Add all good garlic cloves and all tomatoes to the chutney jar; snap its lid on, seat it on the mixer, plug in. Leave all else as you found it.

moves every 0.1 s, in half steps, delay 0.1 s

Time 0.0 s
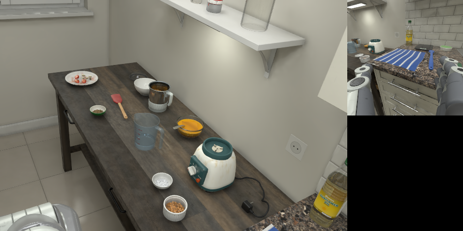C532 R548684298554510584584506446152t500408676i530590678m500590678r470590678e486588273

hold
B500500502
B500500506
B500500513
B500500520
B500500527
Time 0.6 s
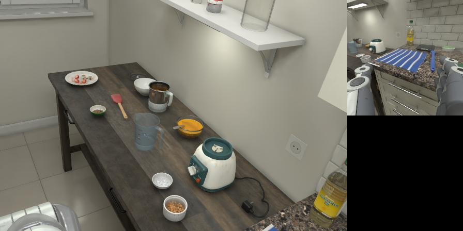C532 R549684301551510585585506448152t500408676i530590678m500590678r470590678e488588274

R501500503 B500500533
B500500538
B500500543
B500500549
B500500555
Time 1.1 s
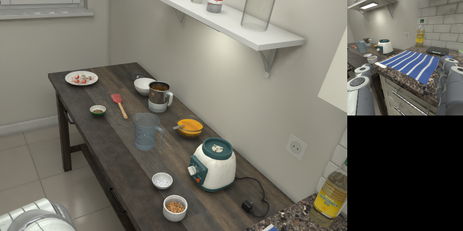C532 R553684318539510592592506461152t500408676i530590678m500590678r470590678e495588282

B500500559
B500500563
B500500567
R499500502 B500500571
B500500575
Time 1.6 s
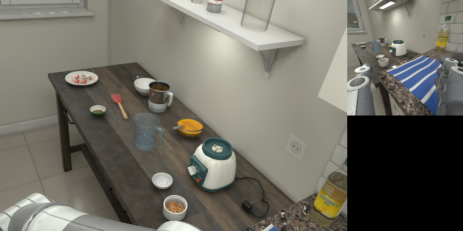C532 R554684348516510598599506484152t500408676i530590678m500590678r470590678e506588299

B500500577
B500500579
B500500581
B500500583
B500500584
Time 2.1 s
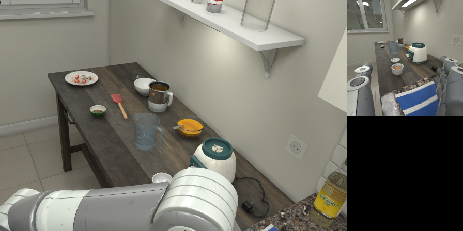C532 R545685385485510598599506514152t500408676i530590678m500590678r470590678e514588323

B500500584
B500500583
B500500582
B500500582
B500500580
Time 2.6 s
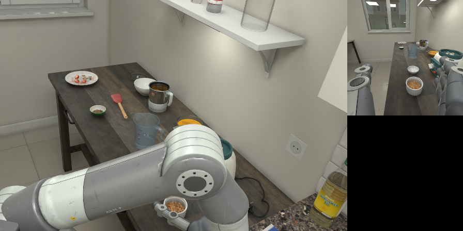C532 R524685419455510589589506545152t500408676i530590678m500590678r470590678e514588350

B500500577
B500500574
B500500572
B500500568
B500500564
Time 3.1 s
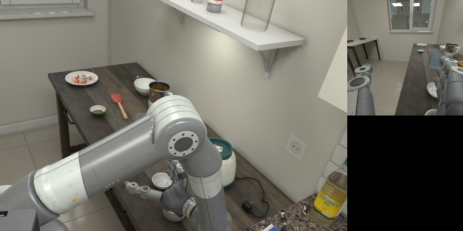C532 R496685442431510572573506568152t500408676i530590678m500590678r470590678e506588374

B500500559
B500500554
B500500549
B500500544
B500500538
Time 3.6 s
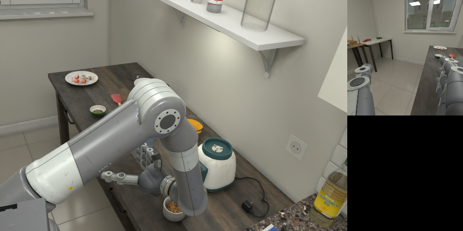C532 R472685454418510556557506582152t500408676i530590678m500590678r470590678e496588390

R503500499 B500500533
B500500527
B500500520
B500500513
B500500507
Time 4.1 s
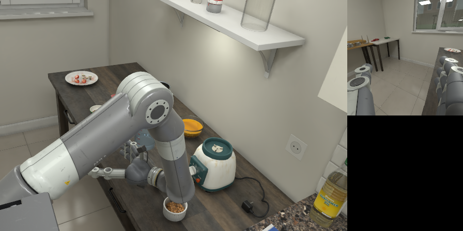C532 R460685458412510547548506588152t500408676i530590678m500590678r470590678e490588397

hold
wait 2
Ri500502499r500502499
Ri500511495r500511495
Ri500517491r500517491
Ri500523487r500523487
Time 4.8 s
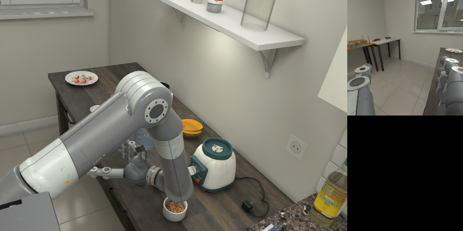C532 R459685458412510546547506588152t500408676i530593677m500590678r470593677e489588398

Ri500521487r500521487
Ri500518487r500518487
hold
hold
Ri500504496r500504496
R477502499496502494500t500509500i500503497m500492500r500503497
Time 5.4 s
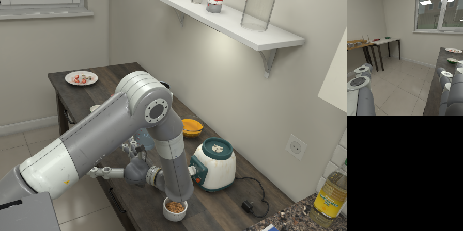C532 R459685458412510546547506588152t500407676i530621660m500590678r470621660e489588398

R434506500489508485500t500512500m500488500
R399508501483510478500t500511500m500489500
R392510500480512475500t500509499m500490499
R396510502480512475500t500508499m500489499
R400510503480512475500t500507500i500504496m500489500r500504496
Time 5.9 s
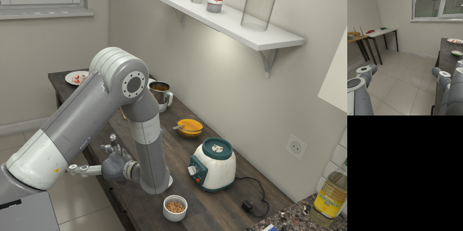C532 R441687458418527550554508584133t500420676i530621661m500576678r470621661e472575402

R399510512480512475500t500506500m500488500
R401510523481512473500t500507500m500488500
R403510528481512473500t500507500m500488500
R402508530482512476500t500508499m500488500
R399508527484512476500t500509500m500488499
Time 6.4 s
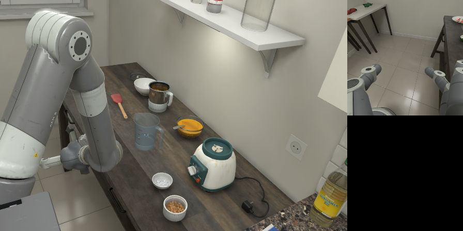C532 R413691463434555551565509575104t500430676i530620661m500558678r470620661e443559400

R398508520484510476500t500509500m500488494
R396508506483510478500t500509500m500488488
R397508494483510478500t500510500m500487484
R398508481484510476500t500510500m500489488
R398510475484512476500t500510499m500489494
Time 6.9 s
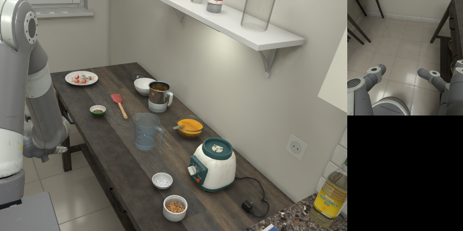C532 R386694466452575546574507567072t500442676i530620661m500537666r470620661e421553392

R400510471484512476500t500511492m500492498
R403512473482510476500t500512487
R424508481487508480500t500512483
R464504492493504491500t500512488
R493502497t500509493
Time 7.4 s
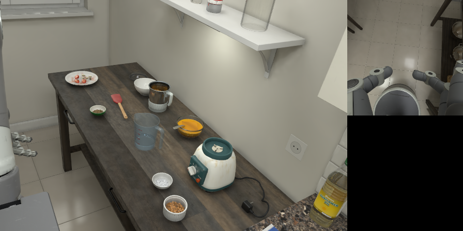C532 R360697459474589537581500558042t500461664i530620661m500526660r470620661e409552389

R506500502500500500500t500507498
R502500501t500503501
Rt500498503i500503497m500492497r500503497
Rt500502501i500505496m500499500r500505496 B501500500
Rm500501501 B504500499
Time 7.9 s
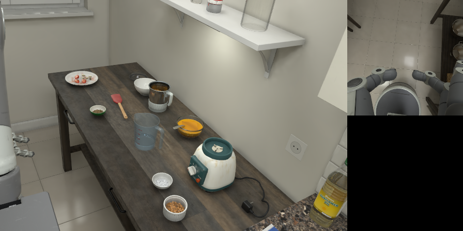C532 R359697459475590536582500558031t500469658i530620662m500524660r470620662e410553390

B510500497
Ri500504496r500504496 B516500494
Rm500501500 B521500492
B526500490
Ri500504496r500504496 B531500488
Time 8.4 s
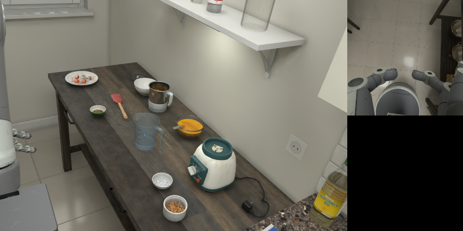C532 R358697465475590536583500556030t500472658i530622659m500525660r470622659e408553396

Ri500503497r500503497 B537499486
B541499484
B545499484
B550499483
Ri500503497r500503497 B554499481
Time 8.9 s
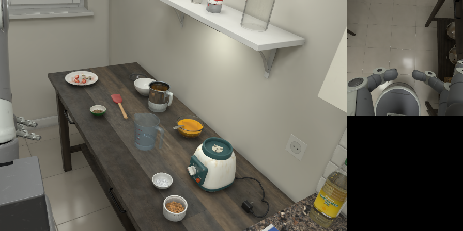C532 R355697488477590538586500552030t500472658i530621661m500525660r470621661e401553416

B557499479
R502500501 B560499478
R502500501i500503497r500503497 B564499477
B566498475
Ri500503497r500503497 B568498474
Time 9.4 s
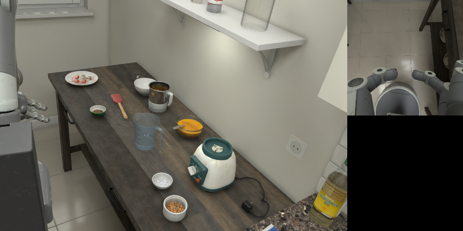C532 R353697522481590540589500545030t500472658i530619662m500525660r470619662e393553447

Ri500503497r500506494 B570498476
Ri500503497 B571498476
B572498474
B573498474
B573498474
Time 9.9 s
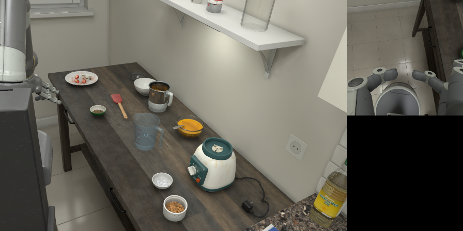C532 R355697564485590541594500535030t500472658i530616664m500525660r470619662e387553485

B573498474
Ri500506495 B572498474
B571498474
B569498475
Ri500505496 B567498476
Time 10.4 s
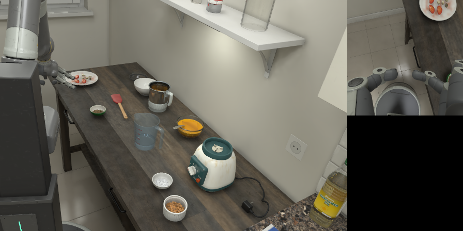C532 R361697606489590542597500525030t500472658i530617663m500525660r470619662e384553524

Ri500505496 B564499478
Ri500505496 B562499479
Ri500504496 B559499478
B556499478
Ri500503497 B552499481
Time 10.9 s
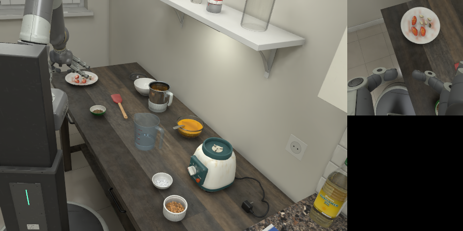C532 R369697643493590543599500517030t500472658i530623659m500525660r470619662e385553559

B548499482
B543499484
Ri500504496 B539499486
B534499488
Ri500504496 B529499490
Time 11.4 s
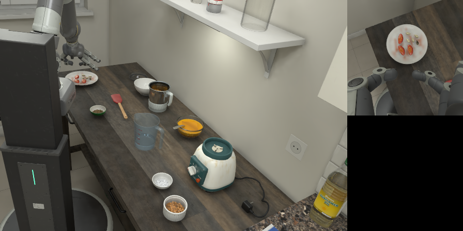C532 R378697669496590544600500510030t500472658i530622659m500525660r470619662e388553584

Ri500503497 B524499493
B518500495
B513500496
B508500496
R500498500i500503497
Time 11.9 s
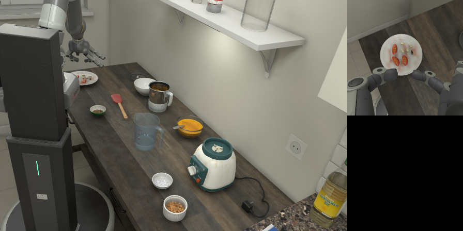C532 R381697681497590544600500507030t500472658i530621660m500525660r470619662e390553596

hold
hold
R500500500i500503497
hold
hold
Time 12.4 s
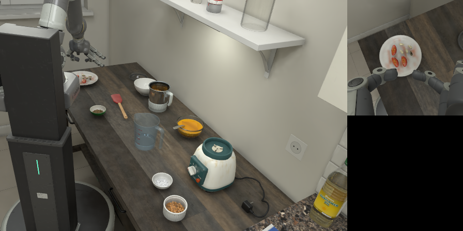C532 R382697682497590544600500507030t500472658i530620661m500525660r470619662e390553597

R500502511499490497500t500502500i500505495m500498500
R499502523498480495500t500505500m500495500
R502504529496474494500m500495500
R497510529495470496500t500504500m500496500
R496516531497470497500t500500499m500497499
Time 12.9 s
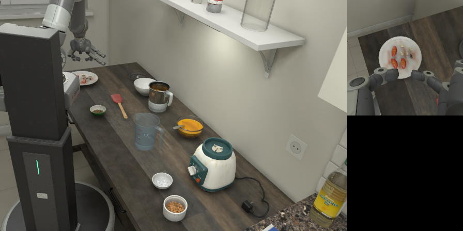C532 R382698686495591542598497520023t500475658i530619662m500522660r470619662e400556599

R499522530498468495500t500505497i500503498m500490495r500503497
R498524527496468494500t500500499i500506495m500498499r500506495
R497526523496468494500t500505498i500503497m500493497r500504497
R499530519498468495500t500500501i500503497m500505503r500507493e545544528
R499534514498468495500r500503497e538544528
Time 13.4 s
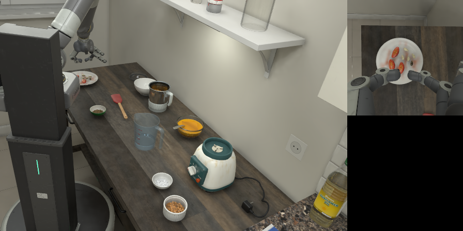C532 R381704693488593535587493549014t500478657i530623659m500515658r470621660e419568608

R499534513497468492500e539548526
R499534513497468492500
R499534513496468494500m500501500
R500536511496470494500
R500540511498470495500
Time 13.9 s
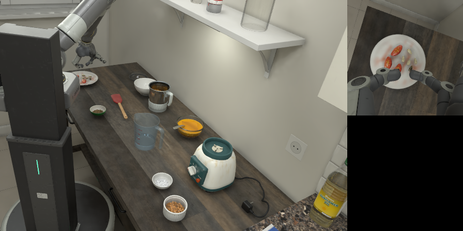C532 R380713697484595527567490574018t500478657i530624657m500520660r470625657e430582615

R497548512498472495500
R499548508498478495500
R499528504
R500506500
hold
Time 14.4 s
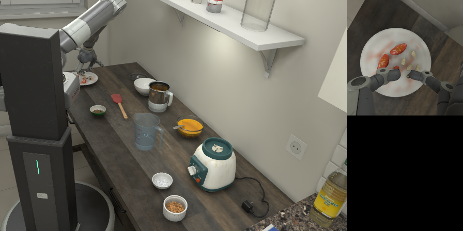C532 R380724699482596521549490587018t500478658i530624657m500520660r470624657e435595621

hold
R490520504500498500500
R479538509500496500500
R481542510500496500500
R489536506
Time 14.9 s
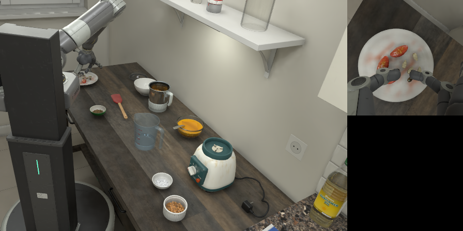C532 R378728700482596521548490587018t500478658i530624657m500520660r470624657e434598624

R495528502
R498520499
R500510500
hold
hold
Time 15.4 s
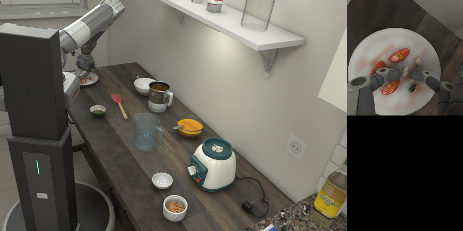C532 R377735701482596521547490588018t500478657i530624657m500520660r470624657e433603628

hold
hold
hold
Rt500505500m500495500
hold
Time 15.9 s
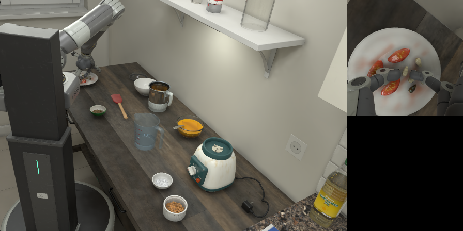C532 R377735701482596521547490588018t500478658i530624657m500520660r470624657e433602628

Rm500495500
Rt500504500m500495500
Rm500495500
Rt500503500m500495500
Rt500499500m500499500
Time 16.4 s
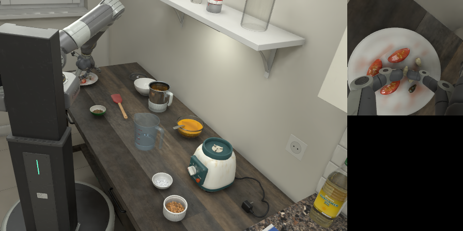C532 R377735701482596521547490588006t500484658i530624657m500513660r470624657e433602628

Rt500501499i500498502m500496498r500498502
Rt500502498i500493506m500495496r500493506
Ri500493506r500493506
Rt500503498i500492506m500494497r500492506
Ri500492506m500495498r500492506
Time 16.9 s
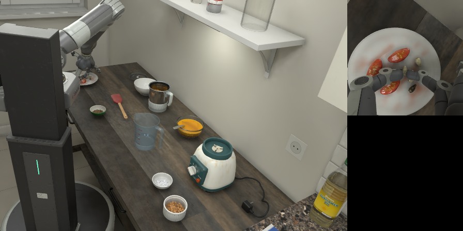C532 R377735701482596521547490588005t500484658i530619662m500512660r470619661e433602628

Ri500492506r500492506
Ri500492505r500492505
Ri500492505r500492505
R500492500
R500480500i500494503r500493504
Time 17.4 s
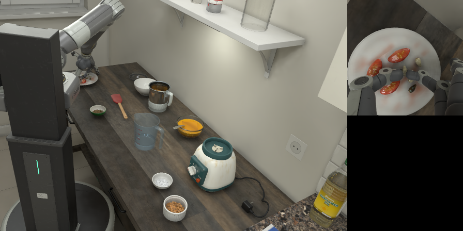C532 R377735701482596521547490588004t500484658i530607670m500512660r470607670e433602628

R508464497500502500500
R521454489502508501500i500496502
R540446479502514501500
R557438469503520503500
R568434464503524503500
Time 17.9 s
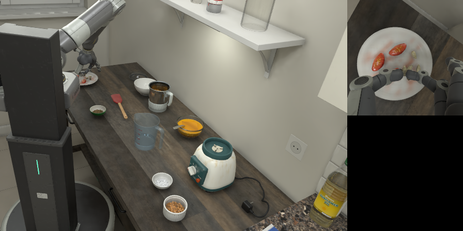C532 R382725699483596523552489585004t500484658i530601673m500511660r470601673e435594621

R573432462504524501500
R571432461503524503500e509436418
R574434460503526503500e507442417
R575434463503526503500e508450415
R577440462503524503500
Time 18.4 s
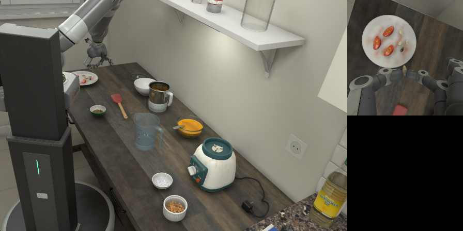C532 R401706689487594531571487569004t500484658i530600674m500511660r470601674e438575598

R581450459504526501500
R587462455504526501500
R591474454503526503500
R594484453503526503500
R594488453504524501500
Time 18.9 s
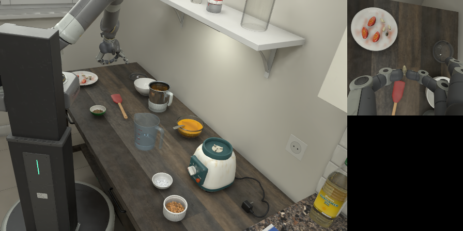C532 R424693677494593537586486549004t500484658i530600674m500511660r470601674e440566576

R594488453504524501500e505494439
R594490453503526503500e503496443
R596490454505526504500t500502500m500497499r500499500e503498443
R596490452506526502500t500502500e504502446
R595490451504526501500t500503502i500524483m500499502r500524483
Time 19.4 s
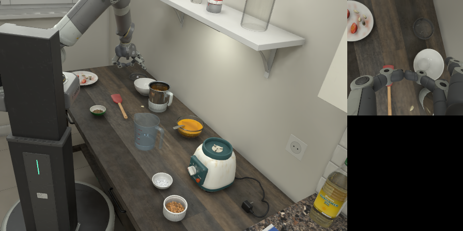C532 R451690664500591542596488526000t500486656i530600674m500507658r470600674e441565559

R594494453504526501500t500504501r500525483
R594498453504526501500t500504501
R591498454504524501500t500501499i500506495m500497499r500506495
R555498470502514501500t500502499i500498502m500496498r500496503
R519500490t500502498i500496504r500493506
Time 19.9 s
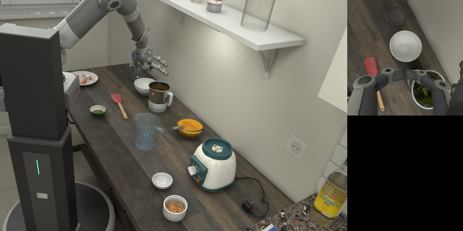C532 R477688651509589544599489501000t500488659i530623658m500508661r470624658e444568545

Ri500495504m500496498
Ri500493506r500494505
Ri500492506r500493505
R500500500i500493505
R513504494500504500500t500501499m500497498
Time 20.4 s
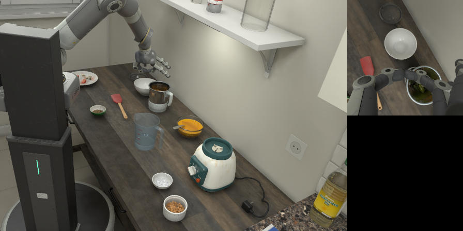C532 R480688649510589544599489499000t500488658i530616664m500508660r470615665e444568544

R531512487502508501500r500498501
R543516483502512501500i500499501
R545518483502512501500
R543516485502512501500
R543516483502512501500t500501499
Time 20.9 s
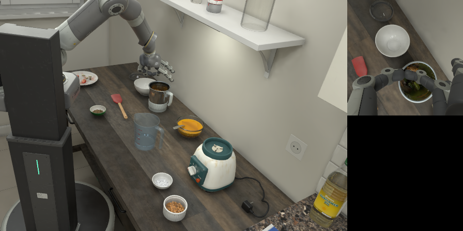C532 R488692646513589544599490492000t500488658i530611667m500507660r470610668e447571543

R543516483502512501500
R543518485502512501500
R535526488503510499500m500498499
R521536491500508500500e512508520
R510528496500504500500t500501499e505504519
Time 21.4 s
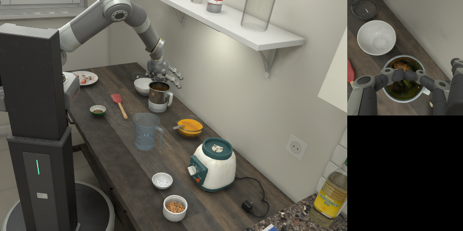C532 R499697642516588545598491481000t500487658i530611668m500507660r470610668e451576542

Re501500509
hold
hold
R505478493500512500500
R508456484499524502500t500499499i500502499m500501499r500502499
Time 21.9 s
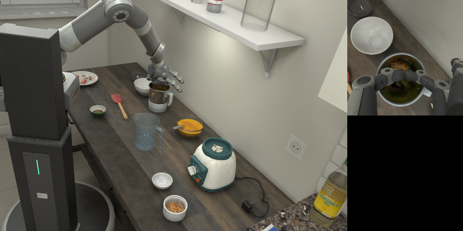C532 R501701641517588544597491479000t500487658i530611668m500507660r470610668e452576545

R508460480499530504500t500494500i500508494m500507500r500508495
R511480478498534506500t500490500i500512490m500513500r500512491
R515490478500536506500i500511491m500512501r500511491
R515490478500536506500
R512488475499534504500
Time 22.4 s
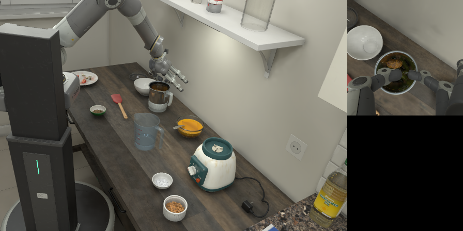C532 R504693636525589537588495452015t500480658i530621660m500518660r470621660e442566550

R513488477499534504500m500501500
R515490478498536506500
R516492476498536506500t500500501m500499500
R514496475497536503500e482488529
R514498475497536503500t500501500
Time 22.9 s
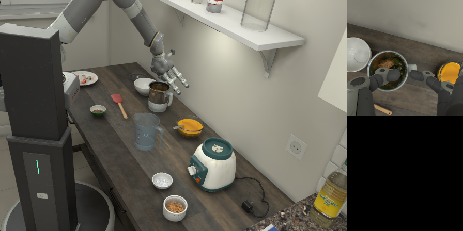C532 R508691629532591527566499425020t500477658i530625657m500521660r470624657e435560558

R514498475499536504500e495498519
R516498476498536506500e496500516
R517500474498536506500e496500520
R516500476497534503500e497500523
R514500475497534503500
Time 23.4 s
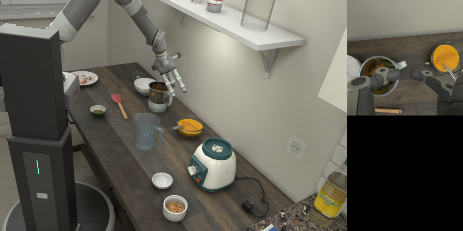C532 R512690621535593513537500407019t500478658i530625657m500520660r470625657e433560564

R514500475499536504500
R516500476498536506500
R515502478496536505500
R515508478497536503500e518514509
R514512482497536503500
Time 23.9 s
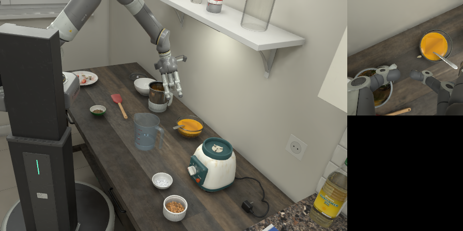C532 R517691614533594500503498400019t500478658i530625657m500520660r470625657e434561569

R512518481496536505500
R510522485496536505500e525522518
R511524487495534502500e530526512
R510526485495534502500e529528514
R510526487497536503500e530530510
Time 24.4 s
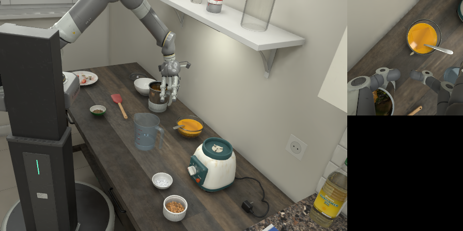C532 R520696609527595486469495405019t500478658i530625657m500520660r470625657e441567572

R509524488497536503500e537534499
R512524485497536503500e538538496
R513526484497536503500e538540498
R510526485494534504500e539542494
R510526487496534505500e541544488
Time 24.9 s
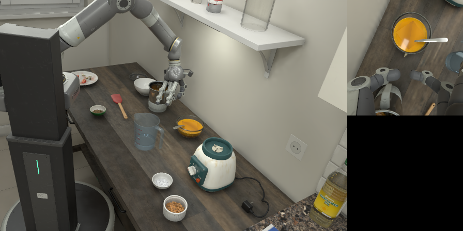C532 R523703605517595475438490422019t500478658i530625657m500520660r470625657e451576573

R512528485497536503500e541548484
R510532485497534503500e541552484
R509546488497528503500e537556487
R506560491497520501500e532552500
R502562494
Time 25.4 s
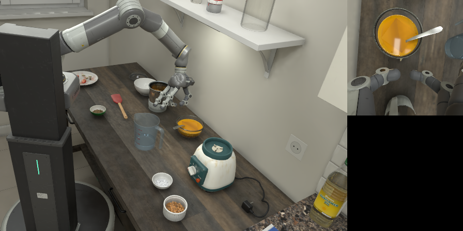C532 R525712601504595468418485445019t500478658i530625657m500520660r470625657e462590569

R500550500
R500528500
R500508500
hold
hold
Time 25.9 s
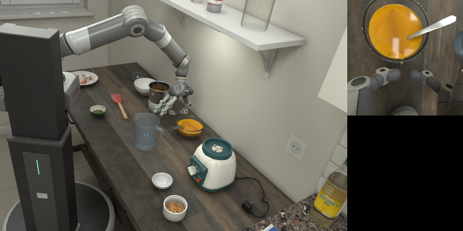C532 R525723600502594467416484449019t500478658i530625657m500520660r470625657e466597571

R501516498502494501500
R500532494501490503500
R501538492501488503500
R504534491502490501500
R504534489500494500500
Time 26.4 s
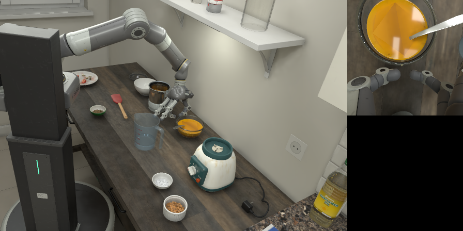C532 R526728600503595468419483443019t500478658i530625657m500520660r470625657e467600570

R509530488
R507522492
R506514491
R506508491
R506506491
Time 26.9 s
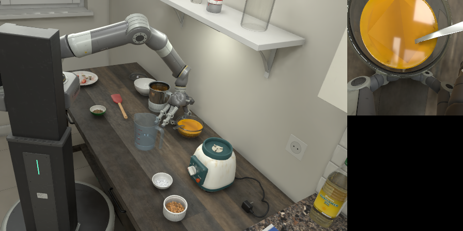C532 R527736597504595468421483441019t500478658i530625657m500520660r470625657e469605569

R504504495
hold
hold
Rt500504500m500495500
hold
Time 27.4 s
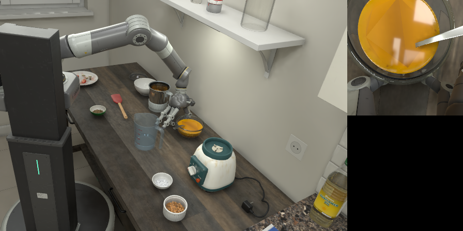C532 R528736596504595468421483441019t500478658i530625657m500520660r470625657e470606569

Rt500504500m500495500
Rt500504500m500494500
Rm500495500
Rt500504500m500494500
Rt500504500m500495500
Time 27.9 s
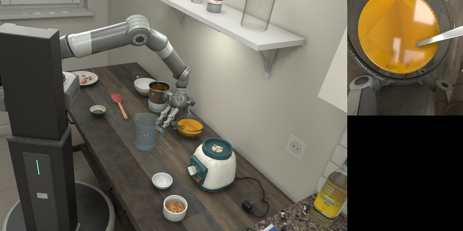C532 R528736596504595468421483441005t500483658i530625657m500511661r470625657e470606569

Rt500500499m500498499
Rt500501498i500497502m500495496r500497503
Rt500502497i500493506m500494495r500493506
Rt500504498i500493506r500493506
Ri500492506m500495497r500492506
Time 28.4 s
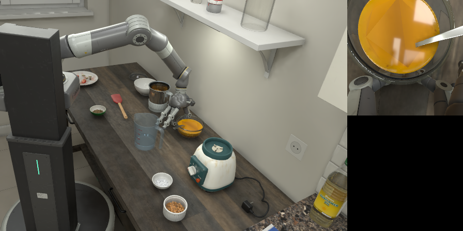C532 R528736596504595468421483441004t500483658i530620661m500510660r470620661e470606569

Ri500492506m500495498r500492506
Ri500492506r500492506
Ri500492505r500492505
Ri500493505m500494497r500492505
R497494503
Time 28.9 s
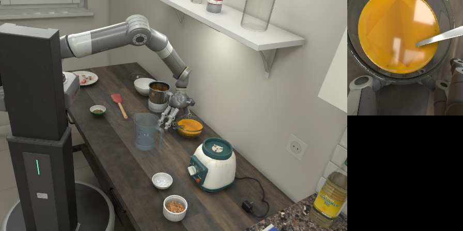C532 R528736596504595468421483441004t500483658i530608670m500511661r470608669e470606569

R493490508i500496502r500494503
R491484512i500499500
R490480513r500496502
R491470512i500497501
R491462512
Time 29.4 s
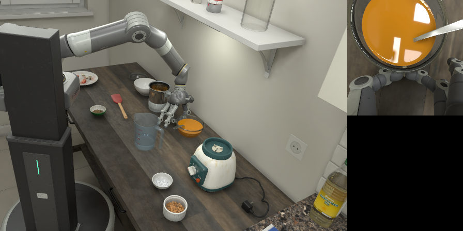C532 R526732598504595468421484441004t500483658i530605671m500511661r470601673e468603570

R492460510
R493462508
R497476503
R500492500
hold
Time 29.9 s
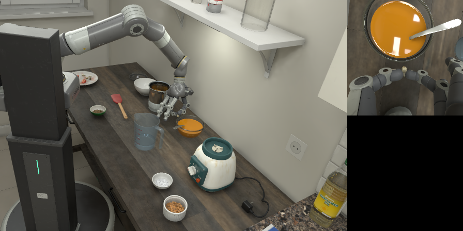C532 R525724600504595468421484441004t500483658i530601673m500511661r470600674e465596570

hold
R500462500500498500500e491482486
R497424503500496500500
R487412516501490498500
R474424533500480496500
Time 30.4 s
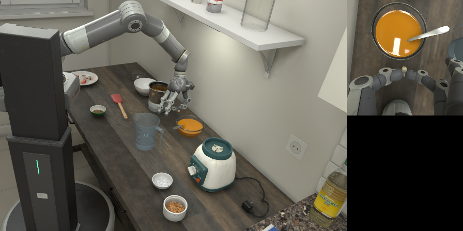C532 R524713601505595468422484439004t500483658i530601673m500511661r470600674e463592568

R467440545498470493500
R460454551498466493500
R458464557498466493500
R458470557498464493500
R458474558498464493500
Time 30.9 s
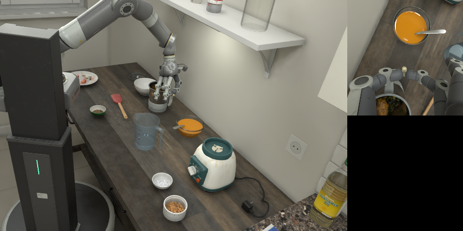C532 R515699614521594472443488419004t500483658i530601673m500511661r470600674e453578570

R456476558499466491500e472472511
R455480560499466491500e477476510
R455488560499464491500e477480515
R455498560499464491500e480488518
R458510557498468493500
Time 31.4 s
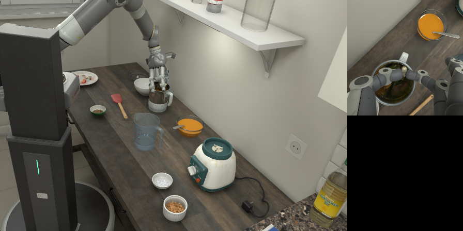C532 R503694631537591481473491404004t500483658i530601673m500511661r470600674e445570574

R472528538500478496500
R487542516501490498500
R497530503
hold
hold
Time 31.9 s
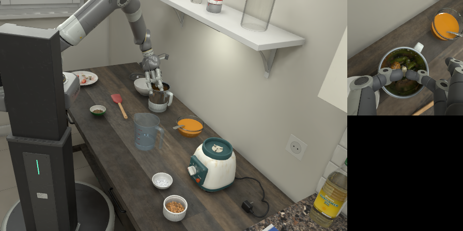C532 R498701638542590486486491401004t500483658i530601673m500511661r470600674e445572579

hold
hold
R500498500t500502499m500497499
R497492501500498500500t500501500m500499500
R489466506500490500500t500498500m500502500
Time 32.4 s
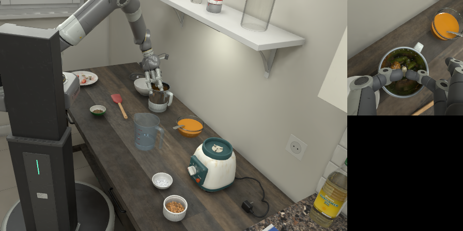C532 R498701638542590486486491401004t500483658i530601673m500511661r470600674e445572579

R479446511500482500500t500497500m500503500
R464458516502474501500t500495500i500502499m500506500r500502499e474470474
R453482520501468503500i500512493m500508500r500513493e485480477
R452498524501466503500i500515490m500506499r500516490
R451500526502464501500i500515490r500515490
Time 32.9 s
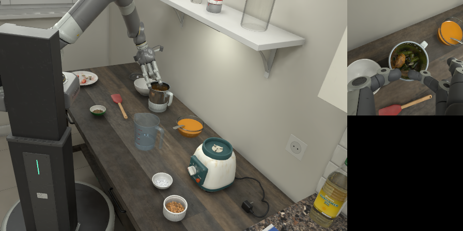C532 R489692643543590496508492401015t500479658i530607670m500517661r470609670e439566573

R452500524501464503500i500512491r500506495
R452500524501464503500i500508494r500506495
R454500525503464503500i500506495r500506495
R452500524503464503500r500507494e500496478
R451500521501464503500e504500480
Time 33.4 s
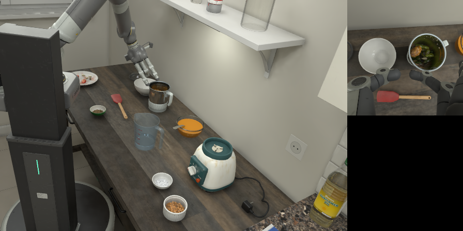C532 R476692650540591512542494409018t500478658i530623658m500519660r470621660e436562570

R453502522501464503500
R451502526501464503500
R448504529501464503500r500502498
R443506531501464503500
R440506532499464502500e514510501
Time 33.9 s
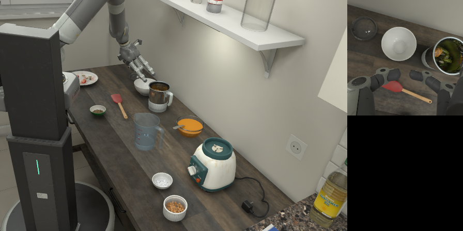C532 R462693657532591526571495429018t500478658i530624657m500519660r470623658e437562567

R436508533499464502500e517514505
R436510533499464502500e518516509
R437508535500464500500e518518514
R435508534500464500500e521522517
R436510533497466501500e522524520
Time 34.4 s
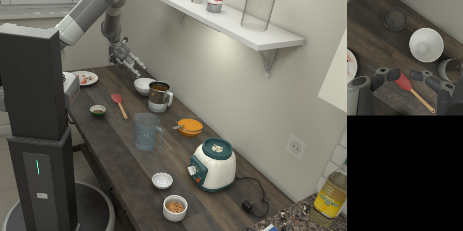C532 R444695667521592534591495458018t500478658i530624657m500519660r470623659e441566569

R435510534497464501500e523526522
R437508535499464502500e523528524
R436510537499464502500e524530527
R433514538497464501500e522536537
R426520540496464500500e519538549
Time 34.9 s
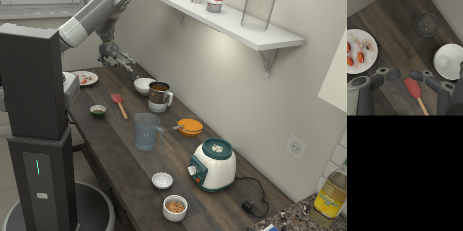C532 R425698677508592537599495491018t500478658i530624657m500519660r470623659e447573576

R423530543496466499500e513540565
R418540543495468496500e503544579
R418548545493470495500e493548588
R418550543493472495500e486550589
R420550544494474493500e480550589
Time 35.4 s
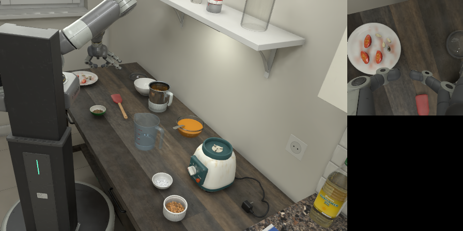C532 R403708689500594533597492523018t500478658i530624657m500519660r470623659e449585596

R423552543494474493500
R429558539495476496500
R440562532497480497500
R467540517499488497500
R490512504
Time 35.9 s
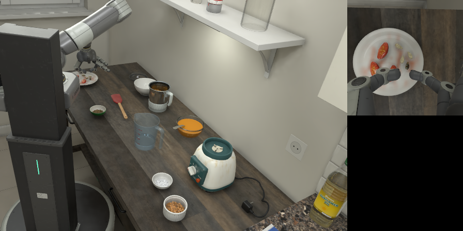C532 R384724699498596527589490544018t500478658i530624657m500519660r470623659e442600619

hold
hold
R496520511500492500500t500499499m500502500e508528507
R492538520500484500500
R492542520500486500500
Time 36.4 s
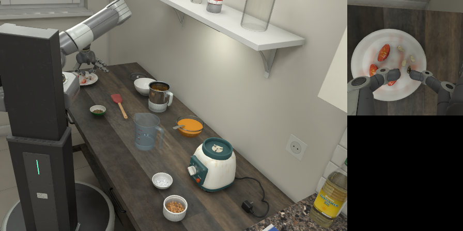C532 R383727700497596527587489549019t500478658i530624657m500520660r470623659e442604621

R495536513500492500500t500499500
R497526503502496501500
R499518502502498501500
R502510501
hold
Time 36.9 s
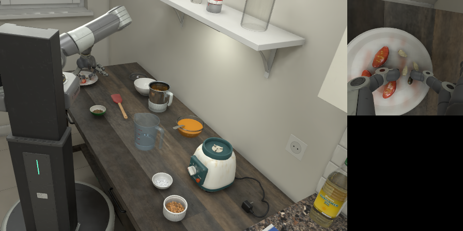C532 R382735703495596527584490554021t500477658i530624657m500521660r470623659e442612625

hold
hold
Rt500505500m500495500r500502498
hold
Rm500495500
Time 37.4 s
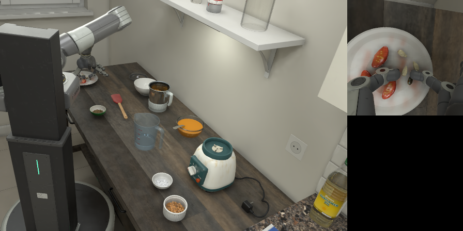C532 R382735703495596527584489554017t500479658i530624657m500519660r470622659e442612625

Rt500503500m500495500
Rt500503500m500495500
Rt500503500m500495500
Rt500504500m500495500
Rt500504500m500495500
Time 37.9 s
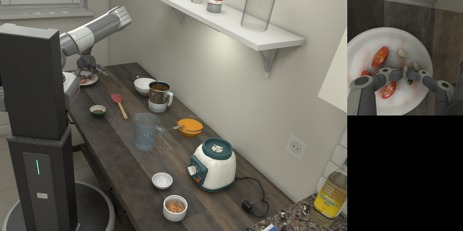C532 R382735703495596527584489554006t500483658i530624657m500512660r470622660e442612625

Rt500500499i500499501m500497498r500502498
Rt500501498i500494505m500495496r500498501
Ri500493506r500495504
Rt500504498i500492506m500494497r500494505
Ri500492506m500495498r500496503
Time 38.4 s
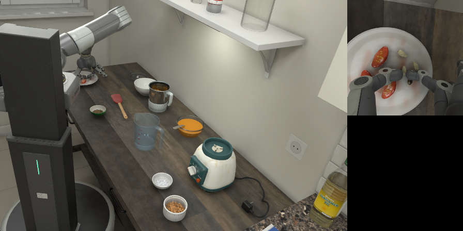C532 R383735703495596527584489554004t500483658i530619662m500511660r470615665e442612625

Ri500492506
Ri500492505r500498501
R500498500i500492505r500498502
R500486500i500492505r500496502
R503472497i500492504r500495503
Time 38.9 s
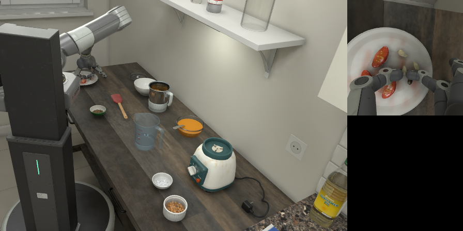C532 R382735703495596527584489554004t500484658i530607670m500511660r470611668e442612625

R514460491500502500500e513476477
R528454483502504501500m500494497r500495503
R547446473501504503500
R559442465503504503500
R567440460504506501500
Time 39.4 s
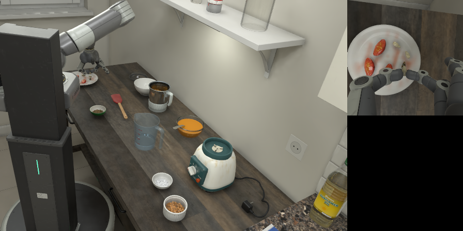C532 R390722699494596529585489551004t500484658i530600673m500511660r470604672e446604616

R570440459504508501500r500498501e536456415
R570440459503506503500e535464411
R572440460503506503500e530466409
R574444458504506501500e527470405
R576452455504508501500r500498501
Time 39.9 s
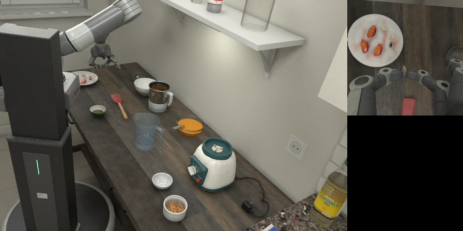C532 R410705687495594534588489545004t500484658i530600673m500511660r470602673e455591592

R581464453503508503500
R586476452503506503500
R587484453503506503500
R588488451504506501500e522516407
R587488448504506501500e517520408
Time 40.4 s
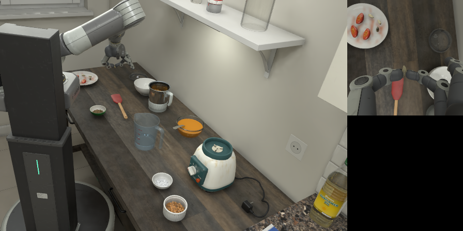C532 R433697674495592538592489539004t500484658i530600673m500511660r470601674e461588566

R587490448503508503500e512522410
R588490451503508503500e508524415
R588490451504506501500e506526419
R589492449504508501500e503528422
R584494450504508501500
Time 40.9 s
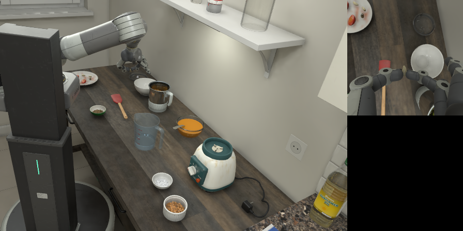C532 R457694660495591542594490533004t500484658i530600673m500511660r470600674e464595541

R572496460504506501500
R558500467502504501500e482480476
R554502467501504503500e464430505
R567500462502506501500e455414517
R583500453504506501500e460432514
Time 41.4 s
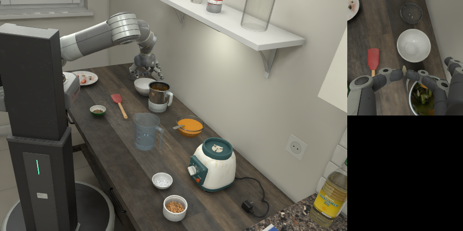C532 R476694649495589544596491528004t500484658i530600673m500511660r470600674e460593530

R586506452504506501500e476464506
R576514459504506501500e494490500
R547530473502504501500e506508500
R520540488e514516503
R503530497e509512504
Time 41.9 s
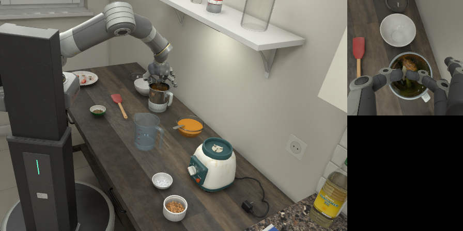C532 R494698638497588547597492522004t500484658i530600673m500511660r470600674e456585532

Re501502503
hold
hold
Rt500503499m500495498
R497494503t500501499m500498499
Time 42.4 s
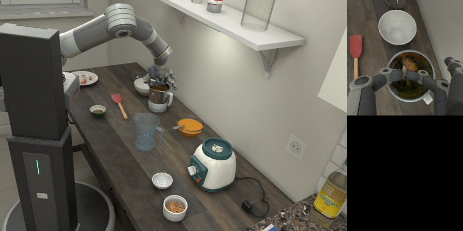C532 R494701638497588547597491522004t500484658i530600673m500511660r470600674e457587532

R483466510500496500500t500499500m500501500
R463444522499490497500t500498500m500502500
R438458538497484497500t500496500m500504500e480464522
R417484551497480497500t500493500i500510494m500509500r500510494e489472539
R413498556497478497500t500495500i500517490r500516490e495480545
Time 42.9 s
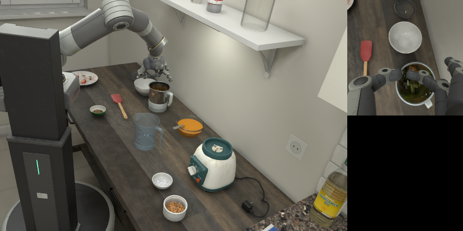C532 R484692645494589546594490531009t500481658i530600673m500514660r470601674e454581534

R412500553497478497500i500518489r500516489e496484548
R412500553497478497500i500514490r500514489e496486552
R411502555497478497500i500509493r500510492e497488557
R411504555496478499500i500506495e505498553
R412506553497478497500e510508551
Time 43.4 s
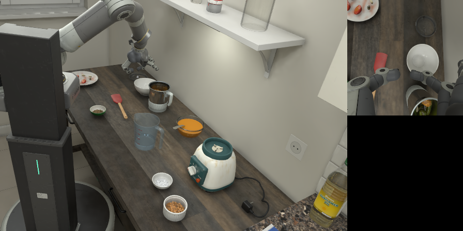C532 R459693660489591541585488551020t500477658i530622659m500521660r470622659e452576549

R412510553497478497500r500501499e507506559
R412512553497478497500i500501499e499502568
R412512553497478497500e493502572
R412510553497478497500e490504574
R414510554497478497500e489506577
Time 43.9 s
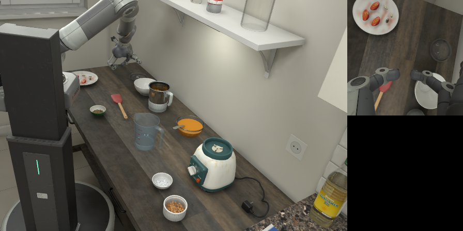C532 R435696675483592535572487568020t500477658i530624657m500521660r470624657e453577566

R414512554497478497500e486510578
R415518552497476497500e485514580
R415524552497476497500e485520582
R417534551497478497500e482528583
R418540549498478495500e480534584
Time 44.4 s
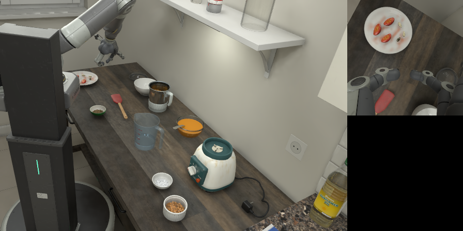C532 R411701689479594527555488583020t500477658i530625657m500521660r470624657e449581589

R421544548498478495500e478538584
R423546547499480497500e474542582
R423550547499480497500
R423550547498478495500
R429556543498480495500
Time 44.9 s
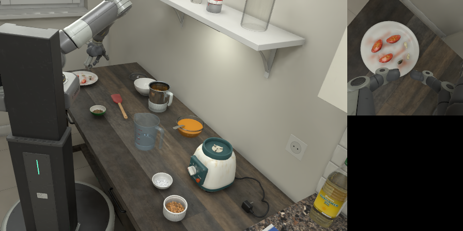C532 R389714703478595520536489593020t500477658i530625657m500521660r470624657e442593613

R443560535499484497500
R469538518
R491512505
R503498499503500499500
hold
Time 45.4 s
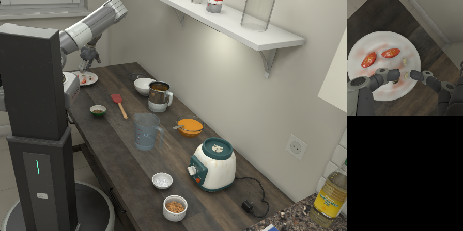C532 R379724709478596516527490596020t500477658i530625657m500521660r470624657e436604626

R499502502
R488518504500502500500
R476536506500504500500
R478542506
R487538506500502500500
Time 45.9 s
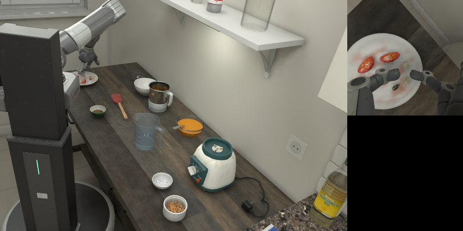C532 R376730710478596517528490595020t500477658i530625657m500521660r470624657e434606628

R496528500
R498520499
R498510499
hold
hold
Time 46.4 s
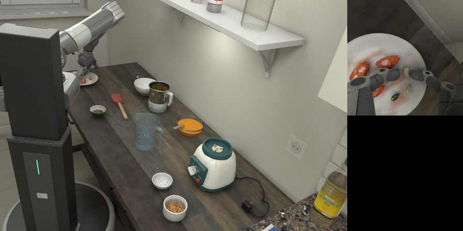C532 R375735710478596517529490595020t500477658i530625657m500521660r470624657e433610631

Rt500504500m500495500
Rt500505500
Rm500495500
Rt500504500m500495499
Rt500503500m500495500
Rt500503500m500495500
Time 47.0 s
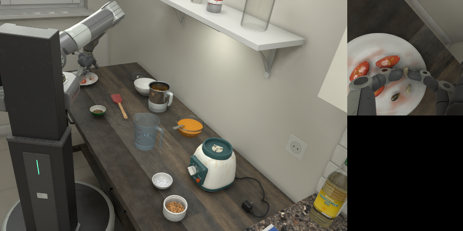C532 R375735710478596517529490595009t500482658i530625657m500514660r470624657e433610631

Rt500504500m500495500
Rt500504500m500495500
Rt500500499m500498498
Rt500502498i500495504m500495497r500495504
Ri500493506m500495496r500493506
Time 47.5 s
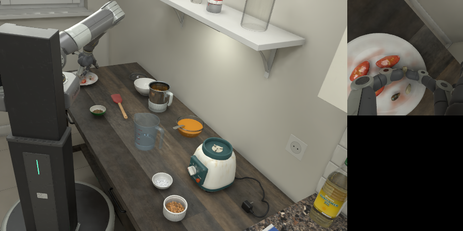C532 R375735710478596517529490595004t500484659i530624657m500511661r470624657e433610631

Rt500504498i500492506m500494497r500492506
Ri500492506r500492506
Ri500492506r500492506
Ri500492505r500492505
R500498500i500492505r500492505
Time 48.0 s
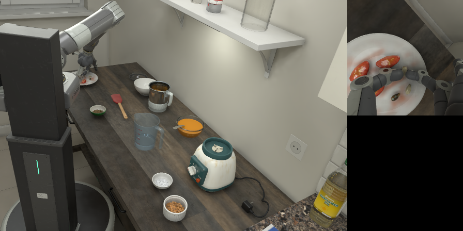C532 R375735710478596517529490595004t500484658i530613666m500511660r470612666e433610631

R500486500i500492505r500492505
R503472499
R514460491502506501500i500494504r500494504
R530454479502512501500e513450467
R549448468501520503500e519438452
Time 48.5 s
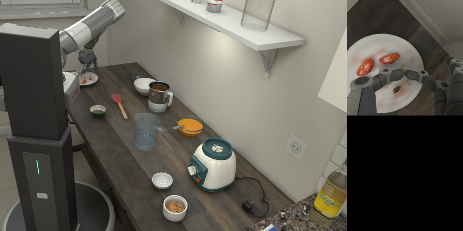C532 R377729709479596519532489594004t500484658i530602673m500511660r470602673e434606629

R563444460503524503500e525432437
R573442456503526503500e525432426
R574442454503528503500
R572442453503528503500
R574444454503528503500
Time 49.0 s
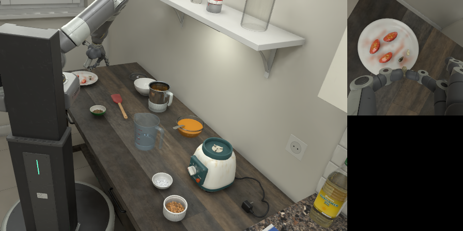C532 R395713697482595527554487583004t500484658i530601674m500511660r470600674e439587611

R577448453503528503500
R577450451503530503500
R582460451503530503500
R584472450503528503500e502466430
R587482448503528503500
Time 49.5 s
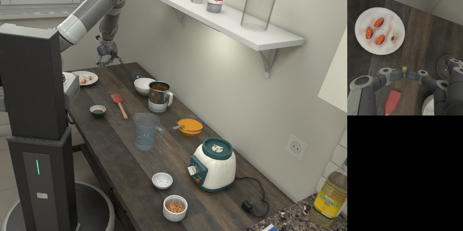C532 R417700684488593535575486564004t500484658i530601674m500511660r470600674e441572588

R588488447503528503500
R589490445503528503500
R589490445503528503500
R589490445504528501500
R588490447504528501500e493488448
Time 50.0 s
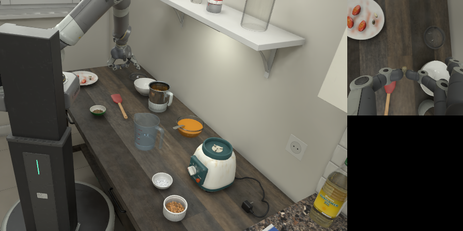C532 R442696669495591541590486541004t500484658i530601674m500511660r470600674e442567569

R588490447504528501500
R588490447503530503500
R589494445503530503500
R588496447504528501500
R588498447504528501500
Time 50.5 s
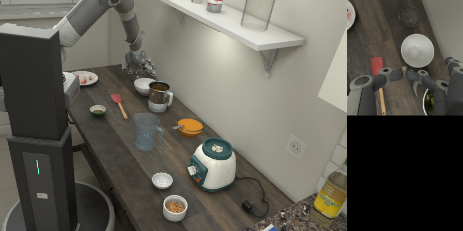C532 R467694654505590544598488514004t500484658i530601674m500511660r470600674e442566554

R588500447504528501500e502504468
R590500445504528501500e502504473
R588502447503530503500
R582506451503528503500
R572516455502524501500
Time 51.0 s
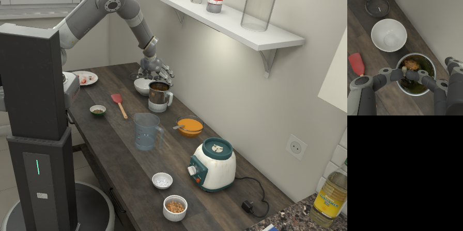C532 R491694639514588544599491486004t500484658i530601674m500511660r470600674e444568544

R545530473503514499500
R520540488501506498500
R503530497
hold
R498500499
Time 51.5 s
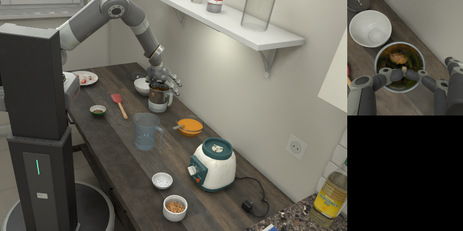C532 R500701634518588544597491477004t500484658i530601674m500511660r470600674e448572543

hold
Rt500503498m500496498
R499498502t500501499m500499499
R497490503t500499500m500501500
R483466510500496500500t500497500m500502500
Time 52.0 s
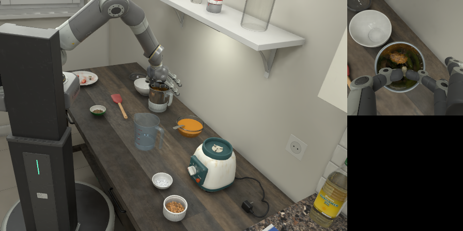C532 R500701634519588544597491477004t500484658i530601674m500511660r470600674e448572543

R464446520498490499500t500496500m500504500e470472495
R441458535496484499500t500495500i500510494m500508500r500510494e469472513
R420484550496480500500i500516490r500516490e480480529
R414498554496476500500t500498500i500516489m500504500r500516489
R415500552494476498500i500514490r500514490
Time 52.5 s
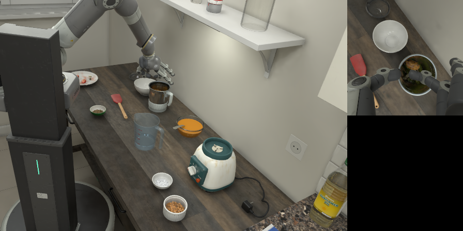C532 R485692643513589544599490490016t500479658i530612667m500519660r470612667e442566546

R415500552494476498500i500509492r500510492
R411502555496476499500i500506495
R415506552496478499500i500503497r500503497e489492549
R415508552496478499500i500502498e492494553
R414510554496476499500r500501499e503504546
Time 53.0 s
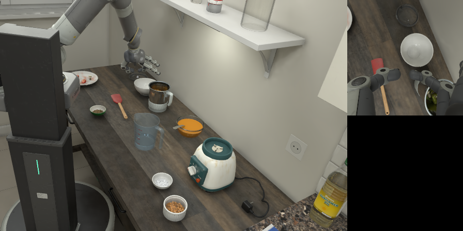C532 R461693657506591542598487513017t500478658i530624658m500519660r470623658e438563558

R415512552494476500500r500501499e505510547
R417512553494476500500
R414510554496478499500
R415512552496478499500
R415514552496476499500
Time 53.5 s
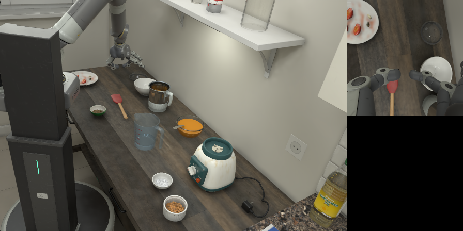C532 R437696672499593538593487535017t500478658i530624657m500519660r470624657e438564573

R417518553496476499500
R417524551496476499500e491520572
R418534549496476499500
R423540549496478499500
R425544548496478499500
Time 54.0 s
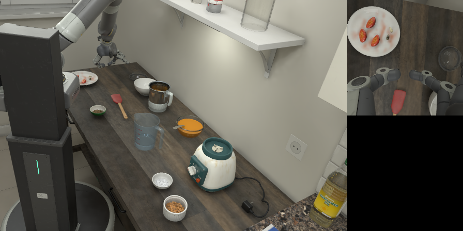C532 R414704686492594532582488556017t500478658i530624657m500519660r470624657e437570592

R423546547496476499500
R424548545497476497500
R427550544497478497500
R434556541496480499500
R446560534496484499500
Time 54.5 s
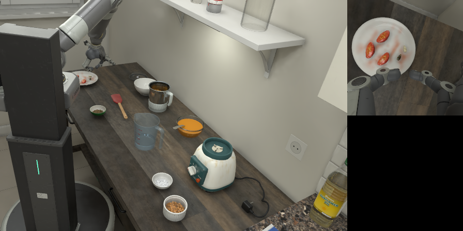C532 R393717699487596526567489573017t500478658i530624657m500519660r470624657e434584613

R469538520498492499500
hold
R503498499
R503500499502500501500
hold
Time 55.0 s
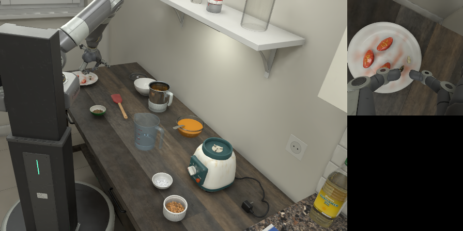C532 R388724703486596524563490577017t500478658i530624657m500519660r470624657e432592622

R499500502
R494512515e490510515
R490526530500498500500
R489534532
R496534522
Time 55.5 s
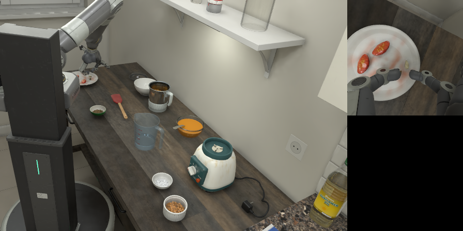C532 R386728707486596524562490578017t500478658i530624657m500519660r470624657e431595625

R498526510
R497516503
R498508499
R499506497
R496506494
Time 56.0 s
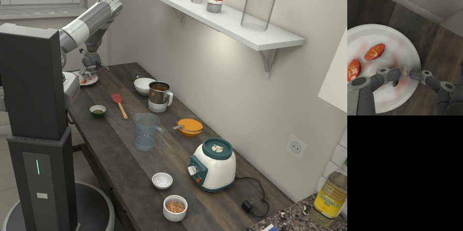C532 R386734709486596524562490578017t500478658i530624657m500519660r470624657e430600628

R494504493
R495502491
R495502491
R494504493
R494504493
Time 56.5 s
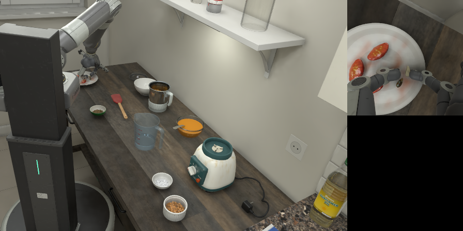C532 R384735707486596524562490578017t500478658i530624657m500519660r470624657e429599629

hold
hold
R500502500
hold
hold
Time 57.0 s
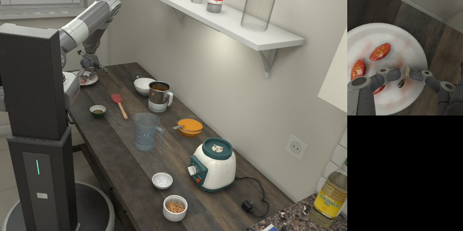C532 R384735706486596524562490578017t500479658i530624657m500519660r470624657e428599629

Rt500505500m500495500
hold
Rm500495500
Rt500504500m500495500
Rt500503500m500495500
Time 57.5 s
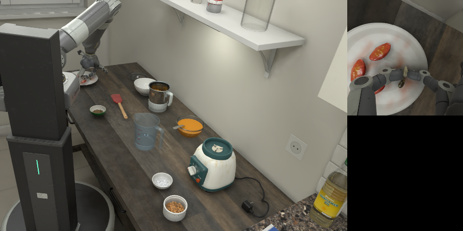C532 R384735706486596524562490578008t500483658i530624657m500514660r470624657e429599629

Rt500503500m500495500
Rt500500499i500499501m500497498r500499501
Rt500501498i500496504m500495496r500494505
Ri500493506r500493506
Rt500504498i500492506m500495497r500492506
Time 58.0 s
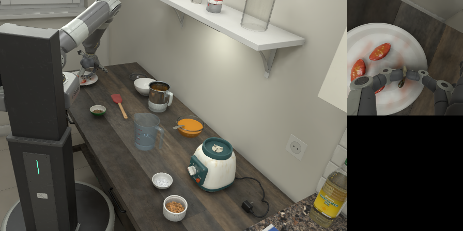C532 R384735706486596524562490578005t500483658i530622659m500511660r470621660e429599629

Ri500492506m500495498r500492506
Ri500492506r500492506
Rt500503499i500492505r500492505
R500496500i500492505r500492505
R500482500i500492505r500492505
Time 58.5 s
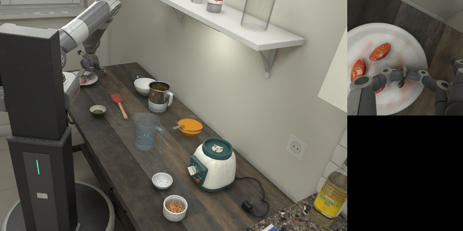C532 R384735706486596524562490578004t500484658i530609668m500512660r470609668e428599629

R505468498500502500500i500494504m500496498r500493504
R520456488502506501500t500502499i500497502m500497499r500497502
R537450478502512501500i500502499r500502499
R554442466504520501500i500505497r500505497
R567440460504524501500i500505497r500505497
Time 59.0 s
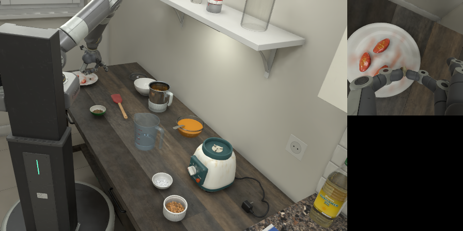C532 R389725703487596526568489573004t500484658i530604671m500511660r470604672e430592623

R573438456504524501500e506432429
R573440456504526501500t500503499i500502499r500503498e503436426
R573440456504526501500i500501500m500496498r500501500e504442424
R574442454504526501500t500503498i500498501m500495497r500498501
R579446452504526501500i500496502r500495503
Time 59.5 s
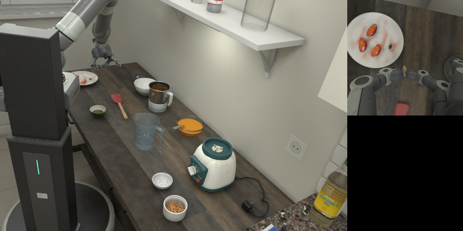C532 R410707691494594533584487553004t500484658i530609669m500511661r470609669e432573603

R582456451504526501500i500496502
R584470450504526501500i500495503r500495503
R587480448503526503500i500495503
R590486447505526504500m500495498
R592488446506526502500t500502499i500501499m500497499r500501499
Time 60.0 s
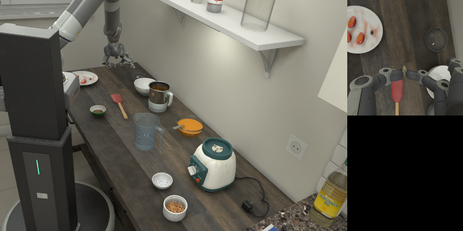C532 R433698677501593538595487530004t500484658i530602673m500511660r470602673e433564583

R590488445504526500500i500505497r500504497e498486452
R588488447504526501500i500507496m500497498r500506496e497488454
R590488447504526501500i500506497r500506497e503494454
R590490445504526501500
R590492445504526501500
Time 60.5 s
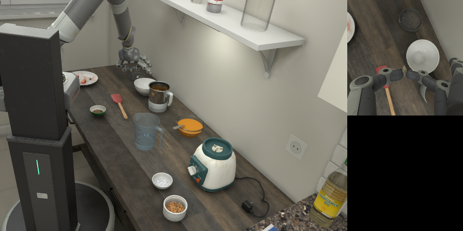C532 R459694662509591541599488505004t500484658i530609669m500511660r470609669e434561568

R590496445504528500500i500501499r500501499
R590498445504528500500
R590500447506526502500
R590500447506526502500
R590502447504526500500
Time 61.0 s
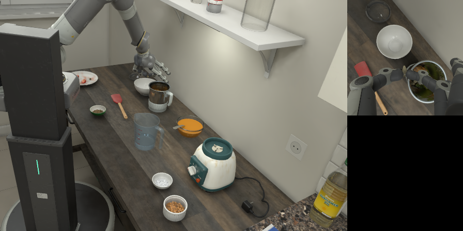C532 R484694647518589542597490479004t500484658i530610668m500511660r470610668e438563556

R582508451503524499500e512510485
R567518460502520501500e517514496
R539536477502512501500e519516512
R514540491e515512523
R503522499
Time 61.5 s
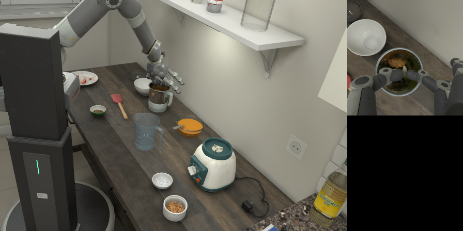C532 R501700636524588540592492462004t500484658i530610668m500511660r470610668e444567552

hold
hold
hold
hold
R499500502
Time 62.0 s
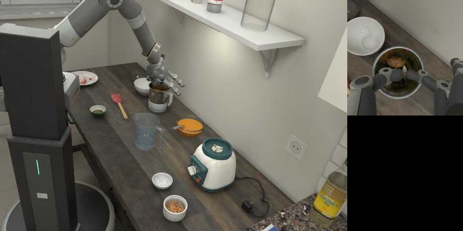C532 R501701636525588540592491462004t500484658i530610668m500511660r470610668e444568554

R499500502
hold
hold
R500498500m500497499
R497492501t500501500m500499500
R482466508498498499500t500499500m500501500
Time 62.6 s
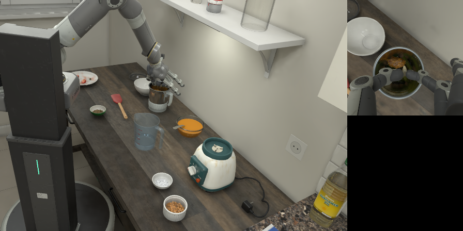C532 R501701637525588540592491462004t500484658i530610668m500512661r470610668e444568554

R462446515496496500500t500498500m500502500
R434458526493492502500t500496500m500504500
R416482533490488503500t500490500i500507496m500511500r500506496
R409496539490488504500t500490500i500510493m500512499r500510493
R407500539490488504500i500510492r500511492
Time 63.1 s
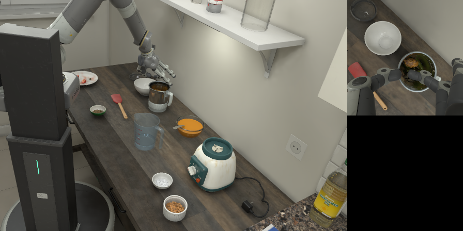C532 R485692643521591537595490469017t500478658i530615665m500518661r470613666e435561556

R407502539490488504500i500505496m500505500r500508493
R407504539490488504500i500508493r500505496
R407506539490488503500r500503497
R408506537490486503500i500505496
R408508537488486504500
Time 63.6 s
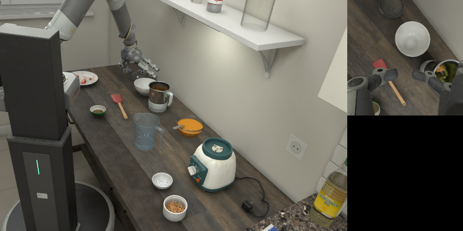C532 R460693653515594530598490481029t500472658i530623658m500525660r470624658e427556567

R410512537490488504500r500505496
R409512539490488504500r500505496
R407512539490488503500
R409512539490488503500
R410514537490488504500
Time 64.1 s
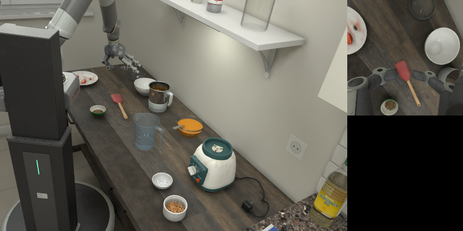C532 R434696664510597521599492493030t500472658i530625657m500525660r470624658e424557579

R411520536490488504500
R411526536490486503500
R412534536488486502500
R417540536490488504500
R418546534490488504500
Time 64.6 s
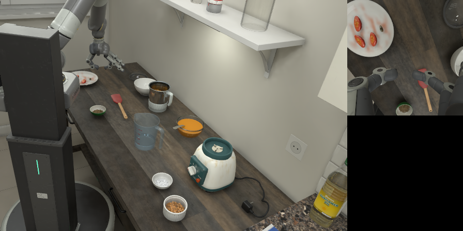C532 R409703674505599512600495506030t500472658i530625657m500525660r470624657e423563596

R421548531490488503500
R420550533490488503500
R420550533490488503500
R429558528492490503500
R442560522495492502500
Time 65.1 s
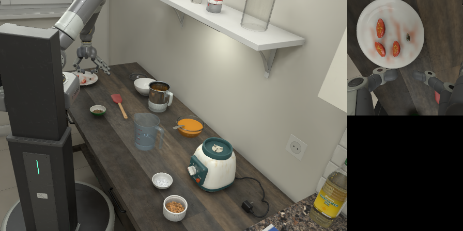C532 R387717683501600502598499518030t500472658i530625657m500525660r470624657e421577617

R467538513497494501500
R490512504
hold
hold
hold
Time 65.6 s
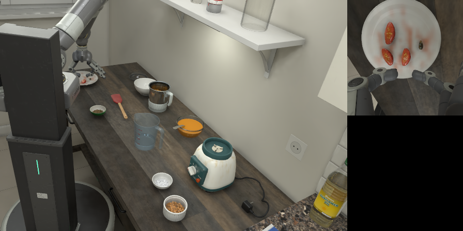C532 R381724685500600500598500521030t500472658i530625657m500525660r470624657e418585626

hold
R503498499
hold
hold
hold
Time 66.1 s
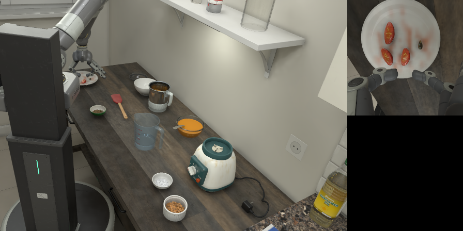C532 R382724685500600500598500521030t500472658i530625657m500525660r470624657e418585626

hold
hold
R497520512500506500500
R495538524500512500500
R495544524500510500500
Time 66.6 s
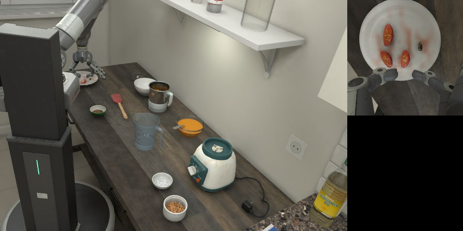C532 R381727686500600500598500518030t500472658i530625657m500525660r470624657e418586627

R496536516500508500500
R498526506
R499520502
hold
R501504498
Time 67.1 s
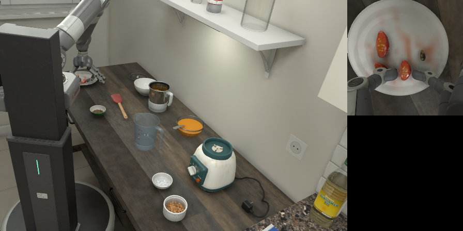C532 R381735690500600499599500513029t500472658i530625657m500525660r470624657e416593633

hold
hold
Rt500502500m500497500
Rt500505500m500495500
Rm500495500
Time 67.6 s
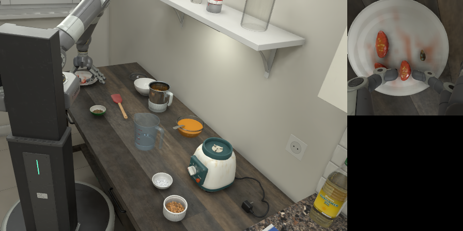C532 R381735689500600500599501513027t500473658i530625657m500524660r470624657e417594632

Rm500495500
Rt500503500m500495500
Rt500503500m500495500
Rt500499500i500499500m500498499
Rt500501499i500495504m500496498r500497503
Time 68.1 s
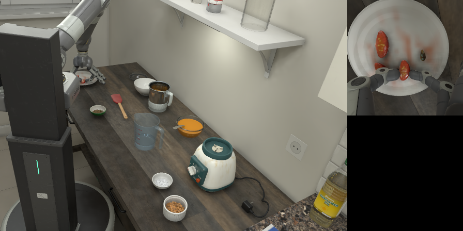C532 R381735689500600500599500513018t500477658i530625657m500519661r470624657e417594632

Ri500493506r500494505
Rt500503499i500493506m500496498r500492506
Ri500492506r500493506
Ri500492506m500496499r500492506
Ri500492505r500492505
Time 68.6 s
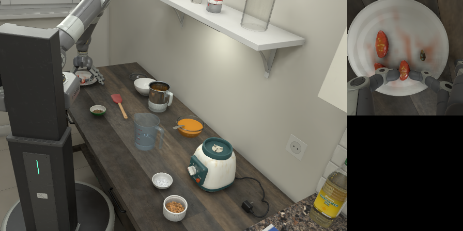C532 R381735689500600500599500513018t500477658i530615665m500518660r470617664e416594633

Ri500492505r500497502
Rr500497502
Rr500495503
Rr500496502
hold
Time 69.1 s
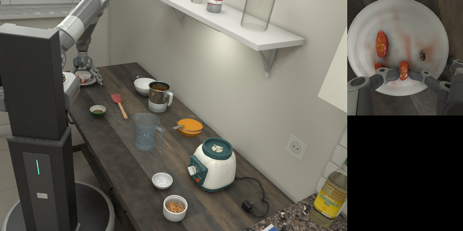C532 R381735689500600500599500513017t500477658i530606670m500518660r470608670e416593633

Ri500499501r500499501
hold
hold
hold
hold
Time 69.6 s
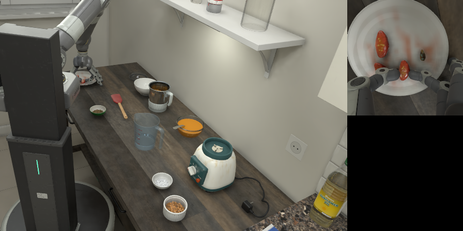C532 R381735689500600500599500513017t500477658i530606671m500518660r470606671e416593633

hold
hold
hold
hold
hold
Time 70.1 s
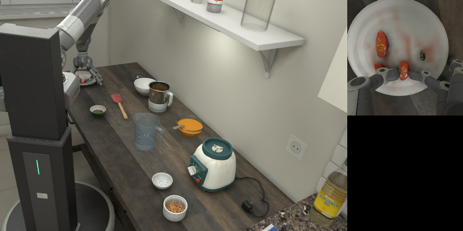C532 R381735689500600500599500513017t500477658i530606671m500518660r470606671e416593633

hold
hold
hold
hold
hold
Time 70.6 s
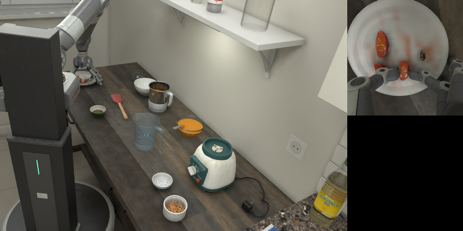C532 R381735689500600500599500513017t500477658i530606671m500518660r470606671e416593633

hold
hold
hold
hold
hold
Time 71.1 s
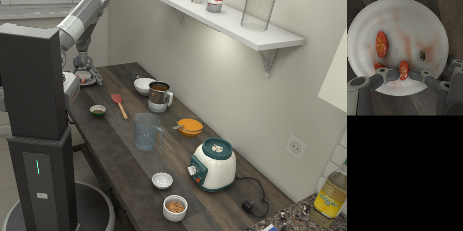C532 R381735689500600500599500513017t500477658i530606671m500517660r470606671e416593633

hold
hold
hold
hold
hold
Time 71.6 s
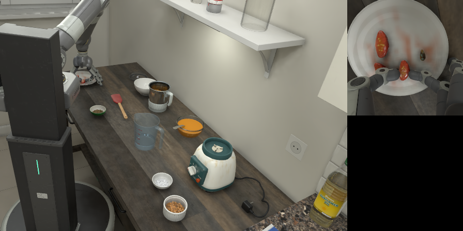C532 R381735689500600500599500513017t500477658i530606671m500517660r470606671e416593633

R500488500
R503472499
R516458493503508499500e494460476
R530450484504518495500e492446467
R544446476503526493500t500504498r500500499e493442458
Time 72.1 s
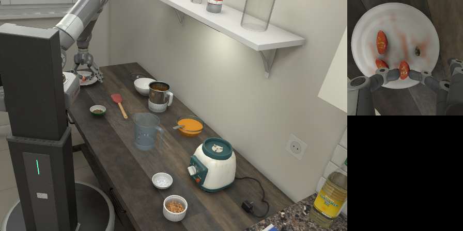C532 R383728688501600501600499509017t500477658i530606671m500517660r470606671e416589630

R555446475503532493500
R560448472504536491500
R561448470504536491500
R559448472504534491500
R560448472504534491500
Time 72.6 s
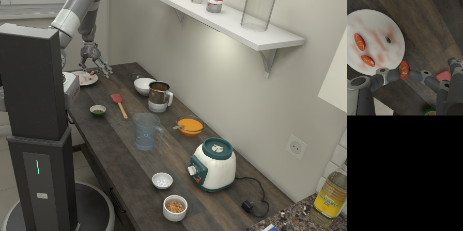C532 R399714681510599504597491477017t500478657i530606671m500518661r470606670e413573617

R561450470504534491500
R561452470504534489500
R564458469504536489500
R566466470504536491500
R571476468504534491500
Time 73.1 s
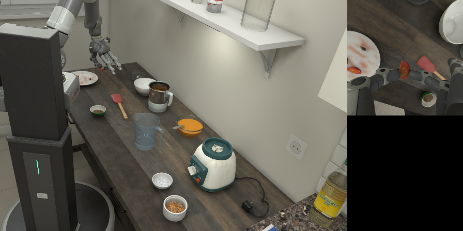C532 R416701672520598504582485445017t500478657i530606671m500518661r470606670e408561604

R573484467504534491500
R574488465504534491500
R576490466504536491500
R578490466504536489500
R576490466504534489500
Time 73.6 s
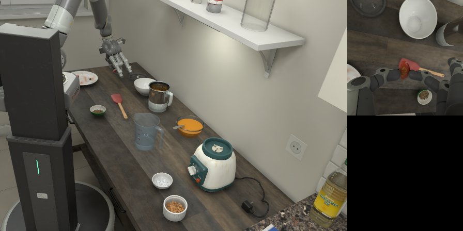C532 R437697663529596499558482421017t500478657i530606671m500518661r470606670e407557598

R574490465504534491500
R576490466504534491500
R578490466504534489500
R576492466506536490500
R576494466506536490500
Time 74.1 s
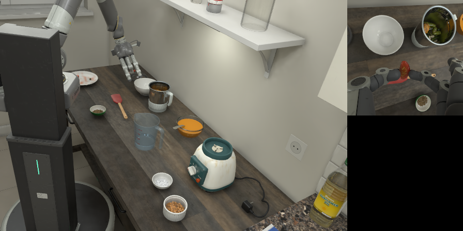C532 R458694653536593493527482405017t500478657i530606671m500518661r470606670e409557596

R576496466504534489500
R576500466504534491500
R576500466504536491500
R578500466504536489500
R576502466504534489500
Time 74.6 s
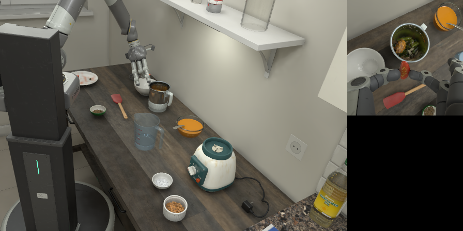C532 R480693643540590484492486401017t500478657i530606671m500518661r470606670e413559597

R574506465504532491500
R570514470506530491500
R547530480503520493500
R518542492501510496500
R503530499
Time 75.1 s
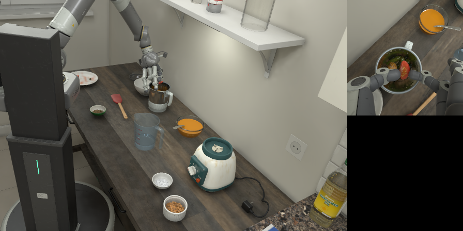C532 R497698635541588476466491406017t500478657i530606671m500518661r470606670e421565601

hold
hold
hold
hold
hold
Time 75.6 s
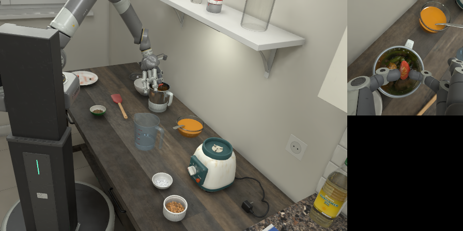C532 R497701635541588477465491407017t500478657i530606671m500518661r470606670e422567603

hold
hold
R500498500t500501500m500497499
R497492501t500501500m500499500
R481468510502504501500t500499500m500501500
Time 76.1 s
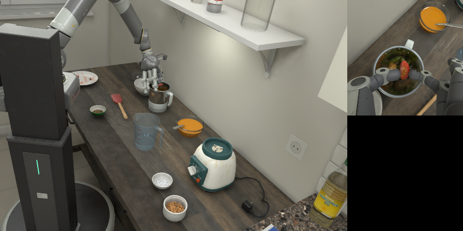C532 R497701635541588477465491407017t500478658i530606671m500518661r470606670e422567603

R459446522503508503500t500497500m500503500
R434456536505512504500t500495500m500505500
R415482546506516507500t500494500i500506496m500508500r500506496
R407498551506518507500t500497500i500512492r500511493e488496504
R407500551506518507500t500498500i500515490m500503499r500514490e503498497
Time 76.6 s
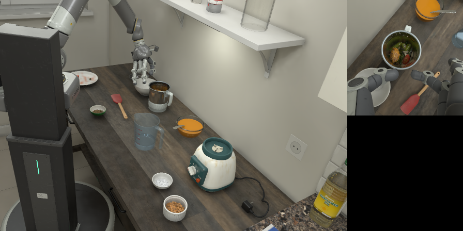C532 R480692644536590477456494410027t500473658i530608669m500524661r470609668e415562601

R409500550508518507500i500512491r500512491e510502497
R408502552508518507500i500507494r500508494e510506502
R407504551508518507500i500504496e514510503
R407506549508518507500i500504496r500502498e521514506
R409508550508518507500i500505496r500501499e527518508
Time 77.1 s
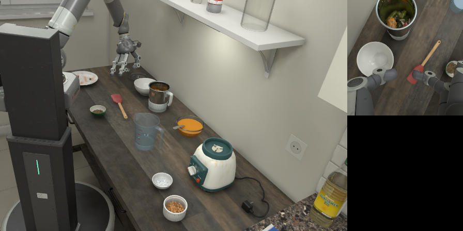C532 R454692658527594478442498419030t500472658i530621661m500525660r470624658e416562601

R409512550507518509500i500503497e531524514
R407512549507518509500i500504496e532528517
R409510550508518507500i500501498e524528520
R409510550508518507500i500501499e521530523
R407512549508518507500e521534528
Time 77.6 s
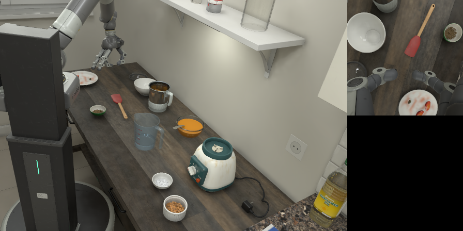C532 R429695672517597481428499430030t500472658i530624657m500525660r470625657e423569605

R409514550508518507500e511532532
R409516550510518508500e506534535
R407520549510518508500e501536537
R411528546508518507500e503542542
R413536545509516506500e495544545
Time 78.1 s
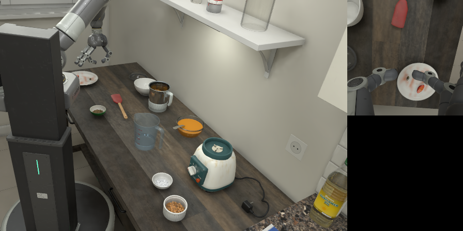C532 R403700686507599486417498444030t500472658i530625657m500525660r470625657e425578615

R418544545510516506500
R416546544510518508500
R418546545508518507500
R418548545508518507500e469540546
R418550543510516506500e483552543
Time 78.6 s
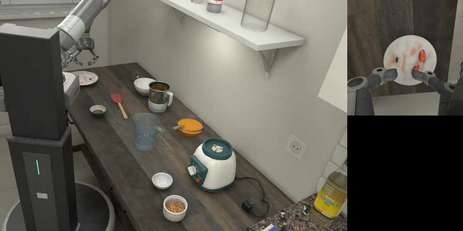C532 R380712699500600492409497459030t500472658i530625657m500525660r470625657e419590629

R426556540510514506500e483554538
R440560532509512506500e475550535
R467540519505508504500
R490514504
hold
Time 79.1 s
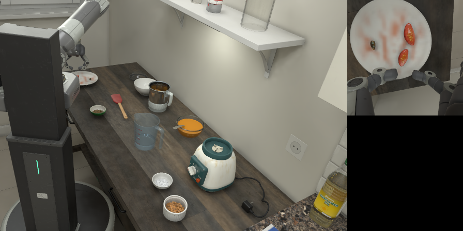C532 R364725707495600497405495470030t500472658i530625657m500525660r470625657e413603639

hold
hold
hold
hold
R507518488
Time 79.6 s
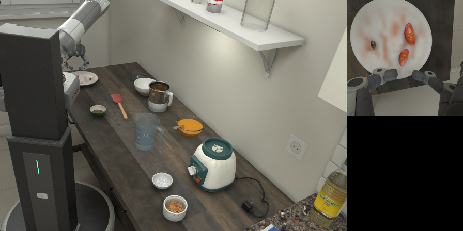C532 R364725707495600498405494469030t500472658i530625657m500525660r470625657e413602639

R512536475500502500500
R510542474
R508538484
R504530491
R501522496
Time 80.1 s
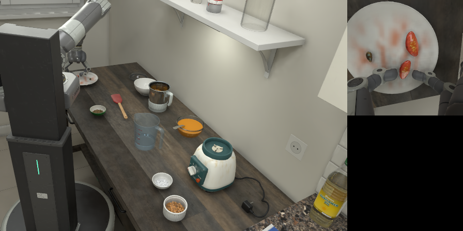C532 R367734702495600498405494470030t500472658i530625657m500525660r470625657e415604639

hold
hold
R500500500
hold
hold
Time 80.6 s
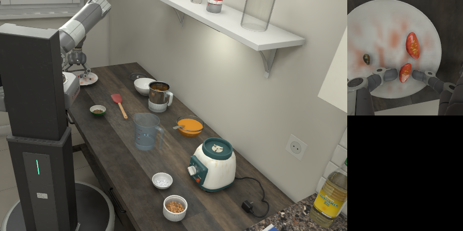C532 R367736702495600498405494470030t500472658i530625657m500525660r470625657e415606639

Rt500505500m500495500
hold
Rm500495500
Rt500503500m500495500
Rt500499500m500499500
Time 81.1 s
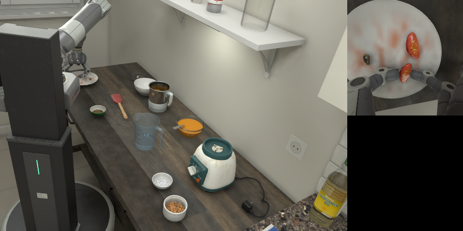C532 R367736702495600498405494470022t500476658i530625657m500521660r470625657e415606639

Rt500500499i500496504m500497498r500496504
Ri500493506r500493506
Rt500503499i500493506m500496498r500493506
Ri500493506r500493506
Ri500492506m500497500r500492506
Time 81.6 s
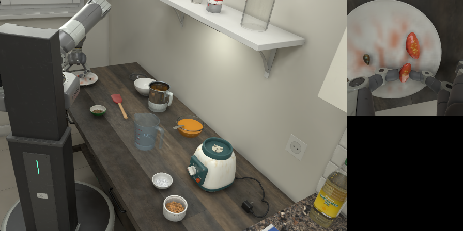C532 R367736702495600498405494470020t500476657i530618662m500519659r470618662e415606639

Ri500494504r500494504
Ri500498502r500498502
Ri500497502r500497502
hold
Ri500498501r500498501
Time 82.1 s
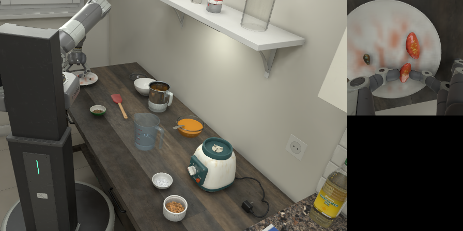C532 R367736702495600498405494470019t500476658i530611668m500519660r470611668e415606639

Ri500498501r500498501
hold
Ri500497502r500497502
hold
hold
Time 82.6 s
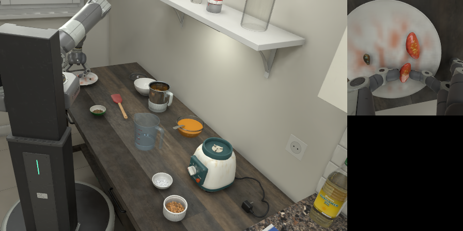C532 R367736702495600498405494470019t500476657i530608670m500519660r470608670e415606639

hold
hold
hold
hold
hold
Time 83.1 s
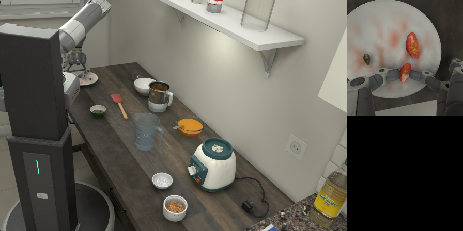C532 R367736702495600498405494470019t500476657i530607671m500519660r470607671e415606639

hold
hold
hold
hold
hold
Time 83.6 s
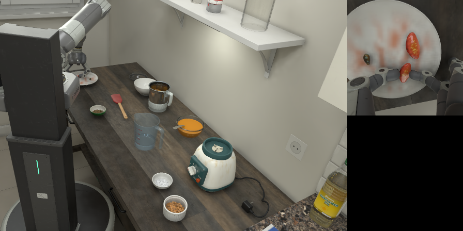C532 R367736702495600498405494470019t500476657i530607671m500519660r470607671e415606639

hold
hold
R500488500
R503472499
R513460494499498497500t500503499m500497499
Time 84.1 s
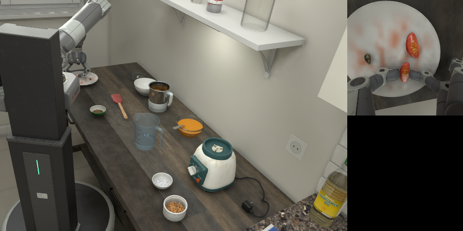C532 R367734702495600498405495470018t500477657i530607671m500518660r470607671e415605639

R529454486495494496500
R552448478491488494500
R566444470490484492500e535468466
R573442467488482491500m500496499
R576440466488482491500
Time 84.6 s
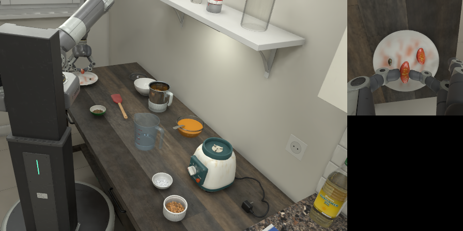C532 R379720696501600493408498461017t500477657i530607671m500518660r470607671e420596632

R578440466488482491500
R578442466487482490500
R579444464487482490500
R581448463488482491500e522472461
R586458461488482491500e526478461
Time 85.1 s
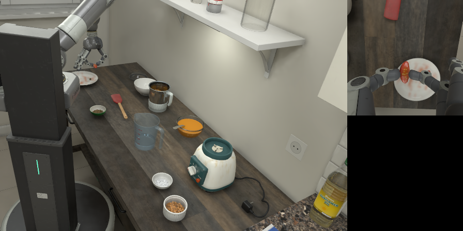C532 R401704686511598484416500446017t500477658i530607671m500518660r470607671e426586621

R590470458488482491500e525482463
R592480459490482494500
R592488457491482494500
R594490458492482493500
R592488457490482492500e528492462
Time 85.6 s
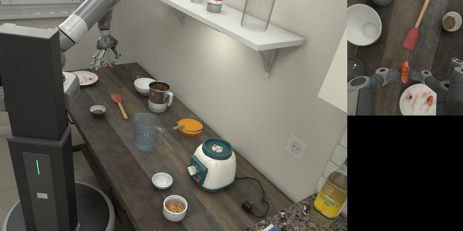C532 R426697675520596478427500431017t500477658i530607671m500518660r470607671e434580609

R592488457490482494500e531496461
R594490458491482494500e527494459
R594490458492482493500e523494458
R592490457492484493500e523496458
R592494457493484495500
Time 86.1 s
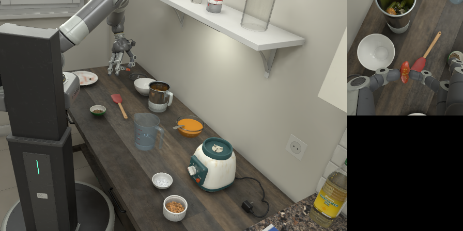C532 R452694663529592475440498420017t500477658i530607671m500518660r470607671e441578598

R592496457493482497500
R593498455493482495500e527504455
R592500457495482496500e529508453
R592500457495484496500e527508455
R592500457495484496500e526510456
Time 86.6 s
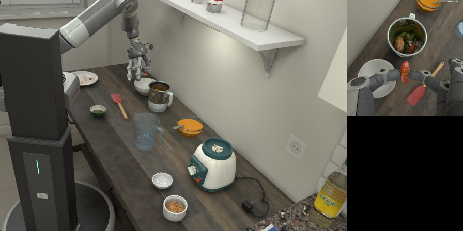C532 R478693651536590475455494411017t500477658i530606671m500518660r470607671e449579585

R587508459495484496500e526514461
R577516464495486496500e525518469
R547530478496490499500e523524485
R518540492e519526501
R503528499
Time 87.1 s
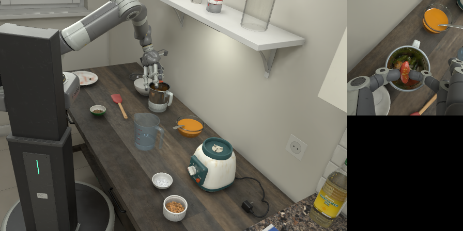C532 R497698642540588476466491407017t500477658i530606671m500518660r470607671e456583576

R500510500
R498500499501500498500
hold
hold
hold
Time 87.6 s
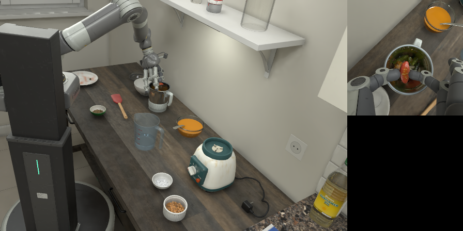C532 R497701642541588477466491406017t500477658i530606671m500518660r470607671e457585576

hold
hold
R500498500t500502500m500498499
R497492501t500501500m500499500
R480466507501502503500t500499500m500501500
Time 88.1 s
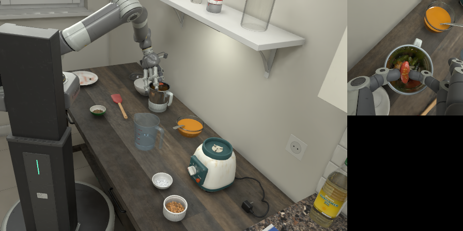C532 R497701642541588477466491407017t500477658i530606671m500518660r470607671e457585576

R457446517503504503500t500497500m500503500
R429458528504508506500t500495500m500504500e471470512
R408482537505510509500t500494500i500507496m500508500r500507496e478484523
R403498539505510509500t500496500i500512491m500506500r500512491e479490531
R400500540505510509500t500498500i500511492r500511492e480490535
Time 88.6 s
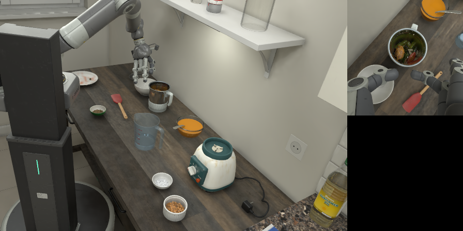C532 R480692649536591478460494408027t500473658i530611668m500523660r470611668e451578579

R398500539505512509500i500510492e480492535
R401502538507512509500r500506495e480496535
R401506538506510511500i500508493r500505496e482498536
R401508538506510511500r500505496e483502538
R400510540507510509500i500503497r500505496e483504538
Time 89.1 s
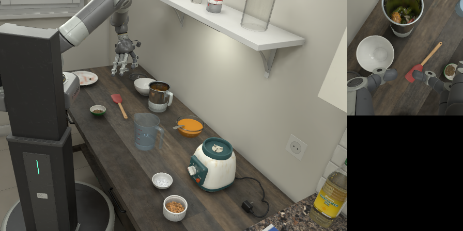C532 R452693659526594480451495413031t500471658i530623659m500526660r470619662e445576588

R402512541507510509500r500505496e482506540
R401512538505510509500e482508540
R401512538505510509500i500503497e482510540
R401512538507510509500i500504496r500502498e480510539
R403512539507510509500e480510539
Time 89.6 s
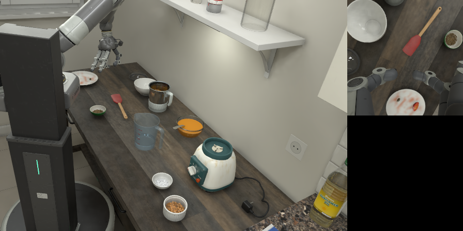C532 R424696671517597483443496418031t500471658i530622660m500526660r470623659e439578600

R405518538507510509500e479514541
R405526538507510509500i500503497r500503497e480520544
R406534536507510509500e482526546
R409540535509510510500
R413546534509510510500
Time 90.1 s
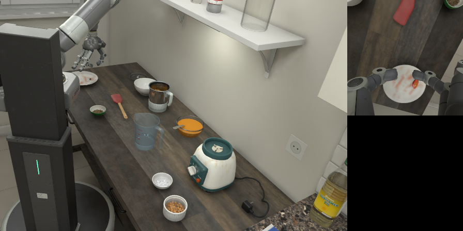C532 R398703681508599488435496424031t500471658i530621660m500526660r470623659e433583613

R413550534507510509500
R413552534507510509500i500503497e474540550
R414552533507510509500e475544548
R424558530507508509500e473546545
R437562524508508507500i500503497e476544540
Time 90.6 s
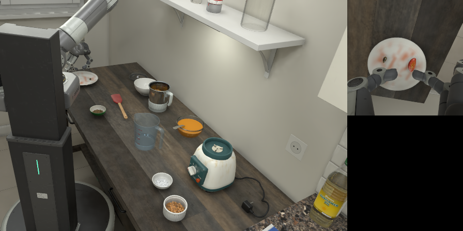C532 R373718690499600493428495431031t500471658i530620661m500526660r470622659e425593628

R464542514
R490512504
Ri500503497
hold
Ri500503497
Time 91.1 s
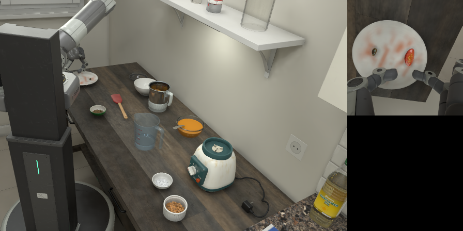C532 R367725693497600496426495432031t500471658i530618663m500526660r470622659e421599633

R500500500i500507494
hold
R501506492i500508493
R504520478500498500500i500503497
R506532468
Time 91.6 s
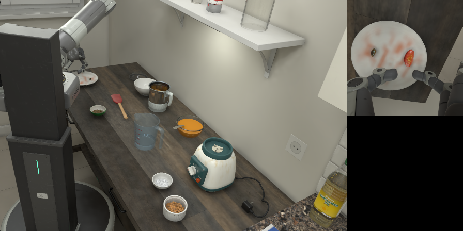C532 R367726692496600496427495432031t500471658i530625657m500526660r470622659e421599633

R507536472500498500500
R503530482
R501522492
R501516498
R502510501
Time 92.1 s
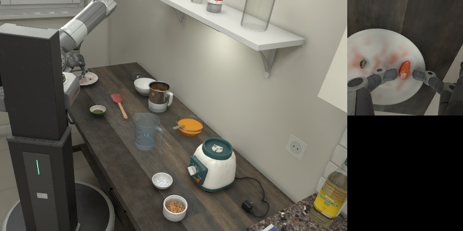C532 R368734687497600496428495431031t500471658i530625657m500526660r470622659e422601634

R503506503
R506502507
R508502507
R507502505
R507504505
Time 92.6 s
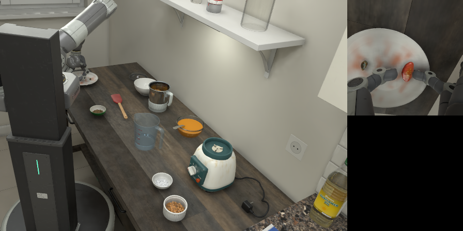C532 R369735688497600496428495431031t500471658i530625657m500526660r470622659e423603634

R506504507
R506504507
hold
hold
hold
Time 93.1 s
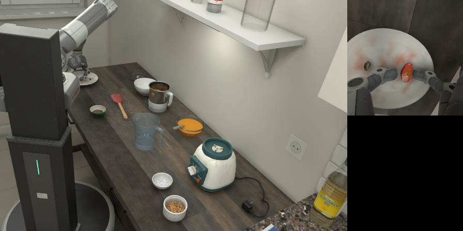C532 R371736689497600496428495431031t500472658i530625657m500526660r470622659e423604634

hold
hold
hold
hold
Rt500502501m500498500r500502498
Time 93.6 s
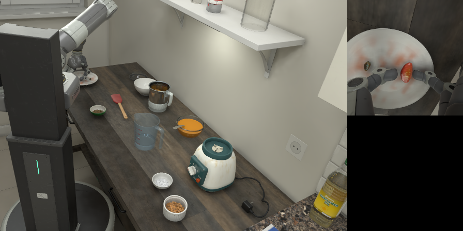C532 R371736689497600496428495431031t500472658i530625657m500526660r470622659e423604634

Rt500505500m500495500
R498502499m500495500
Rt500504500m500495500
Rt500503500m500495500
Rt500498500m500499499
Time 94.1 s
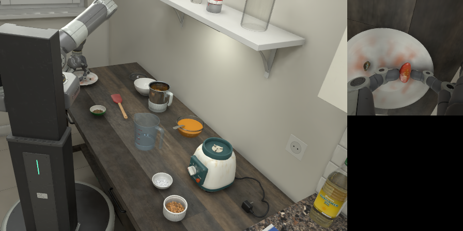C532 R370736689497600496428495431022t500476658i530625657m500521661r470621660e423604634

Rt500500499i500496504m500496498r500501499
Ri500493506r500497502
Rt500502499i500493506m500496498r500496503
Ri500493506m500496499r500496503
Ri500493505
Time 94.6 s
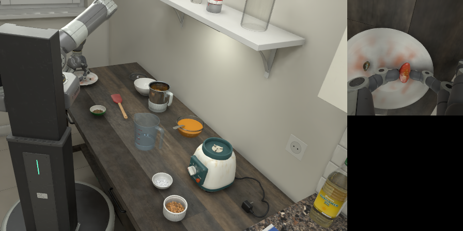C532 R370736689497600496428495431020t500476657i530618662m500519660r470614666e423604634

Rr500501499
Rt500503500i500497502
Ri500496503
R500496500
R501484498
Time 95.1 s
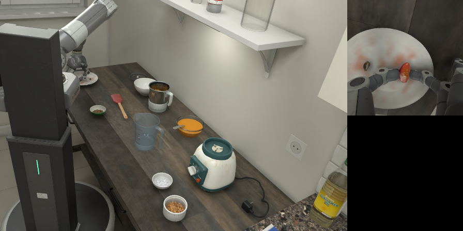C532 R370736689497600496428495431019t500476658i530611668m500519660r470610669e423604634

R505472498500498500500i500499500m500496498r500504497e511486487
R517460494499494497500t500502499i500501499
R533452487498488495500i500500499
R551446479497482492500i500497501m500496499
R564444474496478488500i500496502
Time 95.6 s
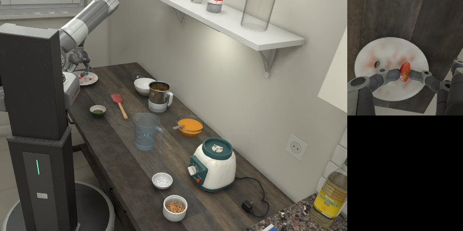C532 R376726687499600495432496427017t500477657i530609669m500518660r470610669e426598630

R574442471494476487500e521458459
R574442471493476486500e522460455
R576442470493476484500e517458453
R576442470495476485500e514458449
R577444468494474487500e514458448
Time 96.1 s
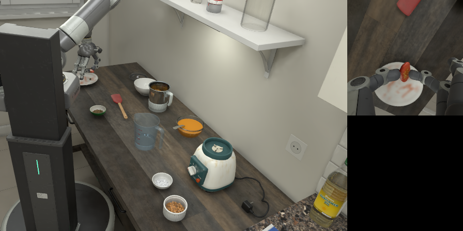C532 R396710679513599493451500413017t500477657i530605671m500518661r470610669e431586618

R580450467494474487500e514462448
R584460467494474487500e517470446
R589472464494474487500e521476446
R592482463496476490500e524482445
R595488462496476490500e527486442
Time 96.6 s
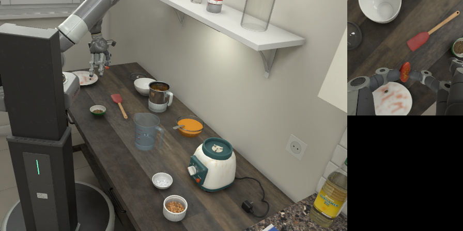C532 R420698669526596494474501403017t500477657i530605671m500518661r470610669e436576602

R593490461497474490500e528490440
R592488463497474490500e525490437
R593488461497474490500e523492436
R593490461497474490500e523494436
R593490461497476490500e524498434
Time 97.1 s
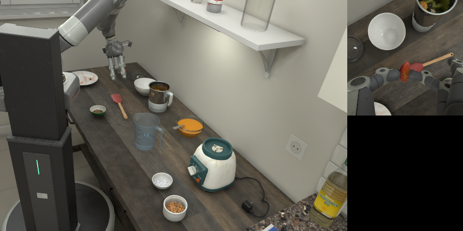C532 R446695659535594499500499400017t500477657i530605671m500518661r470610669e444573584

R593492461497476490500e523504432
R593494461497474490500e524508430
R595496462497474492500e524512428
R595498462497474492500e525516426
R595500460498474493500e524522423
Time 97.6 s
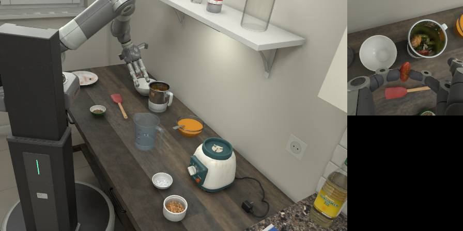C532 R472694648542591506524496403017t500478657i530605671m500518661r470610669e451575565

R595500460498474493500t500502500m500495497e522526423
R593502461498474493500e521530426
R585510465498476493500e521534435
R569520472500480496500e512520459
R541534484500488496500e503504497
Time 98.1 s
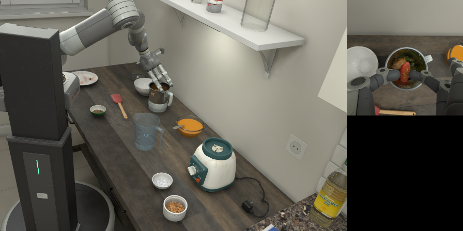C532 R497695638544589515547492412017t500477658i530605671m500518660r470610669e457583545

R515538495e502498518
R500522500e500498515
Re498496506
hold
hold
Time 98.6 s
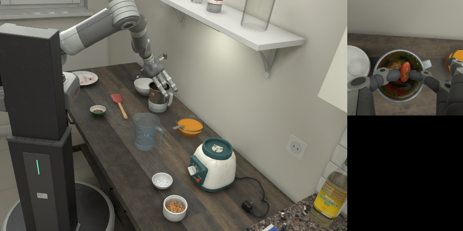C532 R501701637545588517549491414017t500477658i530605671m500518660r470610669e458583545

hold
hold
R500500500
hold
hold
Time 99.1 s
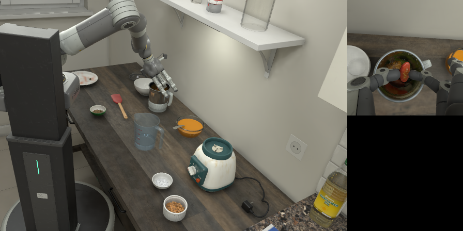C532 R501701637545588516549491413017t500477658i530605671m500518660r470610669e458583546

R500498500t500501500m500498499r500502499e496492505
R500492500t500500499m500499500r500501500e487480512
R500470500t500498500m500502500e465454518
R498448499t500497500m500503500e444432523
R497434501t500496500m500505500e433428523
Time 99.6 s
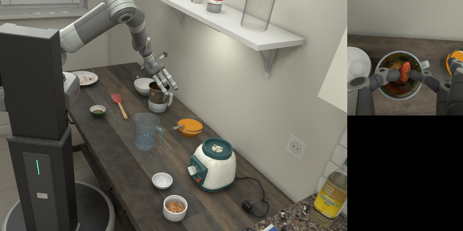C532 R501697637545588517549491413019t500476658i530605671m500518660r470610669e454578548

R500436500t500491501i500507496m500511500r500505496e436438520
R502460501t500490500i500512492m500513499r500507494e461464512
Ri500514490r500506496e488488504
Rt500495500i500512491m500505500r500513490
Ri500508494r500511491
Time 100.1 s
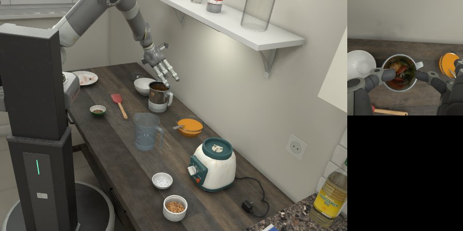C532 R501686637545588517549491413042t500466657i530617663m500532660r470614666e442565552

Ri500505496
Rt500499501m500501501r500504496
R500500500t500491510m500510509r500502498
Rt500472519m500529518
Rt500454518m500543517r500501499
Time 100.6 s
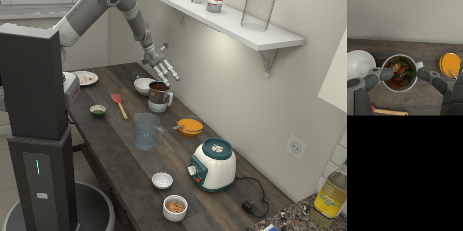C532 R501686637545588516549491413056t500460663i530624657m500539666r470624658e442565552

Rt500454509m500544508
Rt500473502m500529501
Rt500484497m500514498
Rm500504499
hold
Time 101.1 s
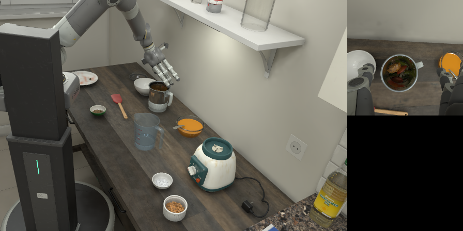C532 R501686637545588516549491413152t500410677i530624657m500590678r470624657e442565552

hold
hold
hold
R480500539499492504500t500505500m500495500
R461500577497484507500
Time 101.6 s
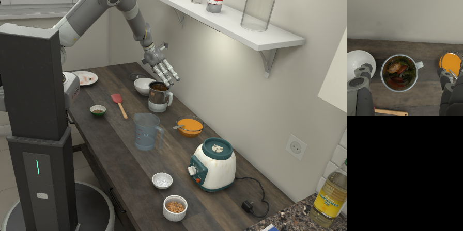C532 R501686637545588517550491414152t500407676i530624657m500590678r470625657e442565552

R454500594495482507500t500505500m500495500
R454500594495482507500t500503501m500495502e527528547
R453504591497482507500t500514504i500495504m500477505r500495504e531534547
R455508592497482507500t500503501i500499500m500494501r500500501e529536552
R458510591498484506500t500512503i500496504m500482503r500495504e525538557
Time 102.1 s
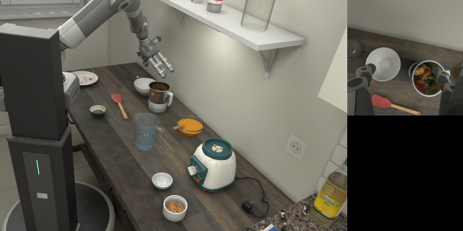C532 R488687663535592520564492424132t500418678i530622659m500573682r470622659e448572564

R455514592498484506500t500495497i500504497m500512496r500503498
R454516589497482507500
R457518588497482507500t500493497
R459524587498482506500i500501499
R457532586498482506500
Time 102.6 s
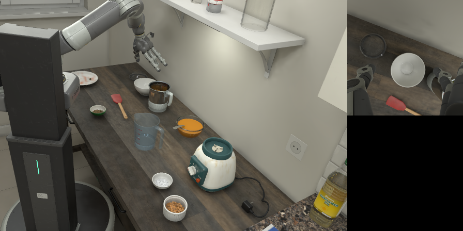C532 R476691688525594521577494436143t500415676i530625657m500582678r470625657e454583582

R459540583499482508500e515566566
R462548580499482508500m500501500e511570565
R464554576498482506500e504572566
R464560574498482506500e498574566
R466564568500484506500e493572562
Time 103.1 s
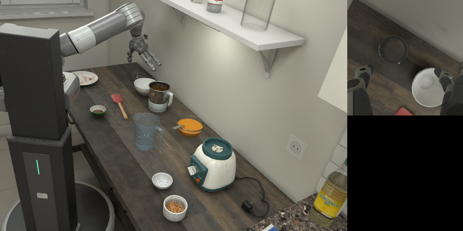C532 R464704711515597521587498451146t500414676i530625657m500584678r470625657e456601601

R473564558500488504500e489568554
R484540535501492503500
hold
hold
hold
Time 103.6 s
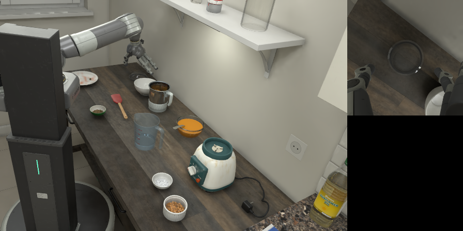C532 R459715721510597522591500458146t500414676i530625657m500584678r470625657e454616613

hold
R500500500
R504510506
R510530517
R513548522
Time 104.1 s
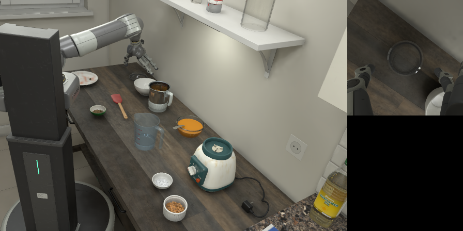C532 R460717722510597522591500458146t500414676i530625657m500584678r470625657e454616613

R513554520
R507552514
R502546505
R502538501
R500528500
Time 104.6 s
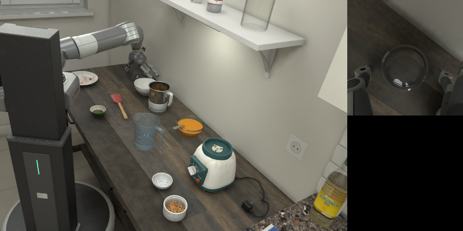C532 R462731726510597522591500458146t500414676i530625657m500584678r470625657e453627618

R500516500
R500508500
hold
R500504500
hold
Rt500506500m500494500
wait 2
Rm500493501
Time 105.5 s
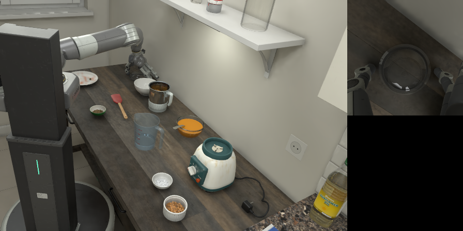C532 R462733726510597522591500458141t500417675i530625657m500581677r470625657e452629619

Rt500504501m500492501
Rt500501501
Rt500499501m500492501
Rm500492501
hold
Rm500492501
Rm500492501
hold
Rm500492501
Rm500492501
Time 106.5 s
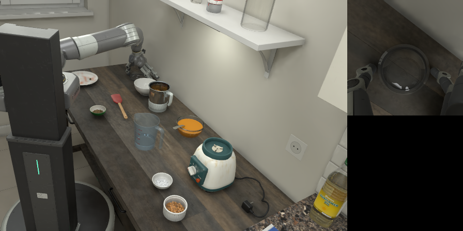C532 R463733726511597522591500458132t500417676i530625657m500572677r470625657e453629619

Rm500492501
Rm500492501
hold
Rm500492501
hold
Rm500492501
hold
Rt500504500m500496501
Rt500508501i500498502m500490502r500498501
Rt500512502i500494505m500483502r500494505
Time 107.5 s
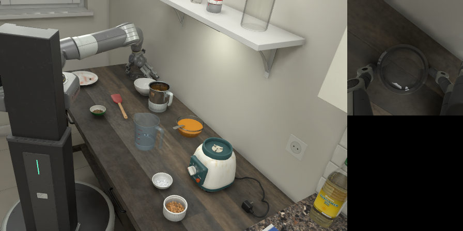C532 R463733726511597522591500458127t500418676i530625657m500569677r470625657e452629619

Rt500513502i500493506m500480501r500491508
Ri500493506r500492506
Rt500512502i500492506m500480501r500494505
Ri500492506r500495504
Ri500492506r500493504
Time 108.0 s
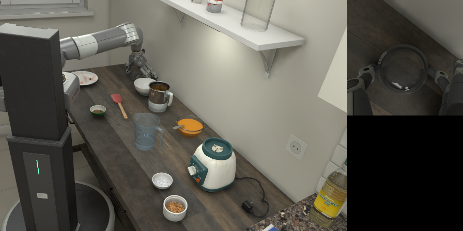C532 R463733726511597522591500458122t500422676i530614666m500567678r470612667e452629619

Ri500492505r500496503
hold
R498498499i500497501r500503498
R498484499i500496502
R501462496500504500500i500494503
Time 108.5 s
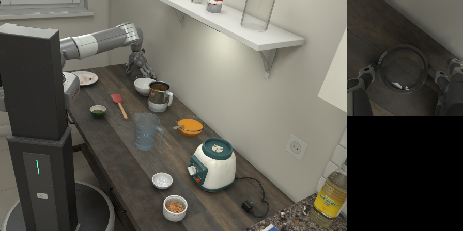C532 R462732726510597522591500458121t500422676i530605671m500566678r470606671e452629619

R504440491500510500500i500493504
R505424483500516500500
R510412474499526502500i500496502
R513406468499532502500
R514406465500534500500e496430473
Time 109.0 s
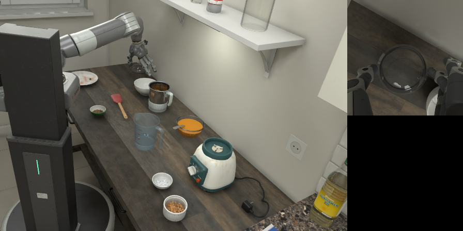C532 R464713721514597520583500444122t500421676i530597676m500566678r470605672e453615615

R517416457498534499500
R522432444497534501500
R531450428497536501500
R536470415500536500500
R539484408500534500500
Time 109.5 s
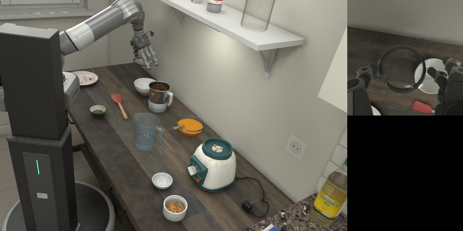C532 R470695706520597515559500420122t500421676i530597676m500566678r470605672e452596604

R540490404497534501500
R540492404497534501500
R539492406497534501500e499464444
R539490406497534501500
R539490406499534502500
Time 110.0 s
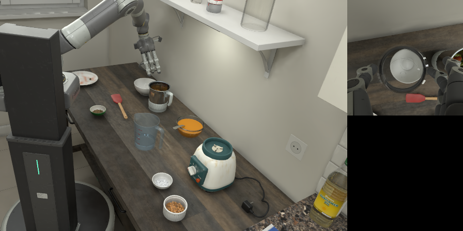C532 R481692680523597508530500405122t500421676i530597676m500566678r470605672e451583588

R539492406500534500500
R539492406498534499500
R539492406497534501500
R539492406497534501500e490476455
R538500410498532499500
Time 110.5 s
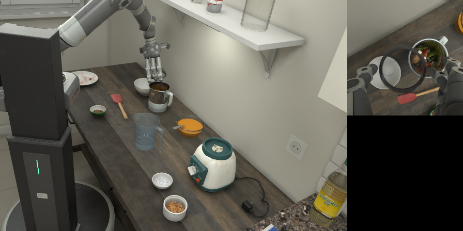C532 R492690653524597500498500400122t500421676i530597676m500566678r470605672e447573574

R535514417500530500500
R525518441500522500500
R512508475
R502500494
hold
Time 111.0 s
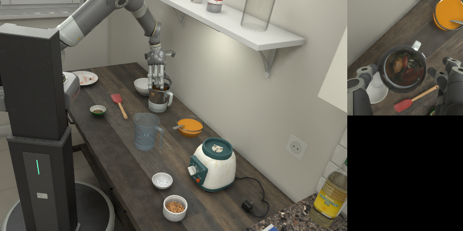C532 R499692638524597496479501402122t500421676i530597676m500566678r470605672e446570567

hold
hold
hold
hold
hold
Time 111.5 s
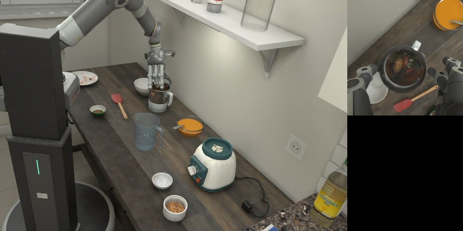C532 R499692638524597495479500402122t500421676i530597676m500566678r470605672e446570567

hold
hold
hold
R499512497t500514502i500499500m500482500
R499524497
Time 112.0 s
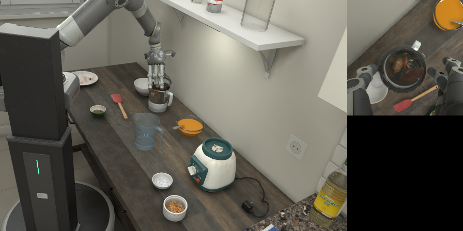C532 R499692638524597495479500402122t500421676i530596676m500566678r470605672e446570567

R499526497
R499522497
R499518497
R500514500
hold
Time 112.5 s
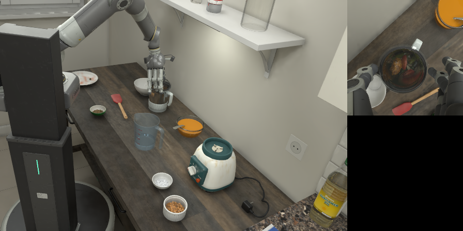C532 R498698637524597495479500402122t500422676i530595676m500567678r470605672e448572568

hold
hold
hold
Rt500506501m500490501r500501499
Rt500501500m500500501r500501500
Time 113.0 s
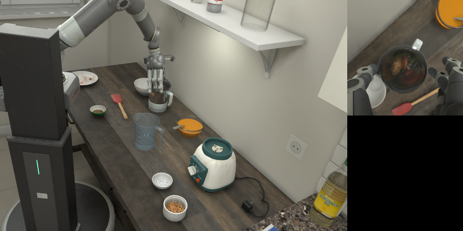C532 R498698637524597495479500402122t500422676i530595676m500567677r470605672e448572569

Rt500499500m500501500r500501500
Rt500497501m500502500
Rt500496501m500503500
Rt500491501i500508496m500511500r500505497
Rt500490500i500517491m500516500r500512491
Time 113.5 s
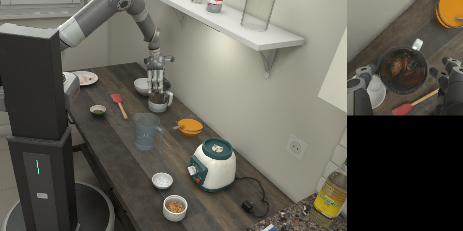C532 R498699637524597495479500402130t500417676i530596676m500571678r470605672e448573569

Rt500494499i500517490m500513500r500509493
Rt500500499i500516489m500506500r500512490
Rt500503500i500513490r500511491
Ri500511492
Rr500505496
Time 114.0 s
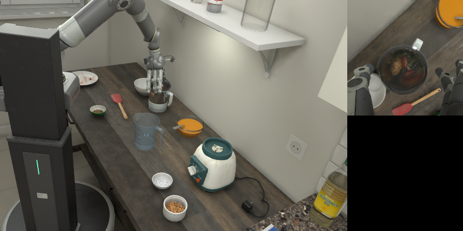C532 R498699637524597495479500402151t500412676i530619661m500586678r470621660e448573569

Ri500503497
Ri500501499
Ri500501499
hold
hold
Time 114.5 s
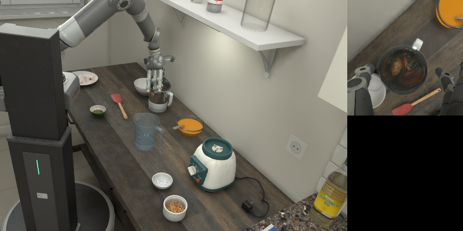C532 R498699637524597495479500402150t500413676i530624657m500586678r470624657e448573569

hold
R500470500499500502500
R500440504e483482483
R503428514502500507500
R505438519503500514500
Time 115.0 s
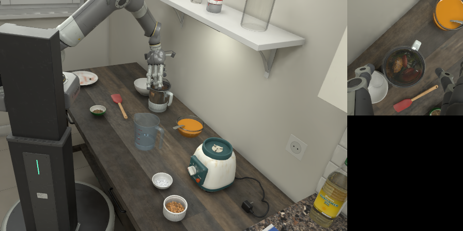C532 R498691638523597495479500402150t500413676i530625657m500586678r470624657e446570567

R507464516
R502488505
hold
hold
hold
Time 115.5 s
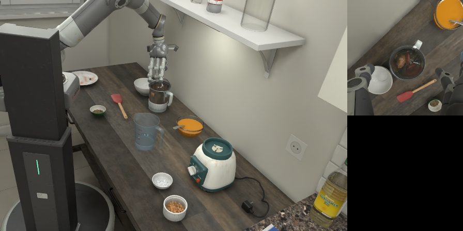C532 R499684640517598496479500402150t500413676i530625657m500586678r470624657e446570565

hold
hold
hold
hold
hold
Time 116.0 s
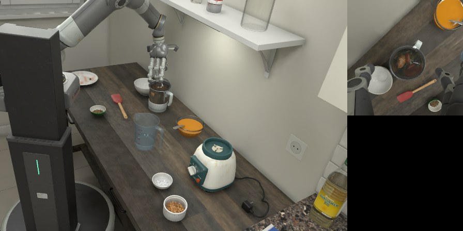C532 R499684640517598496479500402150t500413676i530625657m500586678r470624657e446570565

hold
Rt500505502i500496503m500497502r500497503
Rt500529510i500476518m500484507r500475518
Rt500567511i500434532m500459512r500434532
Rt500599498i500409529m500443511r500410529
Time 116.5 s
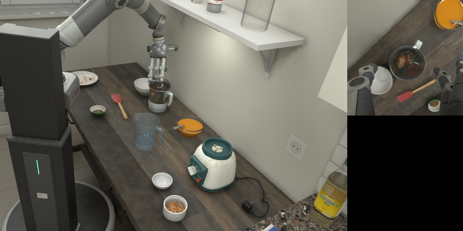C532 R499684640517598496479500402128t500426682i530612667m500578682r470611668e446570565

Rt500610473i500417516m500438503r500418515
Rt500579471m500461500
Rt500543477m500481498
Rt500527482i500478495m500485498r500482497
Rt500514490i500436463m500424464r500432458
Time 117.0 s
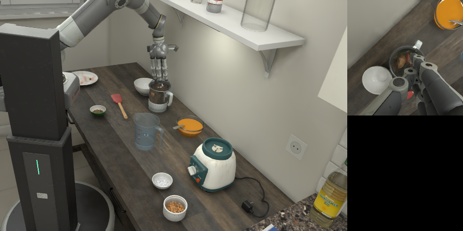C532 R499684640517598497479500402000t500520676i530519691m500536692r470519690e446570565

Rt500502490i500422390m500403389r500421383
Rt500490489i500477348m500444340r500480343
Rt500492486i500528374m500465337r500533375
R500500500t500497489i500546439m500473340
Rt500504492m500483344
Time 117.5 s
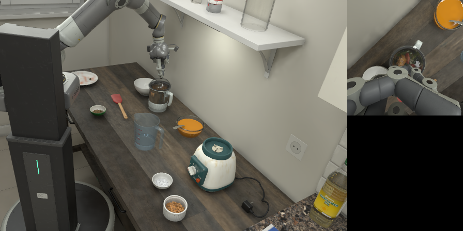C532 R499684640517598497479500402000t500493674i530450556m500506683r470450553e446570565

Rt500509492
Rt500512491m500492348
Rt500514492m500495349
Rt500514494m500498350
R500508500t500514495
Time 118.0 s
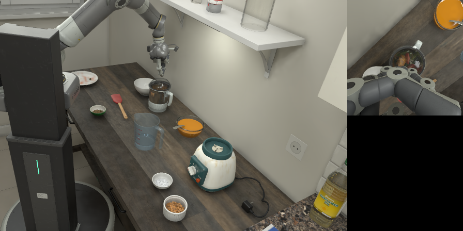C532 R499684640517598496479500402000t500482669i530451555m500495677r470450553e446570565

R500520500m500500351
R500526500
R500524500
R498518499t500516497
R496520499
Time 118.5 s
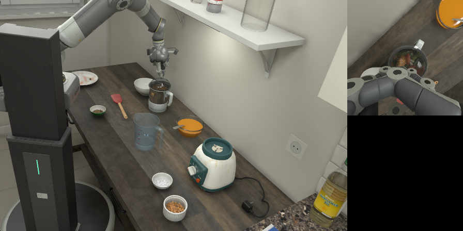C532 R499689641518598497479500402000t500480667i530451555m500493676r470450553e448572566

R498526499
R499530497m500503353
R501532498
R500538500
R500538500t500518497
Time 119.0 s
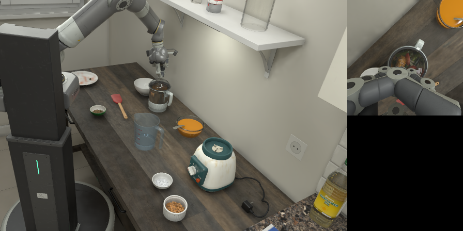C532 R499690640518598498479501402000t500479666i530451555m500492674r470450553e448572566

Rt500518498
R499536502
hold
R499534502
hold
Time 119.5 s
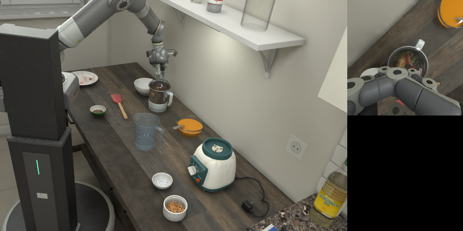C532 R499691640518598498479502402000t500479665i530451555m500493671r470450553e449573566

hold
hold
hold
hold
hold
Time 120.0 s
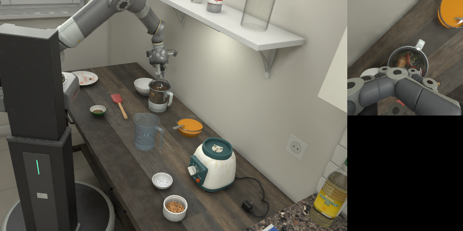C532 R499691640518598498479502402000t500480665i530451555m500493671r470450553e449573566

hold
hold
Rm500503357
hold
hold
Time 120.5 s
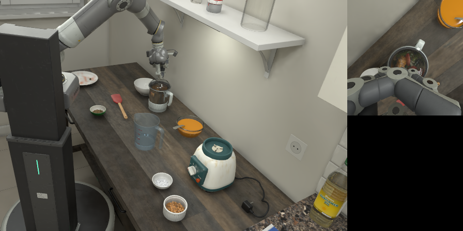C532 R499691640518598498479502402000t500480664i530451555m500493671r470450553e449573566

hold
hold
hold
hold
hold
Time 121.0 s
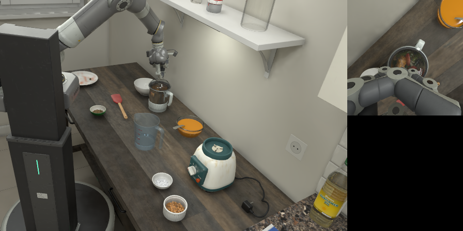C532 R499691640518598498479502402000t500480664i530451555m500493671r470450553e449573566

hold
hold
hold
hold
hold
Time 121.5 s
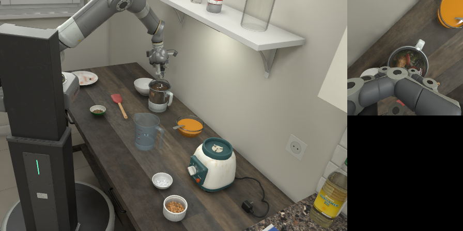C532 R499691640518598498479502402000t500480664i530451555m500493671r470450553e449573566

hold
hold
Rt500517500
hold
hold
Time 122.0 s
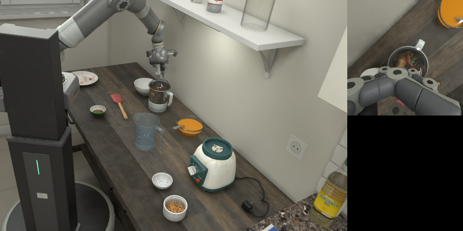C532 R499691640518598498479502402000t500480664i530451555m500493671r470450553e449573566

hold
hold
hold
hold
hold
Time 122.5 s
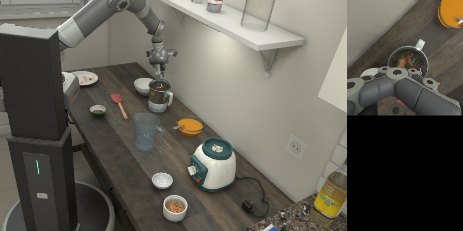C532 R499691640518598498479502402000t500480664i530451555m500493671r470450553e449573566

R495490502494502498500
R490452503493502491500
R481442503493500480500
R471460502493500469500e443454525
R473480502491502464500e446462534
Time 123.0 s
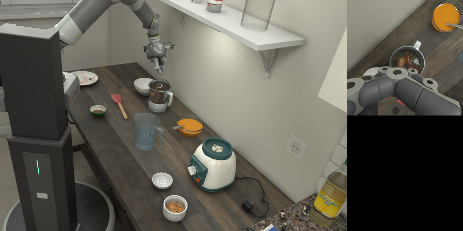C532 R496682641529596494479500402000t500480665i530451555m500493672r470450553e441566568

R474486505491502464500
R471488503490502466500
R471490503491500464500
R474498505491500464500
R475506503492502465500
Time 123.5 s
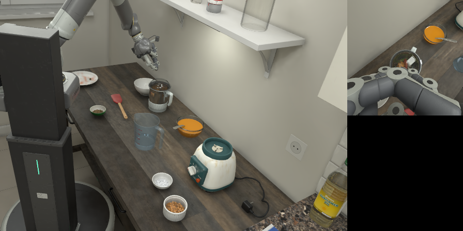C532 R490678641559580486478499403000t500480665i530451555m500493672r470450553e427559578

R473514502492502465500
R473520504491502464500
R473522504491502464500
R473524504491502464500e501542578
R473522502492502465500
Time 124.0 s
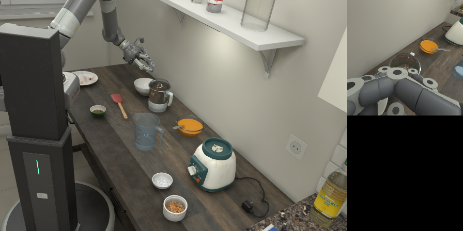C532 R483682642581555480476500403000t500480665i530451555m500493672r470450553e424563595

R477522504492500467500
R486514503494500478500
hold
hold
hold
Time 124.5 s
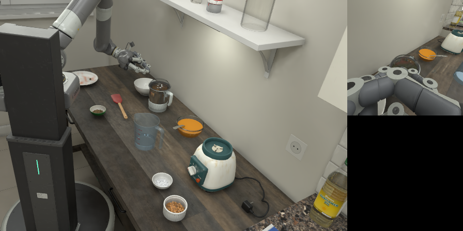C532 R479685643590537478476500403000t500480665i530451555m500493672r470450553e422572611

hold
Rt500509503i500525479m500494360r500528477
Rt500500510i500504504m500467386r500505502
Rt500468518i500500560m500457437r500498557
Rt500435514i500541612m500490488r500535610
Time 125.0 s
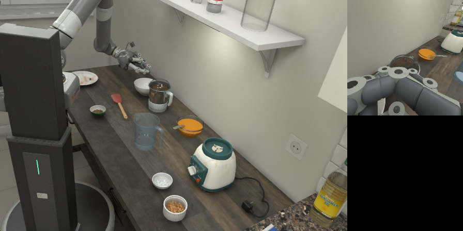C532 R479685643590537477476500403000t500478666i530450560m500493672r470449557e422572611

Rt500431501i500616617m500562520r500607621
Rt500455491i500633571m500626543r500634577
Rm500606520
Rt500492497i500546495m500556495r500551497
Rt500498500i500524493m500523492r500528492
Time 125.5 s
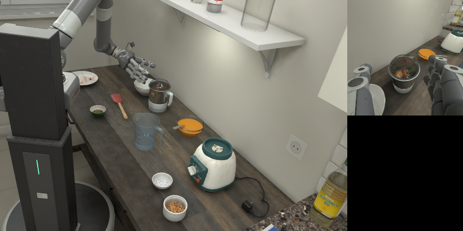C532 R479685643590537477476500403151t500405674i530573684m500580684r470570684e422572611

Rt500501501m500510495
hold
Rt500502501m500501499
hold
Rt500501501m500499500
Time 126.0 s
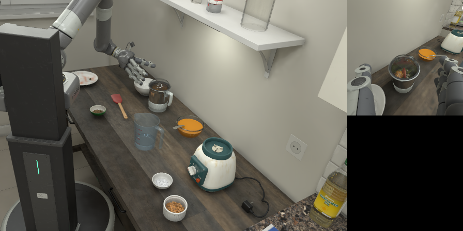C532 R479685643590537477476500403152t500405675i530590678m500592679r470590678e422572611

hold
hold
Rt500502500
Rm500499499
hold
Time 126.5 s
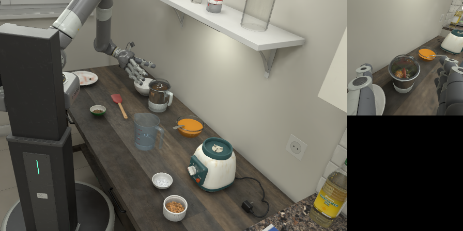C532 R479685643590537477476500403152t500407676i530590678m500591679r470590678e422572611

hold
hold
hold
hold
hold
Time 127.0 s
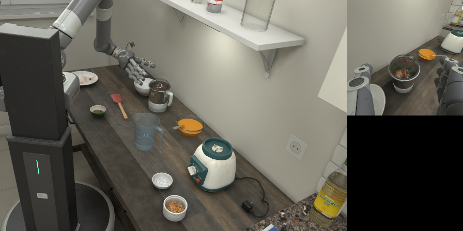C532 R479685643590537477476500403152t500407676i530590678m500590678r470590678e422572611

hold
hold
hold
hold
hold
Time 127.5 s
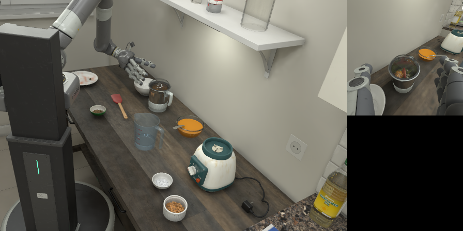C532 R479685643590537477476500403152t500407676i530590678m500590678r470590678e422572611

hold
hold
hold
hold
hold
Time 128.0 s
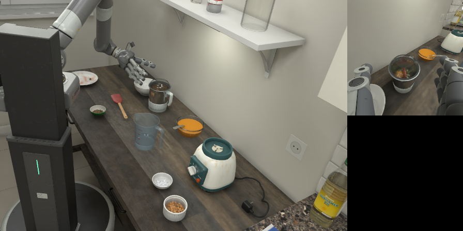C532 R479685643590537477476500403152t500407676i530590678m500590678r470590678e422573611

hold
hold
hold
hold
hold
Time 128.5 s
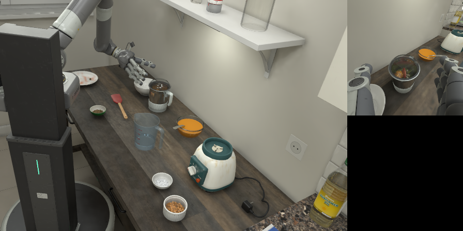C532 R479685643590537477476500403152t500407676i530590678m500590678r470590678e422573611

hold
R510536497t500504500i500497500m500496500r500496500
R520574493t500506500i500495500m500494500r500495500e534554535
R521592495m500494500r500495500e540568541
R516590498t500504500i500496500m500496500r500495500e533570541
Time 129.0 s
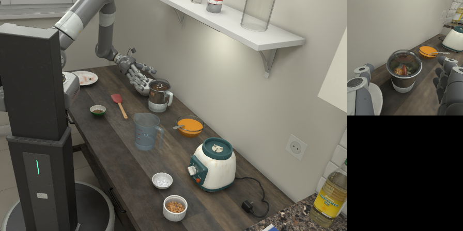C532 R482696642590537477475499403150t500412676i530586678m500585678r470586678e425578615

R517582494t500503502i500499501m500498501r500498501e530568533
R529574492t500515504i500492502m500492502r500492502e533562520
R544552487t500503501i500498500m500497500r500498500
R551526486t500513502i500493501m500493501r500493501
R546510488t500494498i500503499m500504499r500503499
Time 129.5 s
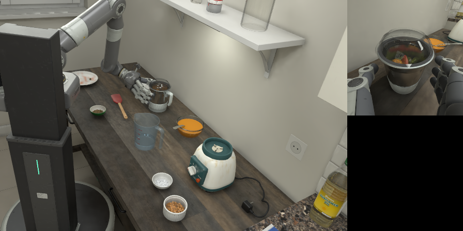C532 R491715640590537477475499403134t500421678i530580679m500578679r470579679e434596622

R536504491t500494497i500503499
R519502495
R505500498r500502499
hold
hold
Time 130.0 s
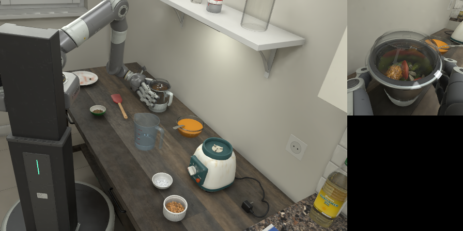C532 R497716638590537477476500403142t500416676i530582679m500582678r470582678e438597620

hold
R500500500
hold
hold
hold
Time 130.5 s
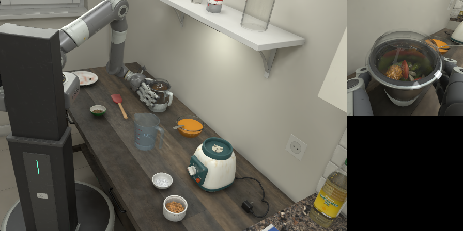C532 R497716638590537477476500403142t500416676i530582679m500582678r470582678e438597620

hold
hold
hold
hold
hold
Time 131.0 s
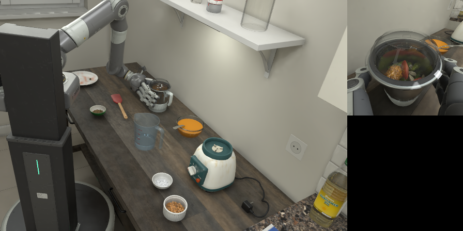C532 R497716638590537477476500403142t500416676i530582679m500582678r470582678e438597620

Rt500506500i500496500m500496500r500495500
hold
Ri500496500m500496500r500495500
Rt500502500i500497500m500496500r500495500
Rt500501500i500497500m500496500r500495500
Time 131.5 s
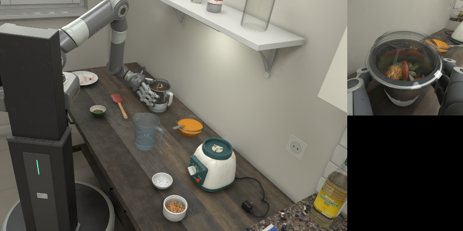C532 R497716638590537477476500403132t500422676i530578679m500577678r470576678e438597620

Rt500502500i500497499m500496499r500495500
Rt500503500i500497500m500496500r500495500
Rt500503500i500496500m500496500r500495500
Rt500503500i500495500m500495500r500495500
Rt500503500r500495500
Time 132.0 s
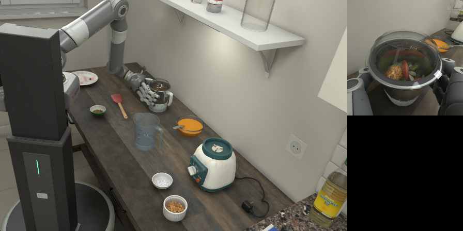C532 R497716638590537477476500403122t500425676i530572678m500571678r470569678e438597620

Rt500504500i500496500m500495500r500495500
Rt500504500i500495500m500495500r500495500
Rt500504500m500495500r500495500
Rt500504500i500495500m500495500r500495500
Rt500504500i500495500m500495500r500499500
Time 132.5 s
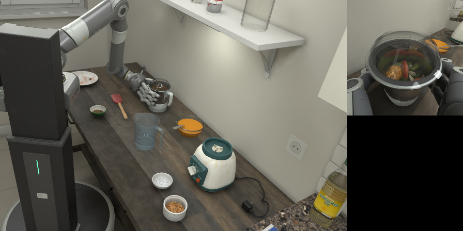C532 R497716638590537477476500403111t500430676i530566678m500564678r470563678e438597620

Rt500499500i500495500m500499500
Rt500499500i500495500
Rt500508500i500497500m500496500r500496500
Rt500525500i500490500m500488500r500488500
Rt500539497i500482500m500480500r500480500
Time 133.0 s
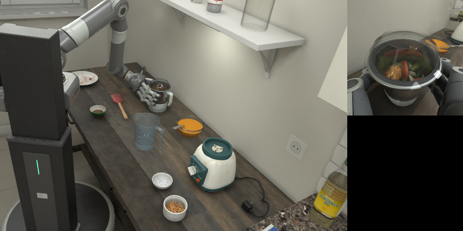C532 R497716638590537477476500403108t500431676i530562678m500562678r470562678e438597620

Rt500543496i500479500m500477500r500477500
Rt500544495i500477499m500475499r500475499
hold
hold
hold
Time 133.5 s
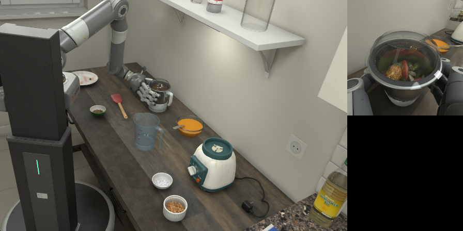C532 R497716638590538478476500403105t500433676i530561678m500561678r470561678e438597620

hold
hold
hold
R500480500e500484489
R501456498e495466479
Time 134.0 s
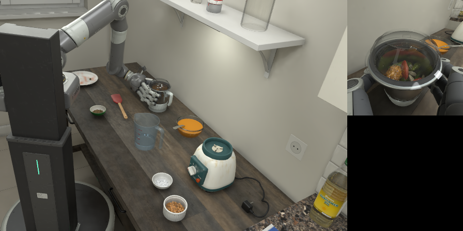C532 R497716638590538477476499403105t500433676i530561678m500561678r470561678e438597620

R506434490e492446467
R510424476501502498500e489438457
R518424460
R526432446500504500500
R529438438
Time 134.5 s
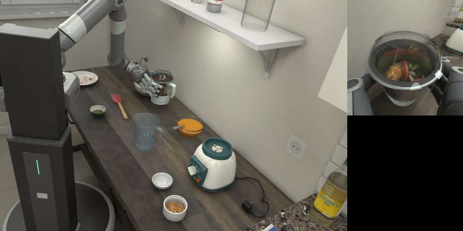C532 R500698631590538477475500403105t500433676i530561678m500561678r470561678e436583610

R529442436500504500500e493450441
R530444435e493454441
R530444435500504500500e486456443
R530444435501504498500e481458445
R529444436501504498500e477460444
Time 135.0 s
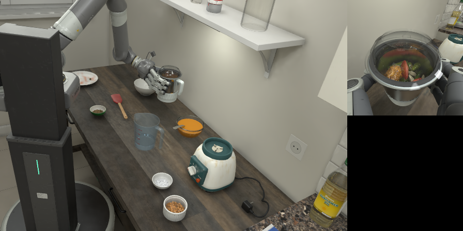C532 R509683613589538474472500404105t500433676i530561678m500561678r470561678e433568593

R531448433498504499500
R532450431498504499500
R533458427500504500500
R534466425500504500500
R535474422500504500500
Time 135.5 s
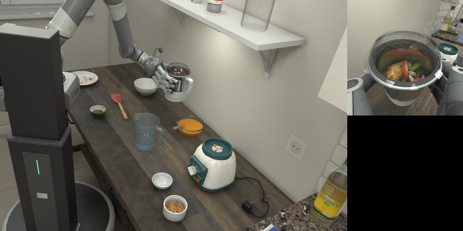C532 R518671594588538471469500405105t500433676i530561678m500561678r470561678e427558579

R537480422501504498500e498490461
R537484422501504498500e503494460
R536486420500504500500
R536486420500504500500
R536486420498504499500
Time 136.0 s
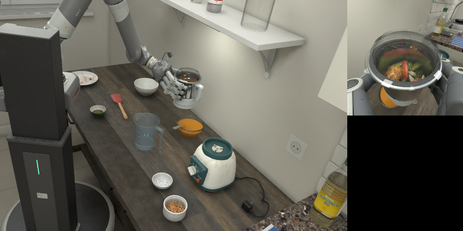C532 R529667572587538468465500406105t500433676i530561678m500561678r470561678e426555568

R536488420498504499500
R536488420
R535488422501504498500
R536488420e509504467
R535490422500504500500e510504463
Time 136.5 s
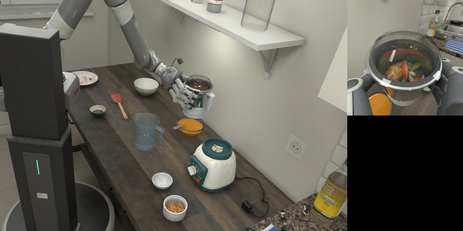C532 R539664550586537465462500407105t500433676i530561678m500561678r470561678e427555561

R537490418500504500500e513506468
R535492422500504500500
R535494422
R538496420500502500500
R537498418500504500500
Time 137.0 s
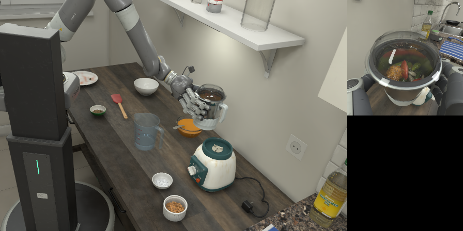C532 R550663527585538462459499409105t500433676i530561678m500561678r470561678e431558552

R536496420501504498500e523516485
R535496422501504498500e522518487
R533500427e525522491
R528506434500502500500e527522491
R520516461498502499500e528522489
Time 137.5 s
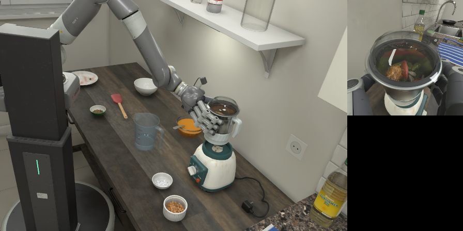C532 R560664505583538460457500410105t500433676i530561678m500561678r470561678e438563547

R508524484e523520490
R499518497e515512495
Re504504500
R497496501
hold
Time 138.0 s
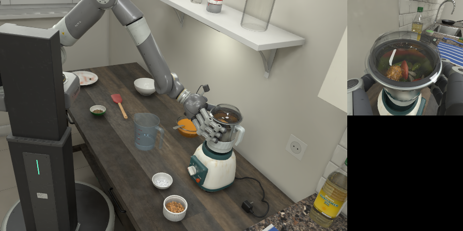C532 R562669501583537459456499410105t500433676i530561678m500561678r470561678e443567545

hold
hold
hold
R497494501
hold
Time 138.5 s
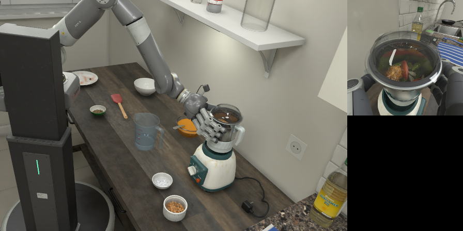C532 R562669501583537459456499410105t500433676i530561678m500561678r470561678e443567545

R497496501
hold
hold
hold
hold
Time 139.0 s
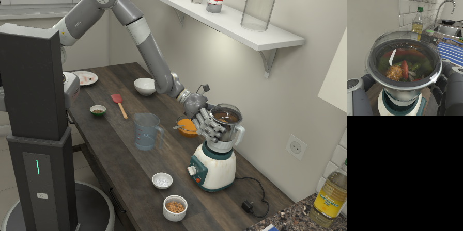C532 R562669501583537459456499410105t500433676i530561678m500561678r470561678e443567545

hold
R497500507
R495502513
R495506513
R497510507
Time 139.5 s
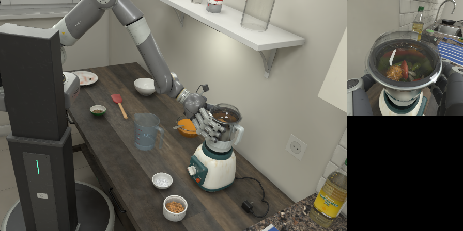C532 R562669503583537459456499410105t500433676i530561678m500561678r470561678e443567546

R499514504
R499514502
R497512501
R497514501
R497514501
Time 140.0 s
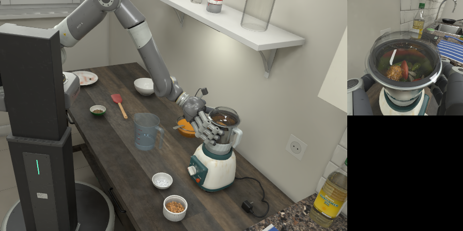C532 R561674504583537459456499410105t500433676i530561678m500561678r470561678e445569546

R497514501
hold
R497502501502500501500
hold
hold
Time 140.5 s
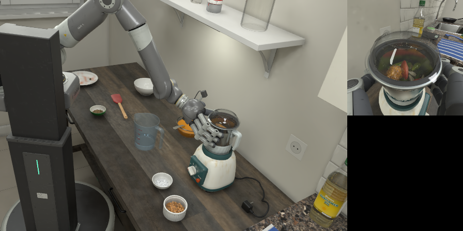C532 R561676504583538459456500410105t500433676i530561678m500561678r470561678e447571546

hold
hold
hold
hold
hold
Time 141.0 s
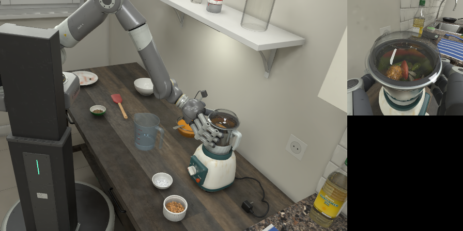C532 R561676504583538459456500410105t500433676i530561678m500561678r470561678e447570546

hold
hold
hold
hold
hold
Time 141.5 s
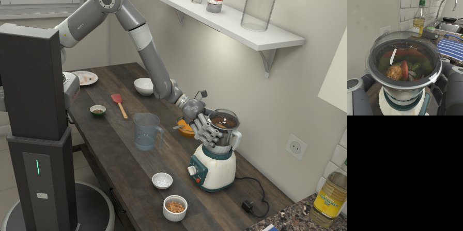C532 R561676504583538459456500410105t500433676i530561678m500561678r470561678e447570546

hold
hold
hold
hold
hold
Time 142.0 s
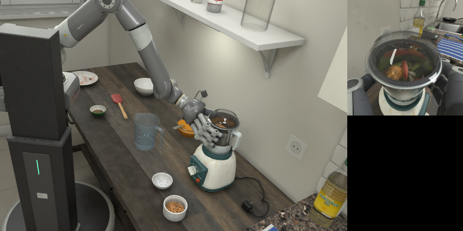C532 R561676504583538459456500410105t500433676i530561678m500561678r470561678e447570546

hold
hold
hold
hold
hold
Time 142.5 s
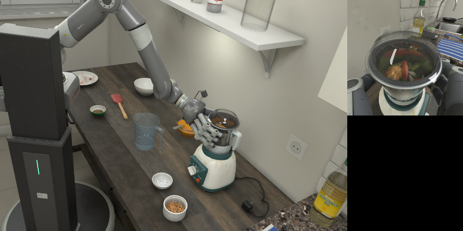C532 R561676504583538459456500410105t500433676i530561678m500561678r470561678e447570546

hold
hold
hold
hold
hold
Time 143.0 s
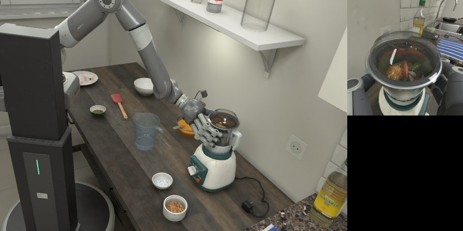C532 R561676504583538459456500410105t500433676i530561678m500561678r470561678e447570546

hold
hold
hold
hold
hold
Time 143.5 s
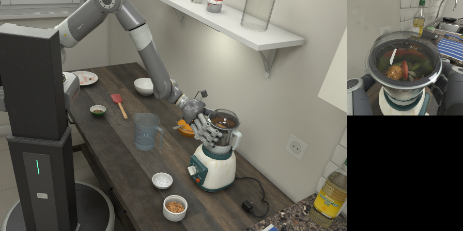C532 R561676504583538459456500410105t500433676i530561678m500561678r470561678e447570546

hold
hold
hold
hold
hold
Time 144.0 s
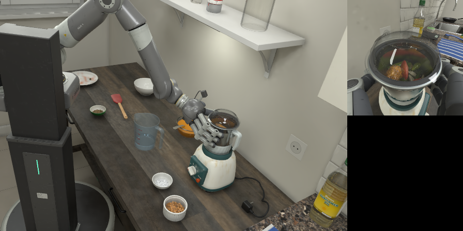C532 R561676504583538459456500410105t500433676i530561678m500561678r470561678e447570546

hold
hold
hold
hold
hold
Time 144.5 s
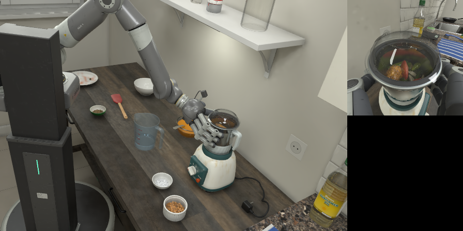C532 R561676504583538459456500410105t500433676i530561678m500561678r470561678e447570546

hold
hold
hold
hold
hold
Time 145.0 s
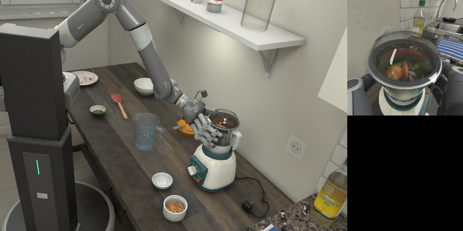C532 R561676504583538459456500410105t500433676i530561678m500561678r470561678e447570546

hold
hold
hold
hold
hold
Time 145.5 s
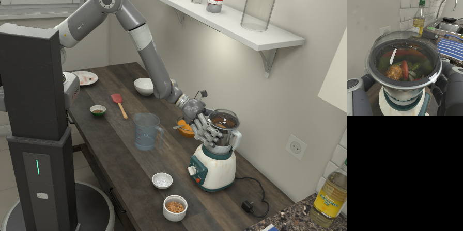C532 R561676504583538459456500410105t500433676i530561678m500561678r470561678e447570546

hold
hold
hold
hold
hold
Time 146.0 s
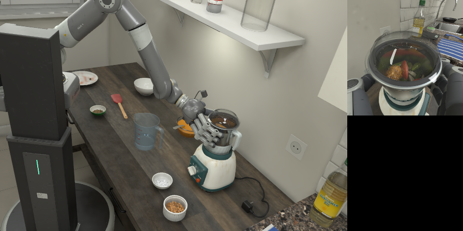C532 R561676504583538459456500410105t500433676i530561678m500561678r470561678e447570546

hold
hold
hold
hold
hold
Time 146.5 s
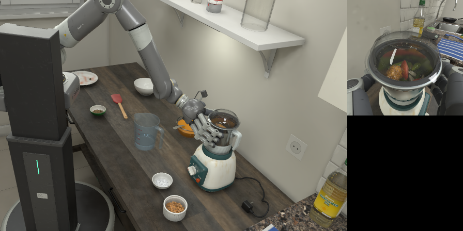C532 R561676504583538459456500410105t500433676i530561678m500561678r470561678e447570546

hold
hold
hold
hold
hold
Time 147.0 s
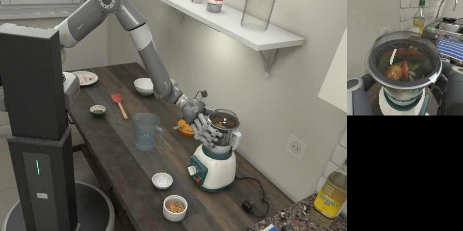C532 R561676504583538459456500410105t500433676i530561678m500561678r470561678e447570546

hold
hold
hold
hold
hold
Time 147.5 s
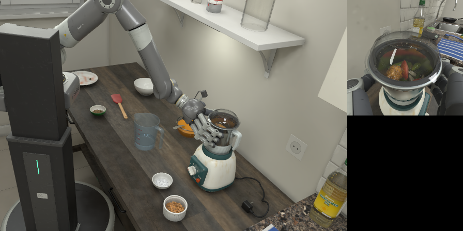C532 R561676504583538459456500410105t500433676i530561678m500561678r470561678e447570546

hold
hold
hold
hold
hold
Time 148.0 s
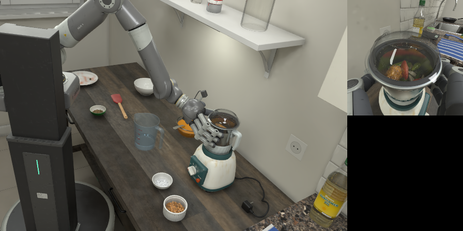C532 R561676504583538459456500410105t500433676i530561678m500561678r470561678e447570546

hold
hold
hold
hold
hold
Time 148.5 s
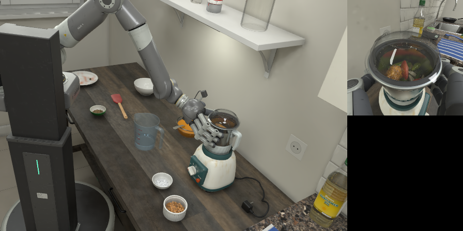C532 R561676504583538459456500410105t500433676i530561678m500561678r470561678e447570546

hold
hold
hold
hold
hold
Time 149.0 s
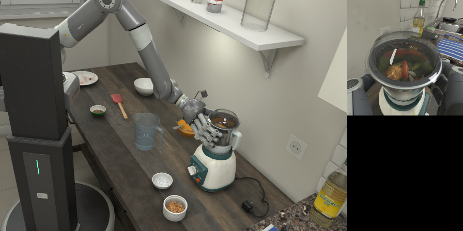C532 R561676504583538459456500410105t500433676i530561678m500561678r470561678e447570546

hold
hold
hold
hold
hold
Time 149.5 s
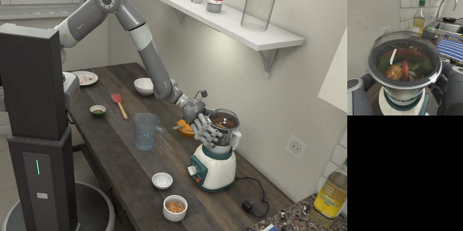C532 R561676504583538459456500410105t500433676i530561678m500561678r470561678e447570546

hold
hold
hold
hold
hold
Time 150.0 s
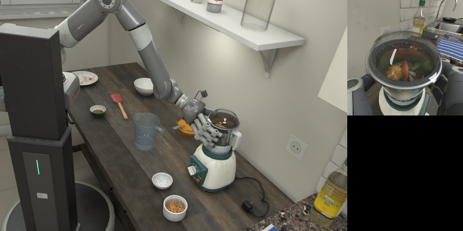C532 R561676504583538459456500410105t500433676i530561678m500561678r470561678e447570546

hold
hold
hold
hold
hold
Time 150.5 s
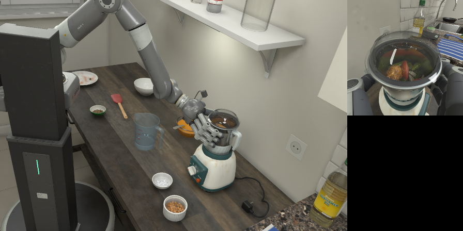C532 R561676504583538459456500410105t500433676i530561678m500561678r470561678e447570546

hold
hold
hold
hold
hold
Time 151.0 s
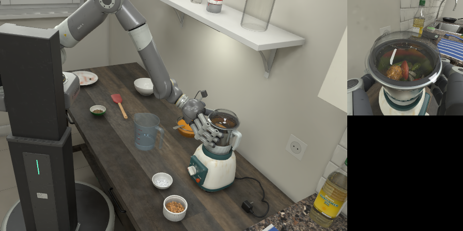C532 R561676504583538459456500410105t500433676i530561678m500561678r470561678e447570546

hold
hold
hold
hold
hold
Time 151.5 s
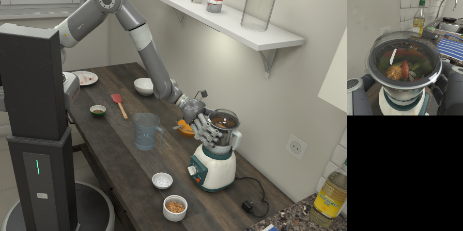C532 R561676504583538459456500410105t500433676i530561678m500561678r470561678e447570546

hold
hold
hold
hold
hold
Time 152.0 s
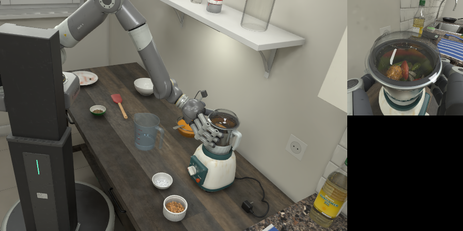C532 R561676504583538459456500410105t500433676i530561678m500561678r470561678e447570546

hold
hold
hold
hold
hold
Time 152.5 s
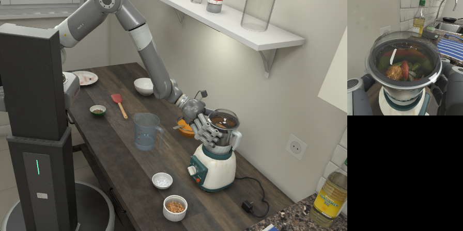C532 R561676504583538459456500410105t500433676i530561678m500561678r470561678e447570546

Rt500534499i500483500m500482500r500482500
R500500500t500512501i500494500m500494500r500494500
Rt500499500i500501500m500501500r500501500
Rt500498500i500502500m500502500r500502500
Rt500497500i500503500m500503500r500503500
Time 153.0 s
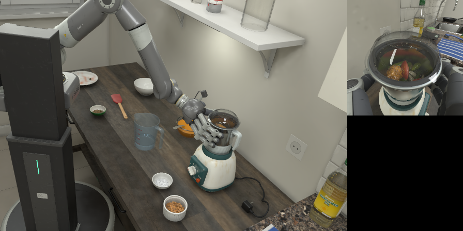C532 R561676504583538459456500410108t500431676i530562678m500563678r470562678e447570546

Rt500497500i500504500m500504500r500504500
Rt500490500i500512500m500511500r500511500
Rt500488500i500519500m500518500r500518500
Rt500483500i500515501m500514501r500514501
Rt500488500i500511500m500511500r500512500
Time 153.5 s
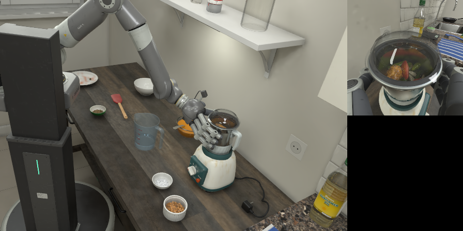C532 R561676504583538459456500410134t500420676i530578678m500578678r470577678e447571546

hold
hold
Rt500501500
Rt500501500
Re502500516
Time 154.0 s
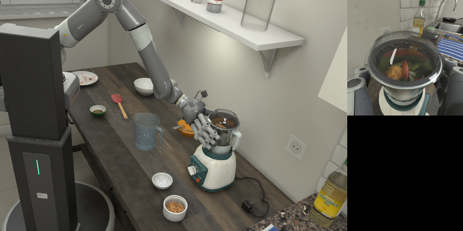C532 R561676504583538459456500410150t500412676i530586678m500586678r470586678e447571546

Re505502532
Re506504539
Re507504542
Re507506542
Re508506540
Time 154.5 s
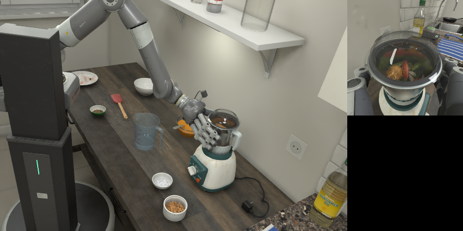C532 R561676503583538459456500410150t500412676i530586678m500586678r470586678e448571553

Re507508542
Re507510542
Re505512541
Re505512541
Re507514542
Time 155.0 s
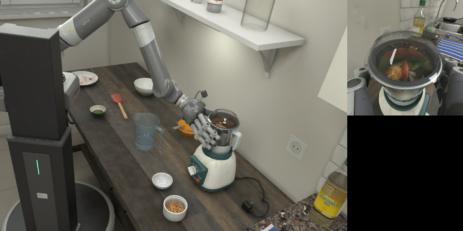C532 R561676504583538459456500410150t500412676i530586678m500586678r470586678e450574564

Re507514542
R492500503e502510533
R481498510
R473496513
R469494513
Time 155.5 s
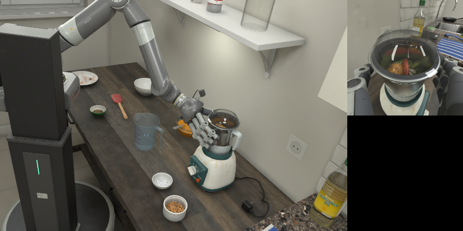C532 R559676505583538459456500410150t500412676i530586678m500586678r470586678e450576573

R466484516
R460466519
R461440521
R469416518
R476408527500498504500
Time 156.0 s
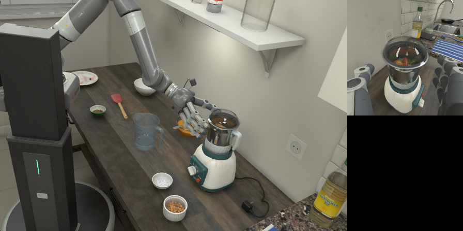C532 R549666510583537459456500410150t500412676i530586678m500586678r470586678e440567575

R478414545503496510500
R480430561506496513500
R485454571507496516500
R492470574507494516500
R493476572507494516500
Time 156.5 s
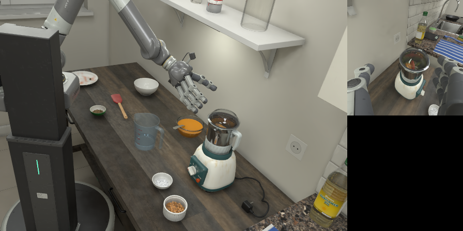C532 R543647525580548464460499408150t500412676i530586678m500586678r470586678e417553576

R492478570506494517500
R492478574506494517500
R493476579507494516500
R492474581506492517500
R490474586506488517500e471514551
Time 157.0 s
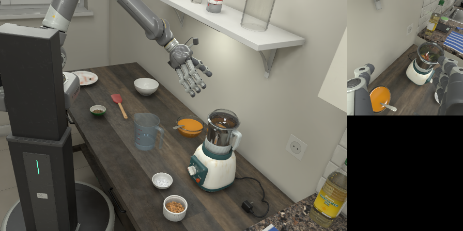C532 R541641546574562473466499406150t500412676i530586678m500586678r470586678e407554591

R488474590509484516500
R489478577507476509500
R493486551504468501500
R495496528503468497500
R497498518505470493500
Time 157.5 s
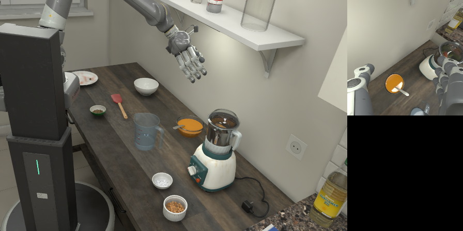C532 R538636566572569491487502401150t500412676i530586678m500586678r470586678e399551590

R498498516503472493500
R497494512503478493500
R496494509502482494500
R496496511502484494500
R496496509502484494500
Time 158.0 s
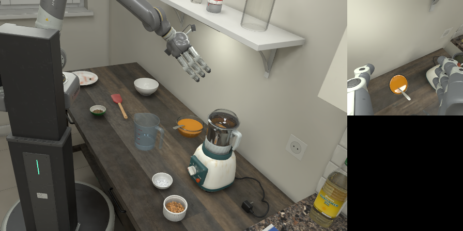C532 R538636570576564509508504400150t500412676i530586678m500586678r470586678e398545566

R496496509502480494500
R497498514502476494500
R499498514502476494500
R500496517501472492500
R499496519502468490500
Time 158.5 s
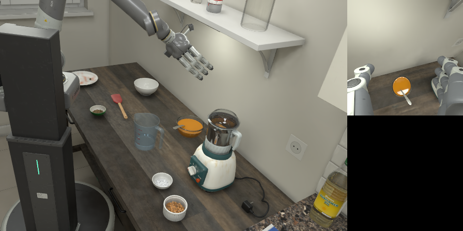C532 R537635574576560525528505404150t500412676i530586678m500586678r470586678e398545560

R496496520503466488500
R498498521503464488500
R498498521504464491500
R499498519504464491500
R499498519504464491500
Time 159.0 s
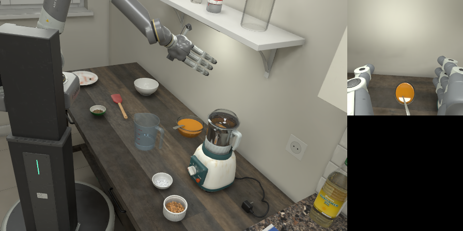C532 R536634581569551551558502419150t500412676i530585678m500586678r470586678e404546561

R497498518502466490500
R497500512502478494500
hold
R499498502
hold
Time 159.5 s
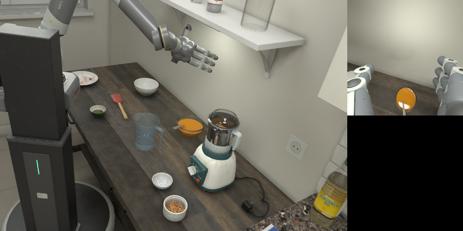C532 R536633584560547565573500432150t500412676i530586678m500586678r470586678e413549561

hold
hold
R500502500
hold
hold
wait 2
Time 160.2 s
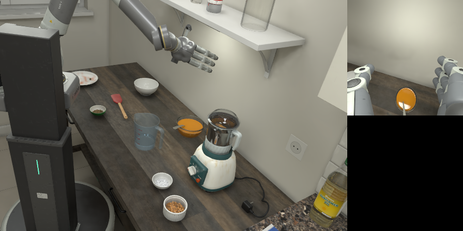C532 R536633584560547565573500432150t500412676i530586678m500586678r470586678e413549562

Rt500499500i500506498m500501500r500505498
Rt500498500i500515494m500502500r500518493
Rt500496500i500531485m500504500r500524489
Rt500496500i500529484m500504500r500525487
Ri500521486r500519488
Ri500512491r500512492
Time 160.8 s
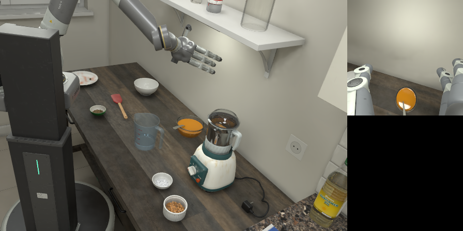C532 R536633584560547565573500432152t500408676i530616664m500590678r470612666e413549562

Rr500509493
Rr500506495
Rt500504500i500495504m500498499r500494504
Rt500497498i500483513m500493502r500481514
Rt500512504i500481514m500478506r500481513
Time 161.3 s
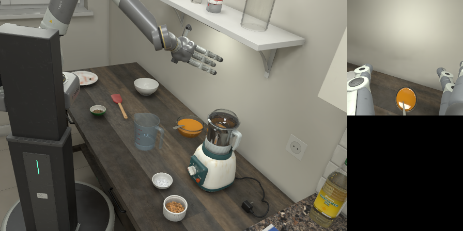C532 R536633584560547565573500432152t500409676i530622659m500589678r470619661e413549562

Rt500515505i500481512m500478506r500482511
Ri500487507m500481504r500489506
Rt500511503i500490505m500487501r500490504
Rt500509501i500491504m500491500r500493503
Rt500507501i500492503m500492500r500494502
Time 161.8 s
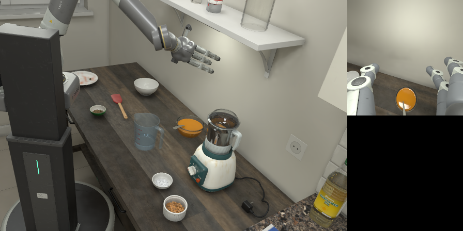C532 R536633584560547565573500432115t500424681i530598675m500563684r470596675e413549562

Rt500506500i500493502m500492499r500493501
Rt500507500i500494501m500493499r500494501
Rt500507500i500494501m500494499r500494501
Rt500508500i500493501m500494498r500493501
Rt500508499i500493501m500494498r500493501
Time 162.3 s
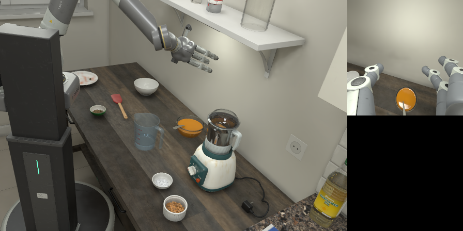C532 R536633584560547565573500432094t500434681i530586678m500552683r470586678e413549562

Rt500508499i500493501m500494498r500493501
Rt500508498i500493500m500494497r500493500 B496500505
Rt500509498i500493500m500494497r500493500 B489500514
Rt500509498i500493500r500493500 B480500525
Rt500510497i500493500r500495500 B471499536
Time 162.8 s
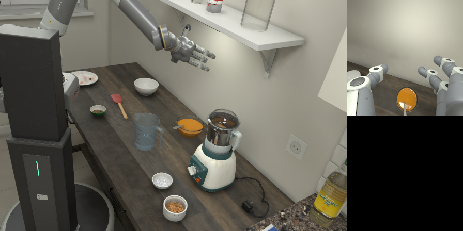C532 R535633586558547566575500434072t500447679i530575679m500542678r470575678e412549560

Rt500509497i500493499 B463498546
R500500500 B457498553
B451497559
R500500500i500499500 B446497567
B442496572
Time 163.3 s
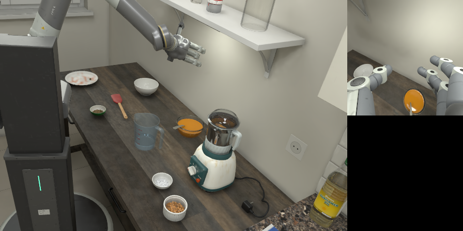C532 R524633593544547577587500450061t500456676i530567678m500541678r470571678e410549545

R500500500 B439496575
B437495576
B437495577
B438495576
B440496572
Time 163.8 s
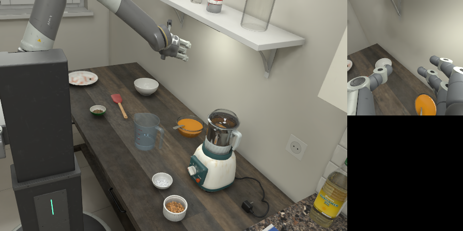C532 R506633599520547586597500477061t500457676i530567678m500541678r470571678e411549520

B443496569
B448496564
R499500502 B453497557
B460497548
B467498540
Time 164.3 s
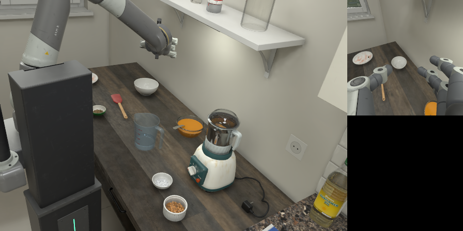C532 R491633599498547588600500502061t500457676i530567678m500541678r470571678e418549499

R499500502 B474498530
R500500500 B483499519
R500500500 B492499510
R500500500 B498499501
B500499494
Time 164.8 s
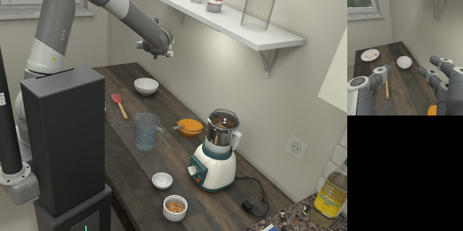C532 R487633598491547588599500510061t500457676i530567678m500541678r470571678e423549490

B501499485
B500499476
R503500499 B500499468
B500499459
B500499452
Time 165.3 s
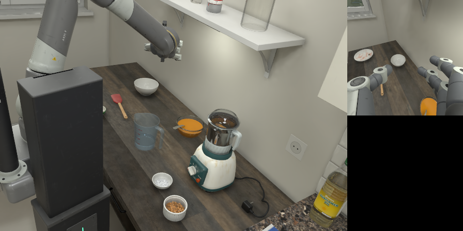C532 R500633592499547588600500502061t500457676i530567678m500541678r470571678e426549490

B500499445
R501500498 B500499438
B500499433
B499499429
B499499426
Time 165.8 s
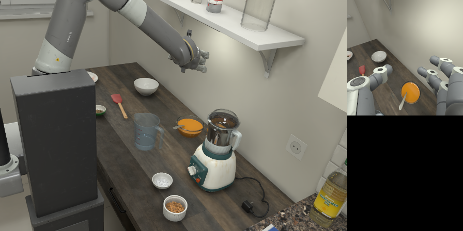C532 R530633569519547586598500479061t500457676i530567678m500541678r470571678e434549487

B499499422
B500499420
R500500500 B499499419
B499499420
R500500500500502500500 B499499420
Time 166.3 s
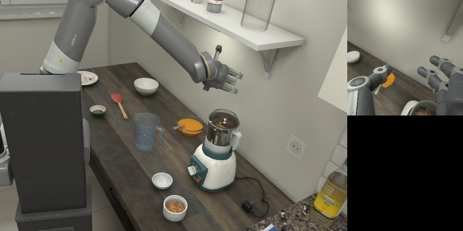C532 R559633530544547577587500451061t500457676i530567678m500541678r470571678e444549481

B499499421
B499499424
B499499428
B499499433
B499498438
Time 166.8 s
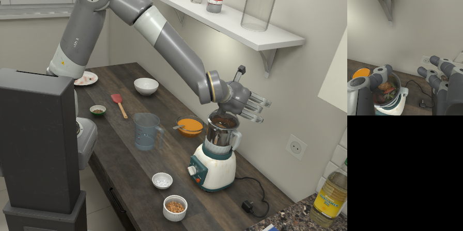C532 R576633485564547560568500427061t500457676i530567678m500541678r470571678e451549472

B499498443
B499498450
R499500502 B499498457
B499498465
B499498473
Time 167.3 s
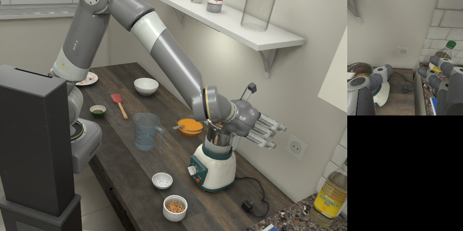C532 R579633454575547547553500415061t500457676i530567678m500541678r470571678e454549464

B499498481
R499498502 B499498490
hold
R499500502498498499500
hold
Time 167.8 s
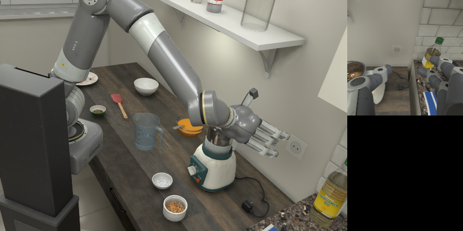C532 R579633446577547543549500413061t500457676i530567678m500541678r470571678e455549462

R500500500500500500500
hold
hold
hold
R505538509501498498500 B500500500
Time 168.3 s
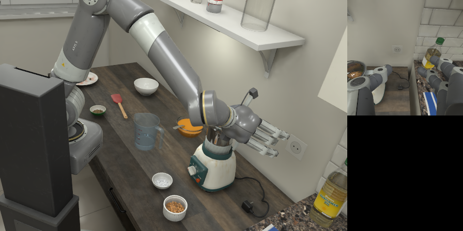C532 R579633446577547543549500413061t500457676i530567678m500541678r470571678e455549462

R510576519504498495500
R514592525505498493500
R513590522503498493500
R511586521502498494500
R511588521504498495500
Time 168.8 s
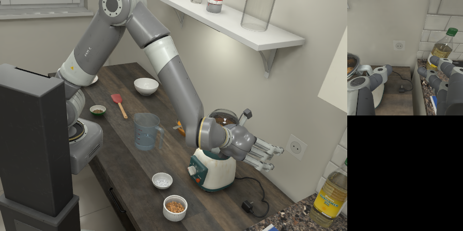C532 R582653452578542546551500414061t500457676i530567678m500541678r470571678e468555461

R513590522505498493500
R512582520504498495500
R506550513503498497500
R500514504501500498500
hold
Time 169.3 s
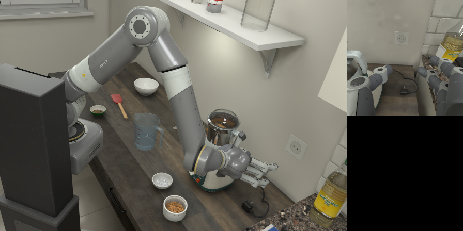C532 R585672456579537549553500415061t500457676i530567678m500541678r470571678e485567460

hold
hold
hold
hold
R506544502491500494500
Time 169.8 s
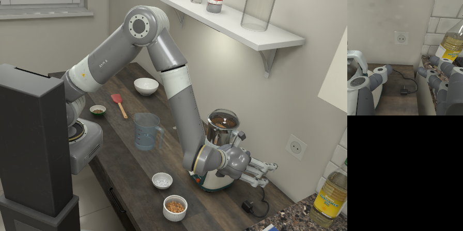C532 R585672456579537549553500415061t500457676i530567678m500541678r470571678e485566460

R514590503481500488500
R517608507479500487500
R513606505481500488500e562572496
R509602504485500490500
R512600503490502494500
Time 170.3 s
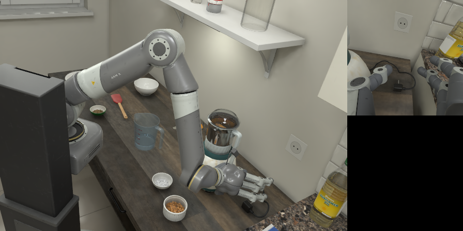C532 R588696457582537544552482417061t500457676i530567678m500541678r470571678e498580460

R510590506494502498500
R506574507
R503562503
R504552501
R503530503
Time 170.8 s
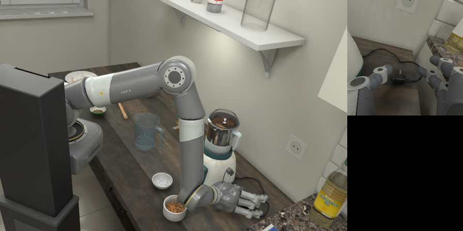C532 R590717458583536542551478417061t500457676i530567678m500541678r470571678e509599459

R499508502
hold
hold
R500500500
hold
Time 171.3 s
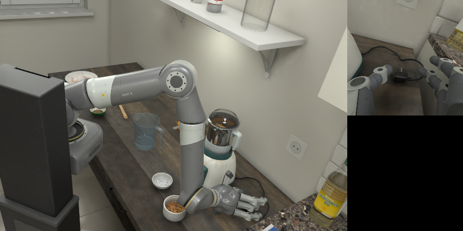C532 R591720458583537542551478417061t500457676i530567678m500541678r470571678e511603459

hold
R502502501
R507518503500498500500
R513536505500494500500
R509542504e514540486
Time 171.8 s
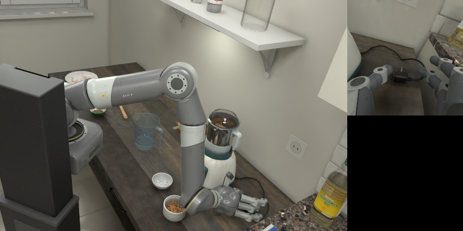C532 R592723459583537543552478418061t500457676i530567678m500541678r470571678e512604459

R506538502
R502528501
R500522500
hold
R498502499
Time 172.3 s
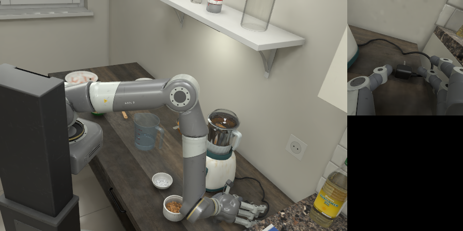C532 R593731459582537544553478418061t500457676i530567678m500541678r470571678e515613457

hold
hold
hold
Rt500513500m500487501
Rm500489502
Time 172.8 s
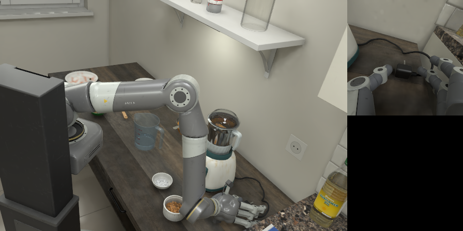C532 R593731459582537544553478418060t500457676i530567678m500540678r470571678e515613457

Rm500489502
Rm500487500
Rt500506499m500486499
Rt500507498m500485498
Rt500509498
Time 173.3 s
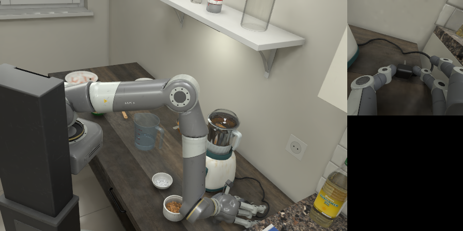C532 R593731459582536544553478418037t500467676i530567678m500528681r470571678e515613457

Rt500511497
Rt500513496
Rt500514496
hold
hold
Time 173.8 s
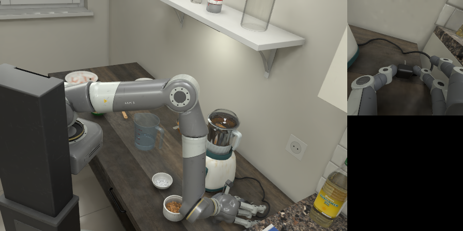C532 R593731459582536544553478418036t500470676i530567678m500529682r470571678e515613457

hold
hold
R500486500
R500472500
R501456503
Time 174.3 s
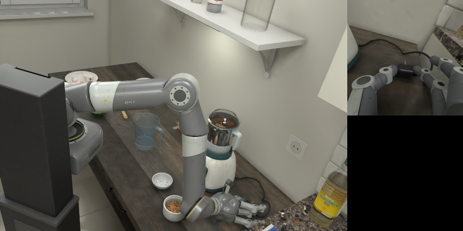C532 R593729459582537544553478418036t500470676i530567678m500529682r470571678e514612457

R502444507
R501434509
R500428511
R500426511
R502432512
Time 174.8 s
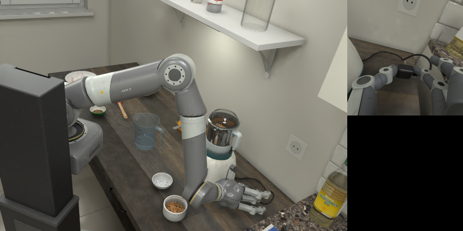C532 R593712461582537543553478418036t500470676i530567678m500530682r470571678e509598461

R502456507
hold
hold
hold
hold
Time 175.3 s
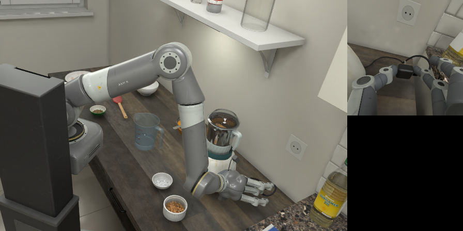C532 R593705462582537544553478418036t500470676i530567678m500530682r470571678e505590463

hold
hold
R506476502512500507500t500499500i500512500m500488496r500511499
R511454504524500516500t500513496i500555482m500468487r500550481e479468483
R511446504529502520500t500526490i500546486m500450474r500542486
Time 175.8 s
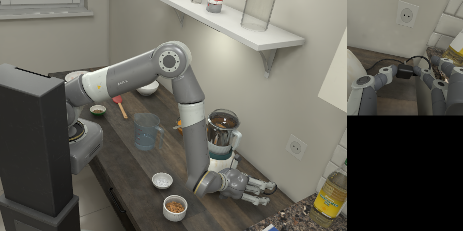C532 R594701463581537546554485417036t500468676i530574678m500528682r470578678e504589462

R513450505529502520500t500539483i500522492m500441464r500521493
R515460510529500518500t500539482i500494504r500498502
R517468511529500518500i500492505m500443466r500492505
R519476512529502520500t500538483i500492505r500492505
R522480515529502518500t500537484i500493504r500492505
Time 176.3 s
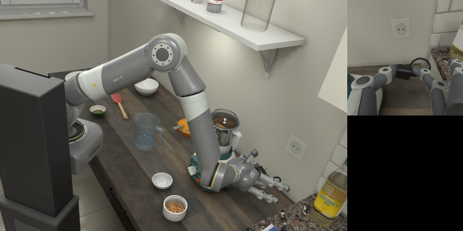C532 R598690465574537555553519417033t500469676i530605671m500526680r470607670e500583459

R524486516529502518500i500493503r500492504
R523488513529502518500i500495502r500492504
R521488513529500518500i500496502r500494503
R523488513529500518500
R525488514529502520500
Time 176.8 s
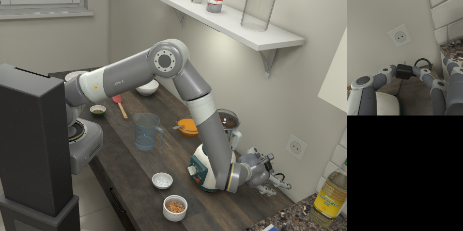C532 R604687470568533565545550426033t500469676i530597675m500526680r470596676e502586457

R524490516529502520500
R525490518529502518500
R529494520529502518500
R536496523529502518500
R539498526529502518500
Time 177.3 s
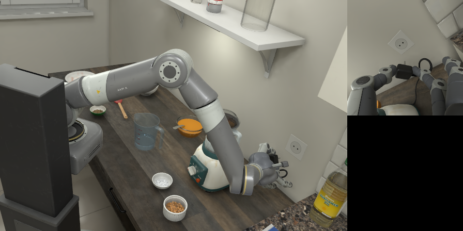C532 R612684475564527572532576444033t500469676i530596676m500526680r470595676e506593455

R540500529529502518500
R542500530529502518500
R542500530529502518500
R540502529528504517500
R535502527524504516500
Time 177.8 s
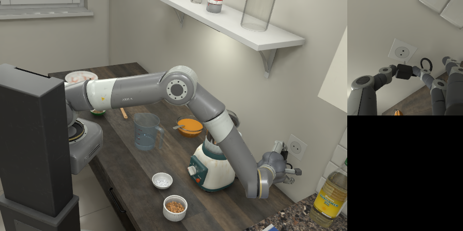C532 R624684483560517578516593468033t500469676i530596676m500526680r470595676e512606455

R528500522521502513500
R517498511512502507500
hold
hold
R497498501500500500500
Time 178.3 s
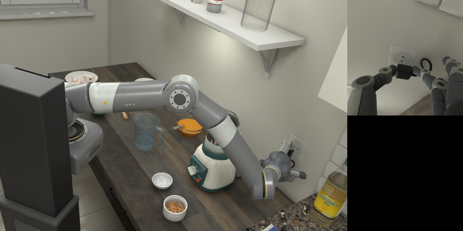C532 R629684487560512579508597479033t500469676i530596676m500526680r470595676e514613455

hold
hold
hold
hold
R505498504t500537483i500499500m500443467
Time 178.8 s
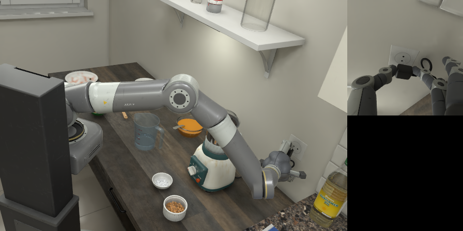C532 R629684487560512579508597479033t500469676i530596676m500526680r470595676e514613456

R510496508503500499500
R512496509
R512498509501500498500
R512498509501500498500
R513500510
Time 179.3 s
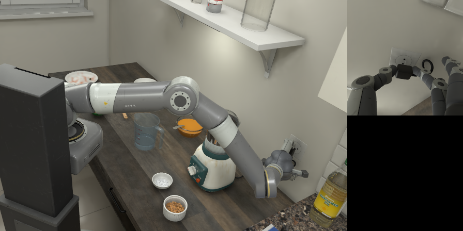C532 R631684489560511579509598480033t500469675i530595676m500526680r470595676e515615456

R513500510
R513498510
R512498509
R514500508
hold
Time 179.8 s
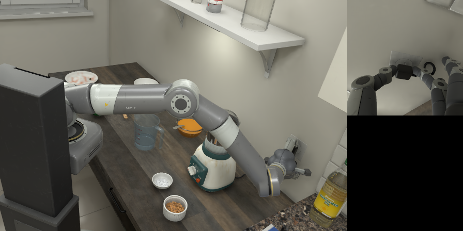C532 R634683490560511579509598480033t500469675i530595676m500526680r470595676e516618457

hold
hold
hold
hold
hold
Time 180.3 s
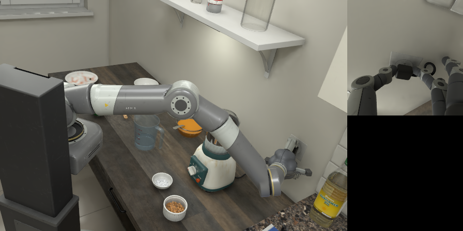C532 R635683491560511579509598480033t500469675i530595676m500526680r470595676e516619457

hold
hold
Rt500533486m500450475
R503502503t500514496m500477493
Rt500499500m500500501
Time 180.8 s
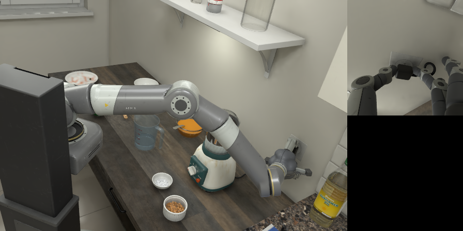C532 R635683490560511579509598480034t500469675i530595676m500526680r470595676e516619457

R501500503500500500500t500498500m500501500
Rt500497500m500502500
Rt500497500m500503499
R499502502t500489500i500512494m500513498r500512494
Rt500487500i500517491m500514497r500517491
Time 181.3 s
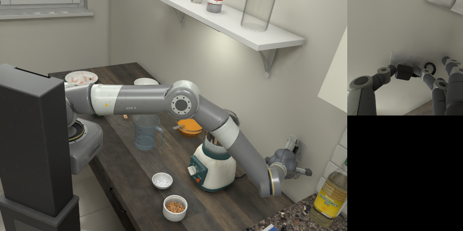C532 R635683491560511579509598480041t500465675i530595676m500530680r470595676e516618457

Rt500492500i500517490m500512497r500520487
Rt500499500i500516489m500503499r500515489
Rt500504500i500514490m500498500r500513490
Ri500510492m500496501r500509493
Ri500506495
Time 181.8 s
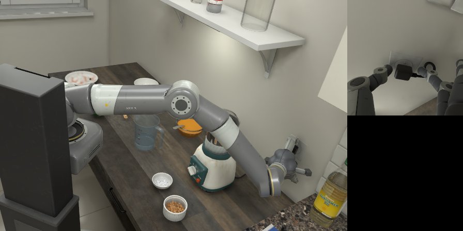C532 R635684491560511579509598480059t500458676i530621661m500540678r470621660e516619457

hold
Rm500499500r500502499
R496498499
R484498492
R470500484
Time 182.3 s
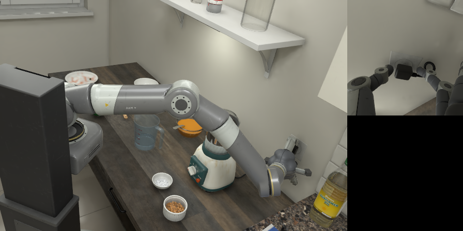C532 R634684490560511579509598480055t500460676i530625657m500538678r470624657e516618457

R462500487r500501499
R463500496
R476500501
Rr500502498
hold
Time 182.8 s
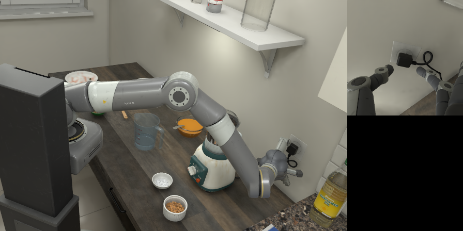C532 R626684488560511579509598480055t500460676i530625657m500538678r470623658e514611456

hold
hold
hold
hold
Rt500505500m500495500r500502498
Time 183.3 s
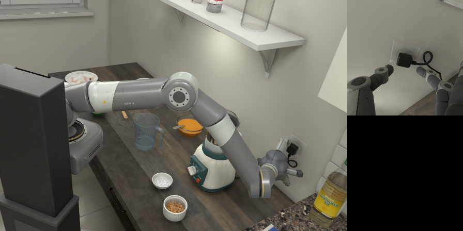C532 R626684488560511579509598480055t500460676i530625657m500538678r470623659e514611456

hold
Rm500495500
Rt500505500m500495500
Rt500505500m500495500
Rm500495500
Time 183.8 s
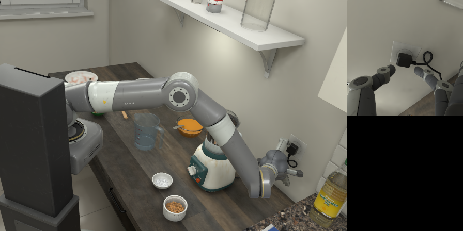C532 R626684488560511579509598480043t500465676i530625657m500532678r470622660e514611456

R500500500t500504500m500495500
Rt500504500m500495500
Rt500504500m500495500
Rt500504500m500495500
Rt500504500m500495500
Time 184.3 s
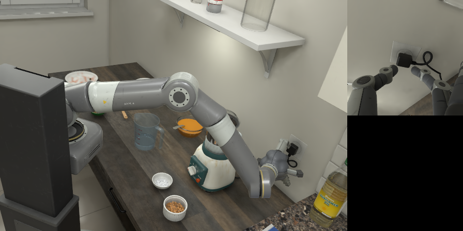C532 R626684488560511579509598480030t500471676i530625657m500524678r470622660e514611456

Rt500504500m500495500
Rt500504500m500495500
Rt500504500m500495500
Rt500504500m500495500
Rt500504501m500495500
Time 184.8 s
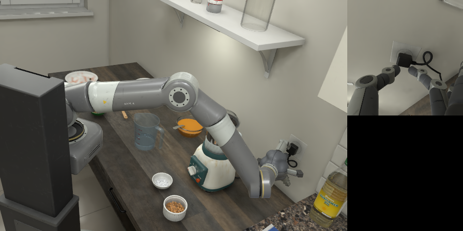C532 R626684488560511579509598480017t500477675i530625657m500517678r470622660e514611456

Rt500504501m500495500
Rt500504500m500495500
Rt500506500m500494500
Rt500506500m500495500
Rt500505500
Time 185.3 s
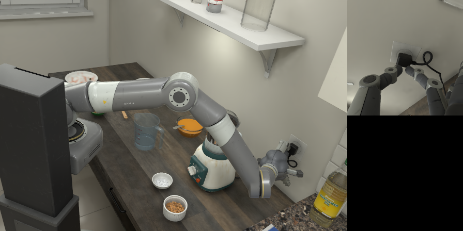C532 R626684488560511579509598480003t500483676i530625657m500509678r470622660e514611456

Rt500506500
Rt500506500
Rt500504498m500493497
R502500501t500507496i500493506m500487494r500496503
Rt500503498m500494497r500493505
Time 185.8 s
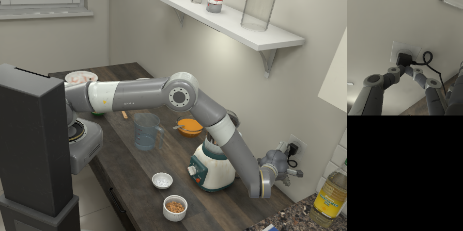C532 R627684488560511579509598480000t500488676i530625657m500507678r470622660e514611456

R501500503i500493506m500495498r500495504
Ri500494505
Rt500503499m500495498r500504497
Rt500502499i500499501
R502500501i500501499m500496498
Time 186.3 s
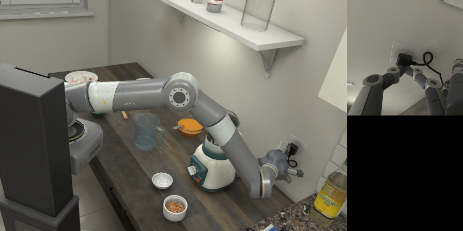C532 R627684489560511579509598480000t500488676i530615665m500507678r470613667e514612456

hold
hold
R502498501
R505498504
R510500508
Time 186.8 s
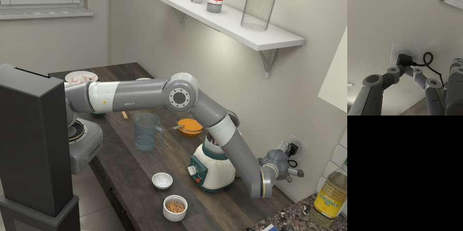C532 R628684489560511579509598480000t500487676i530613667m500507678r470614666e514612456

R515502510t500507496i500504497m500488494r500503497
R520502514t500520489i500503497m500470481r500503498
R525502518t500531481i500501499m500455466r500501499
R531504521t500533480i500497502m500454464r500499501
R536506523t500532482i500492505m500454465r500497502
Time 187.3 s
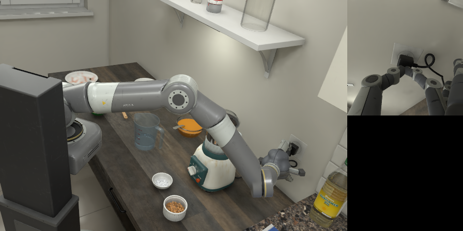C532 R628683489560510580510598481000t500489673i530615665m500505676r470613667e515614456

R541506527i500492505r500497502
R534504522i500492505
Ri500492505m500453465r500497502
Ri500492505r500497502
Ri500494503r500497502
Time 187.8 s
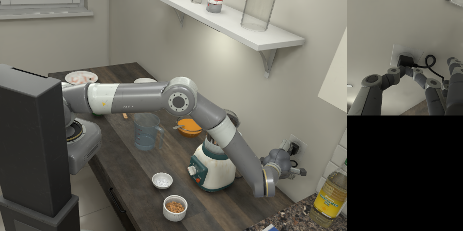C532 R630683490559510580510598481000t500490673i530603673m500506676r470608670e515616456

hold
hold
Ri500497501
hold
Ri500497501
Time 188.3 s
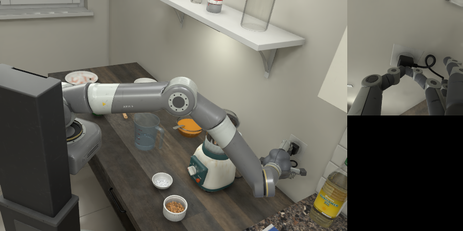C532 R630683490559509580510598481000t500490673i530597675m500506676r470606671e515616456

hold
R536504523
R538504524
R539504526
R543504528
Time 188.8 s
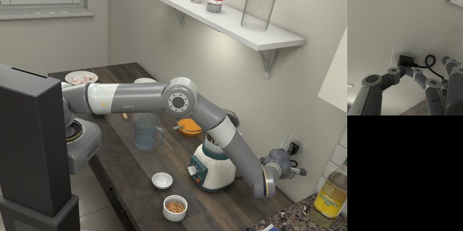C532 R630683490559509580511598481000t500490673i530595676m500506676r470606671e515616456

R547504529
hold
hold
R508508507499500502500
hold
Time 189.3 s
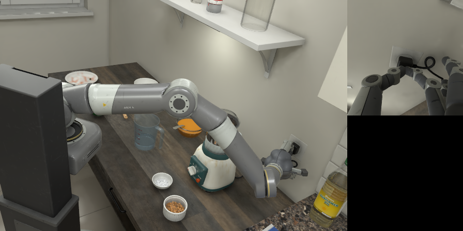C532 R631684490559509580511598481000t500490673i530595676m500506676r470606671e516617456

hold
hold
hold
hold
Rt500527485i500494503m500458470r500496502
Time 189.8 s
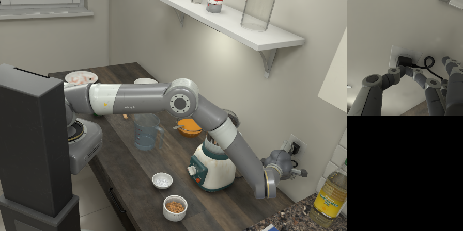C532 R631684490559509580511598481000t500490673i530595676m500506676r470606671e515617456

Rt500522488i500491504m500465477r500493504
R502504507t500518490i500493503m500470481
R476502490t500504496i500507497m500487491r500504498
R446498472t500480501i500524488m500518500r500512492
R433482458t500466502i500533480m500538503r500520486
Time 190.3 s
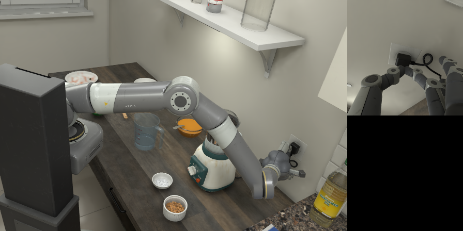C532 R627685489559510580510598481000t500488673i530592678m500506676r470604673e515615456

R435470457t500466502i500526483m500538504r500514490
R440464461t500478501m500525502r500512491
R440460461i500507494m500509500
R440458461t500497500m500501499r500506495
R447462466t500500501
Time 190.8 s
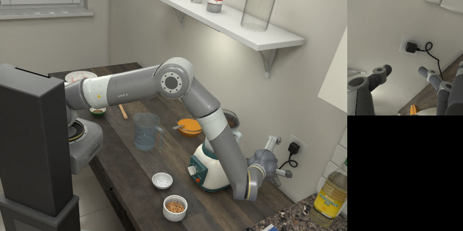C532 R610676478560510579510598480065t500455675i530623658m500544679r470621661e508598451

R469476479i500503497
Rt500501500m500499500
R500500500t500501500
Rt500501500m500499500
Rt500501500
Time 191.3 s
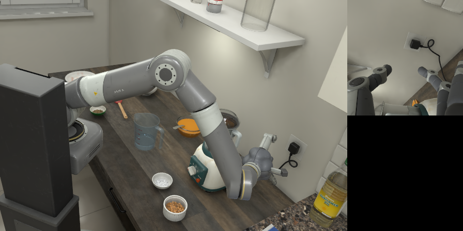C532 R605672474559510580510598480063t500455676i530622659m500542678r470625657e504591448

Rt500502500m500499500
hold
Rm500499500
hold
hold
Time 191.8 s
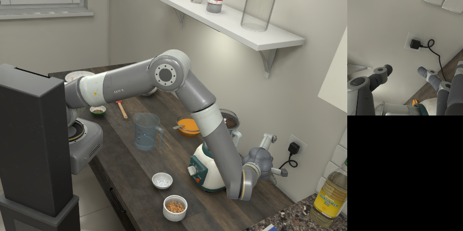C532 R605672474559510580510598481061t500457676i530622659m500541678r470625657e504592448

hold
hold
hold
hold
hold
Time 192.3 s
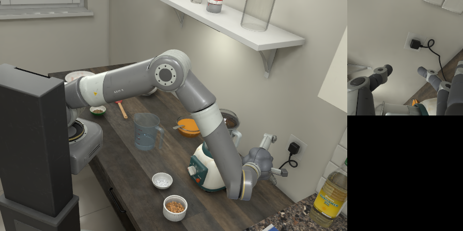C532 R605672474559510580510598481061t500457676i530622659m500541678r470625657e504592448

done
